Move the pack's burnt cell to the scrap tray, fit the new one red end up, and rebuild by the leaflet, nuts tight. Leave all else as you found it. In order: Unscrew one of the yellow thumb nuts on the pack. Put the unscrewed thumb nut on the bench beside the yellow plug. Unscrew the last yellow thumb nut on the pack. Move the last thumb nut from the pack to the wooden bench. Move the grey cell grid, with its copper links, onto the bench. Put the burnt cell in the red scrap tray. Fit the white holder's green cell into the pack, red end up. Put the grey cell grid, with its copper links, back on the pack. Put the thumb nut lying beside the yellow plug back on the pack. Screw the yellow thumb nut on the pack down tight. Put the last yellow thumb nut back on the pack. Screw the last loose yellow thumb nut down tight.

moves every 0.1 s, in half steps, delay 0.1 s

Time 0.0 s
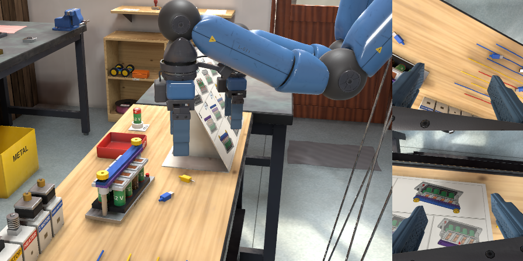C521 R524620570500600500512500401094e600577589 L493594468500600500512500401094e568560477

hold
B501500504
B503499514
B505497528
B507495540
B509495551
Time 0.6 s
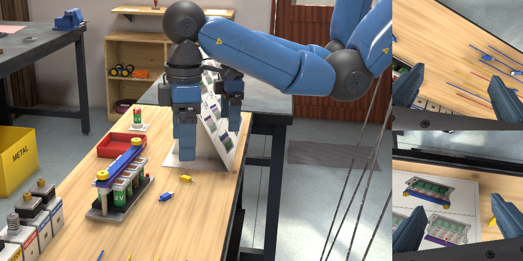C521 R520620562500600500520500402094e594577587 L497593458500600500520500402094e571560473

B511494561
B513494567
B513493571
B513493572
B513493571
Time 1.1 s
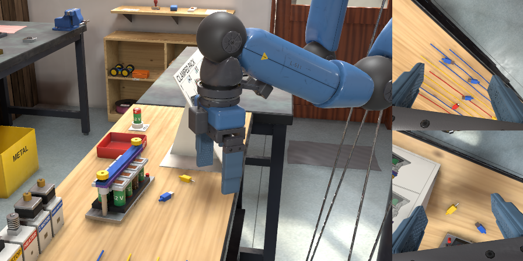C521 R510620534500600500544500410094e576577577 L515594427500600500544500410094e583560461

B512494566
B510495558
B509496549
B507496537
B504497524
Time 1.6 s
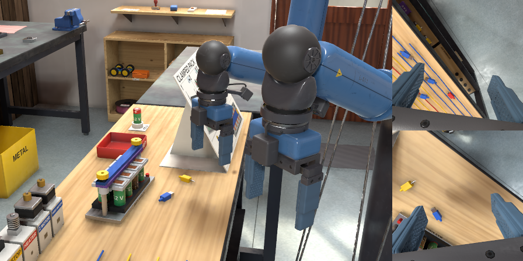C521 R508620510500600500562500421094e564577566 L535594406500600500562500422094e594560454

B502499510
hold
hold
hold
hold
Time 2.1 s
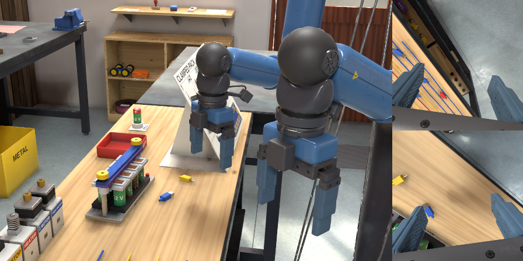C521 R508620508500600500563500423094e563577565 L537593405500600500563500423094e595560453

R495486502500502500460
R487474509500506500460 L500500500
R469476522500516500460
R450484533500526500460
R437488540500532500469
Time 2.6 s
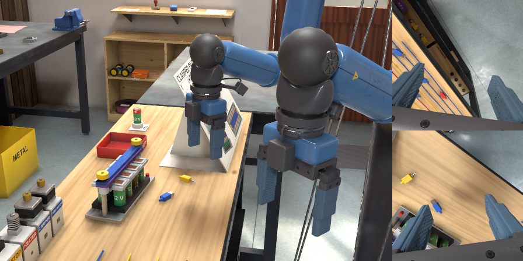C521 R502616513500600500554500416062e560577563 L537594405500600500563500423094e595560453

R430490546500536500500
R427490548500536500500
R425490548502536501500
R427490548502538501500
R428488547502538501500
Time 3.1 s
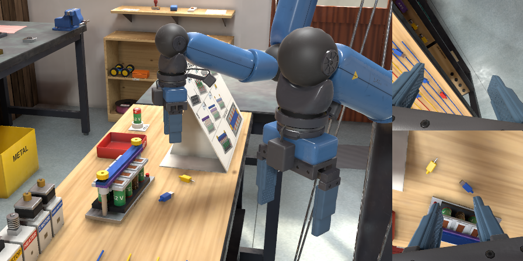C521 R481613526500600500521500402046e550575561 L537594405500600500563500423094e595560453

R428488547502536501500
R428490547500536500500
R434494543500534500500
R444502537501528503500
R466516523501516503500
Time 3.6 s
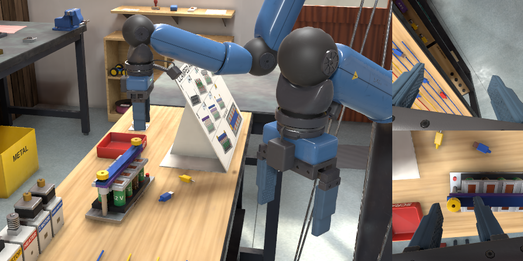C521 R463612538500600500488500401046e537571561 L537594405500600500563500423094e595560453

R487524509500506500500
R499516502500502500500
hold
hold
hold
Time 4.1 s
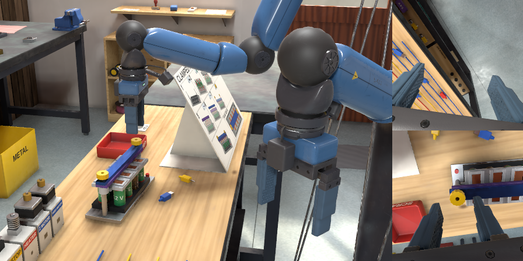C521 R461615539500600500485500401046e536571561 L537594405500600500563500423094e595560453

R502512501
R502524501
R502532501
R500534500
R500532500
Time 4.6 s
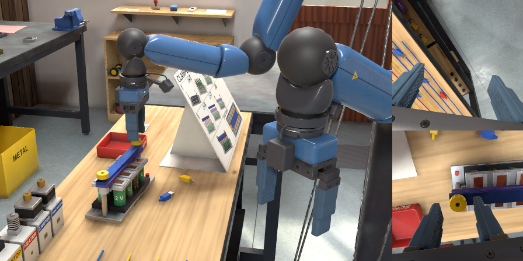C521 R461622539500600500485500401046e537571561 L537594405500600500563500423094e595560453

R500524500
R500512500
hold
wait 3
R502500501500500500460
R500500500500500500460
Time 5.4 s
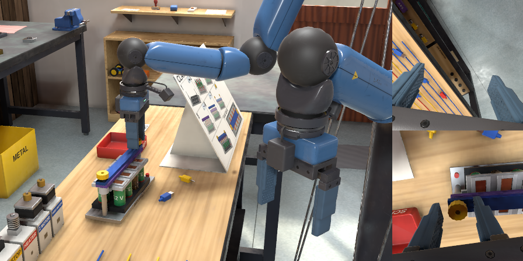C521 R461625539500600500485500401046e538572562 L537594405500600500563500423094e595560453

R500498500500500500460
R500498500500500500461
hold
hold
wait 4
R500500500500460500500
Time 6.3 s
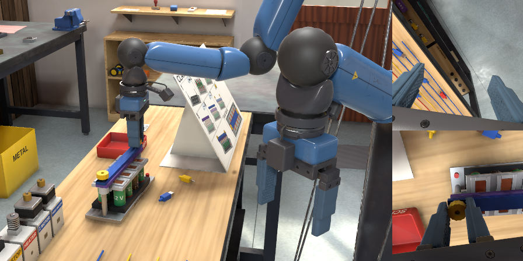C521 R461625539500600500485500401025e538572562 L537594405500600500563500423094e595560453

R500500500500418500500
R500500500500404500500
R500500500500404500500
R500500500500404500500
R500500500500404500500
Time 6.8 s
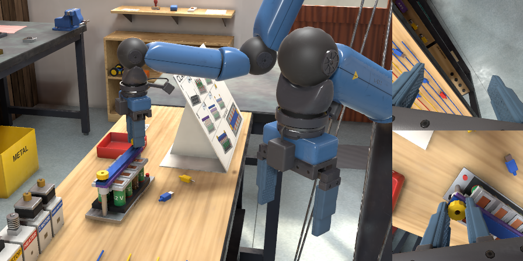C521 R461625539500600500566500425025e538572561 L537594405500600500563500423094e595560453

R502500501500404500500
R502500501500404500500
R500500500500404500500
R500500500500404500500
R500498500500404500500
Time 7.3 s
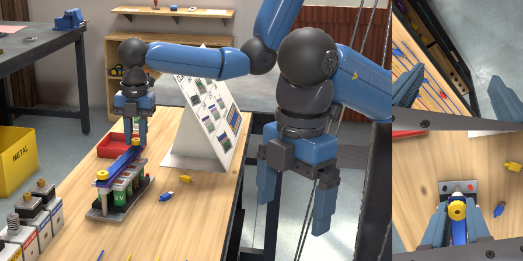C521 R461625539500600500600500507025e538572561 L537594405500600500563500423094e595560453

R500498500500404500500
R500498500500404500500
R500498500500404500500
R500498500500404500500
R500498500500404500500
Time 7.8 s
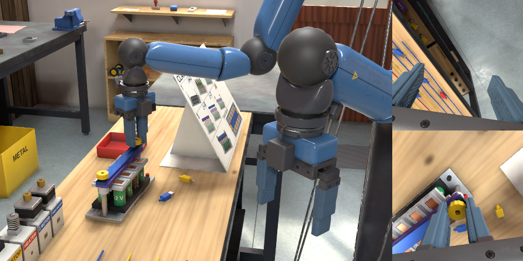C521 R461625539500600500554500584025e538572562 L537594405500600500563500423094e595560453

R500498500500404500500
R500498500500410500500
R500498500500446500500
R500500500500482500500
hold
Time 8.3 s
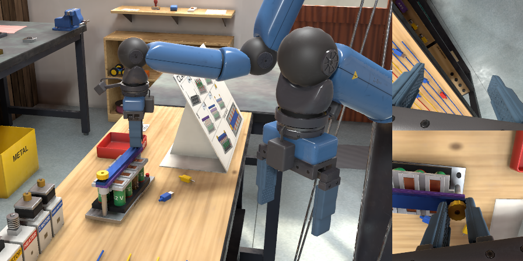C521 R461625539500600500496500600025e538572562 L537594405500600500563500423094e595560453

hold
R500500500500500500510
hold
hold
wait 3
R500498500500508500500
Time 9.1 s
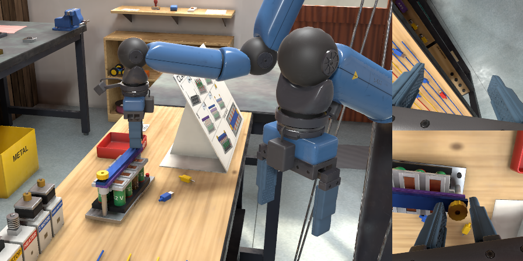C521 R461625539500600500496500600035e538572562 L537594405500600500563500423094e595560453

R500498500500546500500
R500498500500586500500
R502500501500604500500
R502500501500608500500
R500500500500608500500
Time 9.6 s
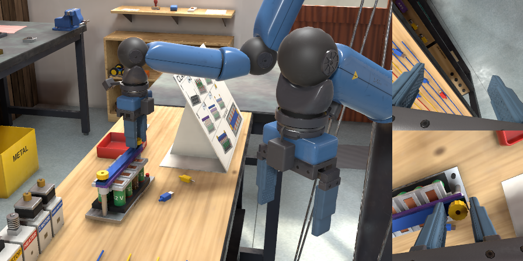C521 R461625539500600500558500582035e538572562 L537594405500600500563500423094e595560453

R500500500500608500500
R500500500500606500500
R500498500500606500500
R500498500500608500500
R500500500500608500500
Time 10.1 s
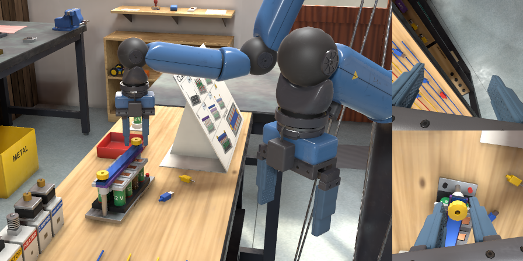C521 R461625539500600500600500492035e538572562 L537594405500600500563500423094e595560453

R502500501500606500500
R500498500500606500500
R500500500500608500500
R500500500500608500500
R502500501500608500500
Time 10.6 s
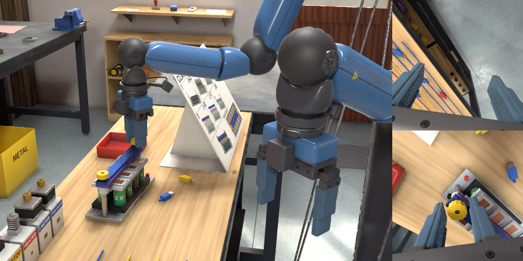C521 R461625539500600500544500410035e538572561 L537594405500600500563500423094e595560453

R500498500500606500500
R500498500500606500500
R500500500499608502500
R499500502499608502500
R501498503500608500500
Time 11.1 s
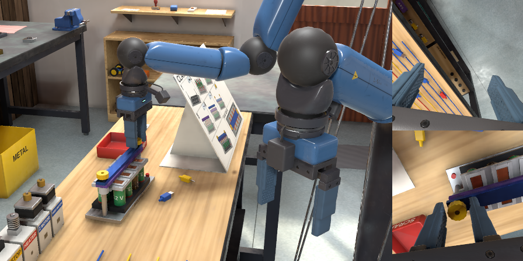C521 R461625539500600500445500416035e538572562 L537594405500600500563500423094e595560453

R502498501500606500500
R500500500500606500500
R500500500500608500500
R500500500500608500500
R500500500500608500500
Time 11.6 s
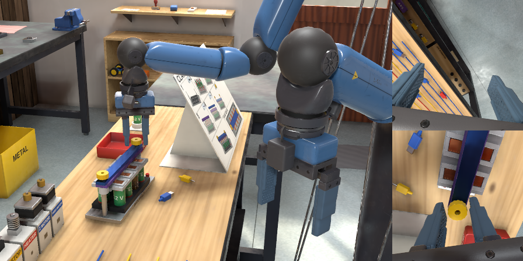C521 R461625539500600500400500504035e538572562 L537594405500600500563500423094e595560453

R500498500499608502500
R500498500499606502500
R502500501500600500500
R502500501501562498500
R500500500500520500500
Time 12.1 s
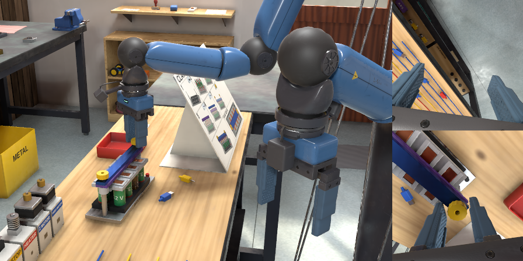C521 R461625539500600500447500585035e538572562 L537594405500600500563500423094e595560453

hold
hold
R500498500500500500464
hold
hold
hold
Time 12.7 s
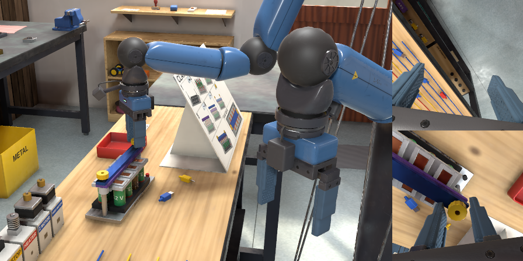C521 R461625539500600500450500586033e538572562 L537594405500600500563500423094e595560453

hold
hold
R500500500500492500500
R500500500500454500500
R500500500500414500500
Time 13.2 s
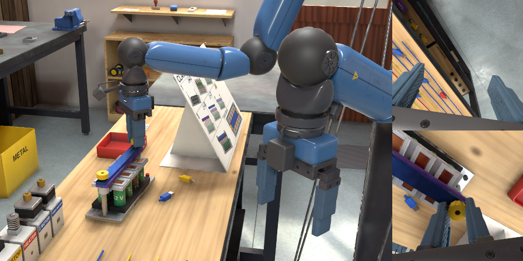C521 R461625539500600500437500578025e538572562 L537594405500600500563500423094e595560453

R500500500500396500500
R500500500500392500500
R500500500500392500500
R500500500500394500500
R500500500500394500500
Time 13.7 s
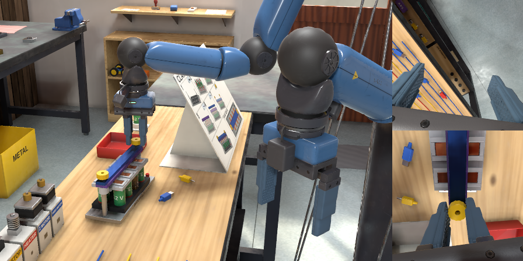C521 R461625539500600500401500487025e538572562 L537594405500600500563500423094e595560453

R500500500500392500500
R500500500500392500500
R500500500500392500500
R500500500500392500500
R500500500500392500500
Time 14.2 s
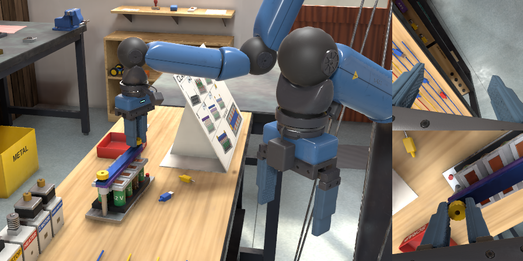C521 R461625539500600500461500408025e538572561 L537594405500600500563500423094e595560453

R500500500500392500500
R500500500500392500500
R500500500500392500500
R500500500500394500500
R500500500500394500500
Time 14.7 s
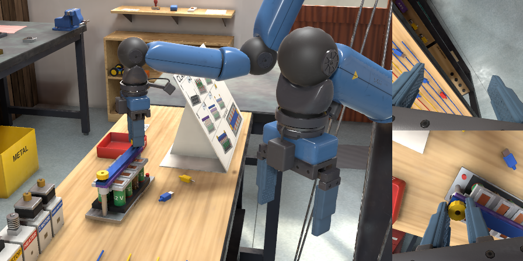C521 R461625539500600500559500419025e538572562 L537594405500600500563500423094e595560453

R500500500500392500500
R500500500500392500500
R500500500500392500500
R500500500500392500500
R500500500500392500500
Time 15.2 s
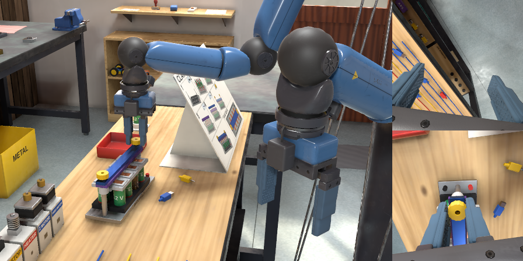C521 R461625539500600500600500510025e538572562 L537594405500600500563500423094e595560453

R500500500500392500500
R500500500500392500500
R500500500500392500500
R500500500500392500500
R500500500500394500500
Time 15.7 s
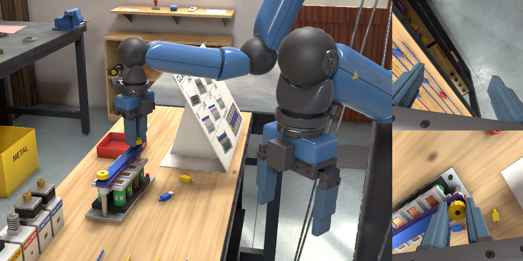C521 R461625539500600500542500591025e538572562 L537594405500600500563500423094e595560453

R500500500500400500500
R500500500500438500500
R500500500500480500500
hold
hold
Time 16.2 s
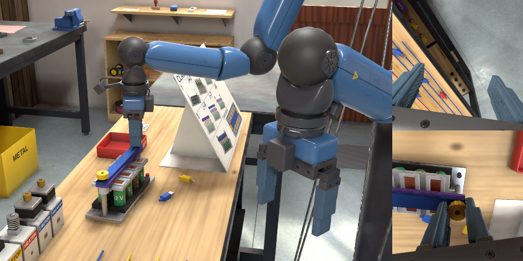C521 R461625539500600500496500600025e538572562 L537594405500600500563500423094e595560453

R500500500500500500511
hold
hold
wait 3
R502498501500524500500
R502498501500568500500
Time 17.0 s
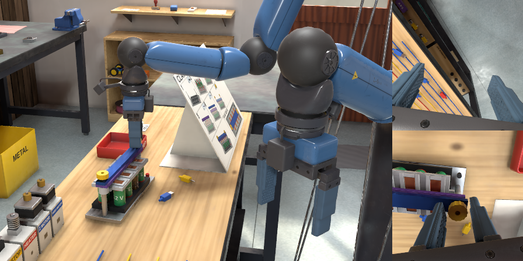C521 R461625539500600500498500600036e538572562 L537594405500600500563500423094e595560453

R500500500500598500500
R500500500500606500500
R500500500500608500500
R500500500500608500500
R500500500500608500500
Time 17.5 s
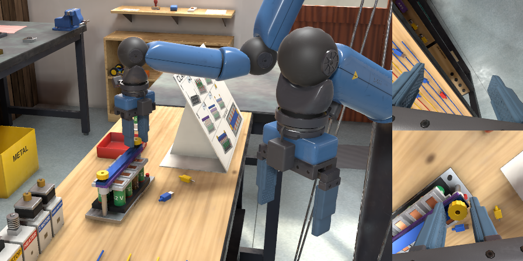C521 R461625539500600500580500560036e538572562 L537594405500600500563500423094e595560453

R502498501500608500500
R502498501500606500500
R500500500500606500500
R500500500500608500500
R500500500500608500500
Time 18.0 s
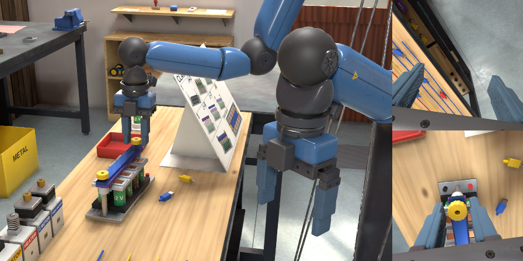C521 R461625539500600500593500462036e538572562 L537594405500600500563500423094e595560453

R500500500500608500500
R500498500500608500500
R500498500500606500500
R500500500500606500500
R502500501500608500500
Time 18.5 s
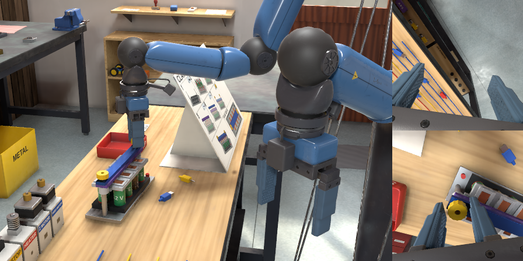C521 R461625539500600501515501401036e538572561 L537594405500600500563500423094e595560453

R500498500500608500500
R500500500499608502500
R500500500499606502500
R502500501500608500500
R500498500500608500500
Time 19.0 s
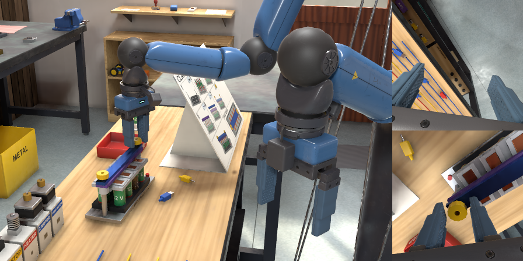C521 R461625539500600500422500437036e538572561 L537594405500600500563500423094e595560453

R500498500500608500500
R500500500500606500500
R500500500499606502500
R500498500499608502500
R502500501500608500500
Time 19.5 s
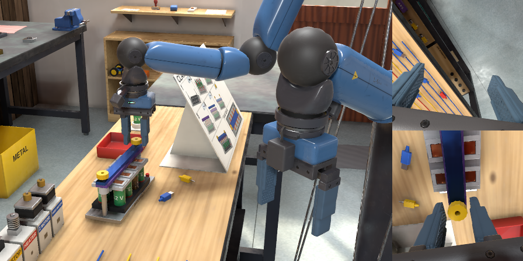C521 R461625539500600500406500535036e538572562 L537594405500600500563500423094e595560453

R502500501500606500500
R500500500500582500500
R500500500500540500500
hold
hold
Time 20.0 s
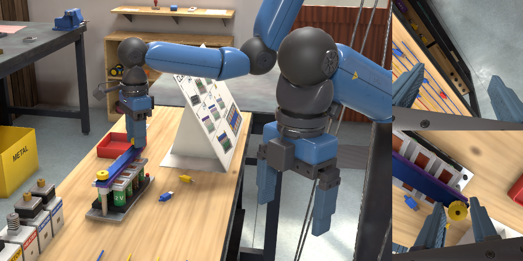C521 R461625539500600500450500587036e538572562 L537594405500600500563500423094e595560453

R500498500500500500464
hold
hold
hold
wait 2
R500500500500492500500
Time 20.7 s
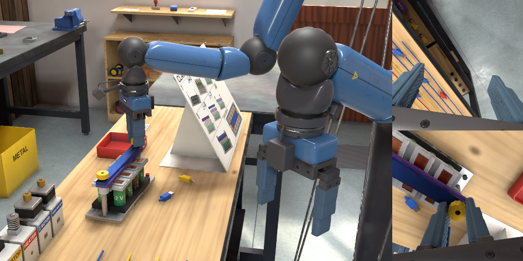C521 R461625539500600500450500587025e538572562 L537594405500600500563500423094e595560453

R500500500500454500500
R500500500500412500500
R500500500500394500500
R500500500500392500500
R500500500500394500500
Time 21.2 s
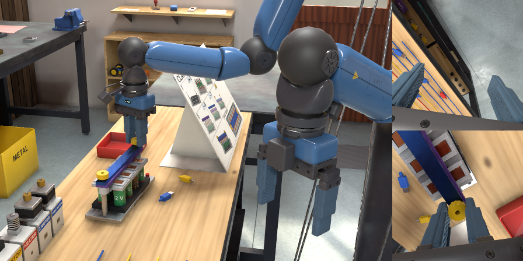C521 R461625539500600500407500537025e538572561 L537594405500600500563500423094e595560453

R500500500500394500500
R500500500500392500500
R500500500500392500500
R500500500500392500500
R500500500500392500500
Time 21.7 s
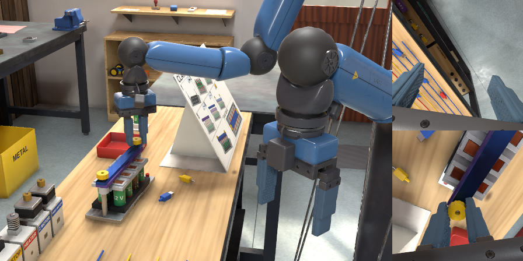C521 R461625539500600500420500439025e538572562 L537594405500600500563500423094e595560453

R500500500501392498500
R500500500501392498500
R500500500500392500500
R500500500500394500500
R500500500500392500500
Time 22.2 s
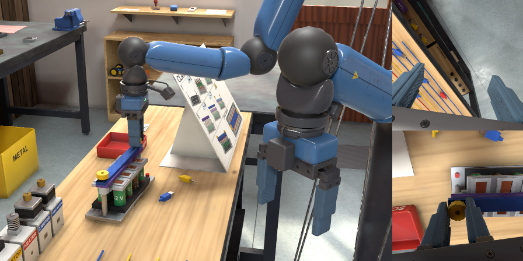C521 R461625539500600500512500401025e538572562 L537594405500600500563500423094e595560453

R500500500500392500500
R500500500500392500500
R500500500500392500500
R500500500500392500500
R500500500500392500500
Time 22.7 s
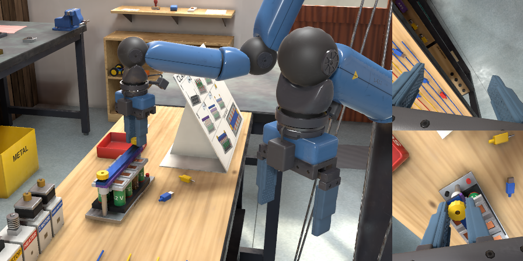C521 R461625539500600500591500460025e538572562 L537594405500600500563500423094e595560453

R500500500500392500500
R500500500500394500500
R500500500500392500500
R500500500500392500500
R500500500500392500500
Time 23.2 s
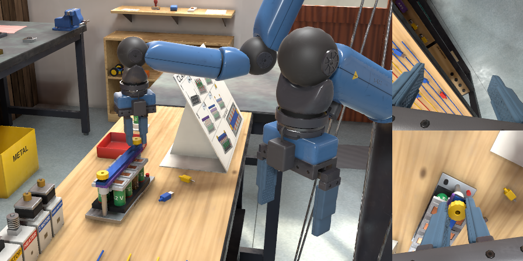C521 R461624539500600500581500558025e538572562 L537594405500600500563500423094e595560453

R500500500500392500500
R500500500500392500500
R500500500500400500500
R500500500500440500500
R500500500500480500500
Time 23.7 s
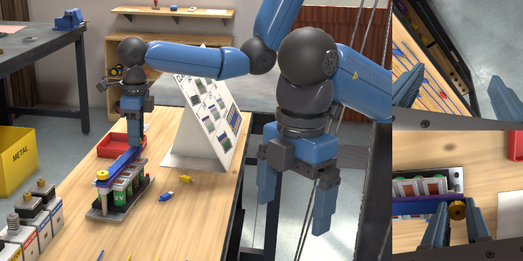C521 R461624539500600500499500600025e538572561 L537594405500600500563500423094e595560453

hold
hold
R500500500500500500511
hold
hold
hold
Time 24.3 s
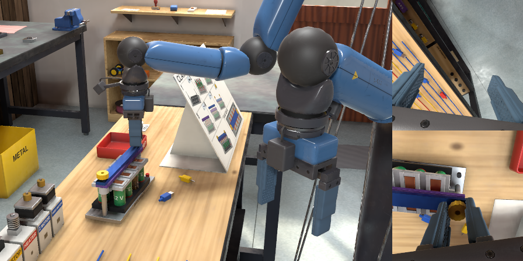C521 R461624539500600500495500600036e538572561 L537594405500600500563500423094e595560453

R500500500500508500500
R502498501500546500500
R502498501500586500500
R500500500500604500500
R500500500500608500500
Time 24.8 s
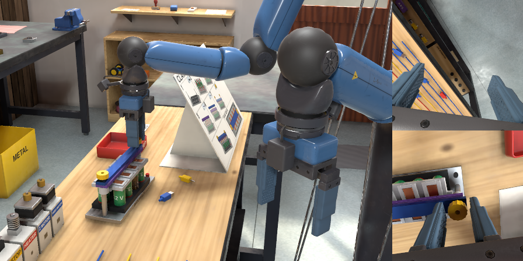C521 R461624539500600500539500592036e538572562 L537594405500600500563500423094e595560453

R500498500500608500500
R500500500500608500500
R500500500500608500500
R502500501500608500500
R502498501500608500500
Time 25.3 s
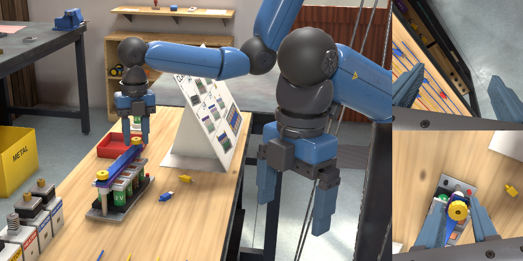C521 R461625539500600500599500513036e538572562 L537594405500600500563500423094e595560453

R500498500500608500500
R500500500500606500500
R500500500500606500500
R500500500500608500500
R500500500500608500500
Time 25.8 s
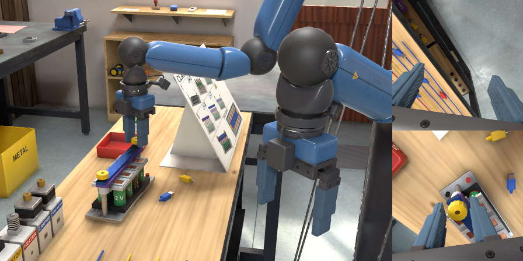C521 R461624539500600500562500422036e538572562 L537594405500600500563500423094e595560453

R500500500500608500500
R500498500500608500500
R502498501500606500500
R502500501500608500500
R500500500500608500500
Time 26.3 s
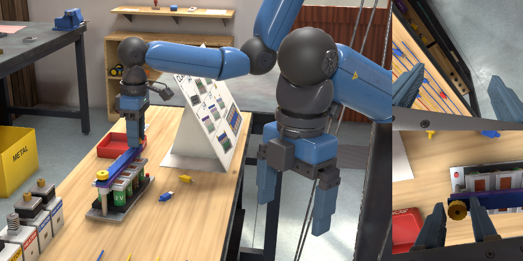C521 R461624539500600500464500407036e538572561 L537594405500600500563500423094e595560453

R500498500500606500500
R500498500500608500500
R500500500499608502500
R500500500499606502500
R502500501500606500500
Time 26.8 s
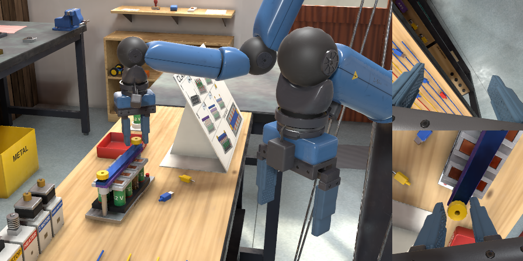C521 R461625539500600500401500484036e538572562 L537594405500600500563500423094e595560453

R500500500500608500500
R500500500500608500500
R500498500500608500500
R500498500500600500500
R500500500500560500500
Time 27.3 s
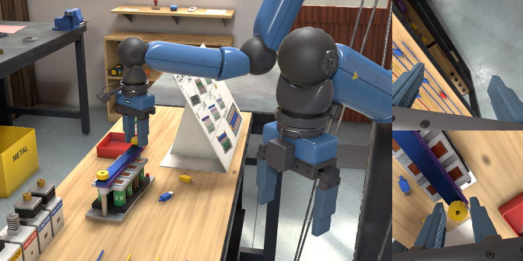C521 R461624539500600500435500576036e538572561 L537594405500600500563500423094e595560453

R502500501500520500500
hold
hold
R500500500500500500464
hold
hold
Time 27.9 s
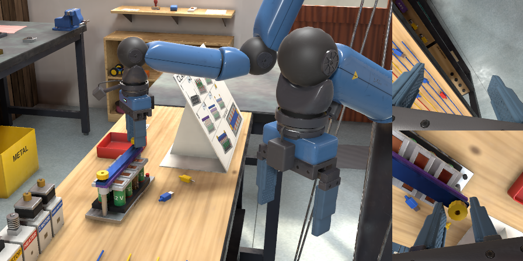C521 R461625539500600500450500587036e538572562 L537594405500600500563500423094e595560453

hold
R500498500
hold
R500498500500492500500
R500498500500454500500
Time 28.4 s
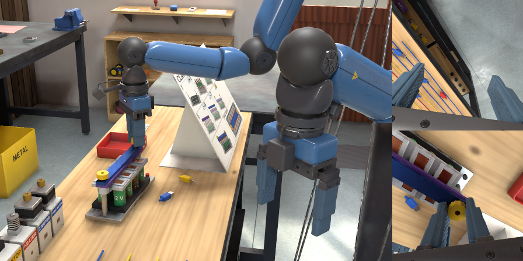C521 R461625539500600500448500585026e538572562 L537594405500600500563500423094e595560453

R500498500500414500500
R500498500500396500500
R500498500500392500500
R500498500500392500500
R500498500500392500500
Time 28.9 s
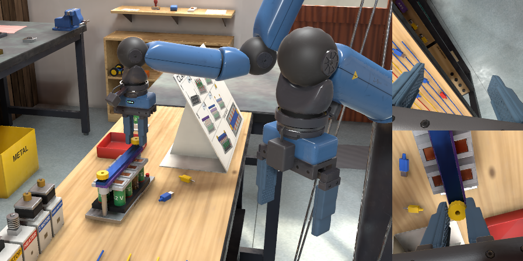C521 R461625539500600500400500507026e538572561 L537594405500600500563500423094e595560453

R500498500500392500500
R500498500500392500500
R500498500500394500500
R500498500500394500500
R500498500500392500500
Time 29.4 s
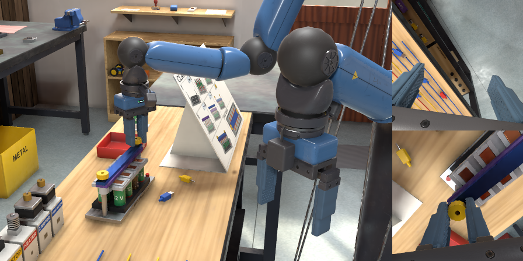C521 R461625539500600500443500418026e538572562 L537594405500600500563500423094e595560453

R500498500500392500500
R500498500500392500500
R500498500501392498500
R500498500501392498500
R500498500500392500500
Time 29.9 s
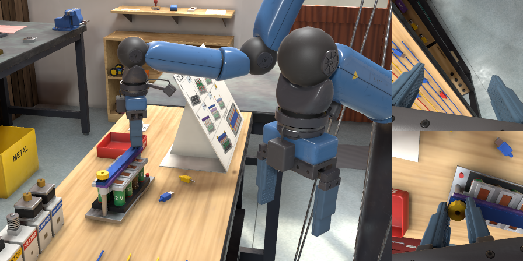C521 R461624539500600500541500409026e538572562 L537594405500600500563500423094e595560453

R500498500500392500500
R500498500500392500500
R500498500500394500500
R500498500500394500500
R500498500500392500500
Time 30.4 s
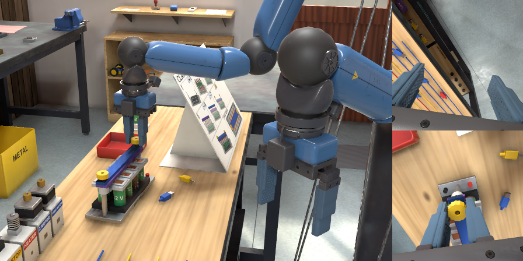C521 R461624539500600500599500489026e538572562 L537594405500600500563500423094e595560453

R500498500500392500500
R500498500500392500500
R500498500500392500500
R500498500500392500500
R500498500500394500500
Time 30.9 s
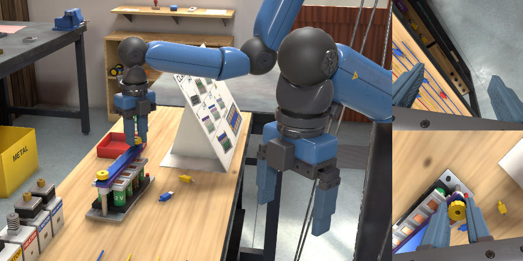C521 R461624539500600500560500580026e538572562 L537594405500600500563500423094e595560453

R500498500500392500500
R500498500500400500500
R500498500500440500500
R500498500500478500500
hold
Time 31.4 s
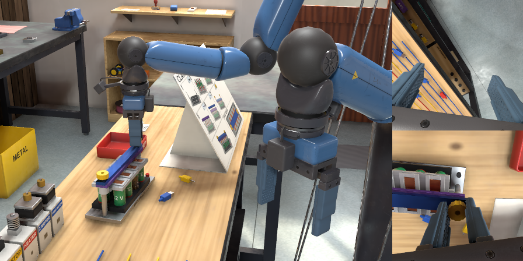C521 R461624539500600500495500600026e538572562 L537594405500600500563500423094e595560453

hold
hold
hold
hold
R500496500
hold
hold
R500496500500500500510
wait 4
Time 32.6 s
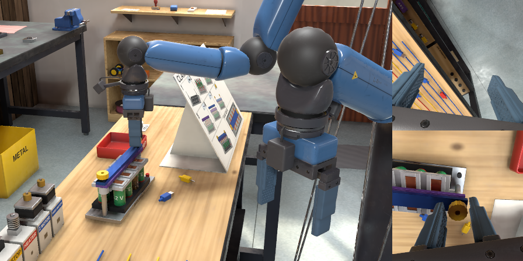C521 R461624539500600500495500600036e538572562 L537594405500600500563500423094e595560453

hold
R500500500500526500500
R500500500500570500500
R502500501500598500500
R502500501500606500500
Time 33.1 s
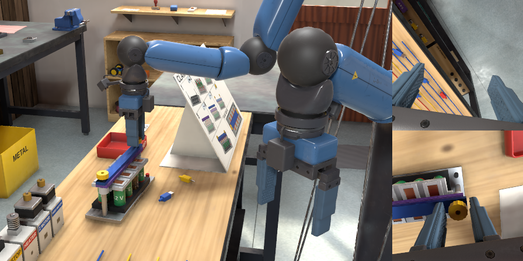C521 R461624539500600500539500592036e538572562 L537594405500600500563500423094e595560453

R500500500500608500500
R500500500500608500500
R500498500500606500500
R500498500500608500500
R500500500500608500500
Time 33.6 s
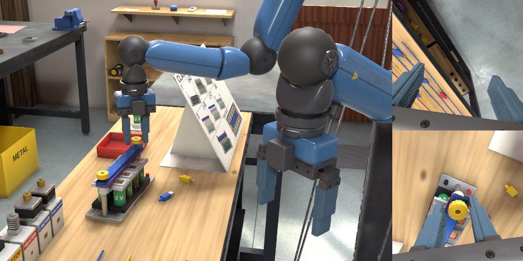C521 R461624539500600500599500513036e538572562 L537594405500600500563500423094e595560453

R500500500500606500500
R502500501500606500500
R502498501500608500500
R500498500500608500500
R500500500500608500500
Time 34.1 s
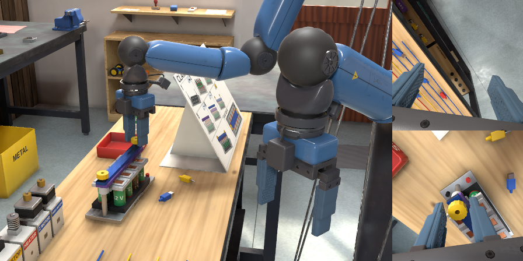C521 R461624539500600500562500421036e538572562 L537594405500600500563500423094e595560453

R500500500500608500500
R500500500500606500500
R500500500500606500500
R500498500500608500500
R502498501500608500500
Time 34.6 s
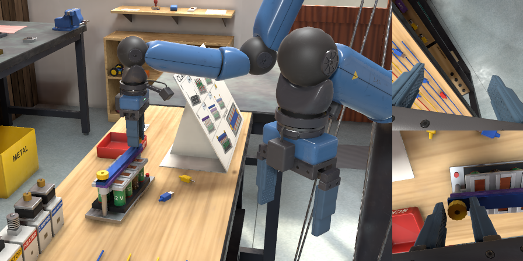C521 R461624539500600501464501407036e538571561 L537594405500600500563500423094e595560453

R502500501500608500500
R500500500499608502500
R500498500499608502500
R500500500500606500500
R500500500500606500500
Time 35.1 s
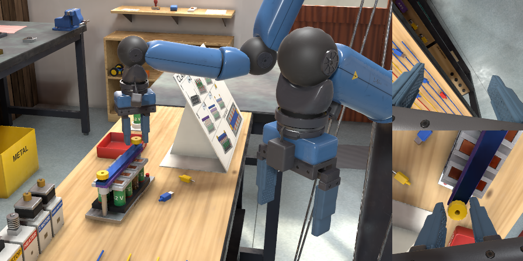C521 R461624539500600500401500483036e538572561 L537594405500600500563500423094e595560453

R500500500500608500500
R502500501500608500500
R500498500500608500500
R500498500500608500500
R500500500500582500500
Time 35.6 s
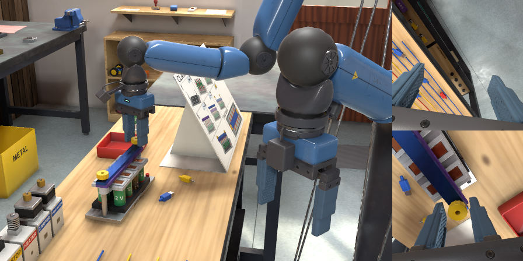C521 R461624539500600500435500576036e537571561 L537594405500600500563500423094e595560453

R502500501500540500500
hold
hold
R500500500500498500464
hold
hold
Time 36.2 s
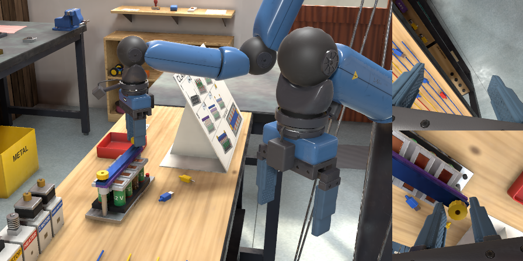C521 R461624539501600500450500586036e537571561 L537594405500600500563500423094e595560453

hold
hold
hold
R500498500500494500500
R500498500500456500500
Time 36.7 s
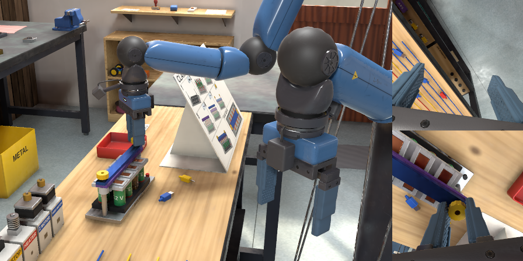C521 R461624539501600500449500586025e537571561 L537594405500600500563500423094e595560453

R500498500499414502500
R500498500499398502500
R500498500500394500500
R500498500500394500500
R500498500500394500500
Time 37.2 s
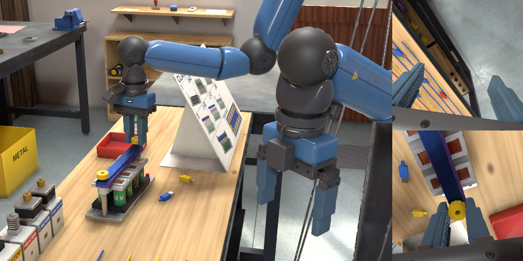C521 R461624539500600500402500519025e538572561 L537594405500600500563500423094e595560453

R500498500500396500500
R500498500500394500500
R500498500500394500500
R500498500500394500500
R500498500500394500500
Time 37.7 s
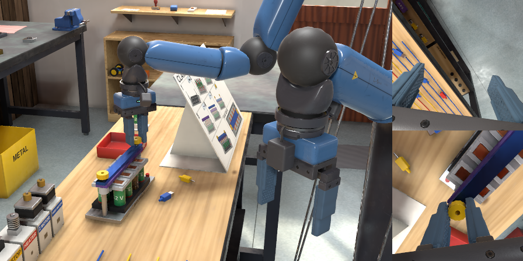C521 R461624539500600500432500427025e538572561 L537594405500600500563500423094e595560453

R500498500500394500500
R500498500500396500500
R500498500500396500500
R500498500500394500500
R500498500500394500500
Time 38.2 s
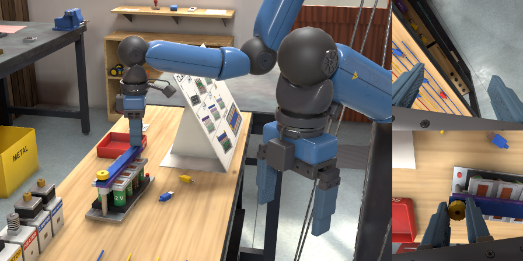C521 R461624539500600500526500404025e538572562 L537594405500600500563500423094e595560453

R500498500500394500500
R500498500500394500500
R500498500500394500500
R500498500500394500500
R500498500500394500500
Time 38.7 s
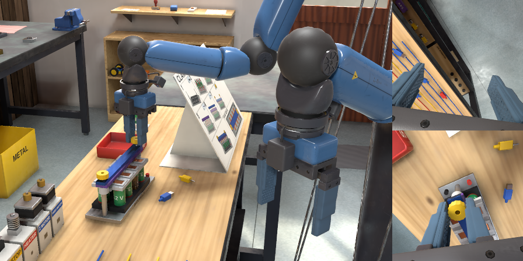C521 R461624539500600500596500472025e538572562 L537594405500600500563500423094e595560453

R500498500500394500500
R501498498500394500500
R501498498500396500500
R500498500500394500500
R500496500500394500500
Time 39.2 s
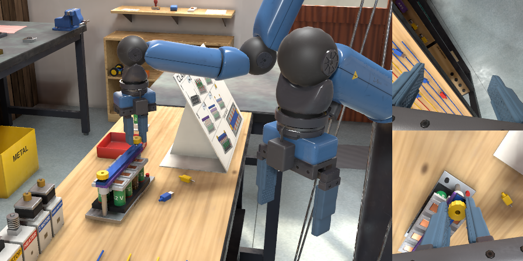C521 R461624539500600500574500567025e537571561 L537594405500600500563500423094e595560453

R500496500500396500500
R500496500500402500500
R502496501500440500500
R502498501500480500500
hold
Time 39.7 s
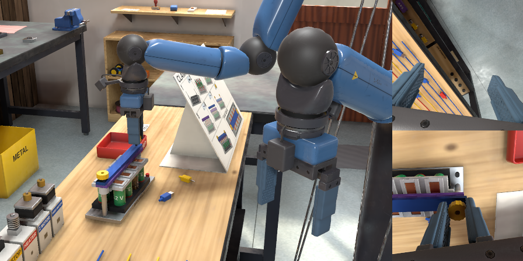C521 R461623539500600500507500600025e538572561 L537594405500600500563500423094e595560453

hold
R500486500
R504472497500504500500
R519468494500524500500
R535472488500548500500
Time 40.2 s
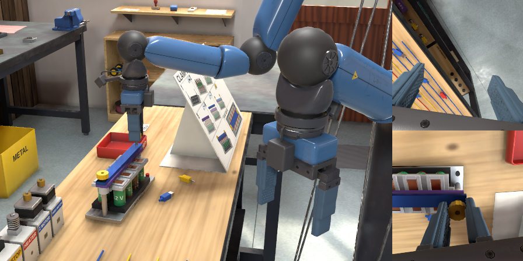C521 R462619539500600500510500599025e539572561 L537594405500600500563500423094e595560453

R548480484500562500500
R554488482500570500500
R555492480500574500500
R555492480498576499500
R554492482498574499500
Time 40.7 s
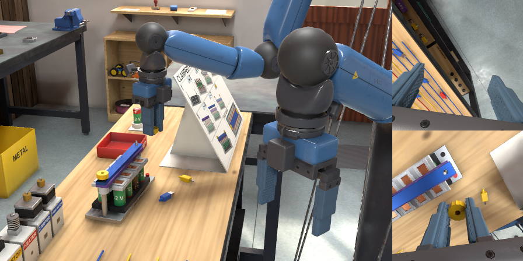C521 R476615534499600500567500574025e549575563 L537594405500600500563500423094e595560453

R554492482501574498500
R556496481501576498500
R556502481500574500500
R554514482500574500500
R551530483498572499500
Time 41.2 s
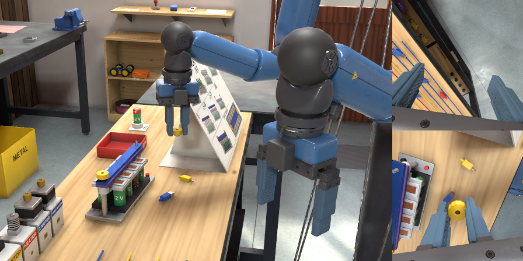C521 R491614528500600501599500511025e560577565 L537594405500600500563500423094e595560453

R543558486498560499500
R529584490500542500500
R516596495500522500500
R505598498
R500590500
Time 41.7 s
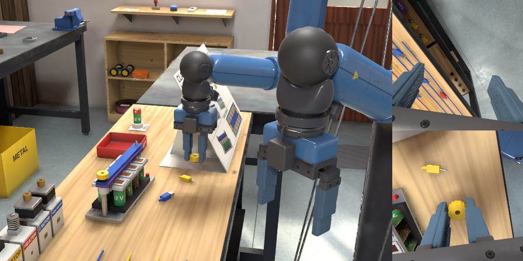C521 R499635526500600501596500471025e566578569 L537594405500600500563500423094e595560453

R499576502
R499554502
R500530500
R500512500
hold
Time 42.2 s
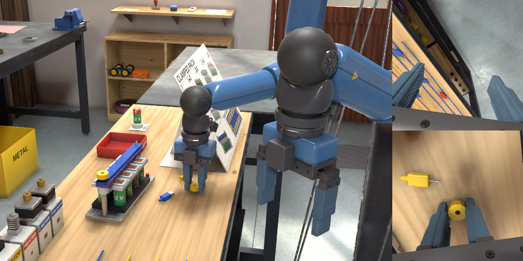C521 R499650526500600501596500471025e565578568 L537594405500600500563500423094e595560453

R500500500
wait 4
R500502500
hold
hold
R500500500
hold
hold
hold
R500500500500500500521
hold
hold
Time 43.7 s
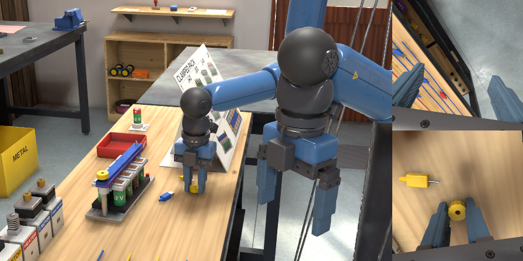C521 R499651526500600500596500471025e565578568 L537594405500600500563500423094e595560453

hold
hold
hold
R500496500
R500490500
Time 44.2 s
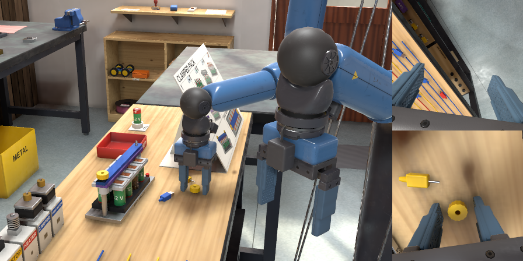C521 R499650526500600500596500471046e565578568 L537594405500600500563500423094e595560453

R500480500
R500468500
R500464500
R502470501
R502482501
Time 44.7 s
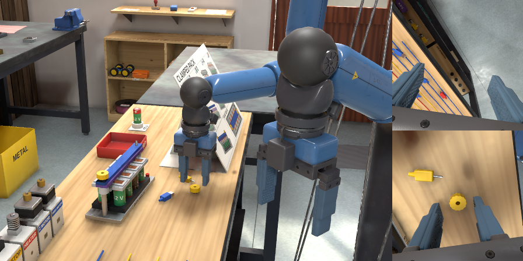C521 R499643526500600500596500471046e566578569 L537594405500600500563500423094e595560453

R500492500
hold
hold
R500488500
R496472498500502500500
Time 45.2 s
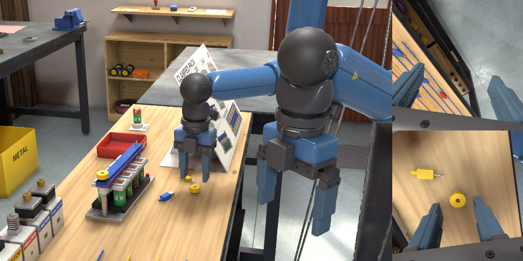C521 R499641525500600500596500471046e566578569 L537594405500600500563500423094e595560453

R487454491499510502500
R473440482499518502500
R455446469500528500500
R438458458501538498500
R428466451501546498500
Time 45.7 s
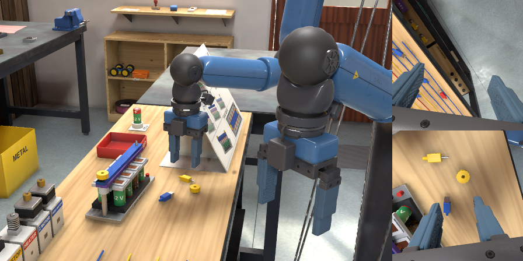C521 R490628519500600500587500451046e556576562 L537593405500600500563500423094e595560453

R425470449500550500500
R423472448499550502500
R426472447499548502500
R426472447498548499500
R425472449498548499500
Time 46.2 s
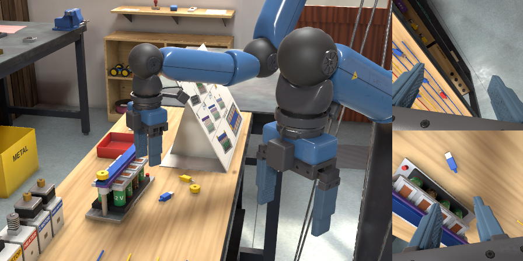C521 R468620504500600500555500416046e535568548 L537594405500600500563500423094e595560453

R425472449499548502500
R428474451499546502500
R440484459500540500500
R454496471500530500500
R475510483499516502500
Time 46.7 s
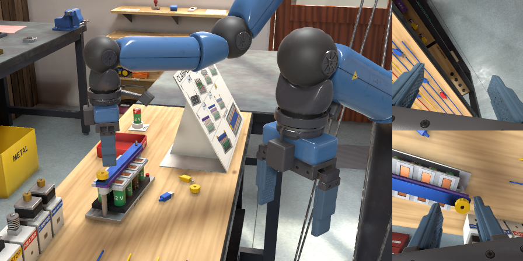C521 R450615492501600500518500402046e517553536 L537594405500600500563500423094e595560453

R492518494499506502500
R498514499
R500504500
hold
hold
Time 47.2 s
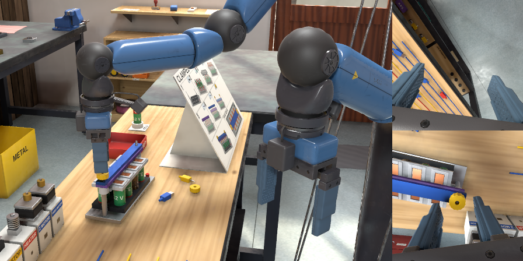C521 R449618492500600500515500401046e516551535 L537594405500600500563500423094e595560453

R500512500
R502526501
R501530503
R499528502
R500516500
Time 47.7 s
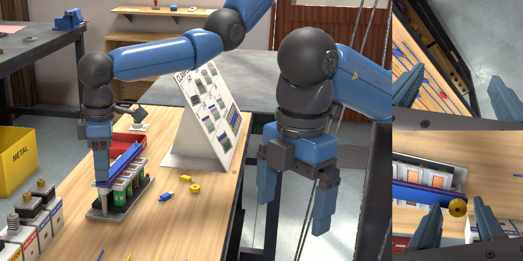C521 R449624492500600500515500401046e515550535 L537594405500600500563500423094e595560453

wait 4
R500500500500500500460
R500500500500500500460
R500498500500500500460
hold
hold
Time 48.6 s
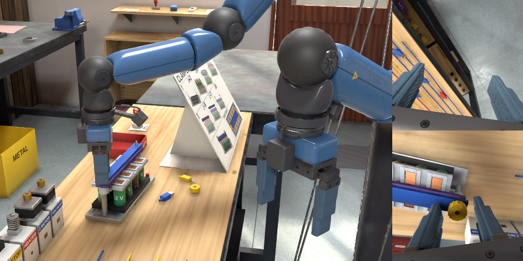C521 R449625492500600500515500401039e515550535 L537594405500600500563500423094e595560453

R502500501500500500468
hold
hold
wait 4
R500500500500460500500
R500500500500418500500
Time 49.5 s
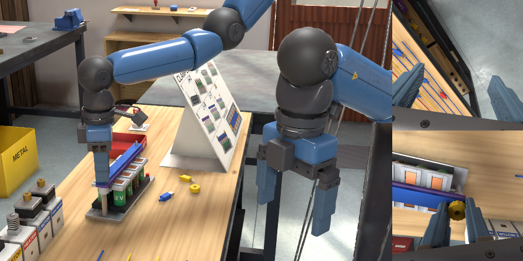C521 R449625492500600500520500402025e515550535 L537594405500600500563500423094e595560453

R500500500500406500500
R500500500500404500500
R500500500500404500500
R500500500500404500500
R500500500500404500500
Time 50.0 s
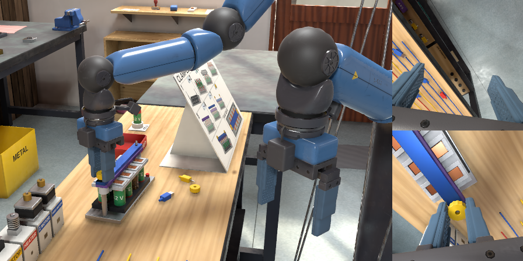C521 R449625492500600500589500455025e515550535 L537594405500600500563500423094e595560453

R500500500500404500500
R500500500500404500500
R500500500500404500500
R500500500500404500500
R500500500500404500500
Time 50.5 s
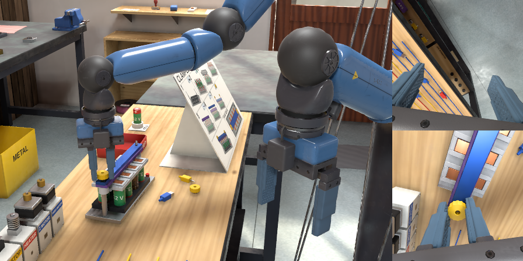C521 R449625492500600500590500544025e515550535 L537594405500600500563500423094e595560453

R500500500500404500500
R502500501500404500500
R502500501500404500500
R500500500500404500500
R500500500500404500500
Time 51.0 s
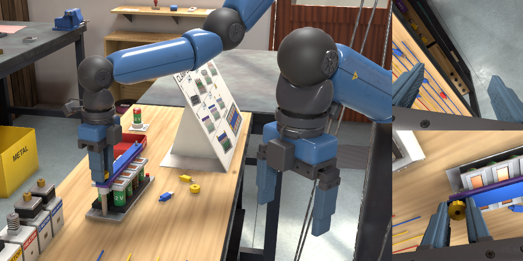C521 R449625492500600500519500598025e515550535 L537594405500600500563500423094e595560453

R500500500500410500500
R502500501500444500500
hold
hold
hold
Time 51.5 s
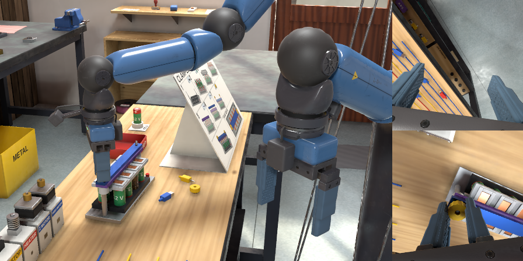C521 R449625492500600500467500594025e515550535 L537594405500600500563500423094e595560453

R502500501500500500511
hold
hold
hold
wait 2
R498498499500526500500
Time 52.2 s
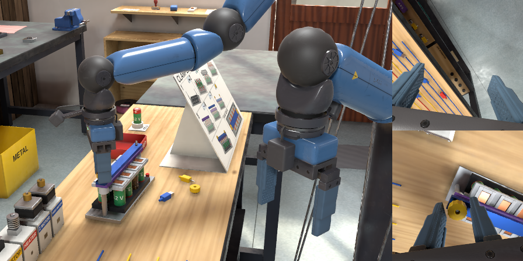C521 R449625492500600500467500594036e515550535 L537594405500600500563500423094e595560453

R498498499500570500500
R500500500500598500500
R502500501500606500500
R502500501500606500500
R500498500500608500500
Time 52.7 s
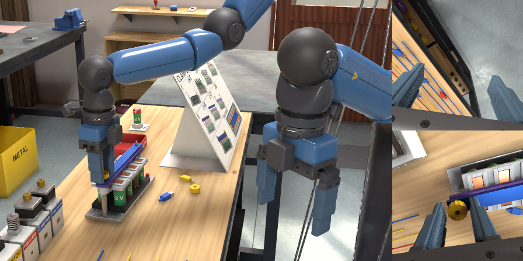C521 R449625492500600500550500587036e515550535 L537594405500600500563500423094e595560453

R500498500500608500500
R500498500500608500500
R500500500500606500500
R500500500500608500500
R500500500500608500500
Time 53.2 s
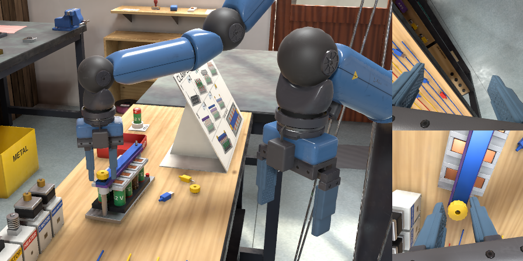C521 R449625492500600500600500501036e515550535 L537594405500600500563500423094e595560453

R502498501500606500500
R502498501500606500500
R500500500500608500500
R500500500500608500500
R500500500500608500500
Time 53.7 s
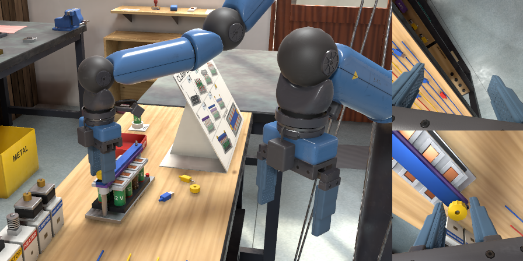C521 R449625492500600500552500415036e515550535 L537594405500600500563500423094e595560453

R500500500500608500500
R500498500500606500500
R502498501500608500500
R502498501499608502500
R500500500499608502500
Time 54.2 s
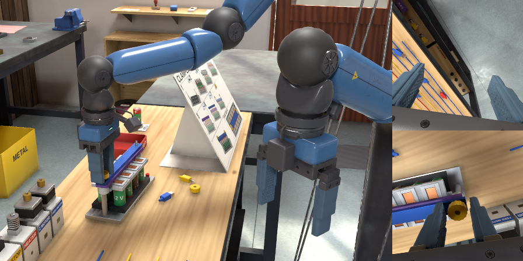C521 R449625492500600500453500412036e515550535 L537594405500600500563500423094e595560453

R500500500498608499500
R500500500498606499500
R500500500500606500500
R500498500500608500500
R500498500500608500500
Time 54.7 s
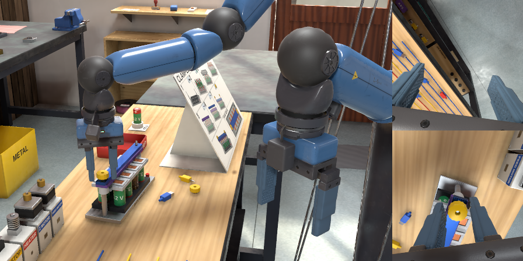C521 R449625492500600500400500496036e514550535 L537594405500600500563500423094e595560453

R502500501500606500500
R502500501500606500500
R500500500500584500500
R500498500500540500500
hold
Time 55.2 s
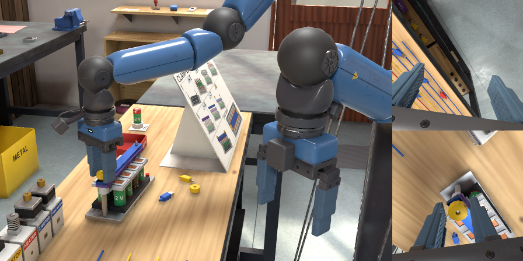C521 R449625492500600500427500568036e514550535 L537594405500600500563500423094e595560453

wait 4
R501500503
hold
hold
R500498500
hold
R500498500500500500464
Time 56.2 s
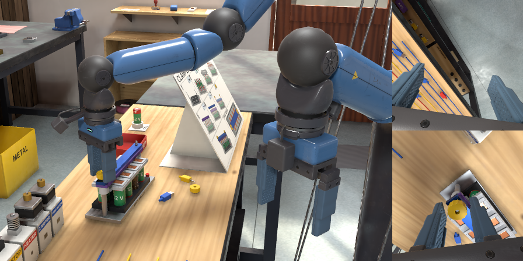C521 R449625492500600500427500568036e515550535 L537594405500600500563500423094e595560453

hold
hold
hold
hold
hold
R500500500500476500500
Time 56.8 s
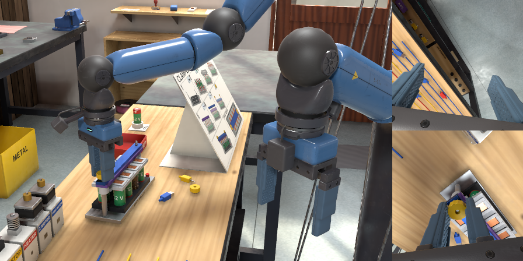C521 R449625492500600500427500568025e515550535 L537594405500600500563500423094e595560453

R500500500500432500500
R500500500500402500500
R502500501500394500500
R502500501500392500500
R502500501500392500500
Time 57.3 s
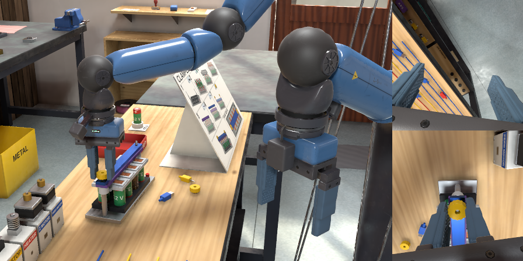C521 R449625492500600500401500488025e515550535 L537594405500600500563500423094e595560453

R502500501500392500500
R502500501500392500500
R502500501500392500500
R502500501500394500500
R502500501500394500500
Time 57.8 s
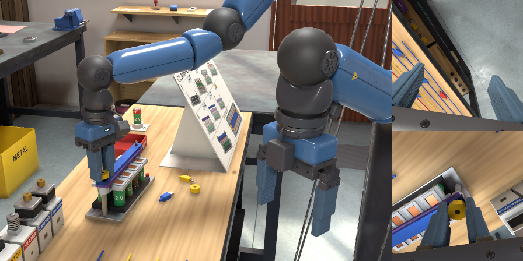C521 R449625492500600500459500409025e514550535 L537594405500600500563500423094e595560453

R502500501500392500500
R502500501500392500500
R502500501500392500500
R504500502500392500500
R504500502500392500500
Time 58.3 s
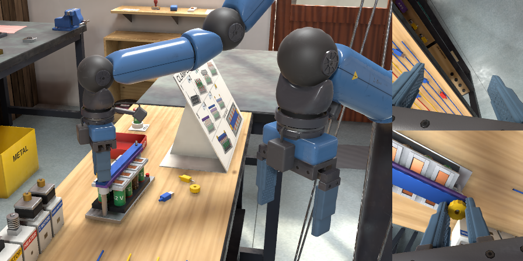C521 R449625492500600500558500418025e515550535 L537594405500600500563500423094e595560453

R504500502500392500500
R504500502500392500500
R503500504500394500500
R501500503500394500500
R501500503500392500500
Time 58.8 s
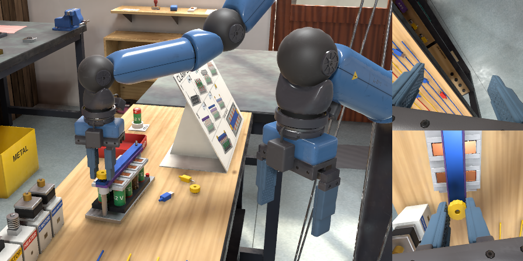C521 R449625492500600500600500508025e515550535 L537594405500600500563500423094e595560453

R501500503500392500500
R501500503500392500500
R501500503500392500500
R501500503500392500500
R501500503500392500500
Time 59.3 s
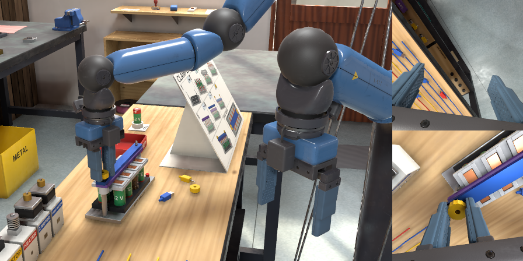C521 R449625492500600500544500590025e515550535 L537594405500600500563500423094e595560453

R501500503502392501500
R501500503500394500500
R501500503500418500500
R499500502500460500500
hold
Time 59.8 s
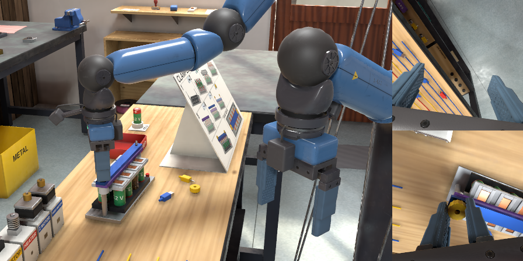C521 R449625492500600500467500594025e515550535 L537594405500600500563500423094e595560453

hold
R500500500500500500510
hold
hold
hold
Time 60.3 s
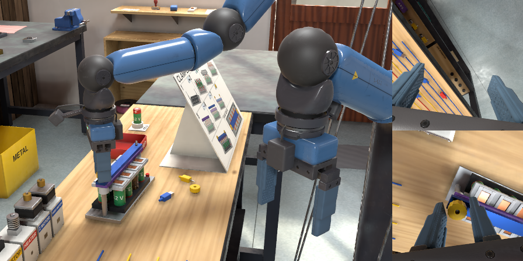C521 R449625492500600500466500594035e515550535 L537594405500600500563500423094e595560453

R500498500500508500500
R502498501500546500500
R502498501500586500500
R500500500500604500500
R500500500500608500500
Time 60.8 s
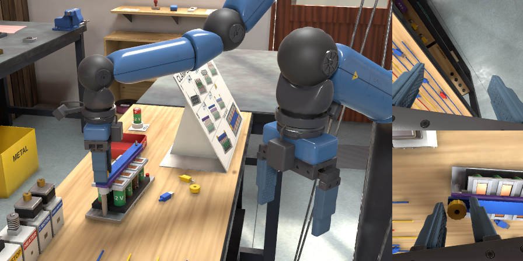C521 R449625492500600500521500598035e515550535 L537594405500600500563500423094e595560453

R500500500500608500500
R500500500500608500500
R502500501500608500500
R502498501500608500500
R502498501500608500500
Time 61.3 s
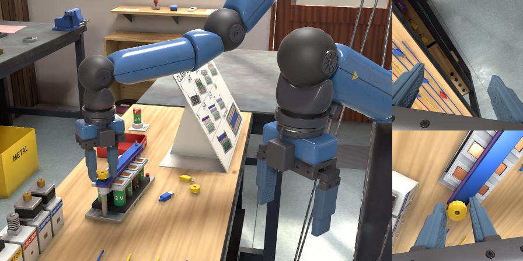C521 R449625492500600500595500531035e515551535 L537594405500600500563500423094e595560453

R500500500500606500500
R500500500500606500500
R500498500500608500500
R500500500500608500500
R500500500498608499500
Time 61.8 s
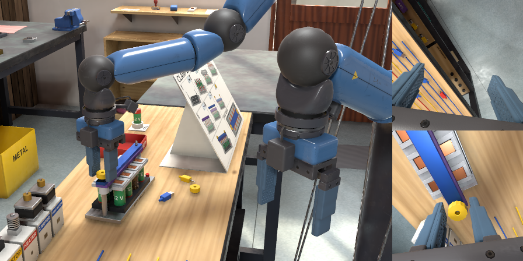C521 R449625492499600500575501434035e515550535 L537594405500600500563500423094e595560453

R500498500498608499500
R502498501500606500500
R502500501500606500500
R500500500500608500500
R500500500500608500500
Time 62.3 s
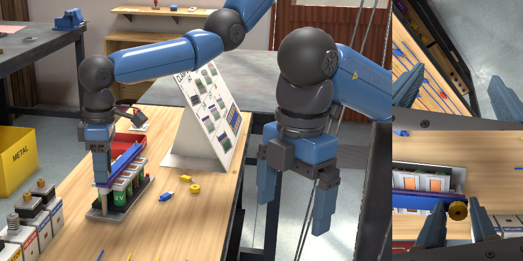C521 R449625492500600500482500402035e515550535 L537594405500600500563500423094e595560453

R500498500500608500500
R500498500500608500500
R500498500500606500500
R500500500500606500500
R500500500499608502500
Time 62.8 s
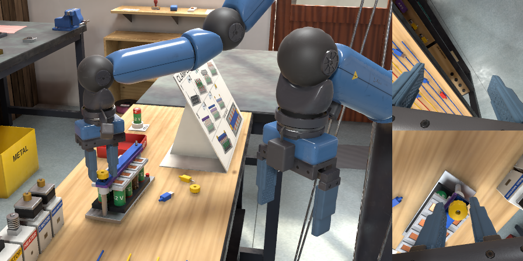C521 R449625492500600500406500465035e514550535 L537594405500600500563500423094e595560453

R500498500499608502500
R502498501500608500500
R502500501500608500500
R500500500500600500500
R500500500500560500500
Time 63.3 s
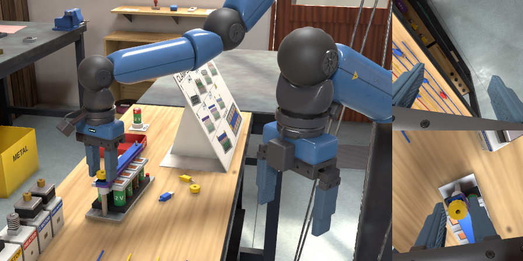C521 R449625492500600500421500561035e515550535 L537594405500600500563500423094e595560453

R500498500500520500500
hold
hold
R500500500500500500464
hold
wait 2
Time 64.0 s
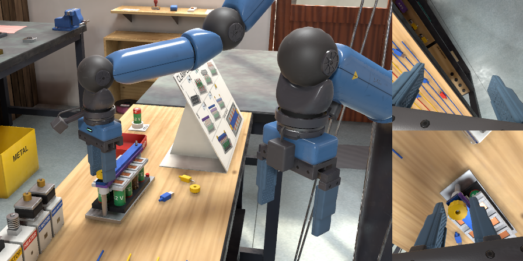C521 R449625492500600500427500568034e514550535 L537594405500600500563500423094e595560453

hold
hold
R502498501499492502500
R502498501500454500500
R502498501500412500500
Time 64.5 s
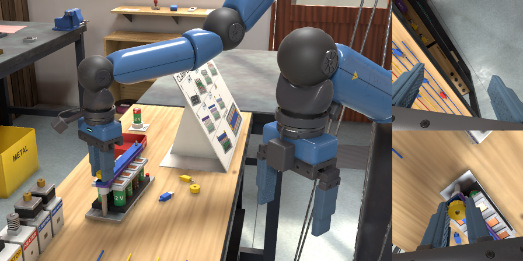C521 R449625492500600500422500563025e515550535 L537594405500600500563500423094e595560453

R502498501500396500500
R502498501500394500500
R502498501500392500500
R502498501500392500500
R502498501500392500500
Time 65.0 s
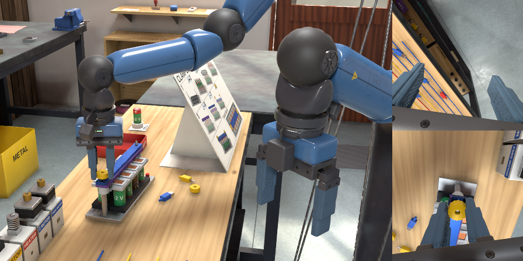C521 R449625492500600500405500468025e515550535 L537594405500600500563500423094e595560453

R502498501500392500500
R502498501500392500500
R502498501500392500500
R502498501500394500500
R502498501500392500500
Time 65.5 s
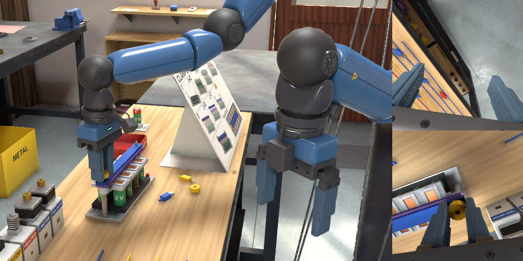C521 R449625492500600500479500402025e515550535 L537594405500600500563500423094e595560453

R502498501500392500500
R502498501500392500500
R502498501500392500500
R502498501500392500500
R502498501500392500500
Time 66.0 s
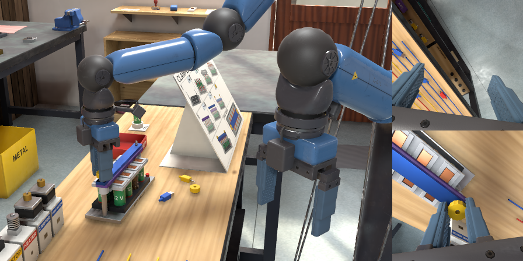C521 R449625492500600500574500432025e515550535 L537594405500600500563500423094e595560453

R502498501500392500500
R502498501500392500500
R501498503500392500500
R501498503500394500500
R501498503500394500500
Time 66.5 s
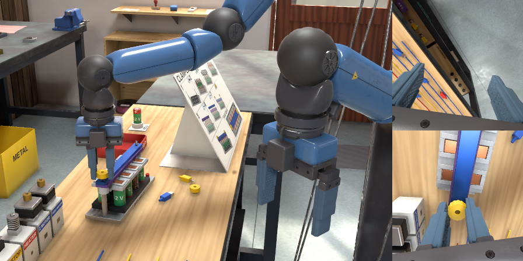C521 R449624492500600500596500529025e515550535 L537594405500600500563500423094e595560453

R502498501500392500500
R502498501500392500500
R501498503500392500500
R501498503500392500500
R501498503500392500500
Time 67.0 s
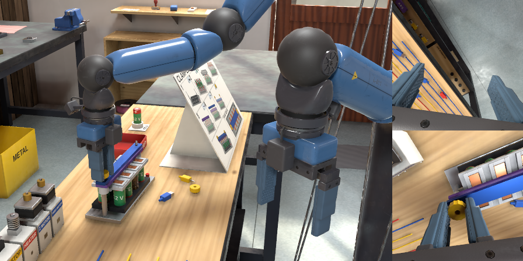C521 R449624492500600500524500597025e515550535 L537594405500600500563500423094e595560453

R502498501500400500500
R502498501500438500500
hold
hold
hold
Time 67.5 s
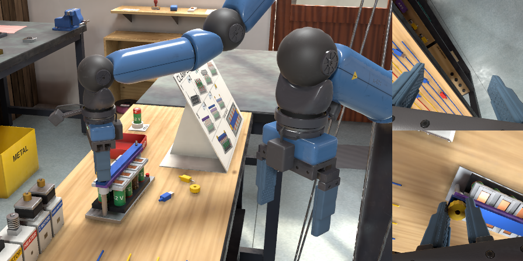C521 R449624492500600500466500594025e515550535 L537594405500600500563500423094e595560453

R502498501500500500511
hold
hold
hold
R500500500
hold
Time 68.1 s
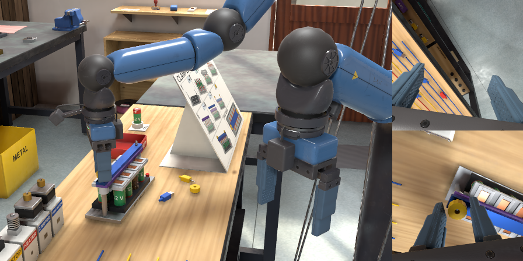C521 R449624492500600500466500594036e515550535 L537594405500600500563500423094e595560453

R500500500500524500500
R500498500500568500500
R500498500500598500500
R500498500500608500500
R500500500500608500500
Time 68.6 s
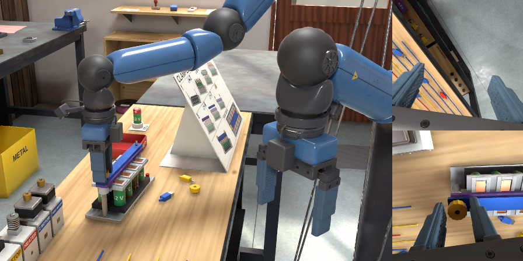C521 R449624492500600500531500595036e515550535 L537594405500600500563500423094e595560453

R499500502500606500500
R500498500500608500500
R500498500500608500500
R502500501500608500500
R502500501500608500500
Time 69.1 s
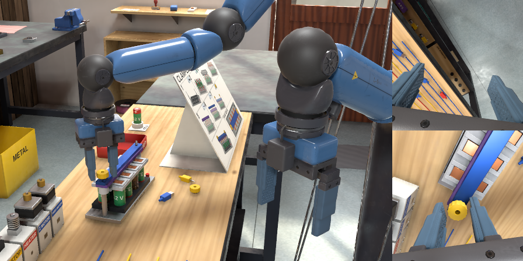C521 R449624492500600500598500522036e515550535 L537594405500600500563500423094e595560453

R502500501500606500500
R500498500500606500500
R500498500500608500500
R500500500500608500500
R502500501500608500500
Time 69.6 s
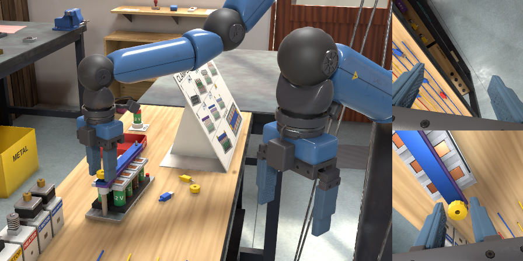C521 R449624492500600500569500427036e515550535 L537594405500600500563500423094e595560453

R500500500500608500500
R500500500500606500500
R500498500500608500500
R502498501500608500500
R502500501500606500500
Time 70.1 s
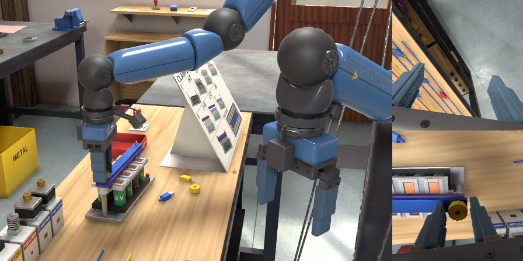C521 R449624492500600500472500404036e515550535 L537594405500600500563500423094e595560453

R500500500500608500500
R500498500500608500500
R500498500499608502500
R500500500499608502500
R500500500500608500500
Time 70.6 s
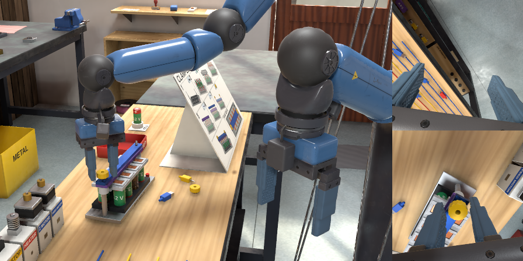C521 R449624492500600500403500475036e515550535 L537594405500600500563500423094e595560453

R500498500498606499500
R500498500500606500500
R502500501500608500500
R502500501500582500500
R502500501500538500500
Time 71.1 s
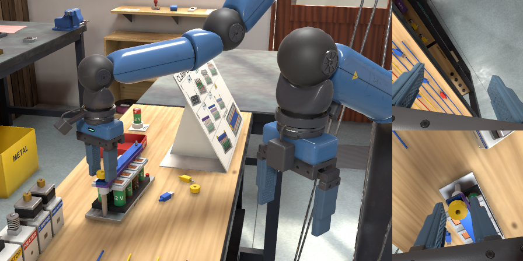C521 R449624492500600500424500564036e515550535 L537594405500600500563500423094e595560453

R500498500500510500500
hold
hold
R500500500500500500464
hold
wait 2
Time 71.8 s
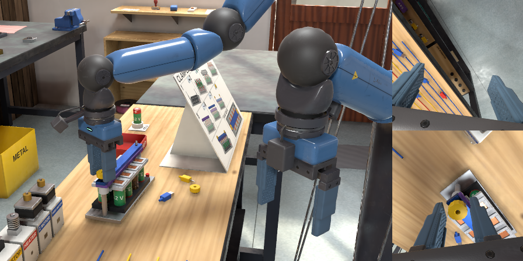C521 R449624492500600500427500568036e515550535 L537594405500600500563500423094e595560453

hold
hold
R502500501500474500500
R502500501500430500500
R502498501500402500500
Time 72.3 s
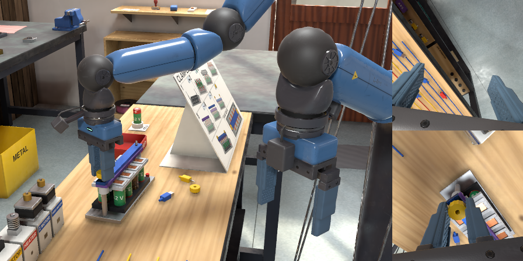C521 R449624492500600500417500555025e515550535 L537594405500600500563500423094e595560453

R502500501500394500500
R502500501500392500500
R502500501499392502500
R502500501500392500500
R502498501500394500500
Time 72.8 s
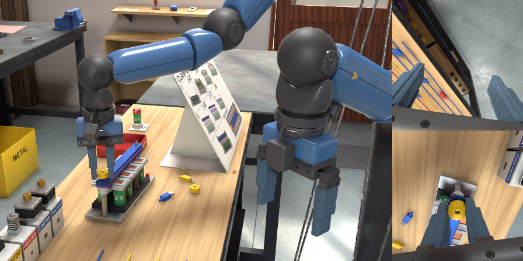C521 R449624492500600500409500458025e515550535 L537594405500600500563500423094e595560453

R502498501500392500500
R502500501500392500500
R502500501500392500500
R502500501500392500500
R502498501500392500500
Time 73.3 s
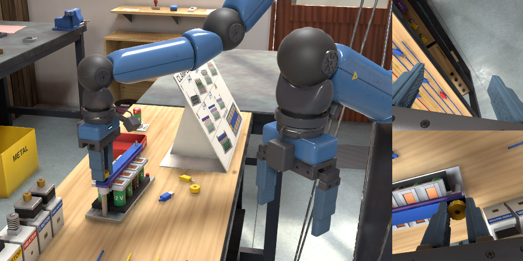C521 R449624492500600500490500401025e515550535 L537594405500600500563500423094e595560453

R502498501500392500500
R502498501500392500500
R502500501500392500500
R502500501500394500500
R502500501500392500500
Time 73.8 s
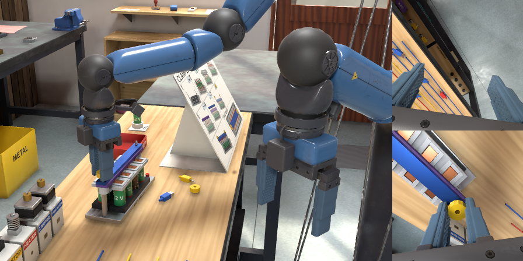C521 R449624492500600500580500440025e515550535 L537594405500600500563500423094e595560453

R501498503500392500500
R501498503500394500500
R501498503500394500500
R501500503500392500500
R501500503500392500500
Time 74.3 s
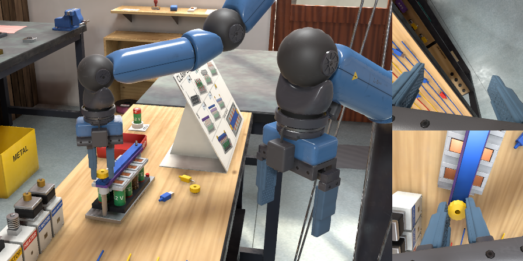C521 R449624492500600500592500538025e515550535 L537594405500600500563500423094e595560453

R501500503500392500500
R501498503500392500500
R501498503500392500500
R501498503500392500500
R501500503500392500500
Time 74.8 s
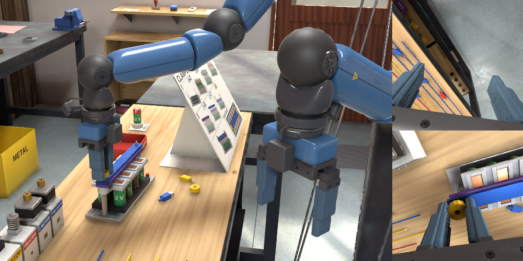C521 R449624492500600500514500599025e515550535 L537594405500600500563500423094e595560453

R500500500500416500500
R500500500500462500500
hold
hold
R501500503499500502511
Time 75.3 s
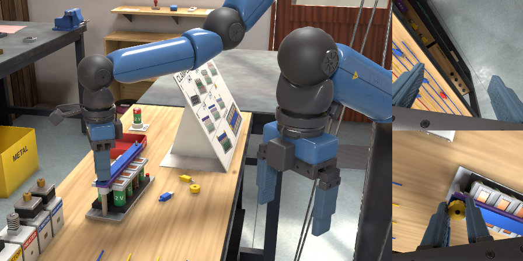C521 R449624492500600500466500594025e515550535 L537594405500600500563500423094e595560453

hold
R502500501500500500500
hold
hold
R500498500
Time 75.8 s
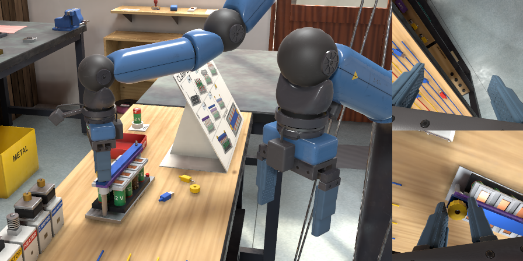C521 R449624492500600500466500594036e515551535 L537594405500600500563500423094e595560453

R498498499500508500500
R498498499500546500500
R500500500500586500500
R502500501500604500500
R502498501500608500500
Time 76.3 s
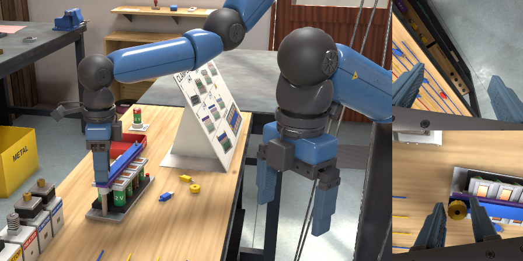C521 R449624492500600500511500599036e515550535 L537594405500600500563500423094e595560453

R500498500500606500500
R500500500500606500500
R500500500500608500500
R502500501500608500500
R500498500500608500500
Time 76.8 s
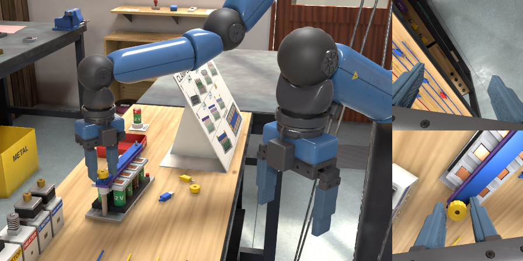C521 R449624492500600500591500542036e515550535 L537594405500600500563500423094e595560453

R500498500500608500500
R500498500500606500500
R502500501500606500500
R502500501500608500500
R500500500500608500500
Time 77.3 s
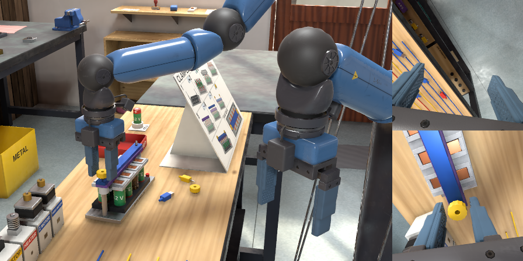C521 R449624492500600500582500443036e515550535 L537594405500600500563500423094e595560453

R500500500500606500500
R500498500500606500500
R500498500500608500500
R500498500499608502500
R502500501499608502500
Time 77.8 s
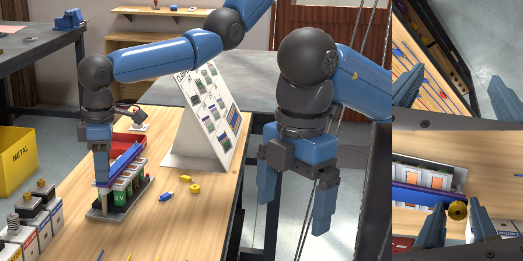C521 R449624492500600500493500400036e515550535 L537594405500600500563500423094e595560453

R502500501500608500500
R500500500500608500500
R500500500500606500500
R500500500498606499500
R499498502498608499500
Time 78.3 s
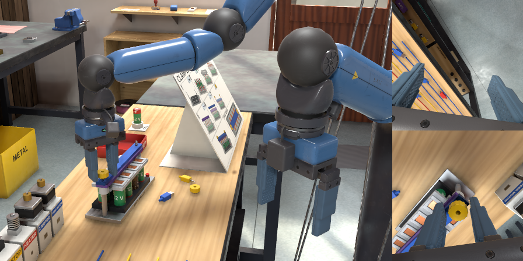C521 R449624492500600500411500454036e515550535 L537594405500600500563500423094e595560453

R499498502500608500500
R502500501502608501500
R503500499500606500500
R500498500500598500500
R500498500500562500500
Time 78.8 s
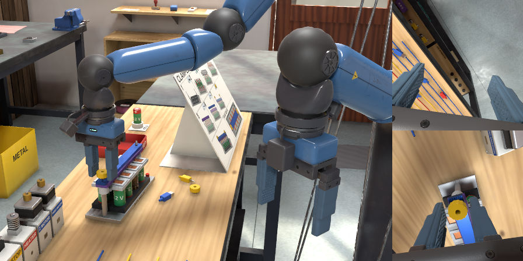C521 R449624492500600500415500553036e515550535 L537594405500600500563500423094e595560453

hold
hold
R500500500500500500500
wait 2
R500498500500500500464
hold
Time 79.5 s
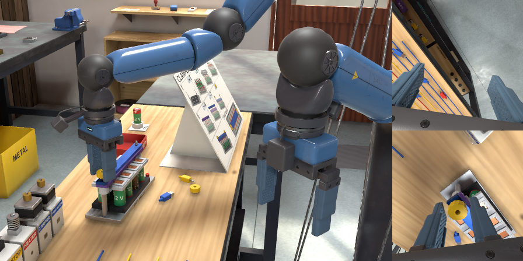C521 R449624492500600500426500567036e515550535 L537594405500600500563500423094e595560453

hold
hold
R502500501
hold
R502500501500492500500
R502500501500454500500
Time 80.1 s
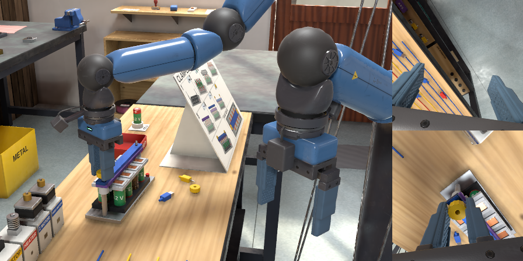C521 R449624492500600500425500567026e515550535 L537594405500600500563500423094e595560453

R502500501500414500500
R502500501500398500500
R502500501500396500500
R502500501500394500500
R502500501500394500500
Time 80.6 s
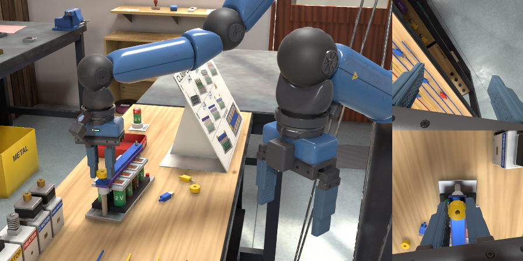C521 R449624492500600500401500489026e515550535 L537594405500600500563500423094e595560453

R502500501500394500500
R502500501500394500500
R502500501500396500500
R502500501500396500500
R502500501500394500500
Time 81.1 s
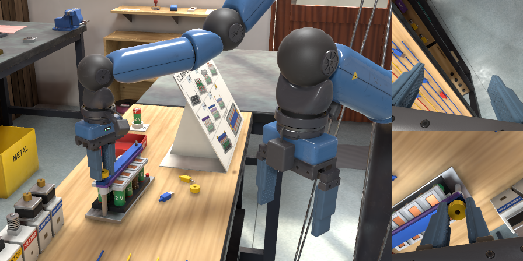C521 R449624492500600500457500410026e515550535 L537594405500600500563500423094e595560453

R502500501500394500500
R502500501500394500500
R502500501500394500500
R502500501500394500500
R502500501500394500500
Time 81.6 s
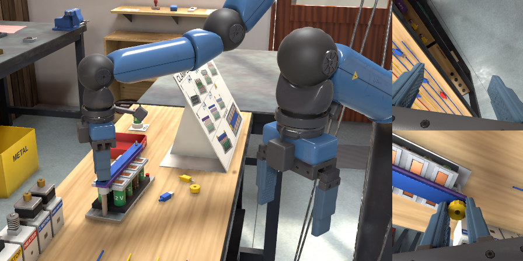C521 R449624492500600500554500416026e515550535 L537594405500600500563500423094e595560453

R502500501500394500500
R502500501500394500500
R502500501500396500500
R501500503500396500500
R501500503500394500500
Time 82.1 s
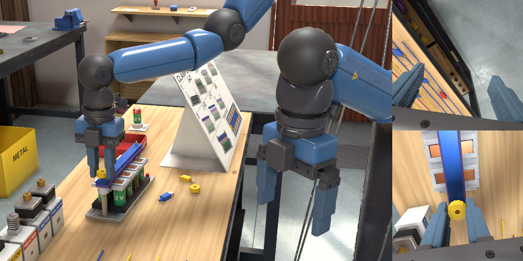C521 R449624492500600500600500502026e515551535 L537594405500600500563500423094e595560453

R502500501500394500500
R502500501500394500500
R502500501500394500500
R499498502502396501500
R499496502502394501500
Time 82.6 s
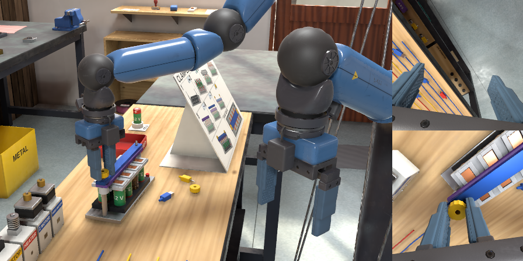C521 R449624492500600500551500586026e515550535 L537594405500600500563500423094e595560453

R502494501500394500500
R502494501500402500500
R500496500500440500500
hold
R500498500
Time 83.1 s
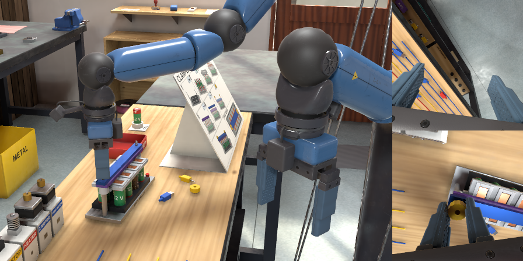C521 R449623492500600500476500597026e515551535 L537594405500600500563500423094e595560453

R500498500500500500500
hold
R500498500
R502488501
R504474500500504500500
R517466493500520500500
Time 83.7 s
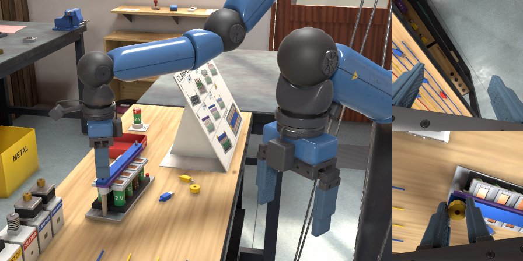C521 R449621492500600500476500597026e516551535 L537594405500600500563500423094e595560453

R532464485500538500500
R546486478500556500500
R555510474500568500500
R558522473501570498500
R556524472500570500500
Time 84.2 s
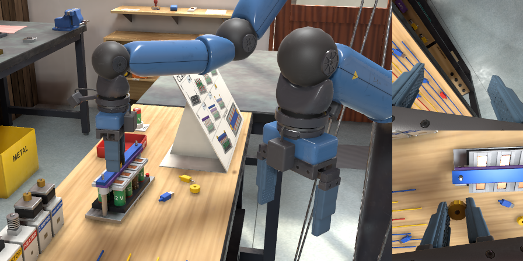C521 R461618486499600500524500597026e525558535 L537594405500600500563500423094e595560453

R556524472500572500500
R558524473498572499500
R560522474498572499500
R559522471500572500500
R559524471500572500500
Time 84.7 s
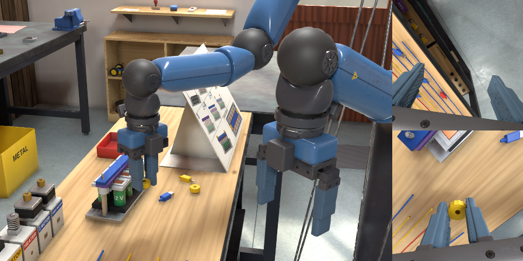C521 R477625479500600500580500560026e534563535 L537594405500600500563500423094e595560453

R558524473498572499500
R558528473498572499500
R556534472500572500500
R553550475500568500500
R549566478498560499500
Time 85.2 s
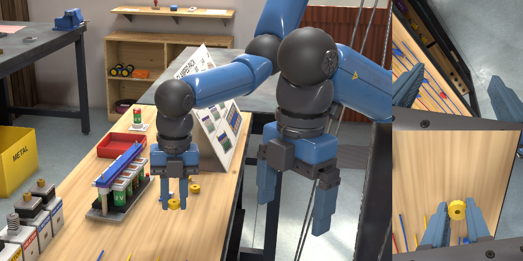C521 R493633471499600500600501495026e541565533 L537594405500600500563500423094e595560453

R534570486498540499500
R517564493500522500500
R506548496
R501528498
R499512502
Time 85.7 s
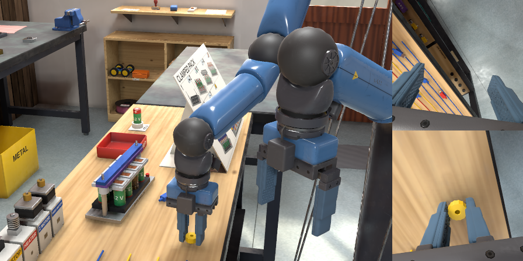C521 R499650468500600500595500469026e541563529 L537594405500600500563500423094e595560453

hold
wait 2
R500500500
hold
R500500500500502500520
hold
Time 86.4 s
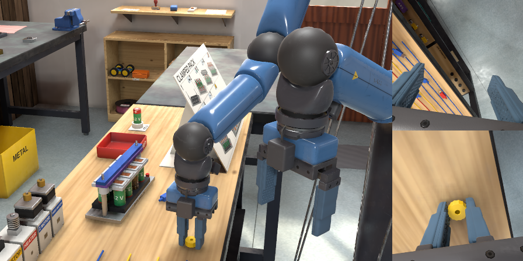C521 R499651468500600500595500469026e541562529 L537594405500600500563500423094e595560453

hold
hold
hold
hold
R500494500
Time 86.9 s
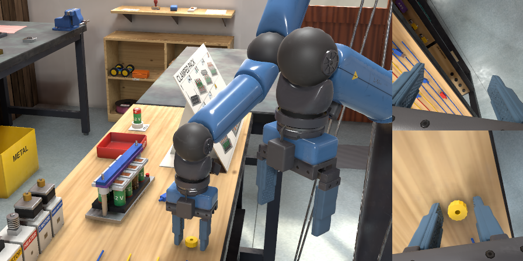C521 R499651468500600500595500468046e541562529 L537594405500600500563500423094e595560453

R500488500
R502478501
R502466501
R502464501
R500472500
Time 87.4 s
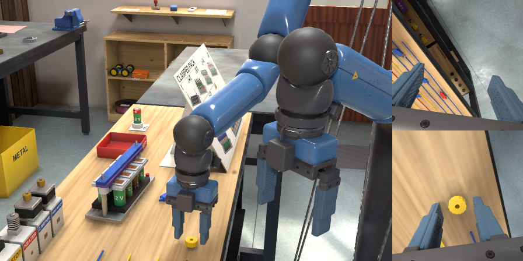C521 R499645468500600500595500468046e543564532 L537594405500600500563500423094e595560453

R500484500
hold
R500498500
hold
hold
R499486502500500500540
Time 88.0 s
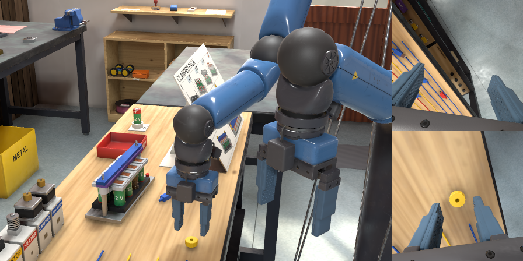C521 R499642468500600500595500468046e543565532 L537594405500600500563500423094e595560453

R496470504500498500540
R488450516500498500540
R475438528500500500540
R457444546500498500540
R445458562501498498535
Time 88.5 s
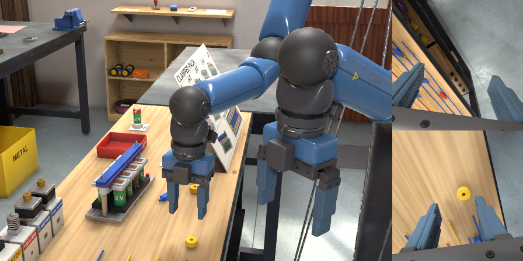C521 R494630472499600500595500469065e543567537 L537594405500600500563500423094e595560453

R437466569501498498500
R433470572500496500500
R435472573
R435470573502498501500
R435470573502498501500
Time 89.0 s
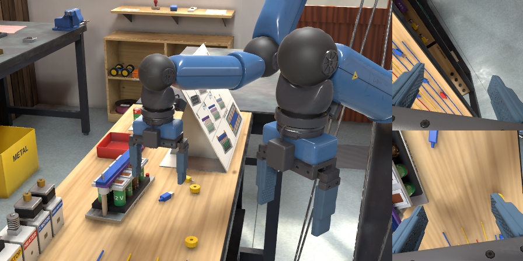C521 R477621492500600499596500472093e537567544 L537594405500600500563500423094e595560453

R435470573502496501500
R435474573
R435482568500498500500
R447512556500498500500
R463540542
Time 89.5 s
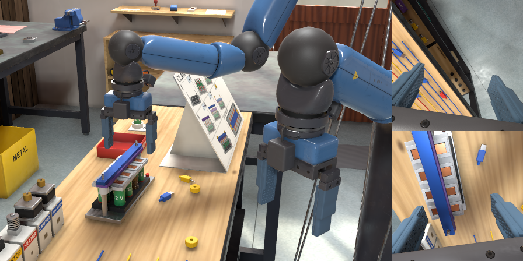C521 R459615511500600499597500474093e528565549 L537594405500600500563500423094e595560453

R480544522
R495534506
R500518500
hold
hold
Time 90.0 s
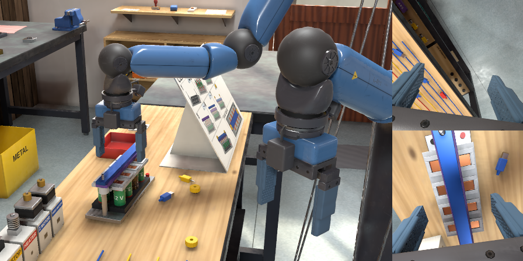C521 R455624515500600500597500475093e527565550 L537594405500600500563500423094e595560453

hold
R502510501500498500500
R503522499
R501532498
R500536500
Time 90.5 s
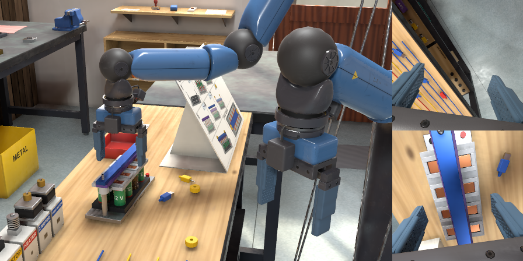C521 R455628515500600500597500475093e527565550 L537594405500600500563500423094e595560453

R500534500
R500526500
R500512500
hold
hold
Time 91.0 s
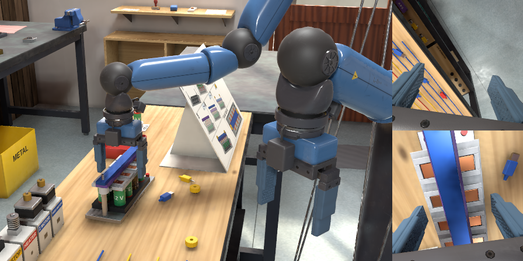C521 R455634515500600500597500475093e526564550 L537594405500600500563500423094e595560453

R502500501500500500460
R500500500500500500460
R500500500500500500460
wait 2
R500498500500500500460
R500498500500500500490
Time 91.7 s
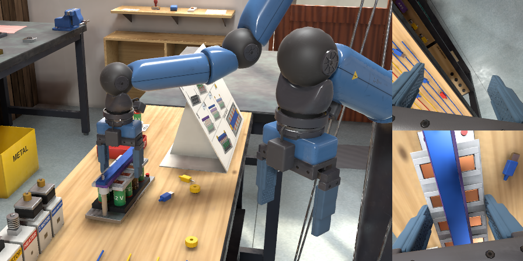C521 R455634515500600500597500475075e526564550 L537594405500600500563500423094e595560453

R500498500500500500490
R500498500500500500490
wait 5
R500488500
R500476500
R502466501
R502460501
R502460501
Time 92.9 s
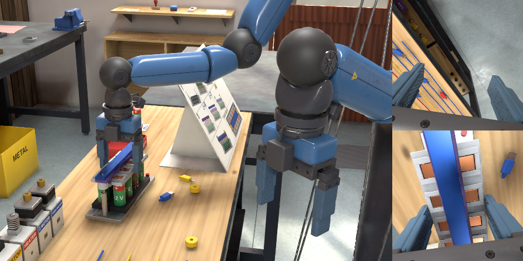C521 R455629515500600500597500475075e527565550 L536594405500600500563500423094e595560453

R502462501
R500466500
R500472500
R500482500
hold
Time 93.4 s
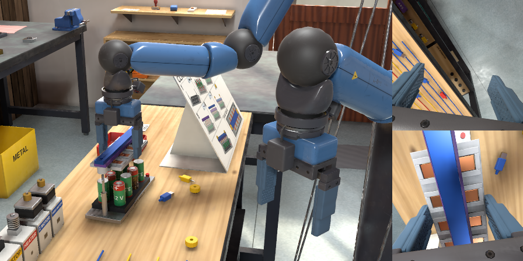C521 R455621515500600500597500475075e527565550 L537594405500600500563500423094e595560453

hold
R503482499
R507468495500502500500
R523468480500510500500
R540478464500518500500
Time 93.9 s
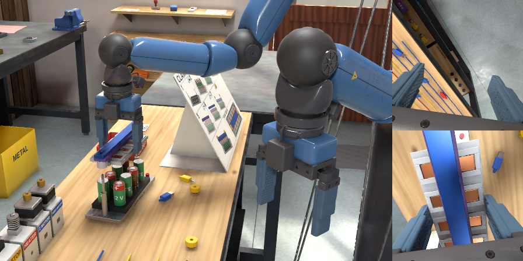C521 R456616514500600500596500474075e528565550 L536594405500600500563500423094e595560453

R548502457500520500500
R547524454500520500500
R546536456500520500500
R546536458500518500500
R545534460500518500500
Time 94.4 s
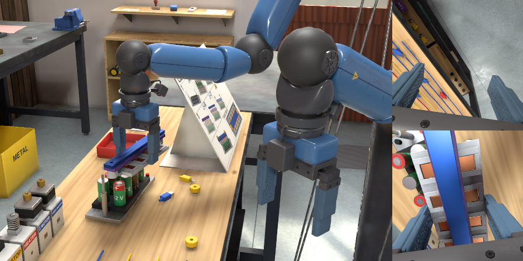C521 R469621502500600500590500456075e535568547 L537594405500600500563500423094e595560453

R544534461500518500500
R539534466498516499500
R533536470497514501500
R528536476499512502500
R522536482500510500500
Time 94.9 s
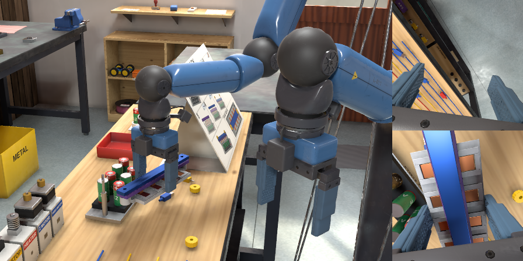C521 R479632492500600500581500442075e540569545 L537594405500600500563500423094e595560453

R516534486500506500500
R512534488500504500500
R511534492500504500500
R507534495
R504534496500502500500
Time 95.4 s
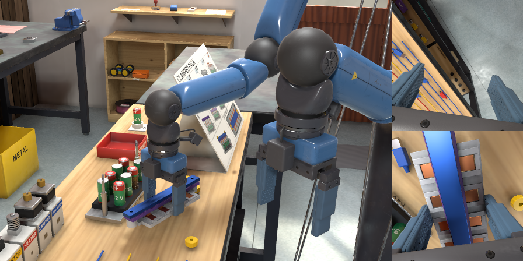C521 R483643489500600500578500438075e540568543 L537594405500600500563500423094e595560453

R504532497
R503526499
R502520501
R500508500
hold
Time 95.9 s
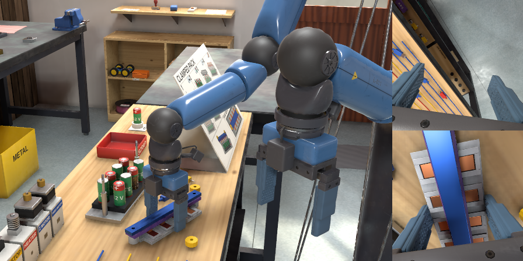C521 R484652488500600500578500437075e538567541 L537594405500600500563500423094e595560453

hold
R500500500500500500517
hold
hold
hold
hold
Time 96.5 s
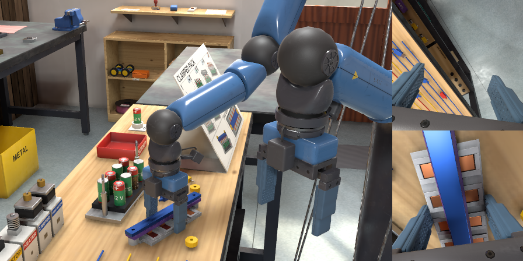C521 R484652488500600500578500437084e538567541 L537594405500600500563500423094e595560453

hold
R502498501
R502490501
R500480500
R500468500
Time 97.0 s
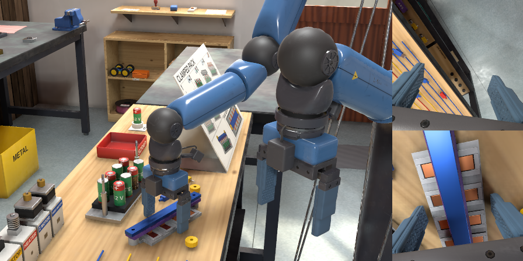C521 R484649488500600500578500437092e539567541 L537594405500600500563500423094e595560453

R502462501
R502468501
R500476500
hold
hold
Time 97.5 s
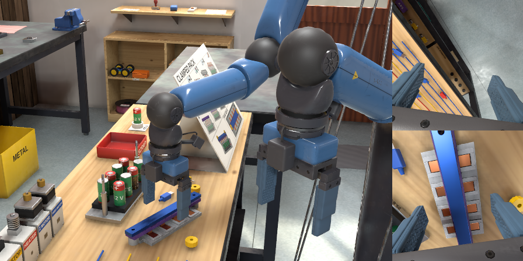C521 R484642488500600500578500437092e540568543 L537594405500600500563500423094e595560453

hold
R500498500
R499496502500500500460
R499484502500500500460
R497468505500498500460
R485450522500492500460
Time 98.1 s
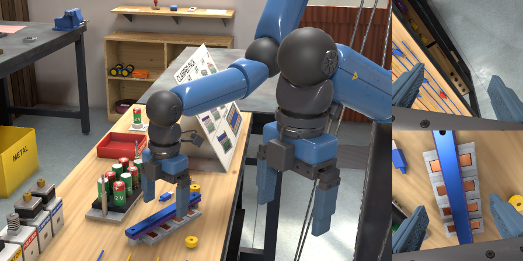C521 R483640489500600500578500437075e541569543 L537594405500600500563500423094e595560453

R471440539500484500462
R456450561500476500500
R445468575500470500500
R440478584500466500500
R440482584500466500500
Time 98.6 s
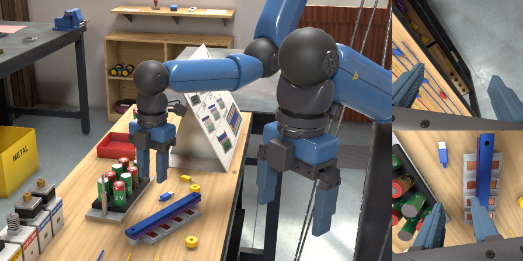C521 R473627504500600500589500455030e538570550 L537594405500600500563500423094e595560453

R446488572500472500500
R457496555502478501500
R477512533502486501500
R491524513
R498518504
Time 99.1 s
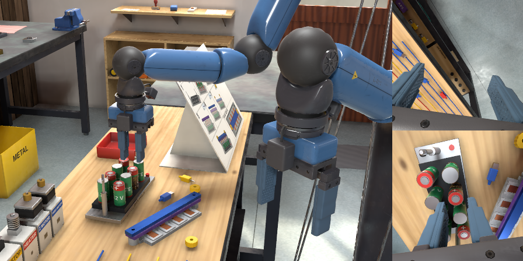C521 R462627519500600499597500475030e533569554 L537594405500600500563500423094e595560453

hold
hold
R500500500
R500502500
R500506500500498500500
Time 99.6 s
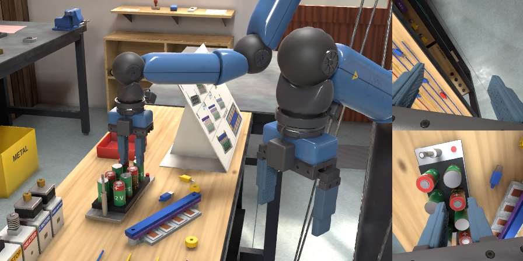C521 R461629519500600500597500475030e534569554 L537594405500600500563500423094e595560453

R500514500
R500522500
R500524500
R502522501
R500518500
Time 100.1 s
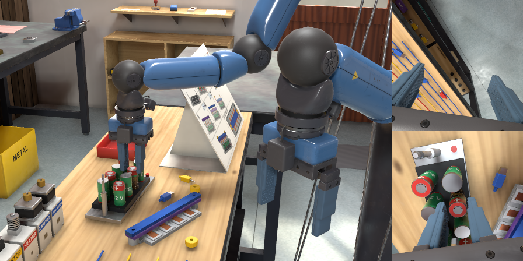C521 R461635519500600500597500476030e533568553 L537594405500600500563500423094e595560453

hold
R500500500
hold
hold
R500500500500500500470
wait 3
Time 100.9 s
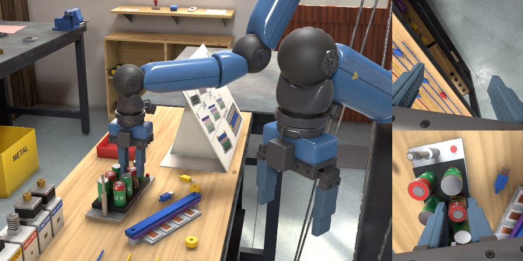C521 R461636519500600500597500476030e533568553 L537594405500600500563500423094e595560453

hold
hold
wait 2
R502486501
R502470501
R500452500
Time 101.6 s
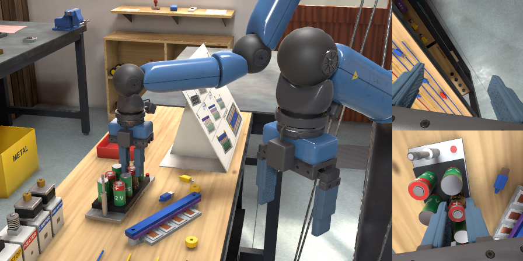C521 R461634519500600500597500476025e533569554 L537594405500600500563500423094e595560453

R499438502
R497420510
R491412522
R480430548
R468458573
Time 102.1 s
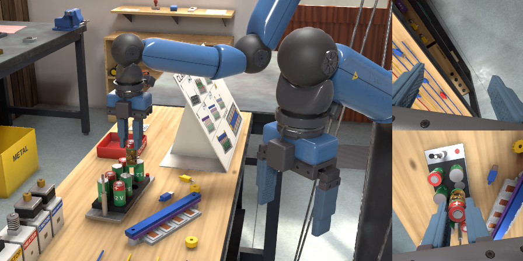C521 R460615523499600500597500476025e532568555 L537594405500600500563500423094e595560453

R460488590
R460512594
R460522594
R461524592502498501500
R461524592
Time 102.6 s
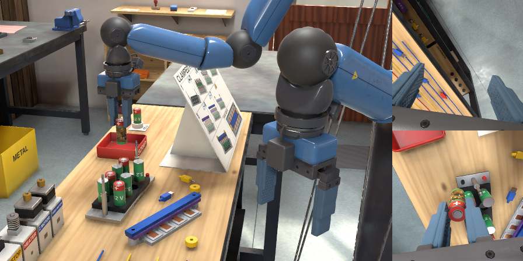C521 R449615548500600499597499476025e526567563 L537594405500600500563500423094e595560453

R461524592
R462524590
R461522588
R467522575
R476524557
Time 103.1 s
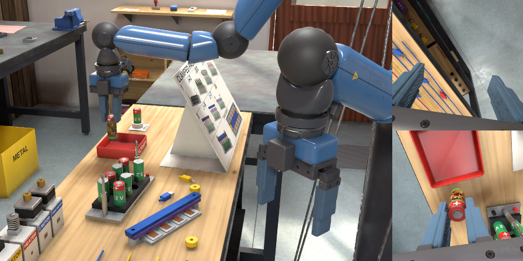C521 R438622573500600500597500476025e517561572 L537594405500600500563500423094e595560453

R487526531
R494526513
R498516504
R502504501500498500500
hold
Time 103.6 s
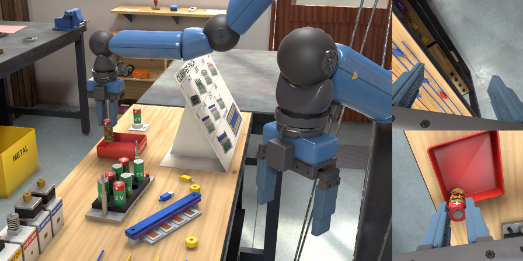C521 R436628579500600500597500477025e515560574 L537594405500600500563500423094e595560453

hold
R500510500
R501524498
R501534498
R500538500
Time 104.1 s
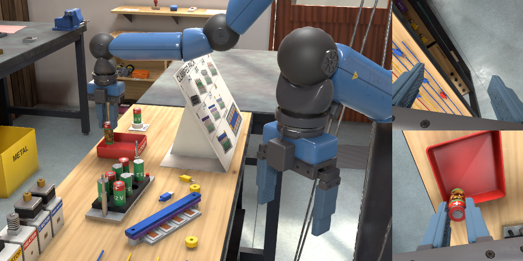C521 R436632579500600500597500477025e514559574 L537594405500600500563500423094e595560453

R500532500
R500520500
R500508500
hold
hold
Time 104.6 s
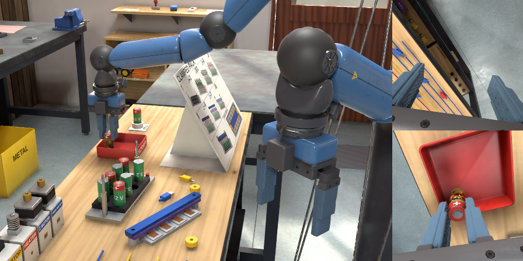C521 R436638579500600500597500477025e512558574 L537594405500600500563500423094e595560453

R502500501500500500529
hold
hold
hold
hold
hold
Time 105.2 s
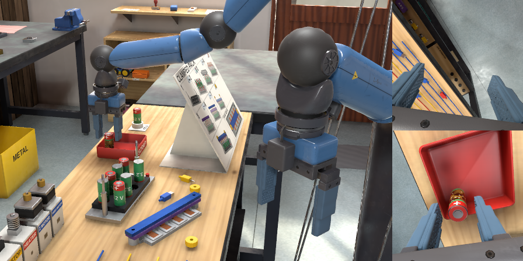C521 R436638579500600500597500477054e512558574 L537594405500600500563500423094e595560453

R500498500
R500488500
R500476500
R501472498
R501474498
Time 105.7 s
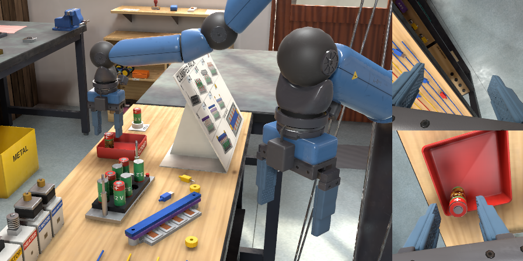C521 R436634579500600500597500477054e514559574 L537594405500600500563500423094e595560453

R500484500
hold
hold
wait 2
R502486505499502502500
R505476513499506502500
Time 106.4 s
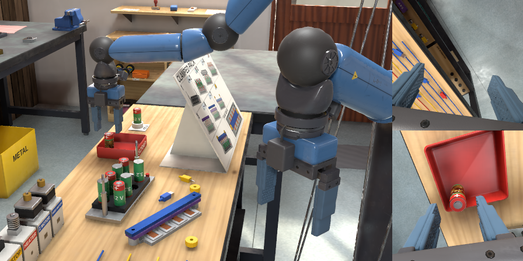C521 R436632579500600500597500477054e515560574 L537594405500600500563500423094e595560453

R509480531500512500500
R514488549500518500500
R519492570500526500500
R521494584500532500500
R523496589501532498500
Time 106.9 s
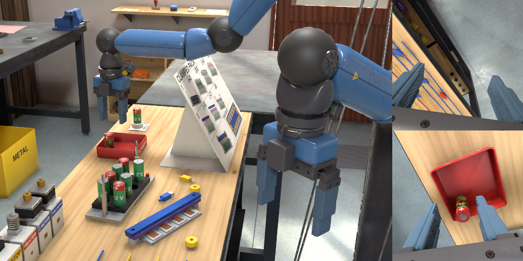C521 R439628592499600500592501460054e518562580 L537594405500600500563500423094e595560453

R524496590501532498500
R524494590500534500500
R524494590500534500500
R523496589500534500500
R521496584500532500500
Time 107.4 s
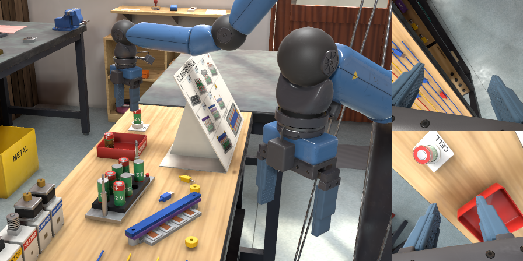C521 R446627617500600499574500433054e520561590 L537594405500600500563500423094e595560453

R518502572500526500500
R514510556502520501500
R509520531503512499500
R504522511
R501514503
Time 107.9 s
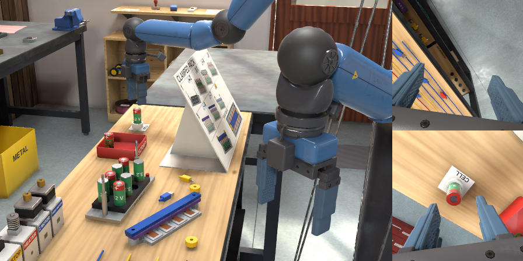C521 R450630632500600500560500420054e520559596 L537594405500600500563500423094e595560453

R500504500500500500500
hold
hold
R499506502
R500516504
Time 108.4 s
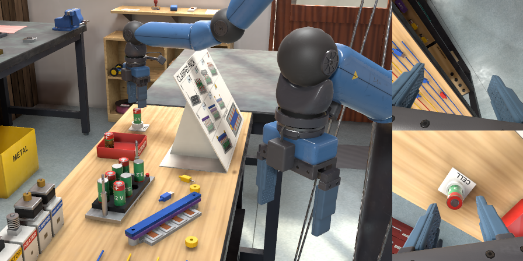C521 R450632632500600500560500420054e519558596 L537594405500600500563500423094e595560453

R499524506
R498528504
R499524502
R500516500
R500508500
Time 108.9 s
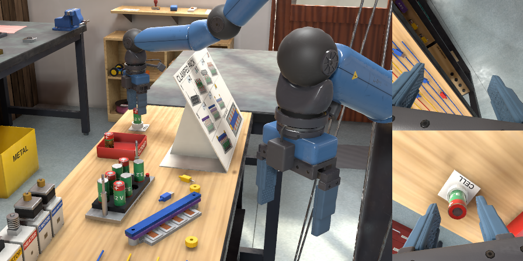C521 R449638633500600500560500420054e517556598 L537594405500600500563500423094e595560453

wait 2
R502500501500500500460
R502500501500500500460
R500500500500500500460
hold
R500498500500500500460
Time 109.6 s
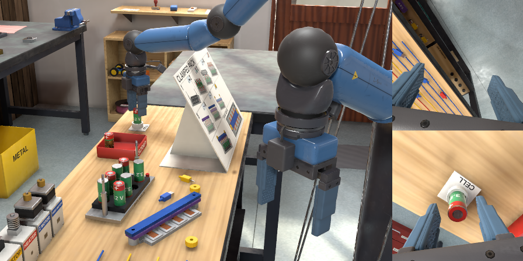C521 R449638633500600500560500420042e517556598 L537594405500600500563500423094e595560453

R500498500500500500465
hold
hold
hold
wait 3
R500486500
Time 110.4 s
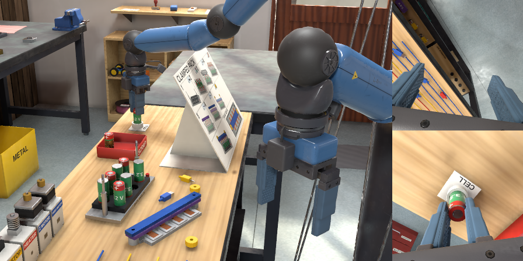C521 R449638633500600500560500420025e517556598 L537594405500600500563500423094e595560453

R500472500
R503462499
R504452497
R503438486500498500500
R504434469500494500500
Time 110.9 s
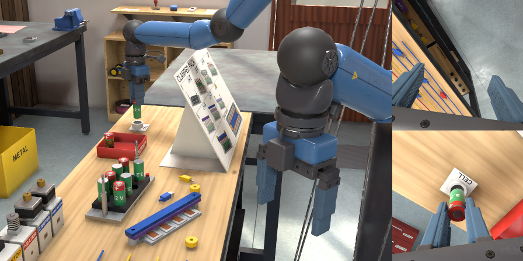C521 R449627632500600500561500420025e520559596 L537594405500600500563500423094e595560453

R507444441500490500500
R509462415498486499500
R511476401498484499500
R512484394500482500500
R512488394500482500500
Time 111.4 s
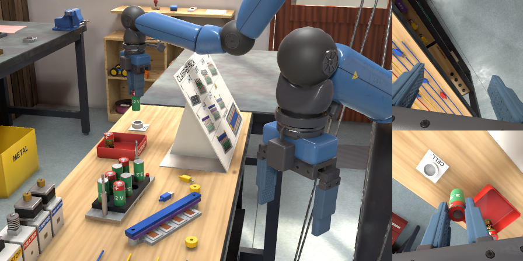C521 R452616609499600500571501429025e528567584 L537594405500600500563500423094e595560453

R512488394498482499500
R512486394498482499500
R510486394498482499500
R510486394498482499500
R512486394500482500500
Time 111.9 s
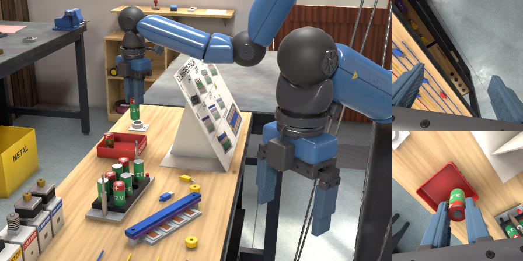C521 R455613580500600500582500443025e533570574 L537594405500600500563500423094e595560453

R512486394500482500500
R512486394498482499500
R511486396498482499500
R510486395500482500500
R510484395500482500500
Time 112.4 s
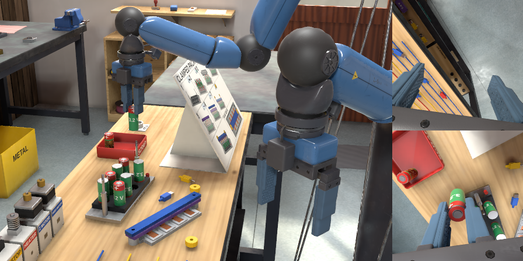C521 R458609550500600501591500458025e534570564 L537594405500600500563500423094e595560453

R512486394498482499500
R511488396498482499500
R511496402500484500500
R509522419499486502500
R507546441497490501500
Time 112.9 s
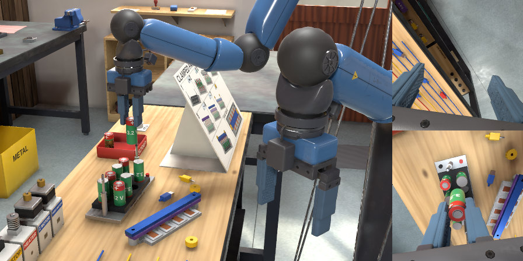C521 R461609523500600501596500473025e532568554 L537594405500600500563500423094e595560453

R503548468
R500536491
R500520500
R501506503
hold
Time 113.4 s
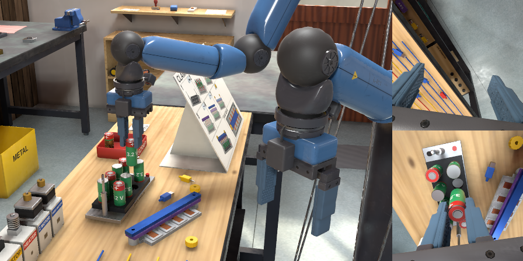C521 R461617519500600500597500475025e533568553 L537594405500600500563500423094e595560453

hold
R502510501500498500500
R502524501
R499536502
R499542502
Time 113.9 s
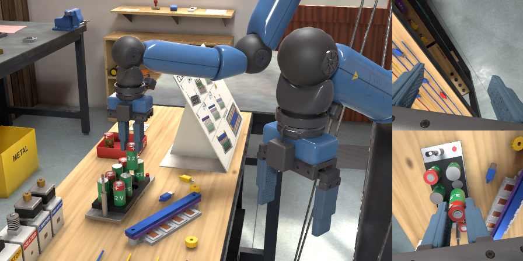C521 R461622519500600500597500475025e533569554 L537594405500600500563500423094e595560453

R500542500
R502540501
R502530501
R500520500
R500516500
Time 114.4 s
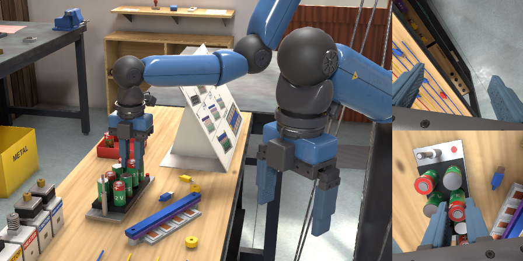C521 R461632519500600500597500475025e533569554 L537594405500600500563500423094e595560453

R500516500
R500516500
R500512500
R502506501
hold
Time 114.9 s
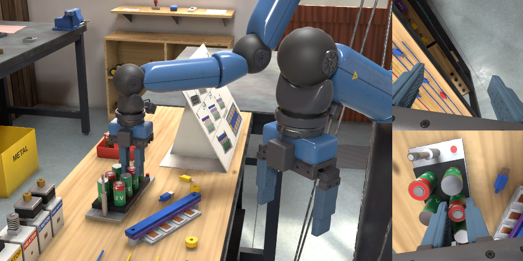C521 R461636519500600500597500475025e533569554 L537594405500600500563500423094e595560453

hold
R500500500500500500510
R500500500500500500506
hold
hold
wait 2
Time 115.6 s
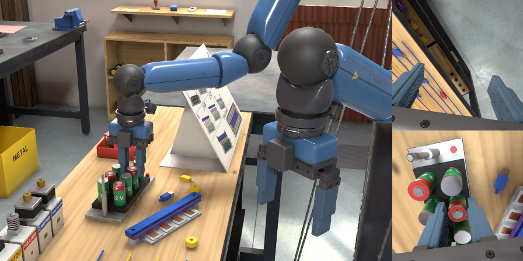C521 R461636519500600500597500475031e533568554 L537594405500600500563500423094e595560453

R500492500
R500478500
R502470501
R502468501
R500476500
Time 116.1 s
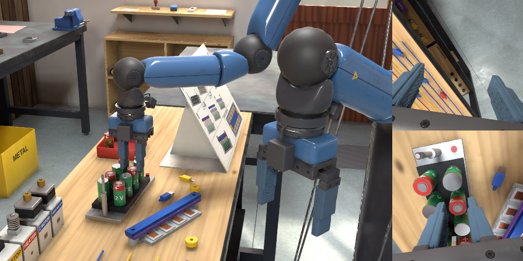C521 R461630519500600500597500475031e534569554 L537594405500600500563500423094e595560453

R500488500
hold
hold
R504488496500502500540
R510478489500506500540
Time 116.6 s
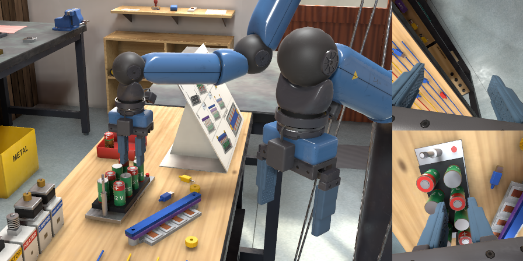C521 R462628519500600500597500475031e534569554 L537594405500600500563500423094e595560453

R522484473501512498540
R538496454501518498540
R551504438500526500540
R561506427500532500540
R562508424500532500534
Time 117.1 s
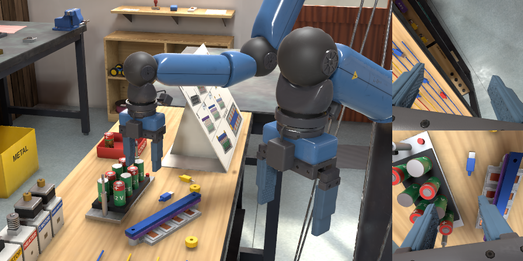C521 R473627505500600500590500455073e539570550 L537594405500600500563500423094e595560453

R561510427500530500500
R550512440500526500500
R537516456498520499500
R521524475498512499500
R509528491
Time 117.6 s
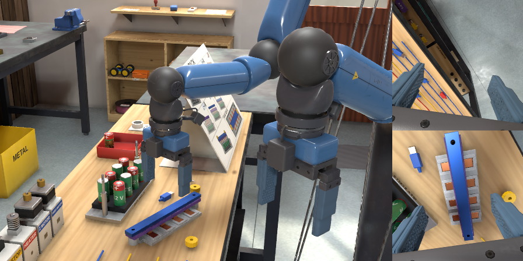C521 R485632491500600500578500437093e543570545 L537594405500600500563500423094e595560453

R501516498
hold
hold
hold
R499512497
R496526494
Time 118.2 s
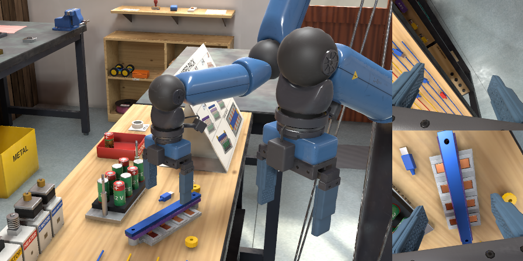C521 R485634490500600500578500437093e542570545 L537594405500600500563500423094e595560453

R493536492
R493542492
R496548496
R501550498
R500540500
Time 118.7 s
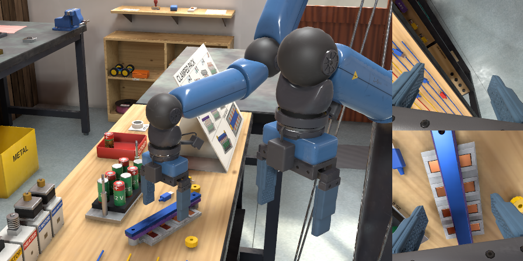C521 R484646488500600500578500437093e539568542 L537594405500600500563500423094e595560453

R500530500
R500516500
hold
hold
R502500501500502500460
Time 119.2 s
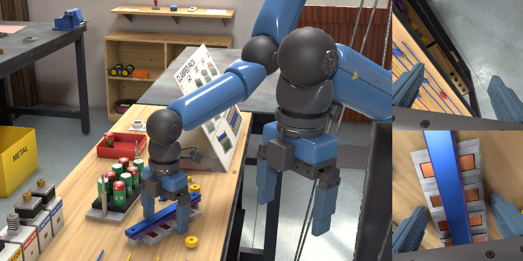C521 R484651488500600500578500437093e538567541 L537594405500600500563500423094e595560453

R502500501500502500460
R500498500500500500460
R500498500
hold
R500500500500500500460
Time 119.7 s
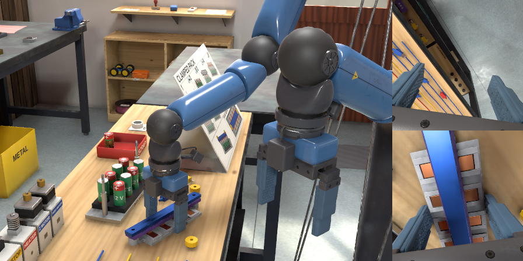C521 R484651488500600500577500437075e538567541 L537594405500600500563500423094e595560453

R500500500500500500490
R500500500500500500490
R500500500500500500490
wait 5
R500486500
R499468502
R496442503500498500500
R494420508500496500500
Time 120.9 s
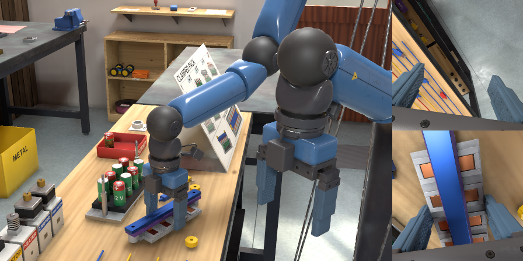C521 R483647489500600500578500437075e540568543 L536594405500600500563500423094e595560453

R482410518500492500500
R470414530500488500500
R457428541500482500500
R448440550500478500500
R441450556500474500500
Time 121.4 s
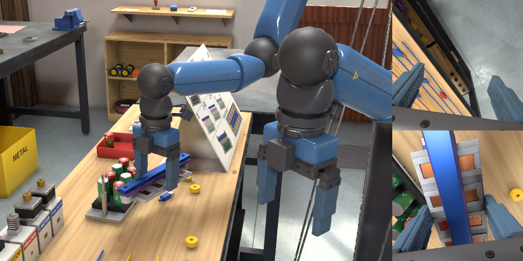C521 R476626496500600500585500447075e538569547 L537594405500600500563500423094e595560453

R437456560500474500500
R437458560502474501500
R443464556502474501500
R453486546500478500500
R465510534500486500500
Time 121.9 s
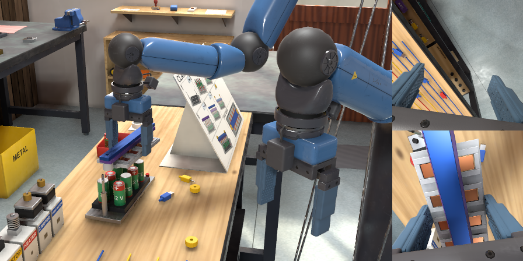C521 R459616512500600500595500470075e528565550 L537594405500600500563500423094e595560453

R482522518502492501500
R495522506
R500512500
hold
hold
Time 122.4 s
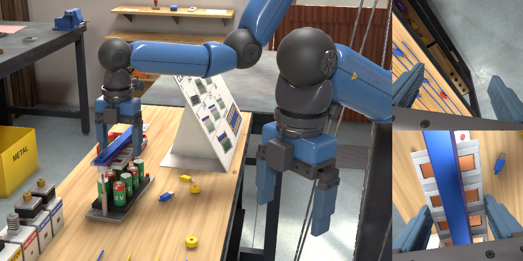C521 R455621515500600501597500475075e527565550 L537594405500600500563500423094e595560453

hold
R502498501
R502502501
R503506499
R503508499
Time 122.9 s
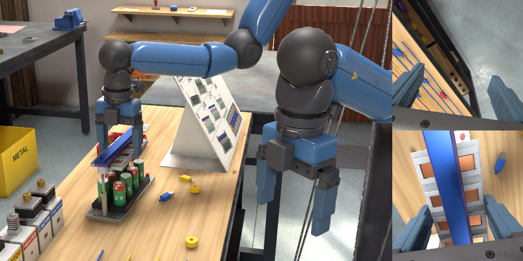C521 R455622515500600500597500475075e527565550 L537594405500600500563500423094e595560453

R500508500
R500506500
R502508501
R502508501
R502508501
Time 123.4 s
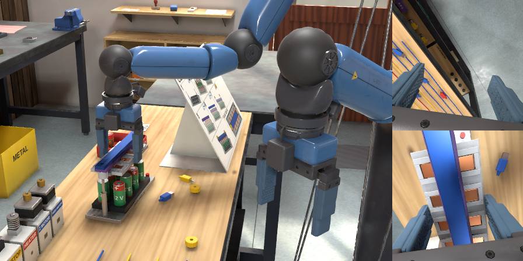C521 R455625515500600500597500475075e527565550 L537594405500600500563500423094e595560453

R500506500
R500506500
R502506501
R502508501
R502508501
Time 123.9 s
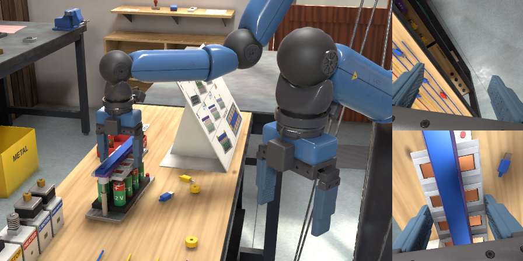C521 R455628515500600500597500475075e527565550 L537594405500600500563500423094e595560453

R500506500
R500508500
R502508501
R502506501
R502506501
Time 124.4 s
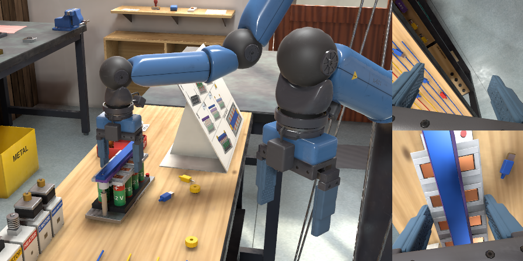C521 R455631515500600500597500475075e527565550 L537594405500600500563500423094e595560453

R502508501
R500508500
R500508500
hold
R503498499
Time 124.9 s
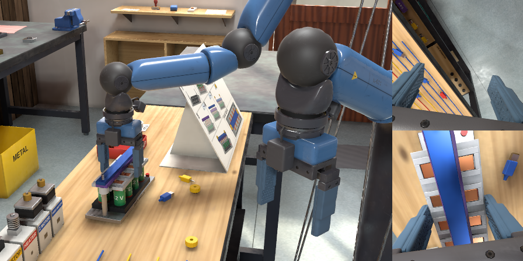C521 R455634515500600500597500475075e527564550 L537594405500600500563500423094e595560453

hold
R502498501
R502498501500500500500
hold
R500500500500500500517
hold
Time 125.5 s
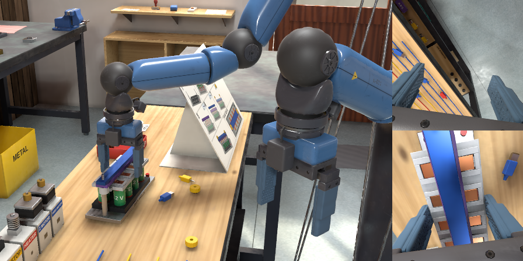C521 R455634515500600500597500475075e527564550 L537594405500600500563500423094e595560453

R502500501
hold
hold
hold
R500496500
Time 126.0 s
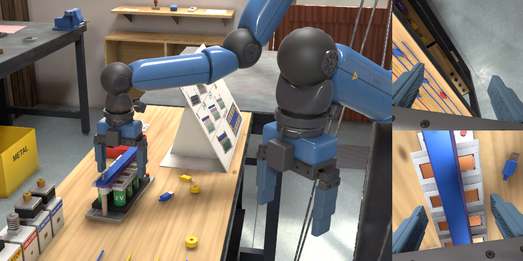C521 R455634515500600500597500475092e527564550 L537594405500600500563500423094e595560453

R500488500
R500476500
R502460501
R500446500
R500442500
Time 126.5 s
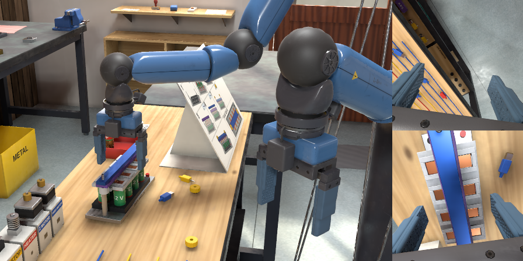C521 R455625515500600500597500475092e527565550 L537594405500600500563500423094e595560453

R502446501
R502458501
R500474500
R498486499
R500496500
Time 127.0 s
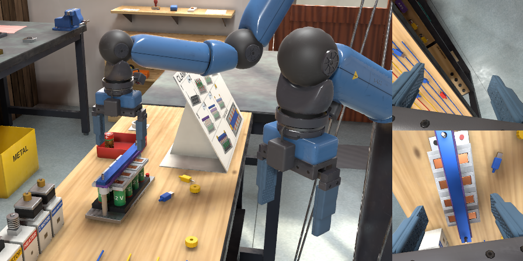C521 R455616515500600500597500475092e527565550 L537594405500600500563500423094e595560453

hold
hold
R508488502498496499460
R518482504498492499460
R536496509500482500460
R555512514500472500500
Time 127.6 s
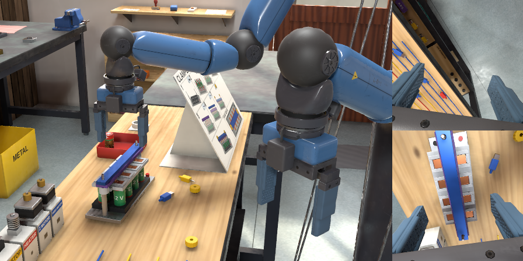C521 R458614516500600500598500480092e531567552 L537594405500600500563500423094e595560453

R565522517500466500500
R570526517500464500465
R570528517500464500500
R570528517500464500500
R571528515500464500500
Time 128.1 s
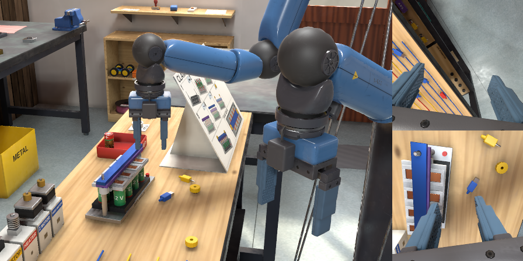C521 R477620520500600500599500513046e548574559 L537594405500600500563500423094e595560453

R570528517500464500500
R570532517501464498500
R568540516501466498500
R554556513500472500500
R538568508500480500500
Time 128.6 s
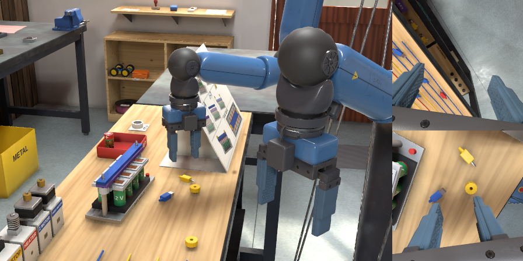C521 R496630525500600500589500545046e564577568 L537594405500600500563500423094e595560453

R522558504500490500500
R506540501
R500520500
hold
hold
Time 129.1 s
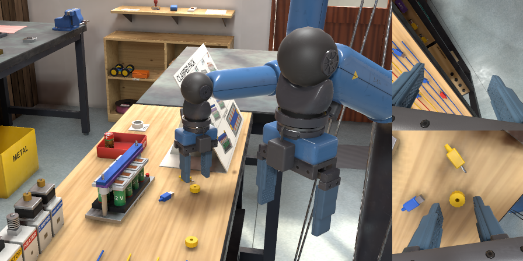C521 R499642525500600500586500551046e566578569 L537594405500600500563500423094e595560453

R502508501
R502520501
R500528500500498500500
R498532499
R498530499
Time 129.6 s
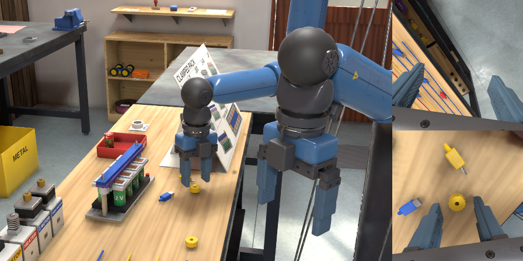C521 R500647525500600500586500552046e566578569 L537594405500600500563500423094e595560453

R500522500
R502510501
hold
hold
R499500502500500500460
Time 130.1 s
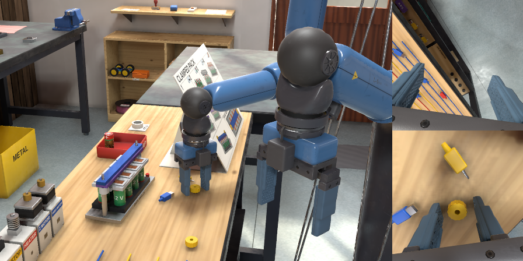C521 R500651526500600500586500552046e565578568 L537594405500600500563500423094e595560453

R499500502500500500460
R500500500500500500460
hold
hold
R500498500500500500469
hold
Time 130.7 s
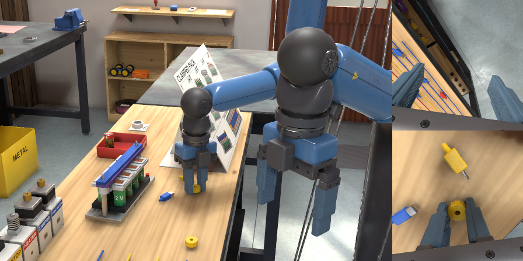C521 R499651526500600500586500552025e565578568 L537594405500600500563500423094e595560453

hold
R500500500
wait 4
R500484500
R497466501
R491442504
R480424508
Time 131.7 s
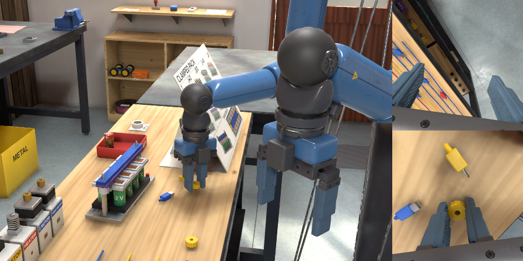C521 R499645526500600500585500552025e566578569 L537594405500600500563500423094e595560453

R462418514
R443422521
R427430526500502500500
R416440530
R413446531
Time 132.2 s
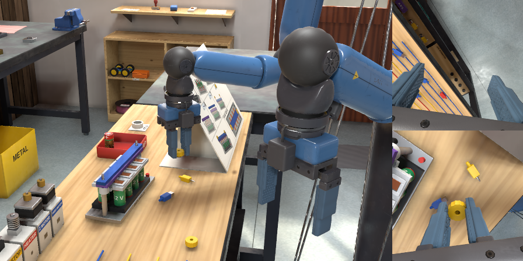C521 R484624531500600499586501551025e554576564 L537594405500600500563500423094e595560453

R416448530
R423450529
R434458525
R456480516
R476500508500502500500
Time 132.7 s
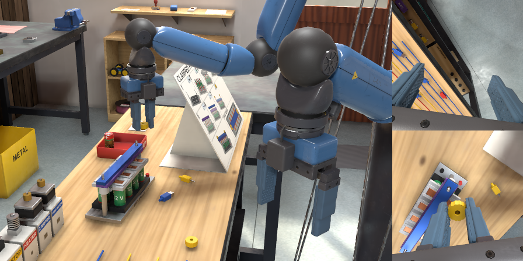C521 R463612539500600499586500551025e537571561 L537594405500600500563500423094e595560453

R489504504
hold
hold
R503514499
R501528498
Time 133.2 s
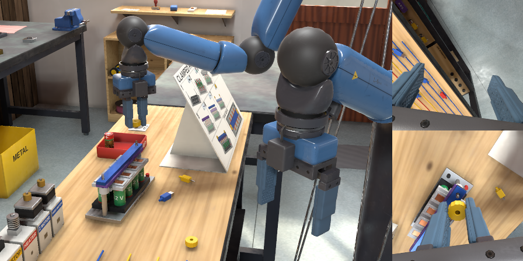C521 R461613539500600499586500550025e537571561 L537594405500600500563500423094e595560453

R500534500
R500536500
R500530500
R500522500
R500516500
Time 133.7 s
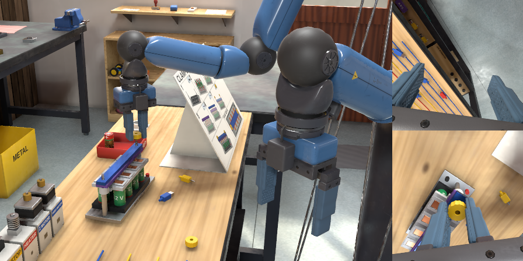C521 R461622539500600500586500551025e538572562 L537594405500600500563500423094e595560453

R502514501
hold
hold
R500504500500542500500
R500504500500586500500
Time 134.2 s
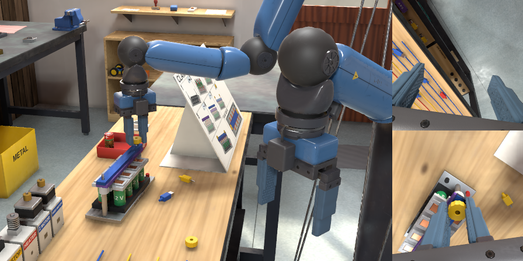C521 R461624539500600500588500547025e538572562 L537594405500600500563500423094e595560453

R500504500500602500500
R500504500500604500500
R502502501500604500500
R502502501500604500500
R502502501500604500500
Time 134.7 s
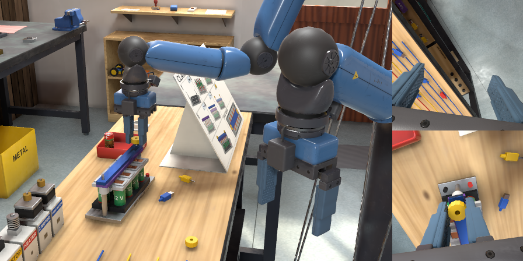C521 R461624539500600500589500454025e538572562 L537594405500600500563500423094e595560453

R502502501500602500500
R502502501500602500500
R500502500500604500500
R500502500498604499500
R502502501498602499500
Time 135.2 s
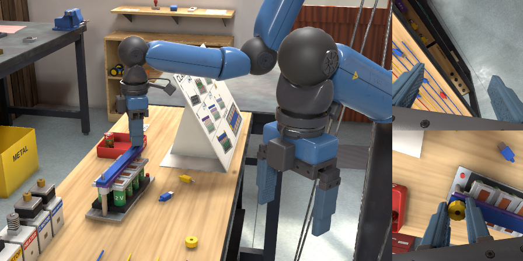C521 R461624539500600500511500401025e538572562 L537594405500600500563500423094e595560453

R502502501500604500500
R502502501500604500500
R500502500498602499500
R500502500498602499500
R500502500500602500500
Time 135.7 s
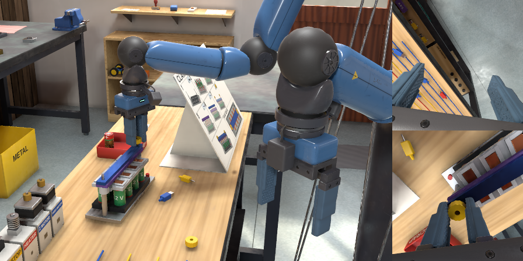C521 R461624539500600500423500436025e538572562 L537594405500600500563500423094e595560453

R500502500500602500500
R500502500500604500500
R500502500500604500500
R500502500500602500500
R500502500500602500500
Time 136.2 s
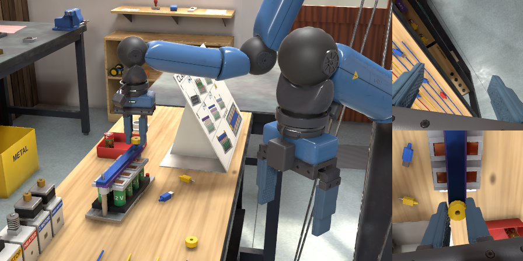C521 R461624539500600500404500528025e538572562 L537594405500600500563500423094e595560453

R500502500500602500500
R500502500500596500500
R500502500500560500500
hold
hold
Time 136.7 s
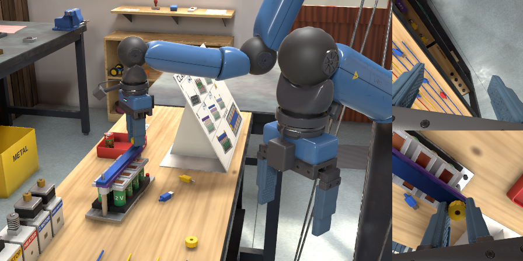C521 R461624539500600500449500586025e538572562 L537594405500600500563500423094e595560453

hold
R500502500500500500511
hold
hold
hold
hold
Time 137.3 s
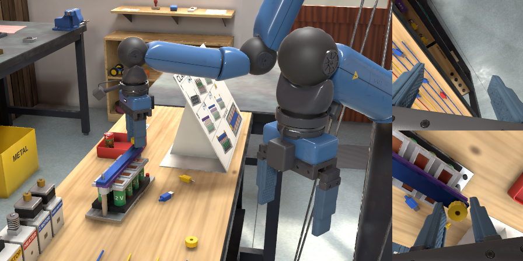C521 R461625539500600500450500586036e538572562 L537594405500600500563500423094e595560453

hold
R502498501500476500500
R502498501500432500500
R500500500499402502500
R500500500499394502500
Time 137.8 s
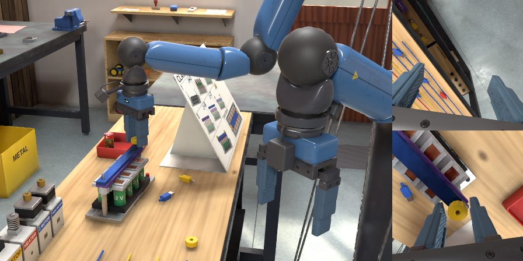C521 R461625539500600500417500556036e538572562 L537594405500600500563500423094e595560453

R500500500500392500500
R500498500500392500500
R500498500500392500500
R500500500500392500500
R500500500500392500500
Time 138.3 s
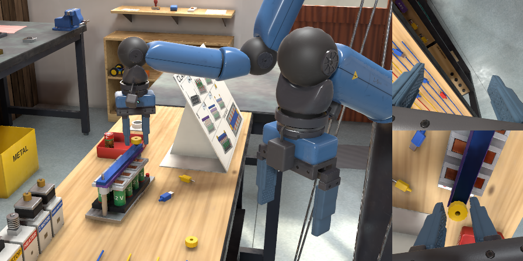C521 R461625539500600500410500457036e538572562 L537594405500600500563500423094e595560453

R500498500500392500500
R502498501500392500500
R502500501500394500500
R500500500500394500500
R500500500500392500500
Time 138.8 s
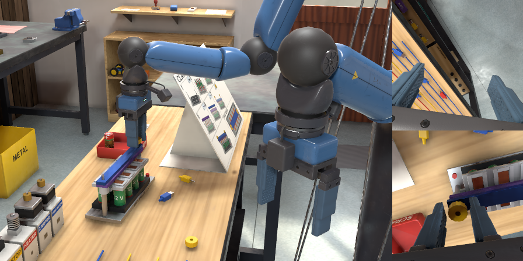C521 R461625539500600500491500400036e538572562 L537594405500600500563500423094e595560453

R500498500500392500500
R500498500500392500500
R500498500500394500500
R500500500500394500500
R500500500500392500500
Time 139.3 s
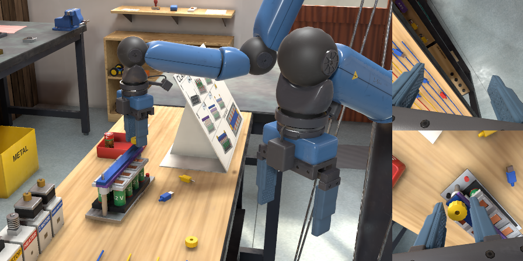C521 R461624539500600500581499441036e538572562 L537594405500600500563500423094e595560453

R500500500499392502500
R502500501499392502500
R502498501500392500500
R500498500500394500500
R500500500500394500500
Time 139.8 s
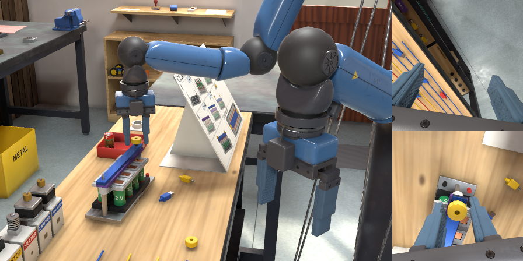C521 R461624539500600499592500539036e538572562 L537594405500600500563500423094e595560453

R499500502502392501500
R500498500500392500500
R500498500500392500500
R502500501499392502500
R502500501499418502500
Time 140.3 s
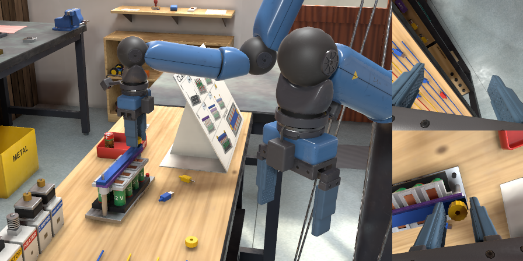C521 R461624539500600500512500599036e538572562 L537594405500600500563500423094e595560453

R500498500500462500500
hold
R500500500
hold
R500500500500500500464
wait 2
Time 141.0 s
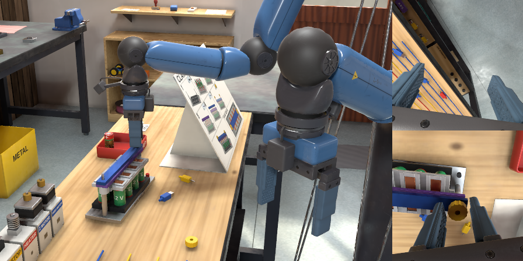C521 R461624539500600500495500600036e538572562 L537594405500600500563500423094e595560453

hold
hold
hold
R500500500500526500500
R500500500500570500500
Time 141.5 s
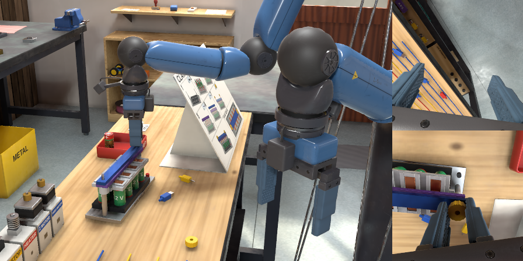C521 R461624539500600500498500600026e538572562 L537594405500600500563500423094e595560453

R500500500500598500500
R500500500500606500500
R500500500500606500500
R500500500500606500500
R500500500500608500500
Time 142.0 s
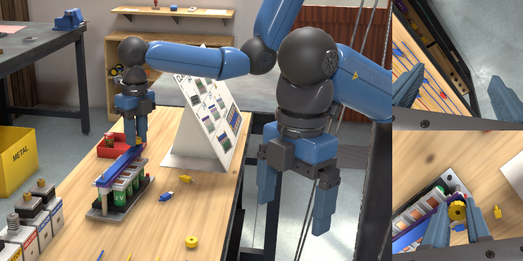C521 R461624539500600500580500560026e538572562 L537594405500600500563500423094e595560453

R500500500500608500500
R500500500500608500500
R500500500500608500500
R500500500500608500500
R500500500500608500500
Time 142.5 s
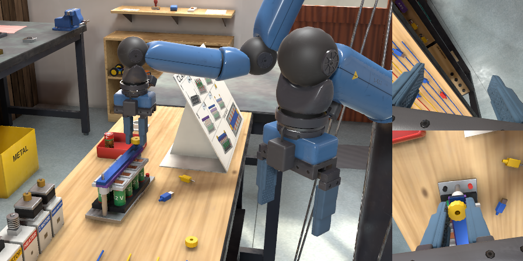C521 R461624539500600500593500462026e538572562 L537594405500600500563500423094e595560453

R500500500500608500500
R500500500500608500500
R500500500500608500500
R500500500500608500500
R500500500500608500500
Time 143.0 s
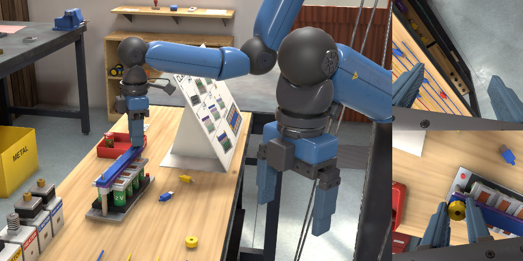C521 R461624539500600500514500401026e538572562 L537594405500600500563500423094e595560453

R500500500500606500500
R500500500500608500500
R500500500500608500500
R500500500500608500500
R500500500500608500500
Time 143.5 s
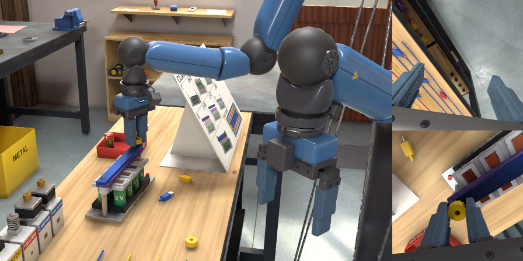C521 R461625539500600500422500437026e538572562 L537594405500600500563500423094e595560453

R500500500500606500500
R500500500500608500500
R500500500500608500500
R500500500500608500500
R500500500500608500500
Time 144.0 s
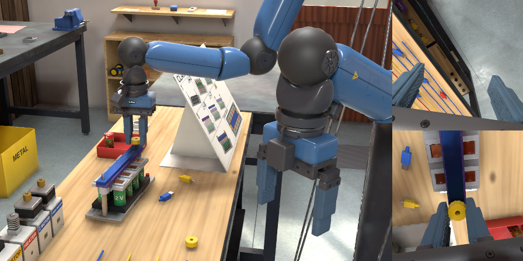C521 R461625539500600500406500535026e538572562 L537594405500600500563500423094e595560453

R500500500500608500500
R500500500500582500500
R500500500500538500500
hold
hold
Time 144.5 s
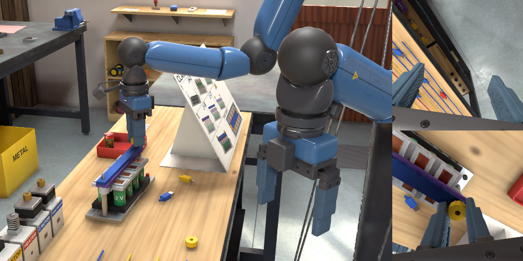C521 R461625539500600500450500587026e538572562 L537594405500600500563500423094e595560453

R500500500500500500510
hold
hold
hold
hold
hold
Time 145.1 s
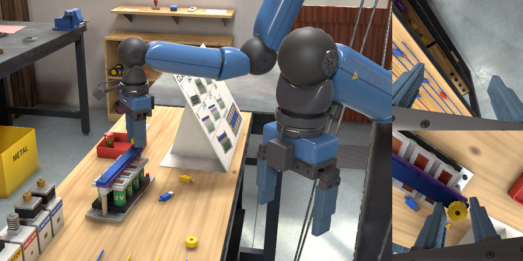C521 R461625539500600500450500587036e538572562 L537594405500600500563500423094e595560453

R502498501500492500500
R502498501500454500500
R500500500500414500500
R500500500500396500500
R500498500500392500500
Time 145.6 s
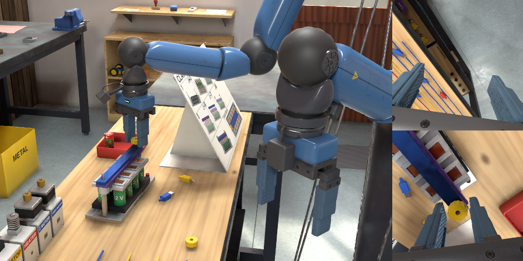C521 R461625539500600500412500547036e538572562 L537594405500600500563500423094e595560453

R500498500500392500500
R500500500500394500500
R502500501500394500500
R502500501500392500500
R500500500500392500500
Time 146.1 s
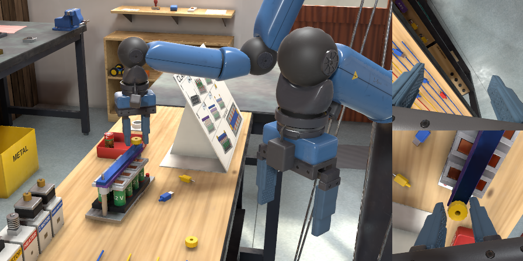C521 R461625539500600500414500448036e538572562 L537594405500600500563500423094e595560453

R500500500500392500500
R500498500500392500500
R500498500500392500500
R500500500500392500500
R500500500500392500500
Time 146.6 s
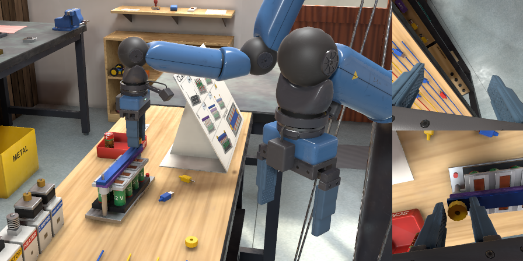C521 R461625539500600500501500400036e538572562 L537594405500600500563500423094e595560453

R502500501500394500500
R502498501500394500500
R500498500500392500500
R500500500500392500500
R500500500502392501500
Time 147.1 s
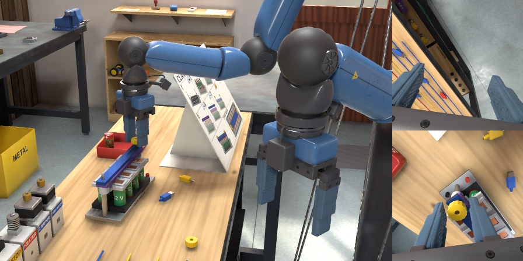C521 R461625539500600499587500450036e538572562 L537594405500600500563500423094e595560453

R500500500502392501500
R500500500500394500500
R500498500500394500500
R500498500500392500500
R502500501500392500500
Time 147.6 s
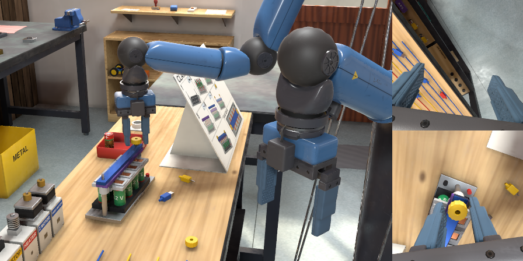C521 R461624539500600500587500549036e538572562 L537594405500600500563500423094e595560453

R502500501500392500500
R500500500500392500500
R500498500500394500500
R500498500500400500500
R500500500500438500500
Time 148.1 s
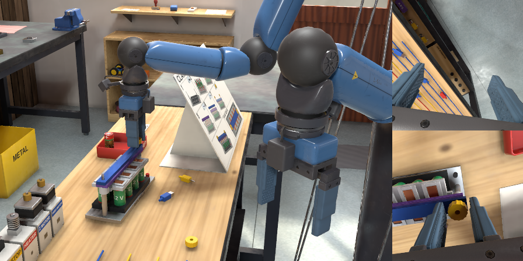C521 R461624539500600500505500600036e538572562 L537594405500600500563500423094e595560453

R500500500500480500500
hold
hold
R500500500500500500464
hold
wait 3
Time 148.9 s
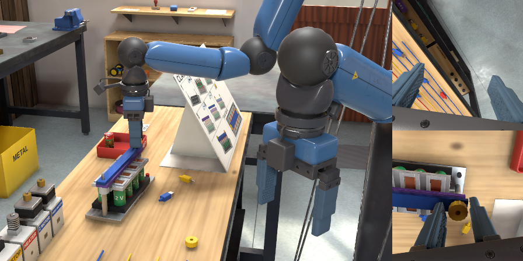C521 R461625539500600500495500600026e538572561 L537594405500600500563500423094e595560453

hold
R500498500499526502500
R500498500499570502500
R500498500500598500500
R500498500500606500500
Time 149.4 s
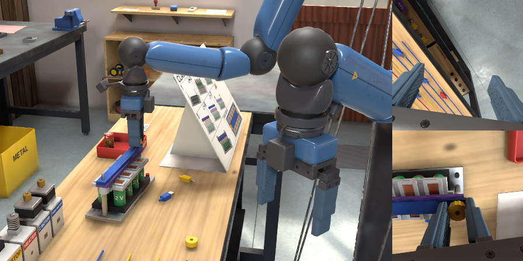C521 R461625539500600500530500595025e538572562 L537594405500600500563500423094e595560453

R500498500500606500500
R500498500500606500500
R500498500500608500500
R500498500500608500500
R500498500500608500500
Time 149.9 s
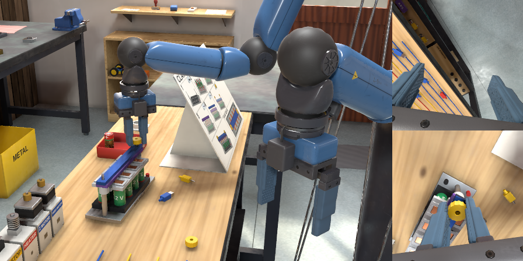C521 R461625539500600500597500523025e538572562 L537594405500600500563500423094e595560453

R500498500500608500500
R500498500500608500500
R500498500500608500500
R500498500500606500500
R500498500500606500500
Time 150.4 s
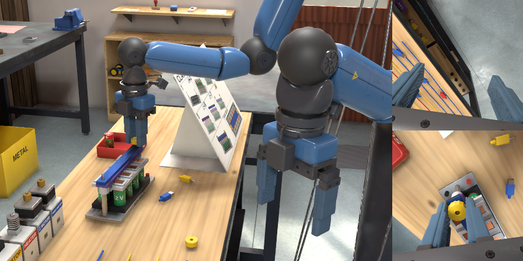C521 R461625539500600500569500428025e538572562 L537594405500600500563500423094e595560453

R500498500500608500500
R500498500500608500500
R500498500500608500500
R500498500500608500500
R500498500500608500500
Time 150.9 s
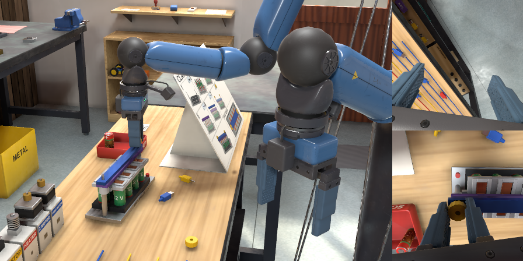C521 R461625539500600500474500404025e538572562 L537594405500600500563500423094e595560453

R500498500500608500500
R500498500500608500500
R500498500500606500500
R500498500500608500500
R500498500500608500500
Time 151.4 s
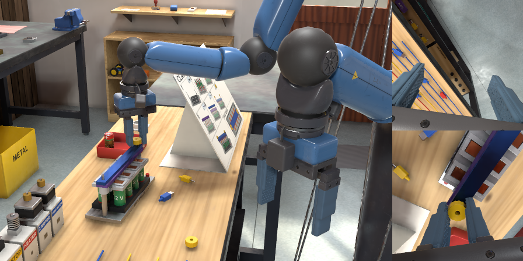C521 R461625539500600500404500473025e538572562 L537594405500600500563500423094e595560453

R500498500500608500500
R500498500500608500500
R500498500500608500500
R500498500500608500500
R500498500500582500500
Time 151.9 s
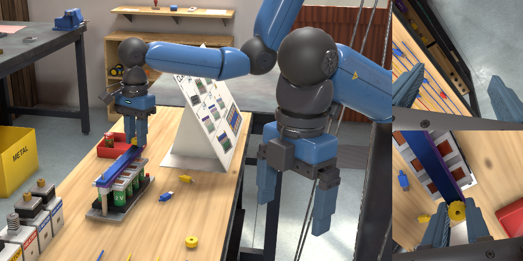C521 R461625539500600499428500570025e538572562 L537594405500600500563500423094e595560453

R500498500500538500500
hold
hold
R500498500500500500511
hold
hold
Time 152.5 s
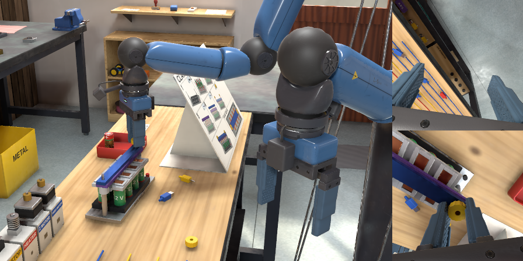C521 R461625539500600500450500586025e538572562 L537594405500600500563500423094e595560453

hold
R502500501
hold
R502500501500492500500
R502500501500454500500
R500500500500414500500
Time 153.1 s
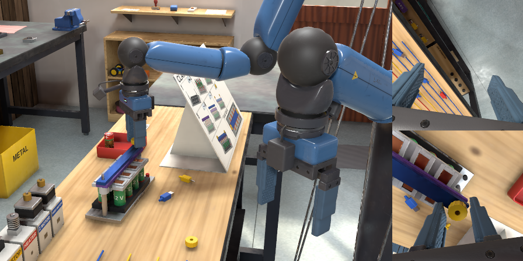C521 R461625539500600500443500582036e538572562 L537594405500600500563500423094e595560453

R500500500500396500500
R500498500500392500500
R502498501500392500500
R500500500500392500500
R500500500500392500500
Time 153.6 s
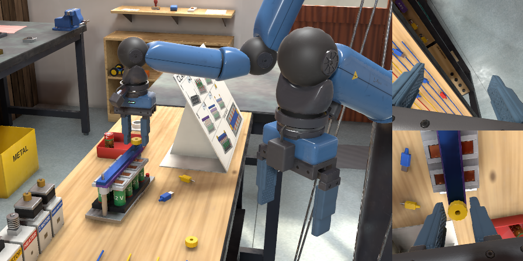C521 R461625539500600500400500497036e538572562 L537594405500600500563500423094e595560453

R500498500500392500500
R500498500500394500500
R500500500500392500500
R500500500500392500500
R502500501500394500500
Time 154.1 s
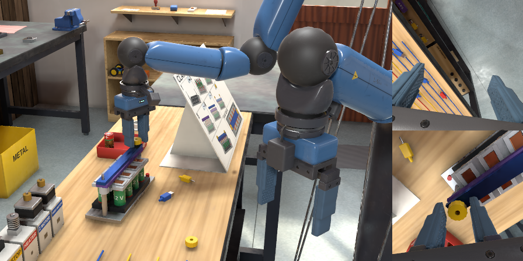C521 R461625539500600500452500412036e538572562 L537594405500600500563500423094e595560453

R502500501500394500500
R500500500500392500500
R500498500500392500500
R500498500500392500500
R500500500500392500500
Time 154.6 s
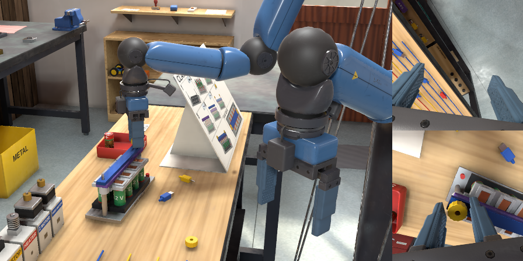C521 R461625539500600500551500414036e538572562 L537594405500600500563500423094e595560453

R500500500500394500500
R500498500500394500500
R500498500500392500500
R500500500500392500500
R502500501500392500500
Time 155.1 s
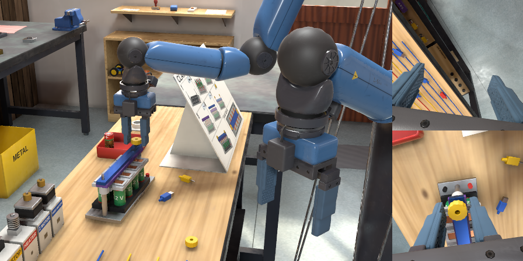C521 R461625539500600500600500500036e538572562 L537594405500600500563500423094e595560453

R502500501499394502500
R500500500500394500500
R500500500500392500500
R500498500500392500500
R500498500500392500500
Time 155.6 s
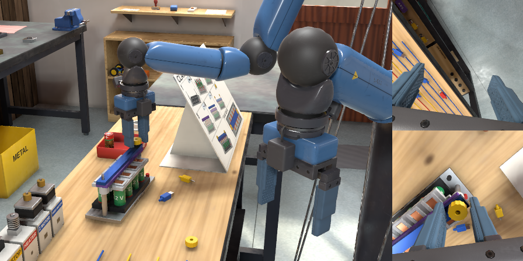C521 R461625539500600500551500586036e538572562 L537594405500600500563500423094e595560453

R500498500500400500500
R502500501500440500500
R502500501500480500500
hold
hold
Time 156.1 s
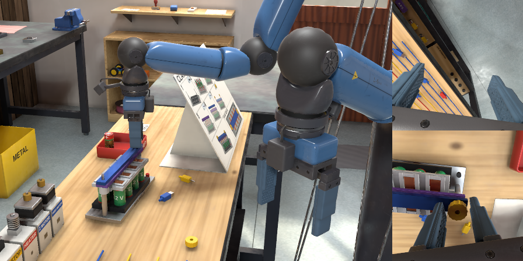C521 R462625539500600500495500600036e538572562 L537594405500600500563500423094e595560453

R500500500500500500464
hold
hold
hold
hold
hold
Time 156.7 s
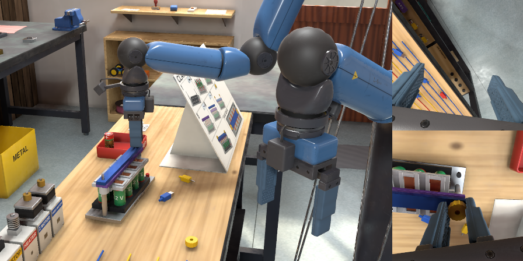C521 R461625539500600500495500600025e538572562 L537594405500600500563500423094e595560453

R500498500500508500500
R500498500500546500500
R500498500499586502500
R500498500499604502500
R500498500500608500500
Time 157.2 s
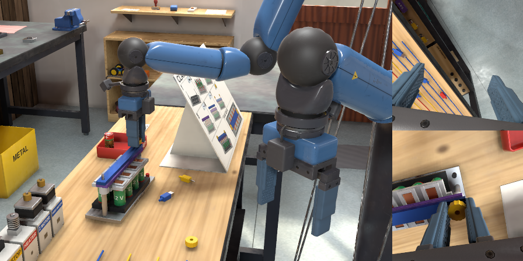C521 R461625539500600500548500588025e538572562 L537594405500600500563500423094e595560453

R500498500500608500500
R500498500500608500500
R500498500500608500500
R500498500500608500500
R502498501500608500500
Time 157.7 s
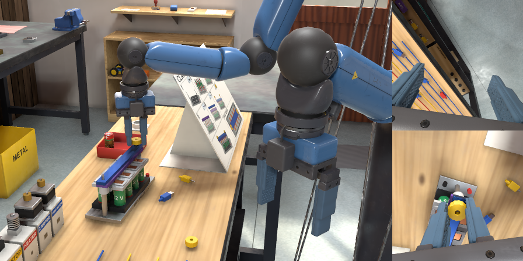C521 R461625539500600500600500503025e538572562 L537594405500600500563500423094e595560453

R502498501500608500500
R502498501500608500500
R502498501500608500500
R502498501500606500500
R502498501500608500500
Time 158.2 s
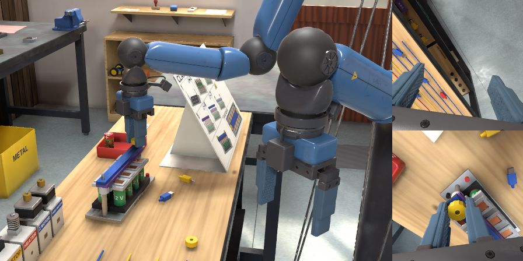C521 R461625539500600500553500415025e538572562 L537594405500600500563500423094e595560453

R502498501500608500500
R502498501500606500500
R502498501500608500500
R502498501500608500500
R502498501501608498500
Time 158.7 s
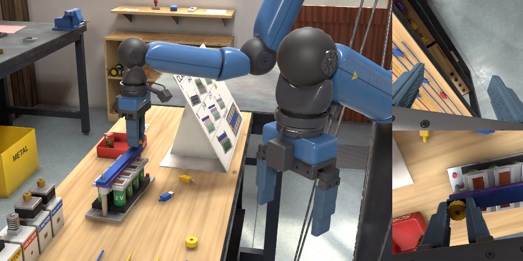C521 R461625539500600499454499411025e538572562 L537594405500600500563500423094e595560453

R502498501501608498500
R502498501500606500500
R503498499500606500500
R501498498501608498500
R501498498501608498500
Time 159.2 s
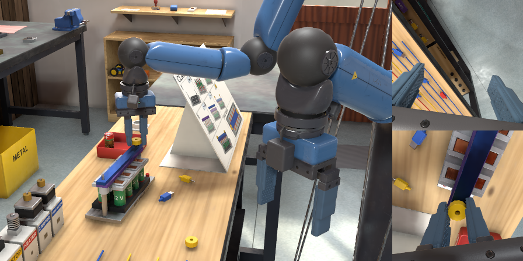C521 R461625539500600500400500494025e538572562 L537594405500600500563500423094e595560453

R500498500500608500500
R500498500500608500500
R500498500500608500500
R500498500500600500500
R500498500500562500500
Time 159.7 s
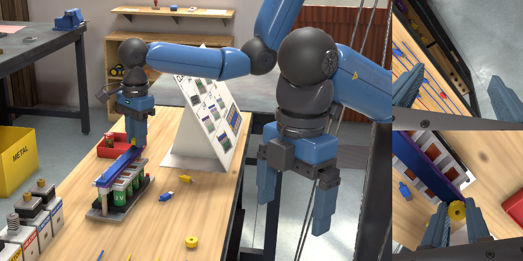C521 R461625539500600500442500582025e538572562 L537594405500600500563500423094e595560453

hold
hold
R500498500498500499500
hold
hold
R500498500498500499511
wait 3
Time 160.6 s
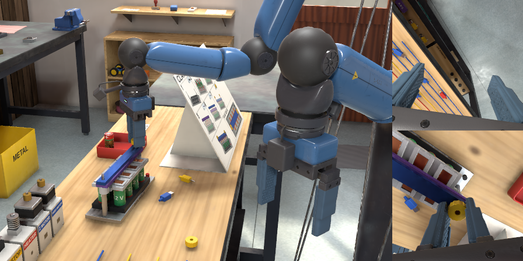C521 R461625539500600500450500587026e538572562 L537594405500600500563500423094e595560453

hold
hold
R500500500500492500500
R500500500500456500500
R502500501500420500500
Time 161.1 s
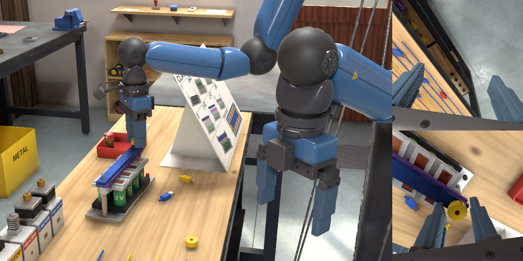C521 R461625539500600500444500583036e538572562 L537594405500600500563500423094e595560453

R502500501500404500500
R500500500500400500500
R500500500500400500500
R500498500500400500500
R500498500500400500500
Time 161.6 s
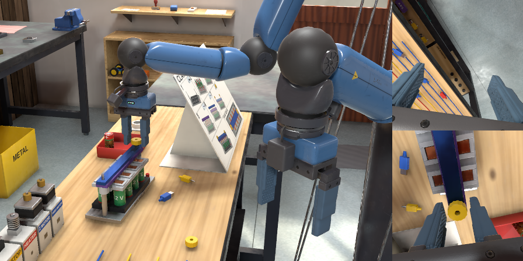C521 R461625539500600500400500505036e538572562 L537594405500600500563500423094e595560453

R500498500500400500500
R500500500500400500500
R500500500500400500500
R502500501500400500500
R502498501500400500500
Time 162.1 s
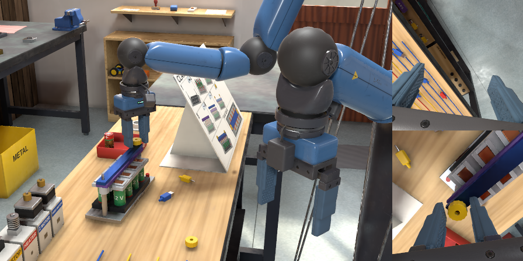C521 R461625539500600500440500420036e538572562 L537594405500600500563500423094e595560453

R500498500500400500500
R500500500500400500500
R500500500500400500500
R500500500500400500500
R500500500500400500500
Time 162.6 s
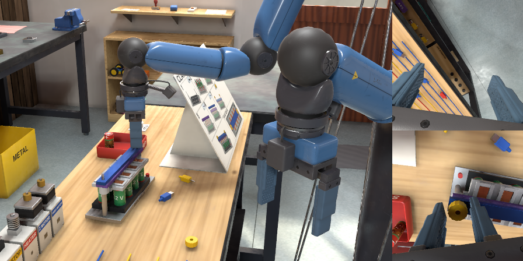C521 R461625539500600500531500405036e538572562 L537594405500600500563500423094e595560453

R502500501500400500500
R502498501500400500500
R500498500500400500500
R500500500500400500500
R500500500500400500500
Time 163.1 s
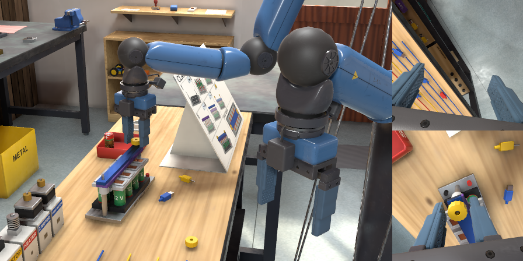C521 R461625539500600500596500472036e538572562 L537594405500600500563500423094e595560453

R500500500500400500500
R500498500500400500500
R500498500500400500500
R500500500500408500500
R502500501500444500500
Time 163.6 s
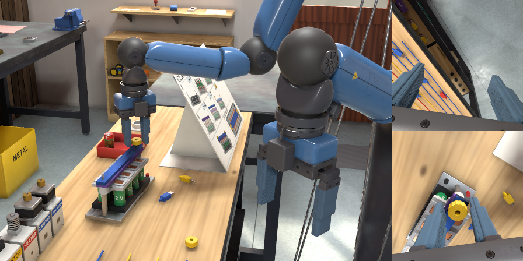C521 R461625539500600500578500562036e538572562 L537594405500600500563500423094e595560453

R500498500499482502500
hold
R502500501500500500500
hold
R500500500500500500464
hold
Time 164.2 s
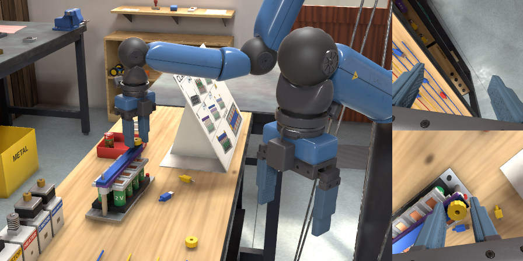C521 R461625539500600500567500574036e538572562 L537594405500600500563500423094e595560453

hold
hold
hold
hold
R500500500500508500500
R500500500500544500500
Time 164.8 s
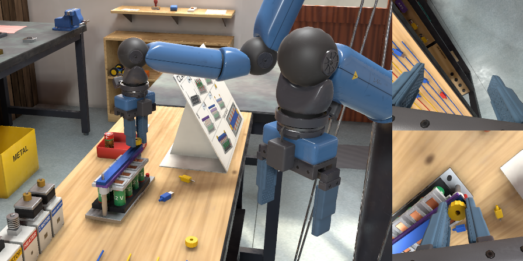C521 R461625539500600500569500572025e538572562 L537594405500600500563500423094e595560453

R500500500500580500500
R500500500500596500500
R500500500500600500500
R500500500500602500500
R502500501500602500500
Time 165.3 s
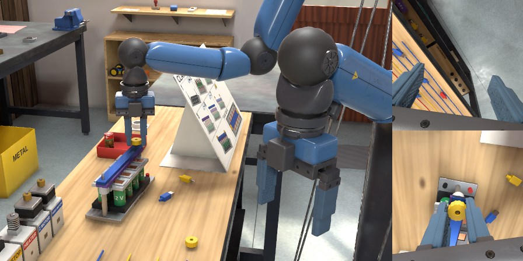C521 R461625539500600500600500493025e538572562 L537594405500600500563500423094e595560453

R502498501500600500500
R500498500500600500500
R500498500498600499500
R500498500498602499500
R500498500500602500500
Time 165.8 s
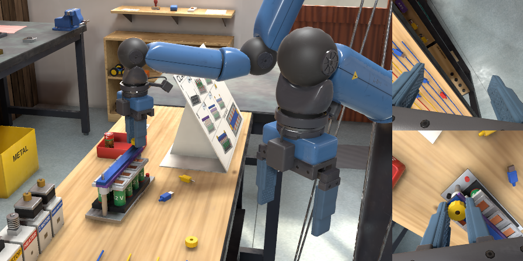C521 R461625539500600500550500414025e538572562 L537594405500600500563500423094e595560453

R500498500500600500500
R500498500498600499500
R500498500500600500500
R500498500500590500500
R500498500500580500500
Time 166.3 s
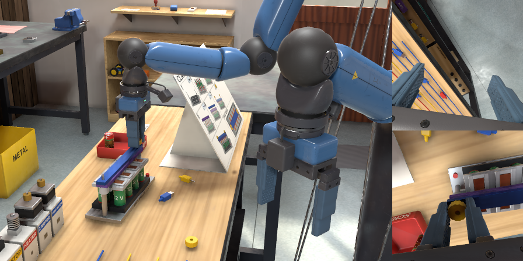C521 R461625539500600500461500408025e538572562 L537594405500600500563500423094e595560453

R502498501500576500500
R500498500500574500500
R500498500500574500500
R500498500500574500500
R500498500500576500500
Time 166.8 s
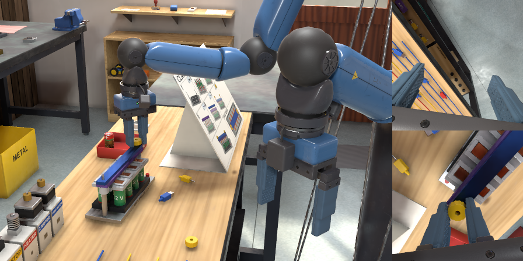C521 R461625539500600500410500457025e538572562 L537594405500600500563500423094e595560453

R500498500500572500500
R500498500500554500500
R500498500500536500500
R500498500500530500500
R500500500500492500500
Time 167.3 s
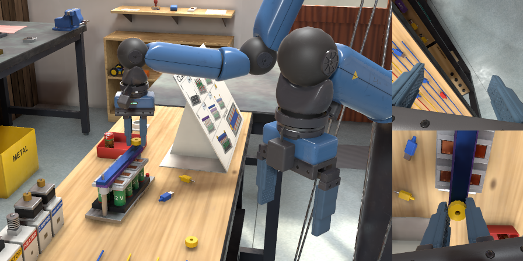C521 R461625539500600500400500501025e538572562 L537594405500600500563500423094e595560453

hold
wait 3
R500500500500498500521
hold
hold
hold
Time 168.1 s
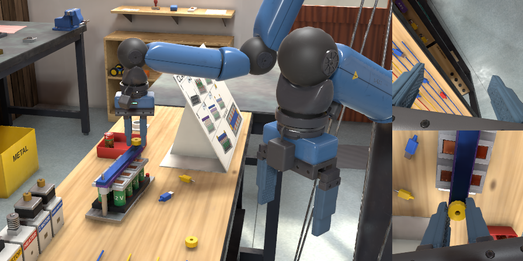C521 R461625539500600500400500493026e538572562 L537594405500600500563500423094e595560453

hold
hold
R502494501
R502482501
R500472500
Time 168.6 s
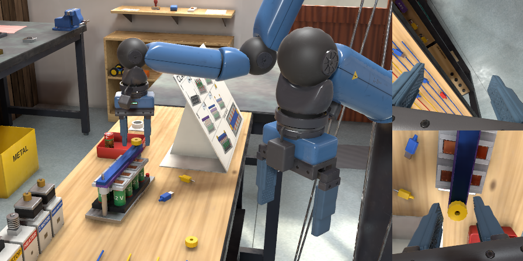C521 R461624539500600500400500493046e538572562 L537594405500600500563500423094e595560453

R500470500
R500476500
R500488500
R500496500
hold
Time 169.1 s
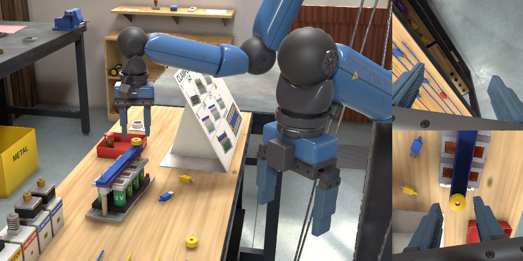C521 R461619539500600500400500493046e537571561 L537594405500600500563500423094e595560453

hold
R504488496500492500500
R510480485500482500500
R520492465500464500500
R529508445500444500500
R535516435500432500500
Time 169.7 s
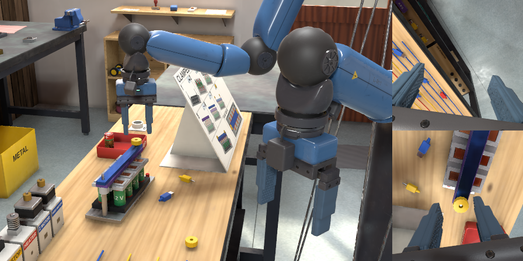C521 R464617534500600500404500472046e539572559 L537594405500600500563500423094e595560453

R537520429500426500500
R540522428500424500500
R540522428500424500500
R540522428498424499500
R539522430498424499500
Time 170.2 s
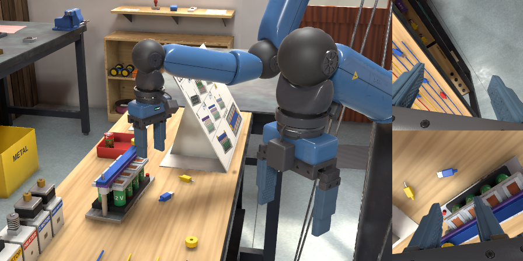C521 R475623514500600501447500415046e543572554 L537594405500600500563500423094e595560453

R537520429498424499500
R540520428500424500500
R540520428500424500500
R538520427498422499500
R538520427498422499500
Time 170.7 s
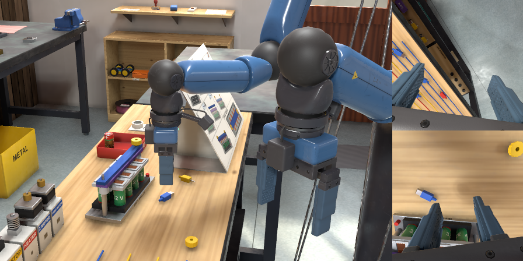C521 R486629494500600501518501402046e544571547 L537594405500600500563500423094e595560453

R540522428498424499500
R537520429500426500500
R538520432500426500500
R536522437498434499500
R528526449498446499500
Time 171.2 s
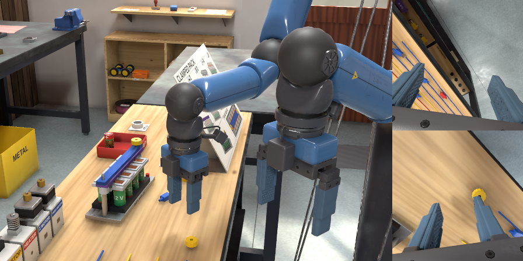C521 R497635474500600501579500439046e544567536 L537594405500600500563500423094e595560453

R517530470498468499500
R505528489497488501500
R501516498
R500504500500500500500
hold
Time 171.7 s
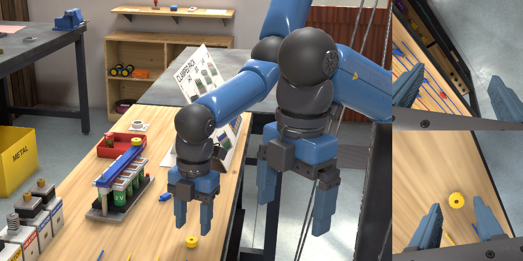C521 R500642468500600500590500456046e543565533 L537594405500600500563500423094e595560453

hold
R500510500
R497520501
R496528500
R498532499
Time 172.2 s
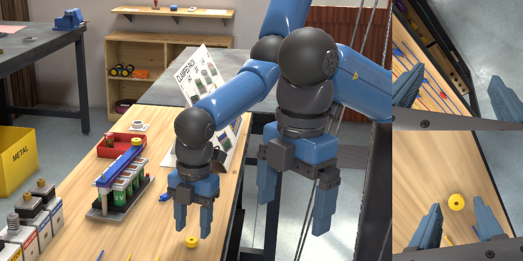C521 R499645468500600500590500456046e542564531 L537594405500600500563500423094e595560453

R498530499
R500522500
R502512501
hold
R500498500
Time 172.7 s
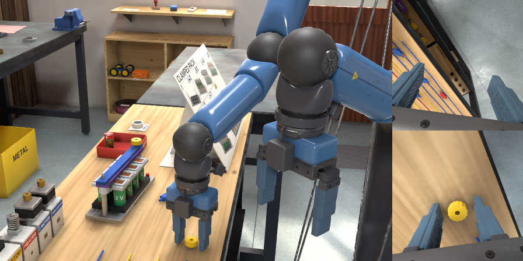C521 R499651468500600500590500456046e541562529 L537594405500600500563500423094e595560453

hold
R500500500500500500460
R500500500500500500460
R500498500500500500460
R500498500500500500460
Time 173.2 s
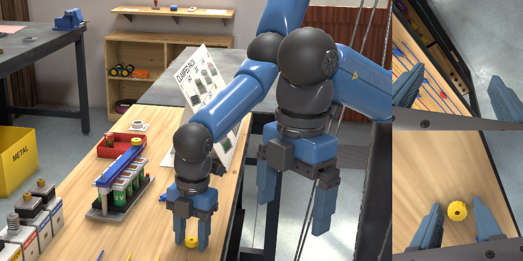C521 R499651468500600500590500456029e541562529 L537594405500600500563500423094e595560453

R500500500500500500471
hold
hold
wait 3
R500486500
R499470502
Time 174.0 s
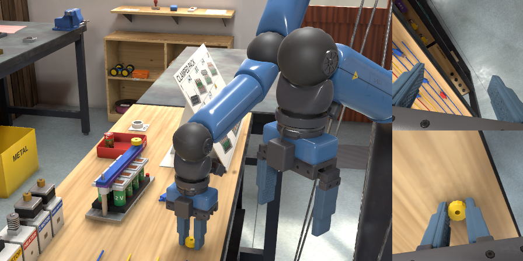C521 R499650468500600500590500456025e541563530 L537594405500600500563500423094e595560453

R493450505500498500500
R484432510500494500500
R468424515500488500500
R452428525500482500500
R436440531500478500500
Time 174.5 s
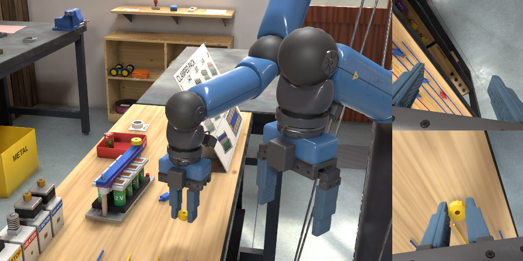C521 R492632471500600499594500465025e541565534 L537594405500600500563500423094e595560453

R425450534502474501500
R420456536502472501500
R420458539500474500500
R422458540500474500500
R421458537502472501500
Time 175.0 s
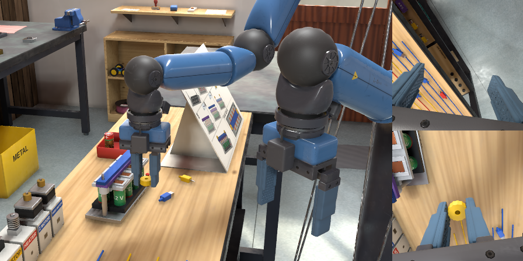C521 R470619482500600499599500489025e530561535 L537594405500600500563500423094e595560453

R421458537502472501500
R424460536500474500500
R435468532500478500500
R447480525500482500500
R468500515502488501500
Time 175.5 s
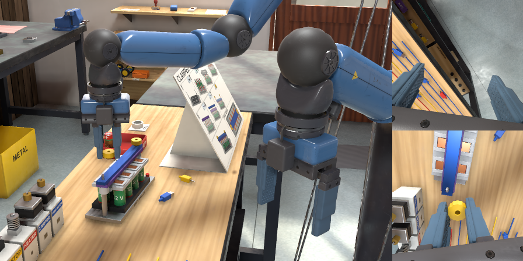C521 R451610491501600500599499513025e517552535 L537594405500600500563500423094e595560453

R486516506
R497514501
R500504500499500502500
hold
hold
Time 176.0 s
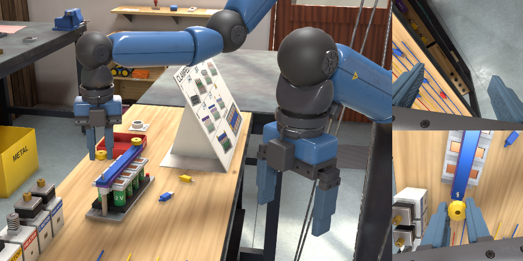C521 R449613492500600500599500515025e516552535 L537594405500600500563500423094e595560453

R502512501
R502526501
R500534500
R500534500
R500528500
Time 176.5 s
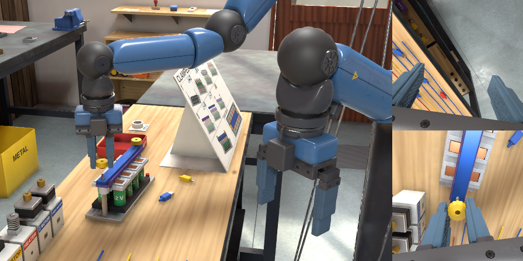C521 R449620492500600500599500515025e515551535 L537594405500600500563500423094e595560453

R500522500
R500518500
R502514501
R502516501
R500506500
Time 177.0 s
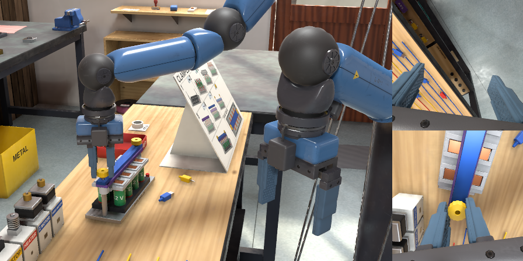C521 R449624492500600500599500515025e515550535 L537594405500600500563500423094e595560453

hold
hold
R500502500498544499500
R500502500498590499500
R500502500500604500500
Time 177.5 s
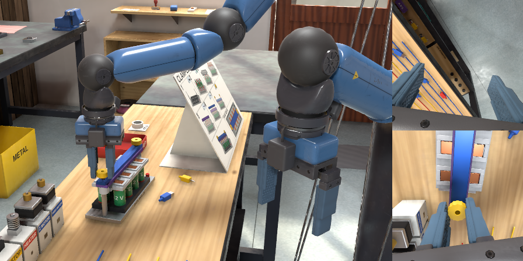C521 R449624492500600500598500482025e515550535 L537594405500600500563500423094e595560453

R500502500500606500500
R500502500500606500500
R500502500500606500500
R500502500500606500500
R500502500500606500500
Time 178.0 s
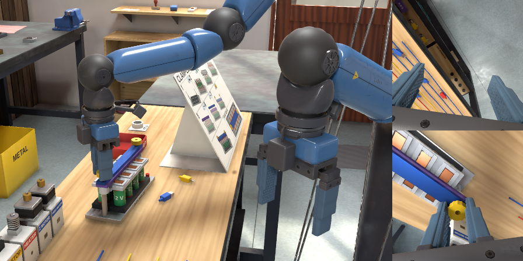C521 R449624492500600500537500407025e515550535 L537594405500600500563500423094e595560453

R500502500500606500500
R500502500500606500500
R500502500500606500500
R500502500500606500500
R500502500500606500500
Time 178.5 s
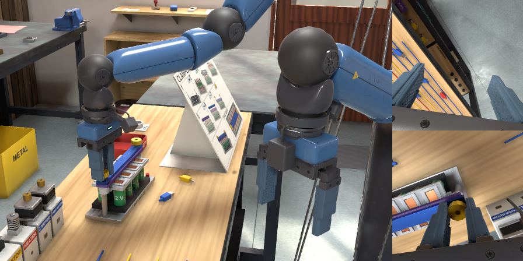C521 R449624492500600500441500419025e514550535 L537594405500600500563500423094e595560453

R500502500500606500500
R500502500500606500500
R500502500500606500500
R500502500500606500500
R500502500500606500500
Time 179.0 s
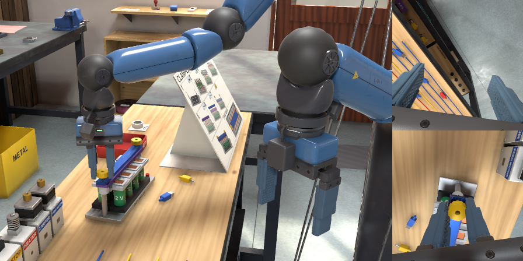C521 R449624492500600500400500507025e514550535 L537594405500600500563500423094e595560453

R500502500500606500500
R500502500500598500500
R500502500500562500500
hold
hold
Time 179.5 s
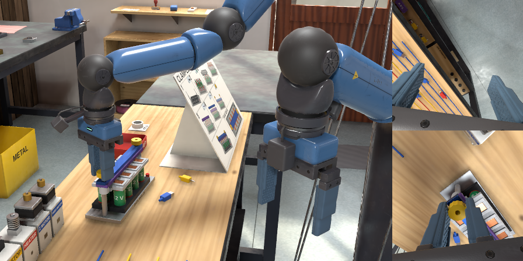C521 R449624492500600500426500567025e514550535 L537594405500600500563500423094e595560453

hold
R500502500500500500511
hold
hold
hold
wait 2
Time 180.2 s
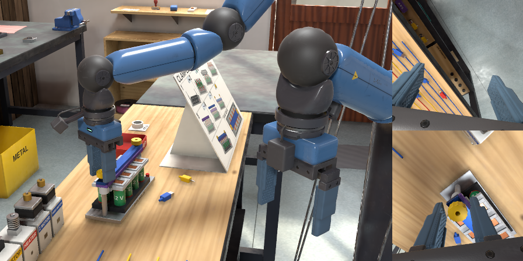C521 R449625492500600500426500567036e515550535 L537594405500600500563500423094e595560453

R502498501500476500500
R502498501500432500500
R500498500500402500500
R500498500500394500500
R500498500500394500500
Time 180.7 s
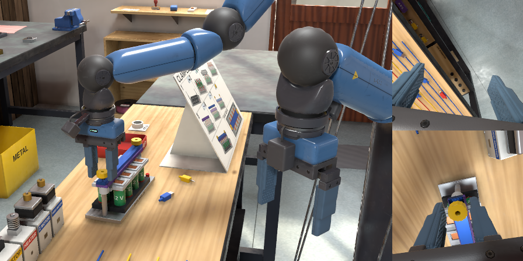C521 R449624492500600500400500508036e515550535 L537594405500600500563500423094e595560453

R500500500500394500500
R500500500500392500500
R502498501500392500500
R502498501500392500500
R500500500500394500500
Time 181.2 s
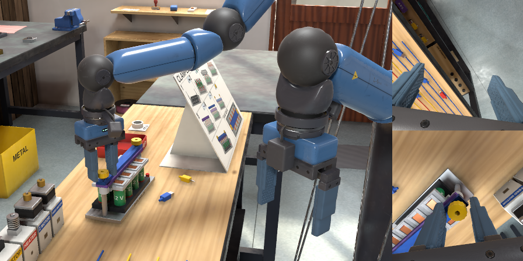C521 R449624492500600500442500419036e515550535 L537594405500600500563500423094e595560453

R500500500500394500500
R500498500500392500500
R502500501500392500500
R502500501500394500500
R502500501500394500500
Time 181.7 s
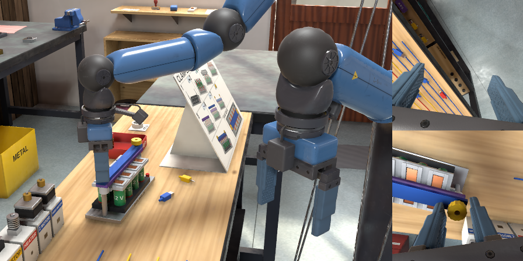C521 R449624492500600500540500408036e515550535 L537594405500600500563500423094e595560453

R500498500500392500500
R500498500500392500500
R500500500502394501500
R500500500502394501500
R500498500500392500500
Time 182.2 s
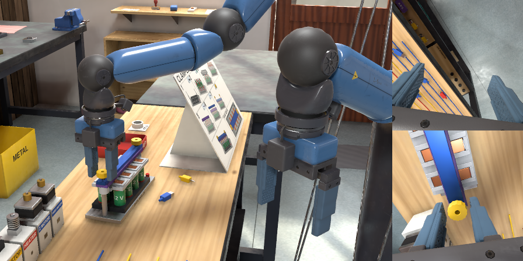C521 R449624491500600500599500487036e515550535 L537594405500600500563500423094e595560453

R500498500500392500500
R502500501500392500500
R502500501500392500500
R499498502500394500500
R500498500500394500500
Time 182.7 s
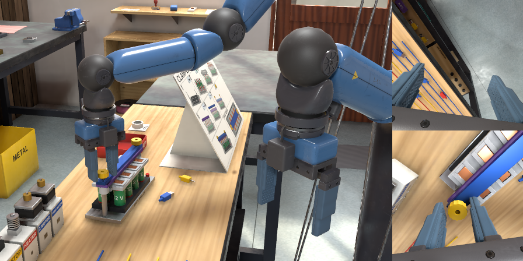C521 R449624492500600500562500579036e515550535 L537594405500600500563500423094e595560453

R500498500500392500500
R500500500500392500500
R500500500500394500500
R502498501500418500500
R500498500500460500500
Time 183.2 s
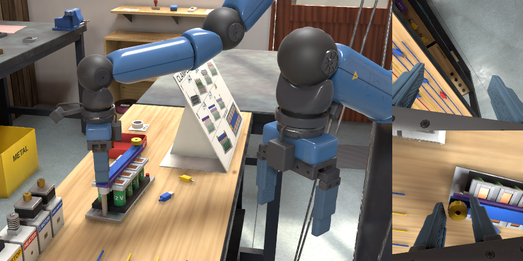C521 R449624492500600500471500596036e515550535 L537594405500600500563500423094e595560453

hold
hold
R502498501499502502464
hold
R502500501500500500500
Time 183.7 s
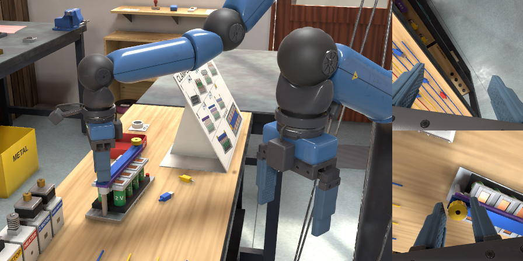C521 R449624492500600500467500594036e515551535 L537594405500600500563500423094e595560453

R500500500
hold
hold
R500500500500508500500
R500500500500546500500
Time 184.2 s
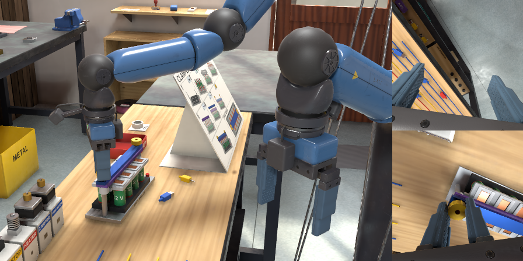C521 R449624492500600500469500595025e515550535 L537594405500600500563500423094e595560453

R500500500500586500500
R500500500500604500500
R500500500500608500500
R500500500500608500500
R500500500500608500500
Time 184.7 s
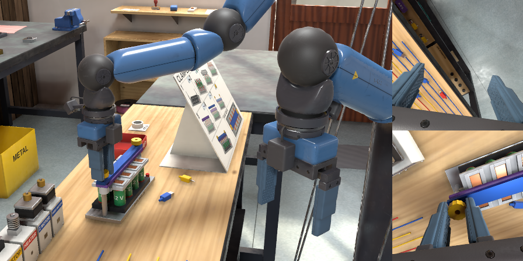C521 R449624492500600500559500581025e515550535 L537594405500600500563500423094e595560453

R500500500500606500500
R500500500500608500500
R500500500500608500500
R500500500500608500500
R500500500500608500500
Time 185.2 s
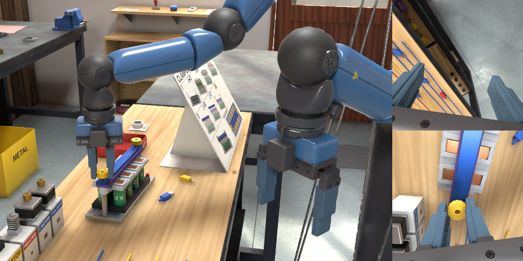C521 R449624492500600500600500490025e515550535 L537594405500600500563500423094e595560453

R500500500500608500500
R500500500500608500500
R500500500500606500500
R500500500499608502500
R500500500499608502500
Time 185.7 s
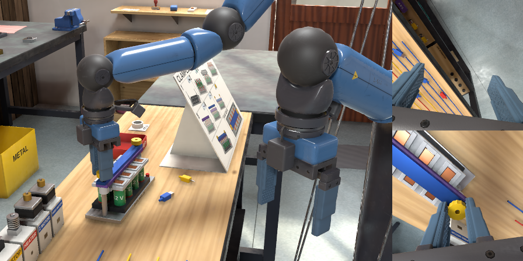C521 R449624492500600500542500409025e515550535 L537594405500600500563500423094e595560453

R500500500500608500500
R500500500500608500500
R500500500500608500500
R500500500500608500500
R500500500500608500500
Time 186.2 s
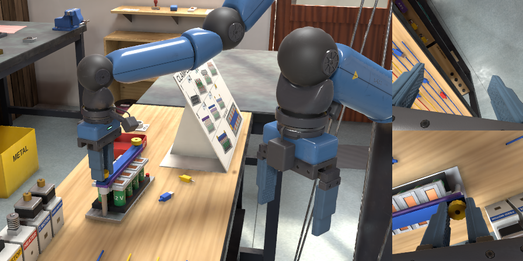C521 R449624492500600500444500417025e515550535 L537594405500600500563500423094e595560453

R500500500500608500500
R500500500500606500500
R500500500500606500500
R500500500500608500500
R500500500500608500500
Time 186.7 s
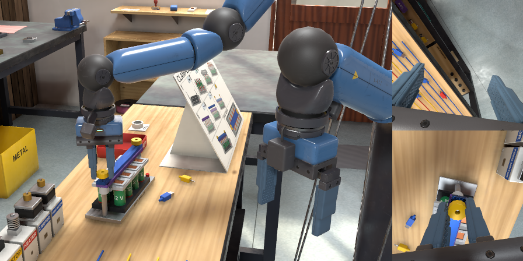C521 R449624492500600500400500506025e515550535 L537594405500600500563500423094e595560453

R500500500500608500500
R500500500500600500500
R500500500500562500500
R500500500500522500500
hold
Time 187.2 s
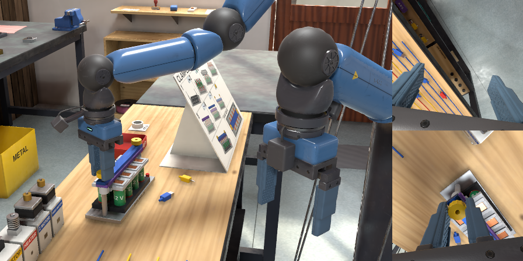C521 R449624492500600500427500568025e515550535 L537594405500600500563500423094e595560453

hold
R500500500500500500510
hold
hold
hold
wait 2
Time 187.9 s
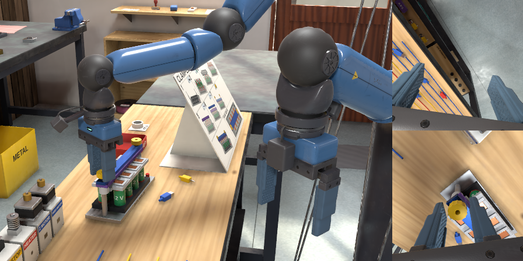C521 R449624492500600500427500569035e515550535 L537594405500600500563500423094e595560453

R500500500500492500500
R500498500500454500500
R500498500500412500500
R500498500500396500500
R502500501500394500500
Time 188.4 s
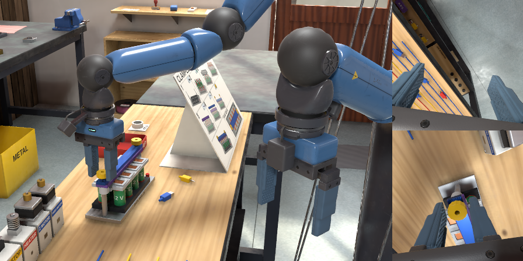C521 R449624492500600500402500520035e514550535 L537594405500600500563500423094e595560453

R500500500500392500500
R500500500500392500500
R500498500500392500500
R502498501500392500500
R502500501500392500500
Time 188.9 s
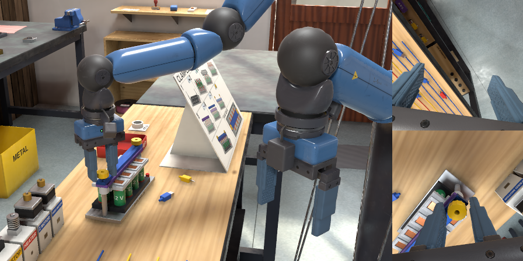C521 R449624492500600500433500426035e515550535 L537594405500600500563500423094e595560453

R502500501500392500500
R500500500500394500500
R500500500500394500500
R500500500500392500500
R502500501500392500500
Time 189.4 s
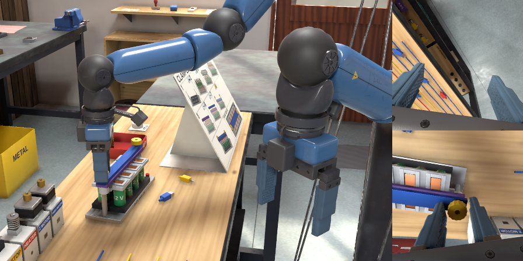C521 R449624492500600500530500405035e515550535 L537594405500600500563500423094e595560453

R502498501500392500500
R500498500500392500500
R500500500500394500500
R500500500502392501500
R500500500502392501500
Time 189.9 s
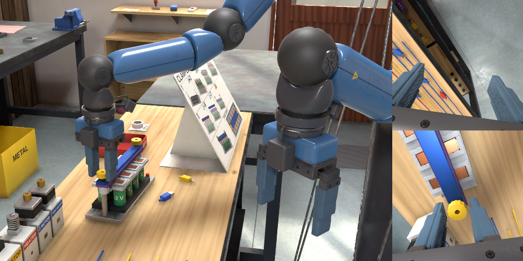C521 R449624492500600500597500477035e515550535 L537594405500600500563500423094e595560453

R500498500500392500500
R500498500500392500500
R502498501500394500500
R502500501500392500500
R500500500500392500500
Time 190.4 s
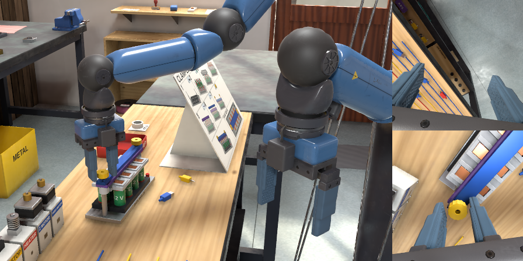C521 R449624492500600500569500572035e515550535 L537594405500600500563500423094e595560453

R500500500500392500500
R500498500500392500500
R500498500500394500500
R500498500500400500500
R502500501500438500500
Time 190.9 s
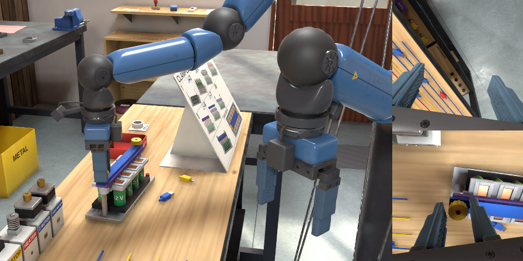C521 R449624492500600500475500597035e515550535 L537594405500600500563500423094e595560453

R500500500500480500500
hold
hold
R502498501500500500464
hold
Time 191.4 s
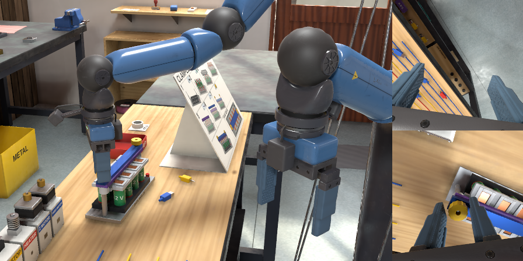C521 R449624492500600500466500594035e515550535 L537594405500600500563500423094e595560453

R500500500
hold
R500500500
hold
R500500500500508500500
R500500500499546502500
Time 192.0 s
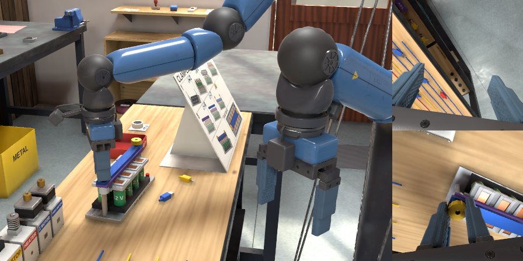C521 R449624492500600500467500594025e515550535 L537594405500600500563500423094e595560453

R500500500499586502500
R500500500500604500500
R500500500500608500500
R500500500500608500500
R500500500500608500500
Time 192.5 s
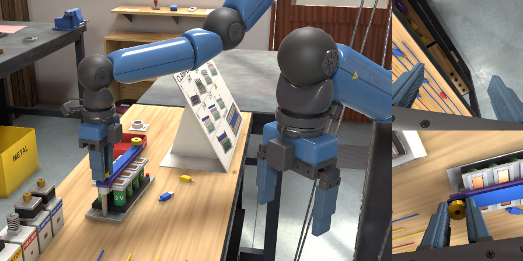C521 R449624492500600500550500587025e515550535 L537594405500600500563500423094e595560453

R500500500500608500500
R500500500500608500500
R500500500500606500500
R500500500500606500500
R500500500500608500500
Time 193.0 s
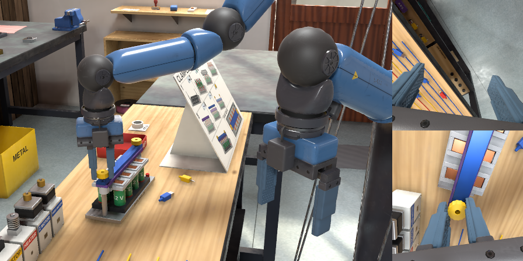C521 R449624492500600500600500502025e515550535 L537594405500600500563500423094e595560453

R500500500500608500500
R500500500500608500500
R500500500500608500500
R500500500500608500500
R500500500500608500500
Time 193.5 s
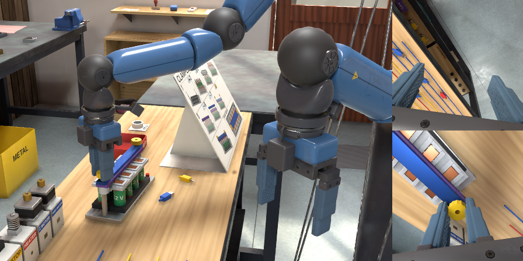C521 R449624492500600500552500415025e515550535 L537594405500600500563500423094e595560453

R500500500500606500500
R500500500500606500500
R500500500500608500500
R500500500500608500500
R500500500500608500500
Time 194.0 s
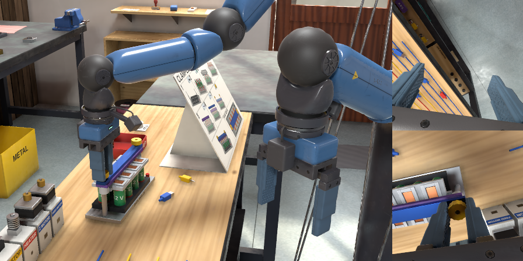C521 R449624492500600500453500412025e515550535 L537594405500600500563500423094e595560453

R500500500500608500500
R500500500500608500500
R500500500500608500500
R500500500500608500500
R500500500500606500500
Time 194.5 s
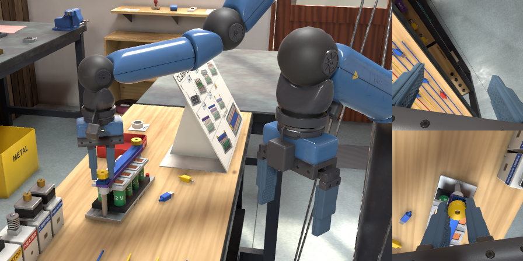C521 R449624492500600500400500495025e515550535 L537594405500600500563500423094e595560453

R500500500500608500500
R500500500500600500500
R500500500500560500500
R500500500500520500500
R500500500500504500500
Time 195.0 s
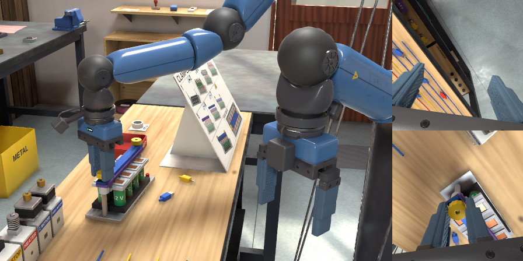C521 R449625492500600500426500567025e515550535 L537594405500600500563500423094e595560453

hold
R500500500500500500511
hold
hold
hold
R500500500500492500500
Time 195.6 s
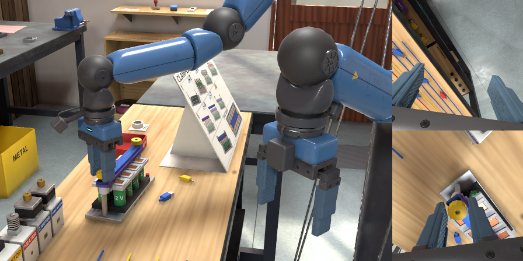C521 R449625492500600500427500568036e515550535 L537594405500600500563500423094e595560453

R500498500500454500500
R500498500500414500500
R502500501500396500500
R502500501500392500500
R500498500500392500500
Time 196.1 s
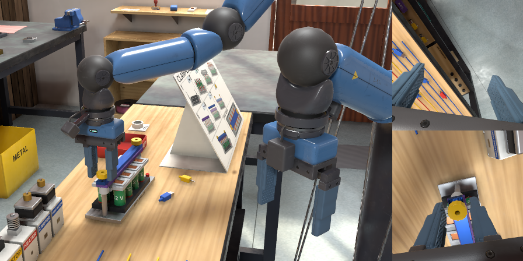C521 R449625492500600500400500509036e515550535 L537594405500600500563500423094e595560453

R500498500500394500500
R500500500500394500500
R502500501500392500500
R500500500500392500500
R500500500500392500500
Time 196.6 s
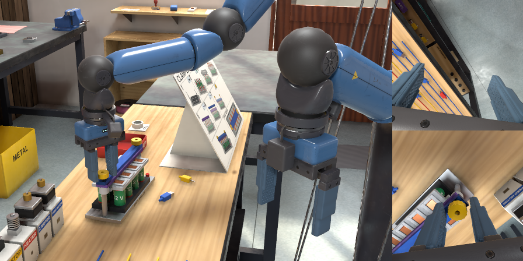C521 R449625492500600500442500419036e515550535 L537594405500600500563500423094e595560453

R502498501500392500500
R502498501500392500500
R500500500501394498500
R500500500501394498500
R500500500500392500500
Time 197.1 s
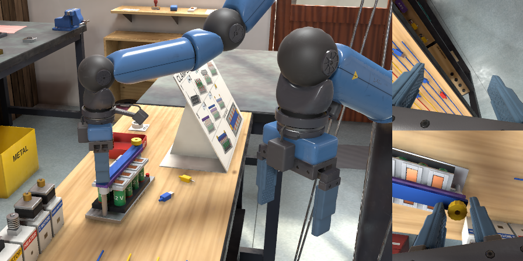C521 R449625492500600500540500408036e514550535 L537594405500600500563500423094e595560453

R500500500500392500500
R500498500500392500500
R500498500500394500500
R502500501500394500500
R500498500500392500500
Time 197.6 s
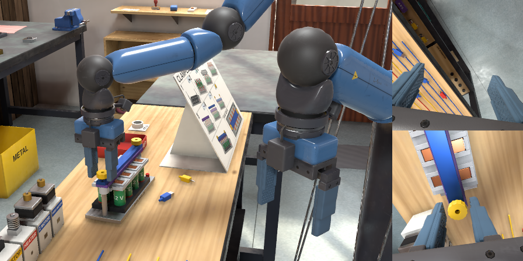C521 R449625492500600500599500487036e514550535 L537594405500600500563500423094e595560453

R500498500500392500500
R500500500500394500500
R502500501500392500500
R500498500499392502500
R500500500500392500500
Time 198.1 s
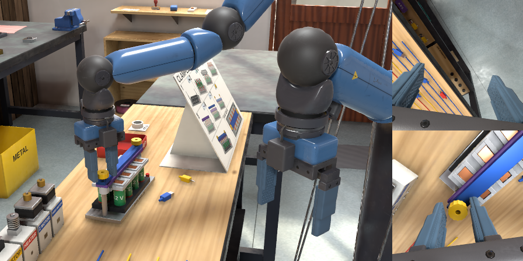C521 R449625492500600500561500579036e515550535 L537594405500600500563500423094e595560453

R502500501500392500500
R500498500500394500500
R500500500500400500500
R500500500500438500500
hold
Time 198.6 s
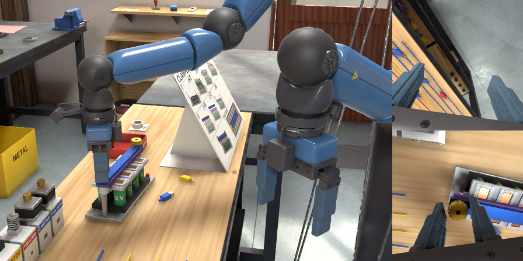C521 R449625491500600500470500595036e515550535 L537594405500600500563500423094e595560453

hold
hold
R500498500500500500464
hold
hold
hold
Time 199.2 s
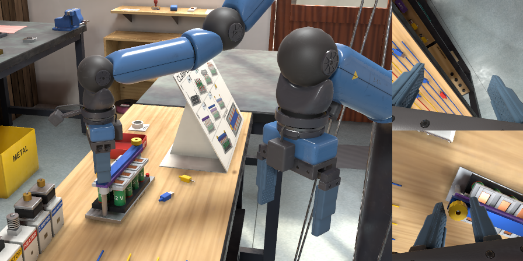C521 R449625492500600500467500594026e514550535 L537594405500600500563500423094e595560453

hold
hold
R502500501498524499500
R502500501498568499500
R502500501500598500500
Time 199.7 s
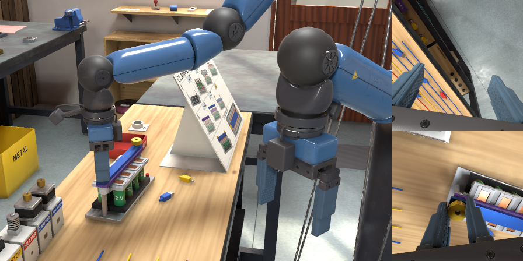C521 R449625492500600500490500600026e515550535 L537594405500600500563500423094e595560453

R500500500500606500500
R501500498499608502500
R501500498499608502500
R501500498500608500500
R500500500500608500500
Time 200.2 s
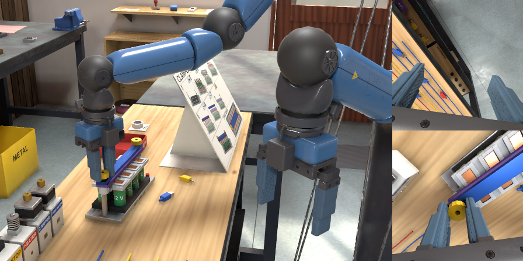C521 R449625492500600500581500559026e514550534 L537594405500600500563500423094e595560453

R500500500499608502500
R500500500499608502500
R501500498499606502500
R501500498499608502500
R501500498499608502500
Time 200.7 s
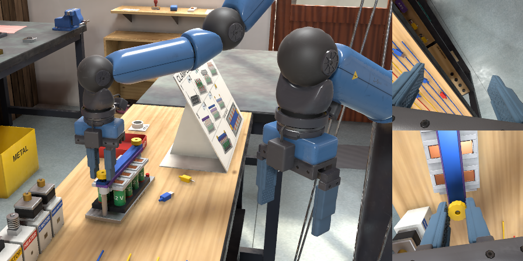C521 R449625492500600500592500461026e514550535 L537594405500600500563500423094e595560453

R500500500499606502500
R500500500499608502500
R500500500500608500500
R500500500500608500500
R500500500500608500500
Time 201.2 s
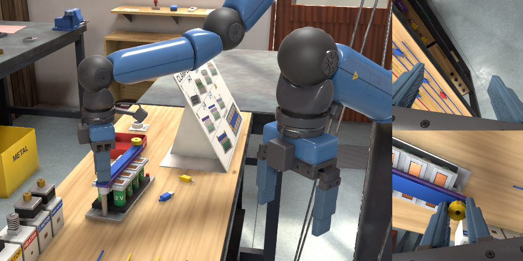C521 R449625492500600500513500401026e515550535 L537594405500600500563500423094e595560453

R500500500500608500500
R500500500500606500500
R500500500500606500500
R500500500500608500500
R500500500500608500500
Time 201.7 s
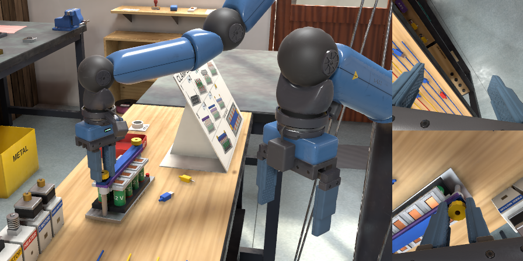C521 R449625492500600500422500438026e515550535 L537594405500600500563500423094e595560453

R500500500500608500500
R500500500500608500500
R500500500500608500500
R500500500500608500500
R500500500500608500500
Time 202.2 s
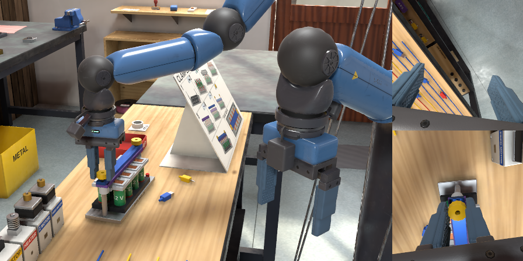C521 R449625492500600500407500536026e515550535 L537594405500600500563500423094e595560453

R500500500500582500500
R500500500500538500500
hold
hold
R502500501500500500510
hold
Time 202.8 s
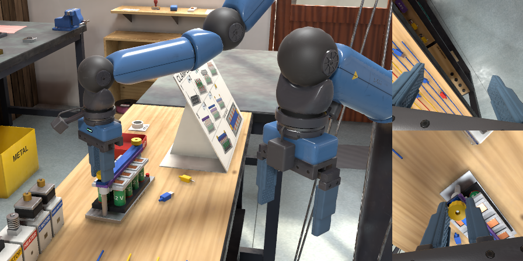C521 R449625492500600500427500568026e515550535 L537594405500600500563500423094e595560453

hold
hold
R500498500
hold
R500498500500492500500
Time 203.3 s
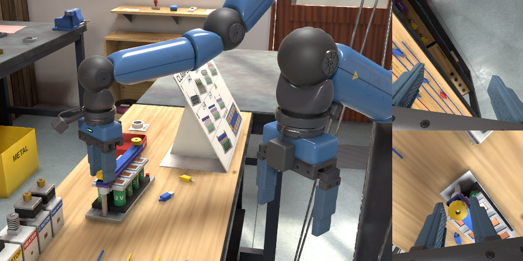C521 R449625492500600500426500568036e515550535 L537594405500600500563500423094e595560453

R500500500500454500500
R500500500500416500500
R500498500500398500500
R500498500500394500500
R502500501500394500500
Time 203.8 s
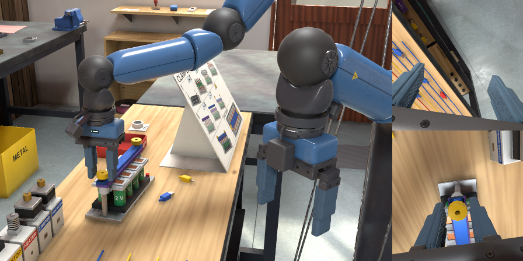C521 R449625492500600500400500499036e515550535 L537594405500600500563500423094e595560453

R502500501500396500500
R500500500500396500500
R500500500500394500500
R500498500500394500500
R500498500500394500500
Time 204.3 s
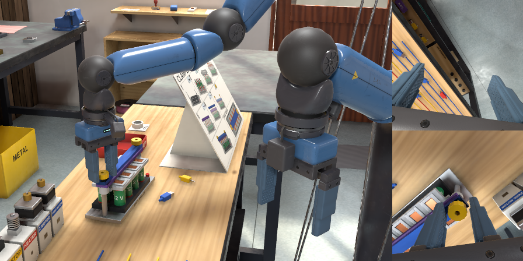C521 R449625492500600500448500415036e515550535 L537594405500600500563500423094e595560453

R500500500500394500500
R502500501500394500500
R502498501500394500500
R499500502502394501500
R499500502502394501500
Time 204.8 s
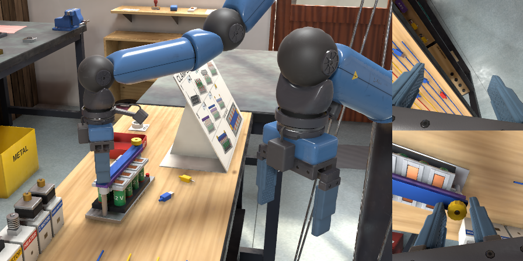C521 R449625492500600500545500411036e515550535 L537594405500600500563500423094e595560453

R500498500500394500500
R501498498500396500500
R502500501500396500500
R502500501500394500500
R500500500500394500500
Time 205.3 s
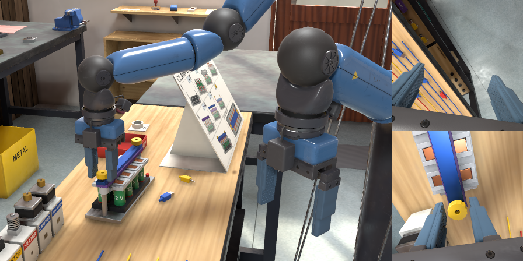C521 R449625492500600500600500491036e515550535 L537594405500600500563500423094e595560453

R500498500500394500500
R500498500500394500500
R500500500500394500500
R500500500500394500500
R500498500500396500500
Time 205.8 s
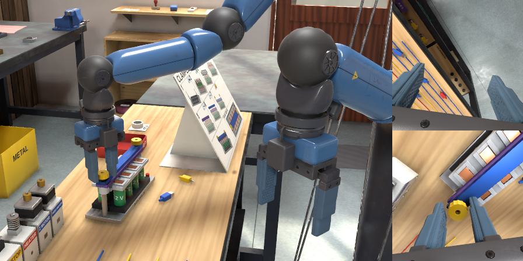C521 R449625492500600500559500580036e514550535 L537594405500600500563500423094e595560453

R500498500499394502500
R502500501499394502500
R502500501500402500500
R500498500500440500500
R500498500500480500500
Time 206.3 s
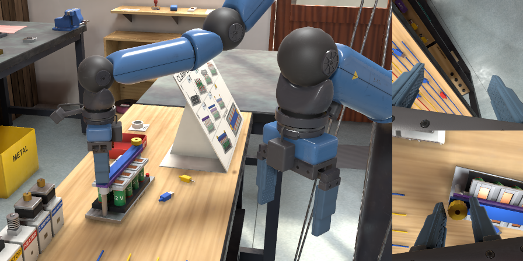C521 R449625492500600500477500597036e515550535 L537594405500600500563500423094e595560453

hold
R500500500
hold
R500500500500500500464
hold
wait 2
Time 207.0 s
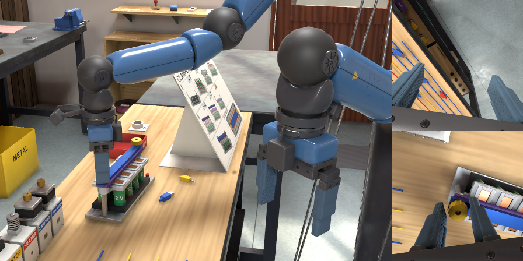C521 R449625492500600500476500597028e514550535 L537594405500600500563500423094e595560453

hold
hold
R500498500500508500500
R500498500500542500500
R500498500500578500500
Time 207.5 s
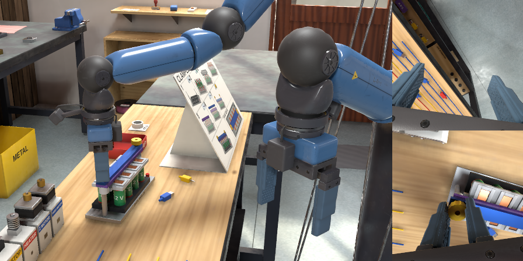C521 R449625492500600500490500599025e514550535 L537594405500600500563500423094e595560453

R500498500500596500500
R500498500500598500500
R500498500500598500500
R500498500500598500500
R501498498500598500500
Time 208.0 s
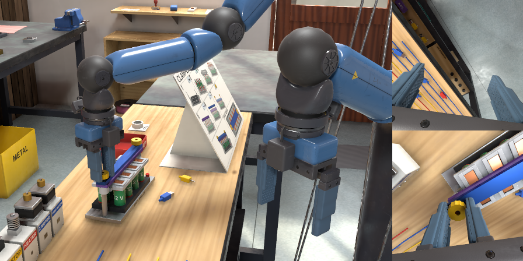C521 R449625492500600500574500568025e514550535 L537594405500600500563500423094e595560453

R501498498500598500500
R501498498500598500500
R500498500500598500500
R500498500500598500500
R500498500500598500500
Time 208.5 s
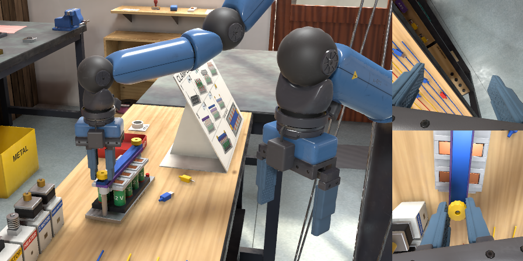C521 R449625492500600500598500480025e515550535 L537594405500600500563500423094e595560453

R500498500500598500500
R500498500500598500500
R500498500500598500500
R500498500500598500500
R500498500500598500500
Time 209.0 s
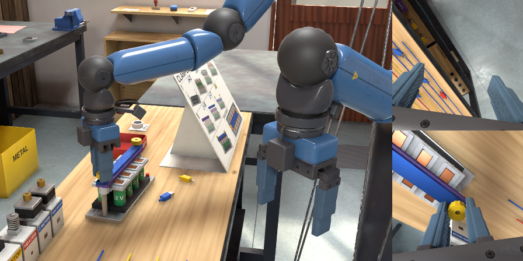C521 R449625492500600500542500409025e515550535 L537594405500600500563500423094e595560453

R500498500500596500500
R500498500500588500500
R500498500500576500500
R500498500500556500500
R500498500500536500500
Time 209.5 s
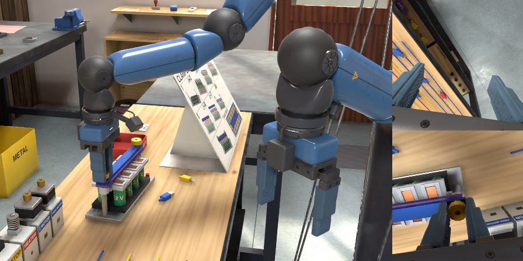C521 R449625492500600500468500405025e515550535 L537594405500600500563500423094e595560453

R500498500500526500500
R500498500500526500500
R500498500500526500500
R500498500500528500500
R500498500500546500500
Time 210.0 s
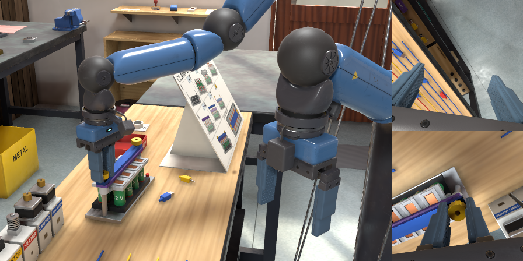C521 R449625492500600500445500416025e515550535 L537594405500600500563500423094e595560453

R500498500500562500500
R500498500500552500500
R500498500500536500500
R500498500500528500500
R500498500500526500500
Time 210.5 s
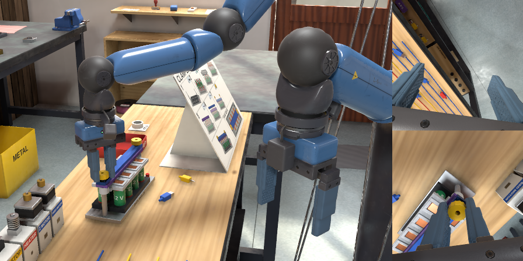C521 R449625492500600500416500446025e515550535 L537594405500600500563500423094e595560453

R500500500500498500500
hold
hold
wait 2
R500500500500498500535
hold
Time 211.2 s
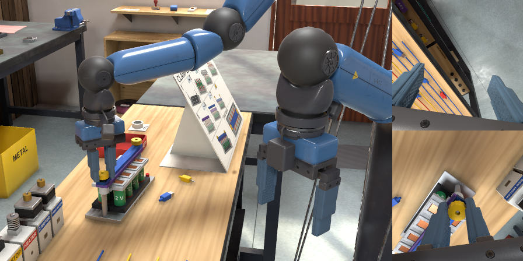C521 R449625492500600500416500446025e515550535 L537594405500600500563500423094e595560453

hold
hold
hold
R502498501
hold
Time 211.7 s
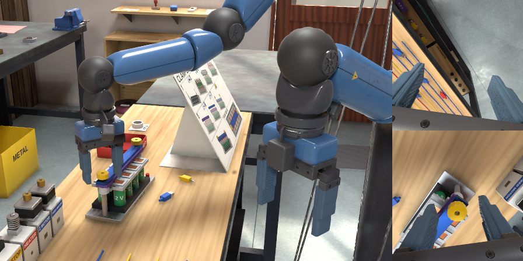C521 R449625492500600500416500445060e515550535 L537594405500600500563500423094e595560453

R502490501
R500476500
R502460501
R504446502
R508440506499500502500
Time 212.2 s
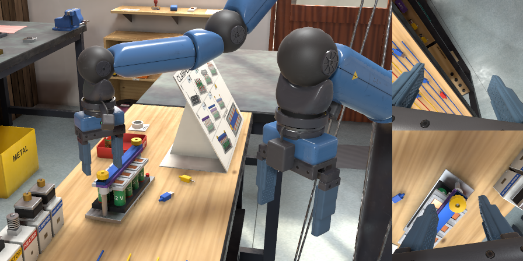C521 R449617492499600500416499445060e516552536 L537594405500600500563500423094e595560453

R513440509497500505500
R520438514495500506500
R527432518494500508500
R530430521493500510500
R529434519493500510500
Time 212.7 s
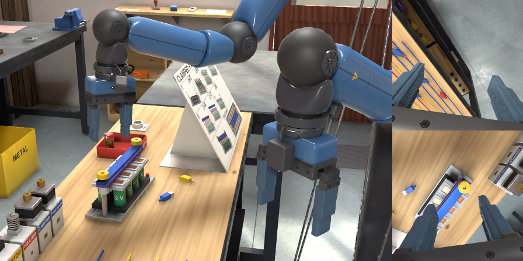C521 R455598496492599494417490445060e525560541 L537594405500600500563500423094e595560453

R522448515495500506500
R515466510498500504500
R506482505499500502500
hold
R500500500
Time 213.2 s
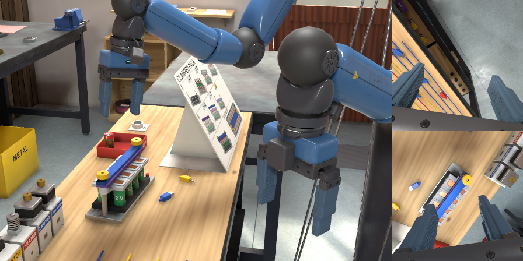C521 R459590498487599491417485446060e527563543 L537594405500600500563500423094e595560453

hold
hold
hold
hold
hold
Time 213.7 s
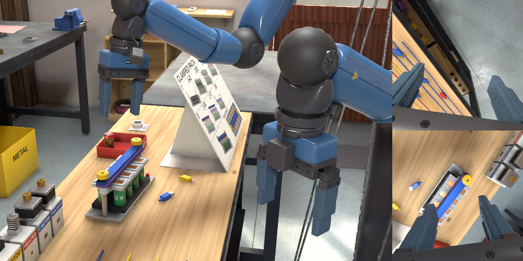C521 R459590498488599491417485446060e527563543 L537594405500600500563500423094e595560453

hold
hold
hold
hold
hold
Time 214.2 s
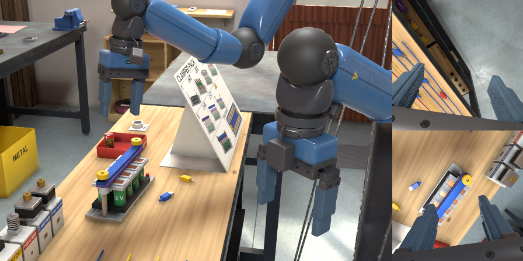C521 R459590498488599491417485446060e527563543 L537594405500600500563500423094e595560453

done
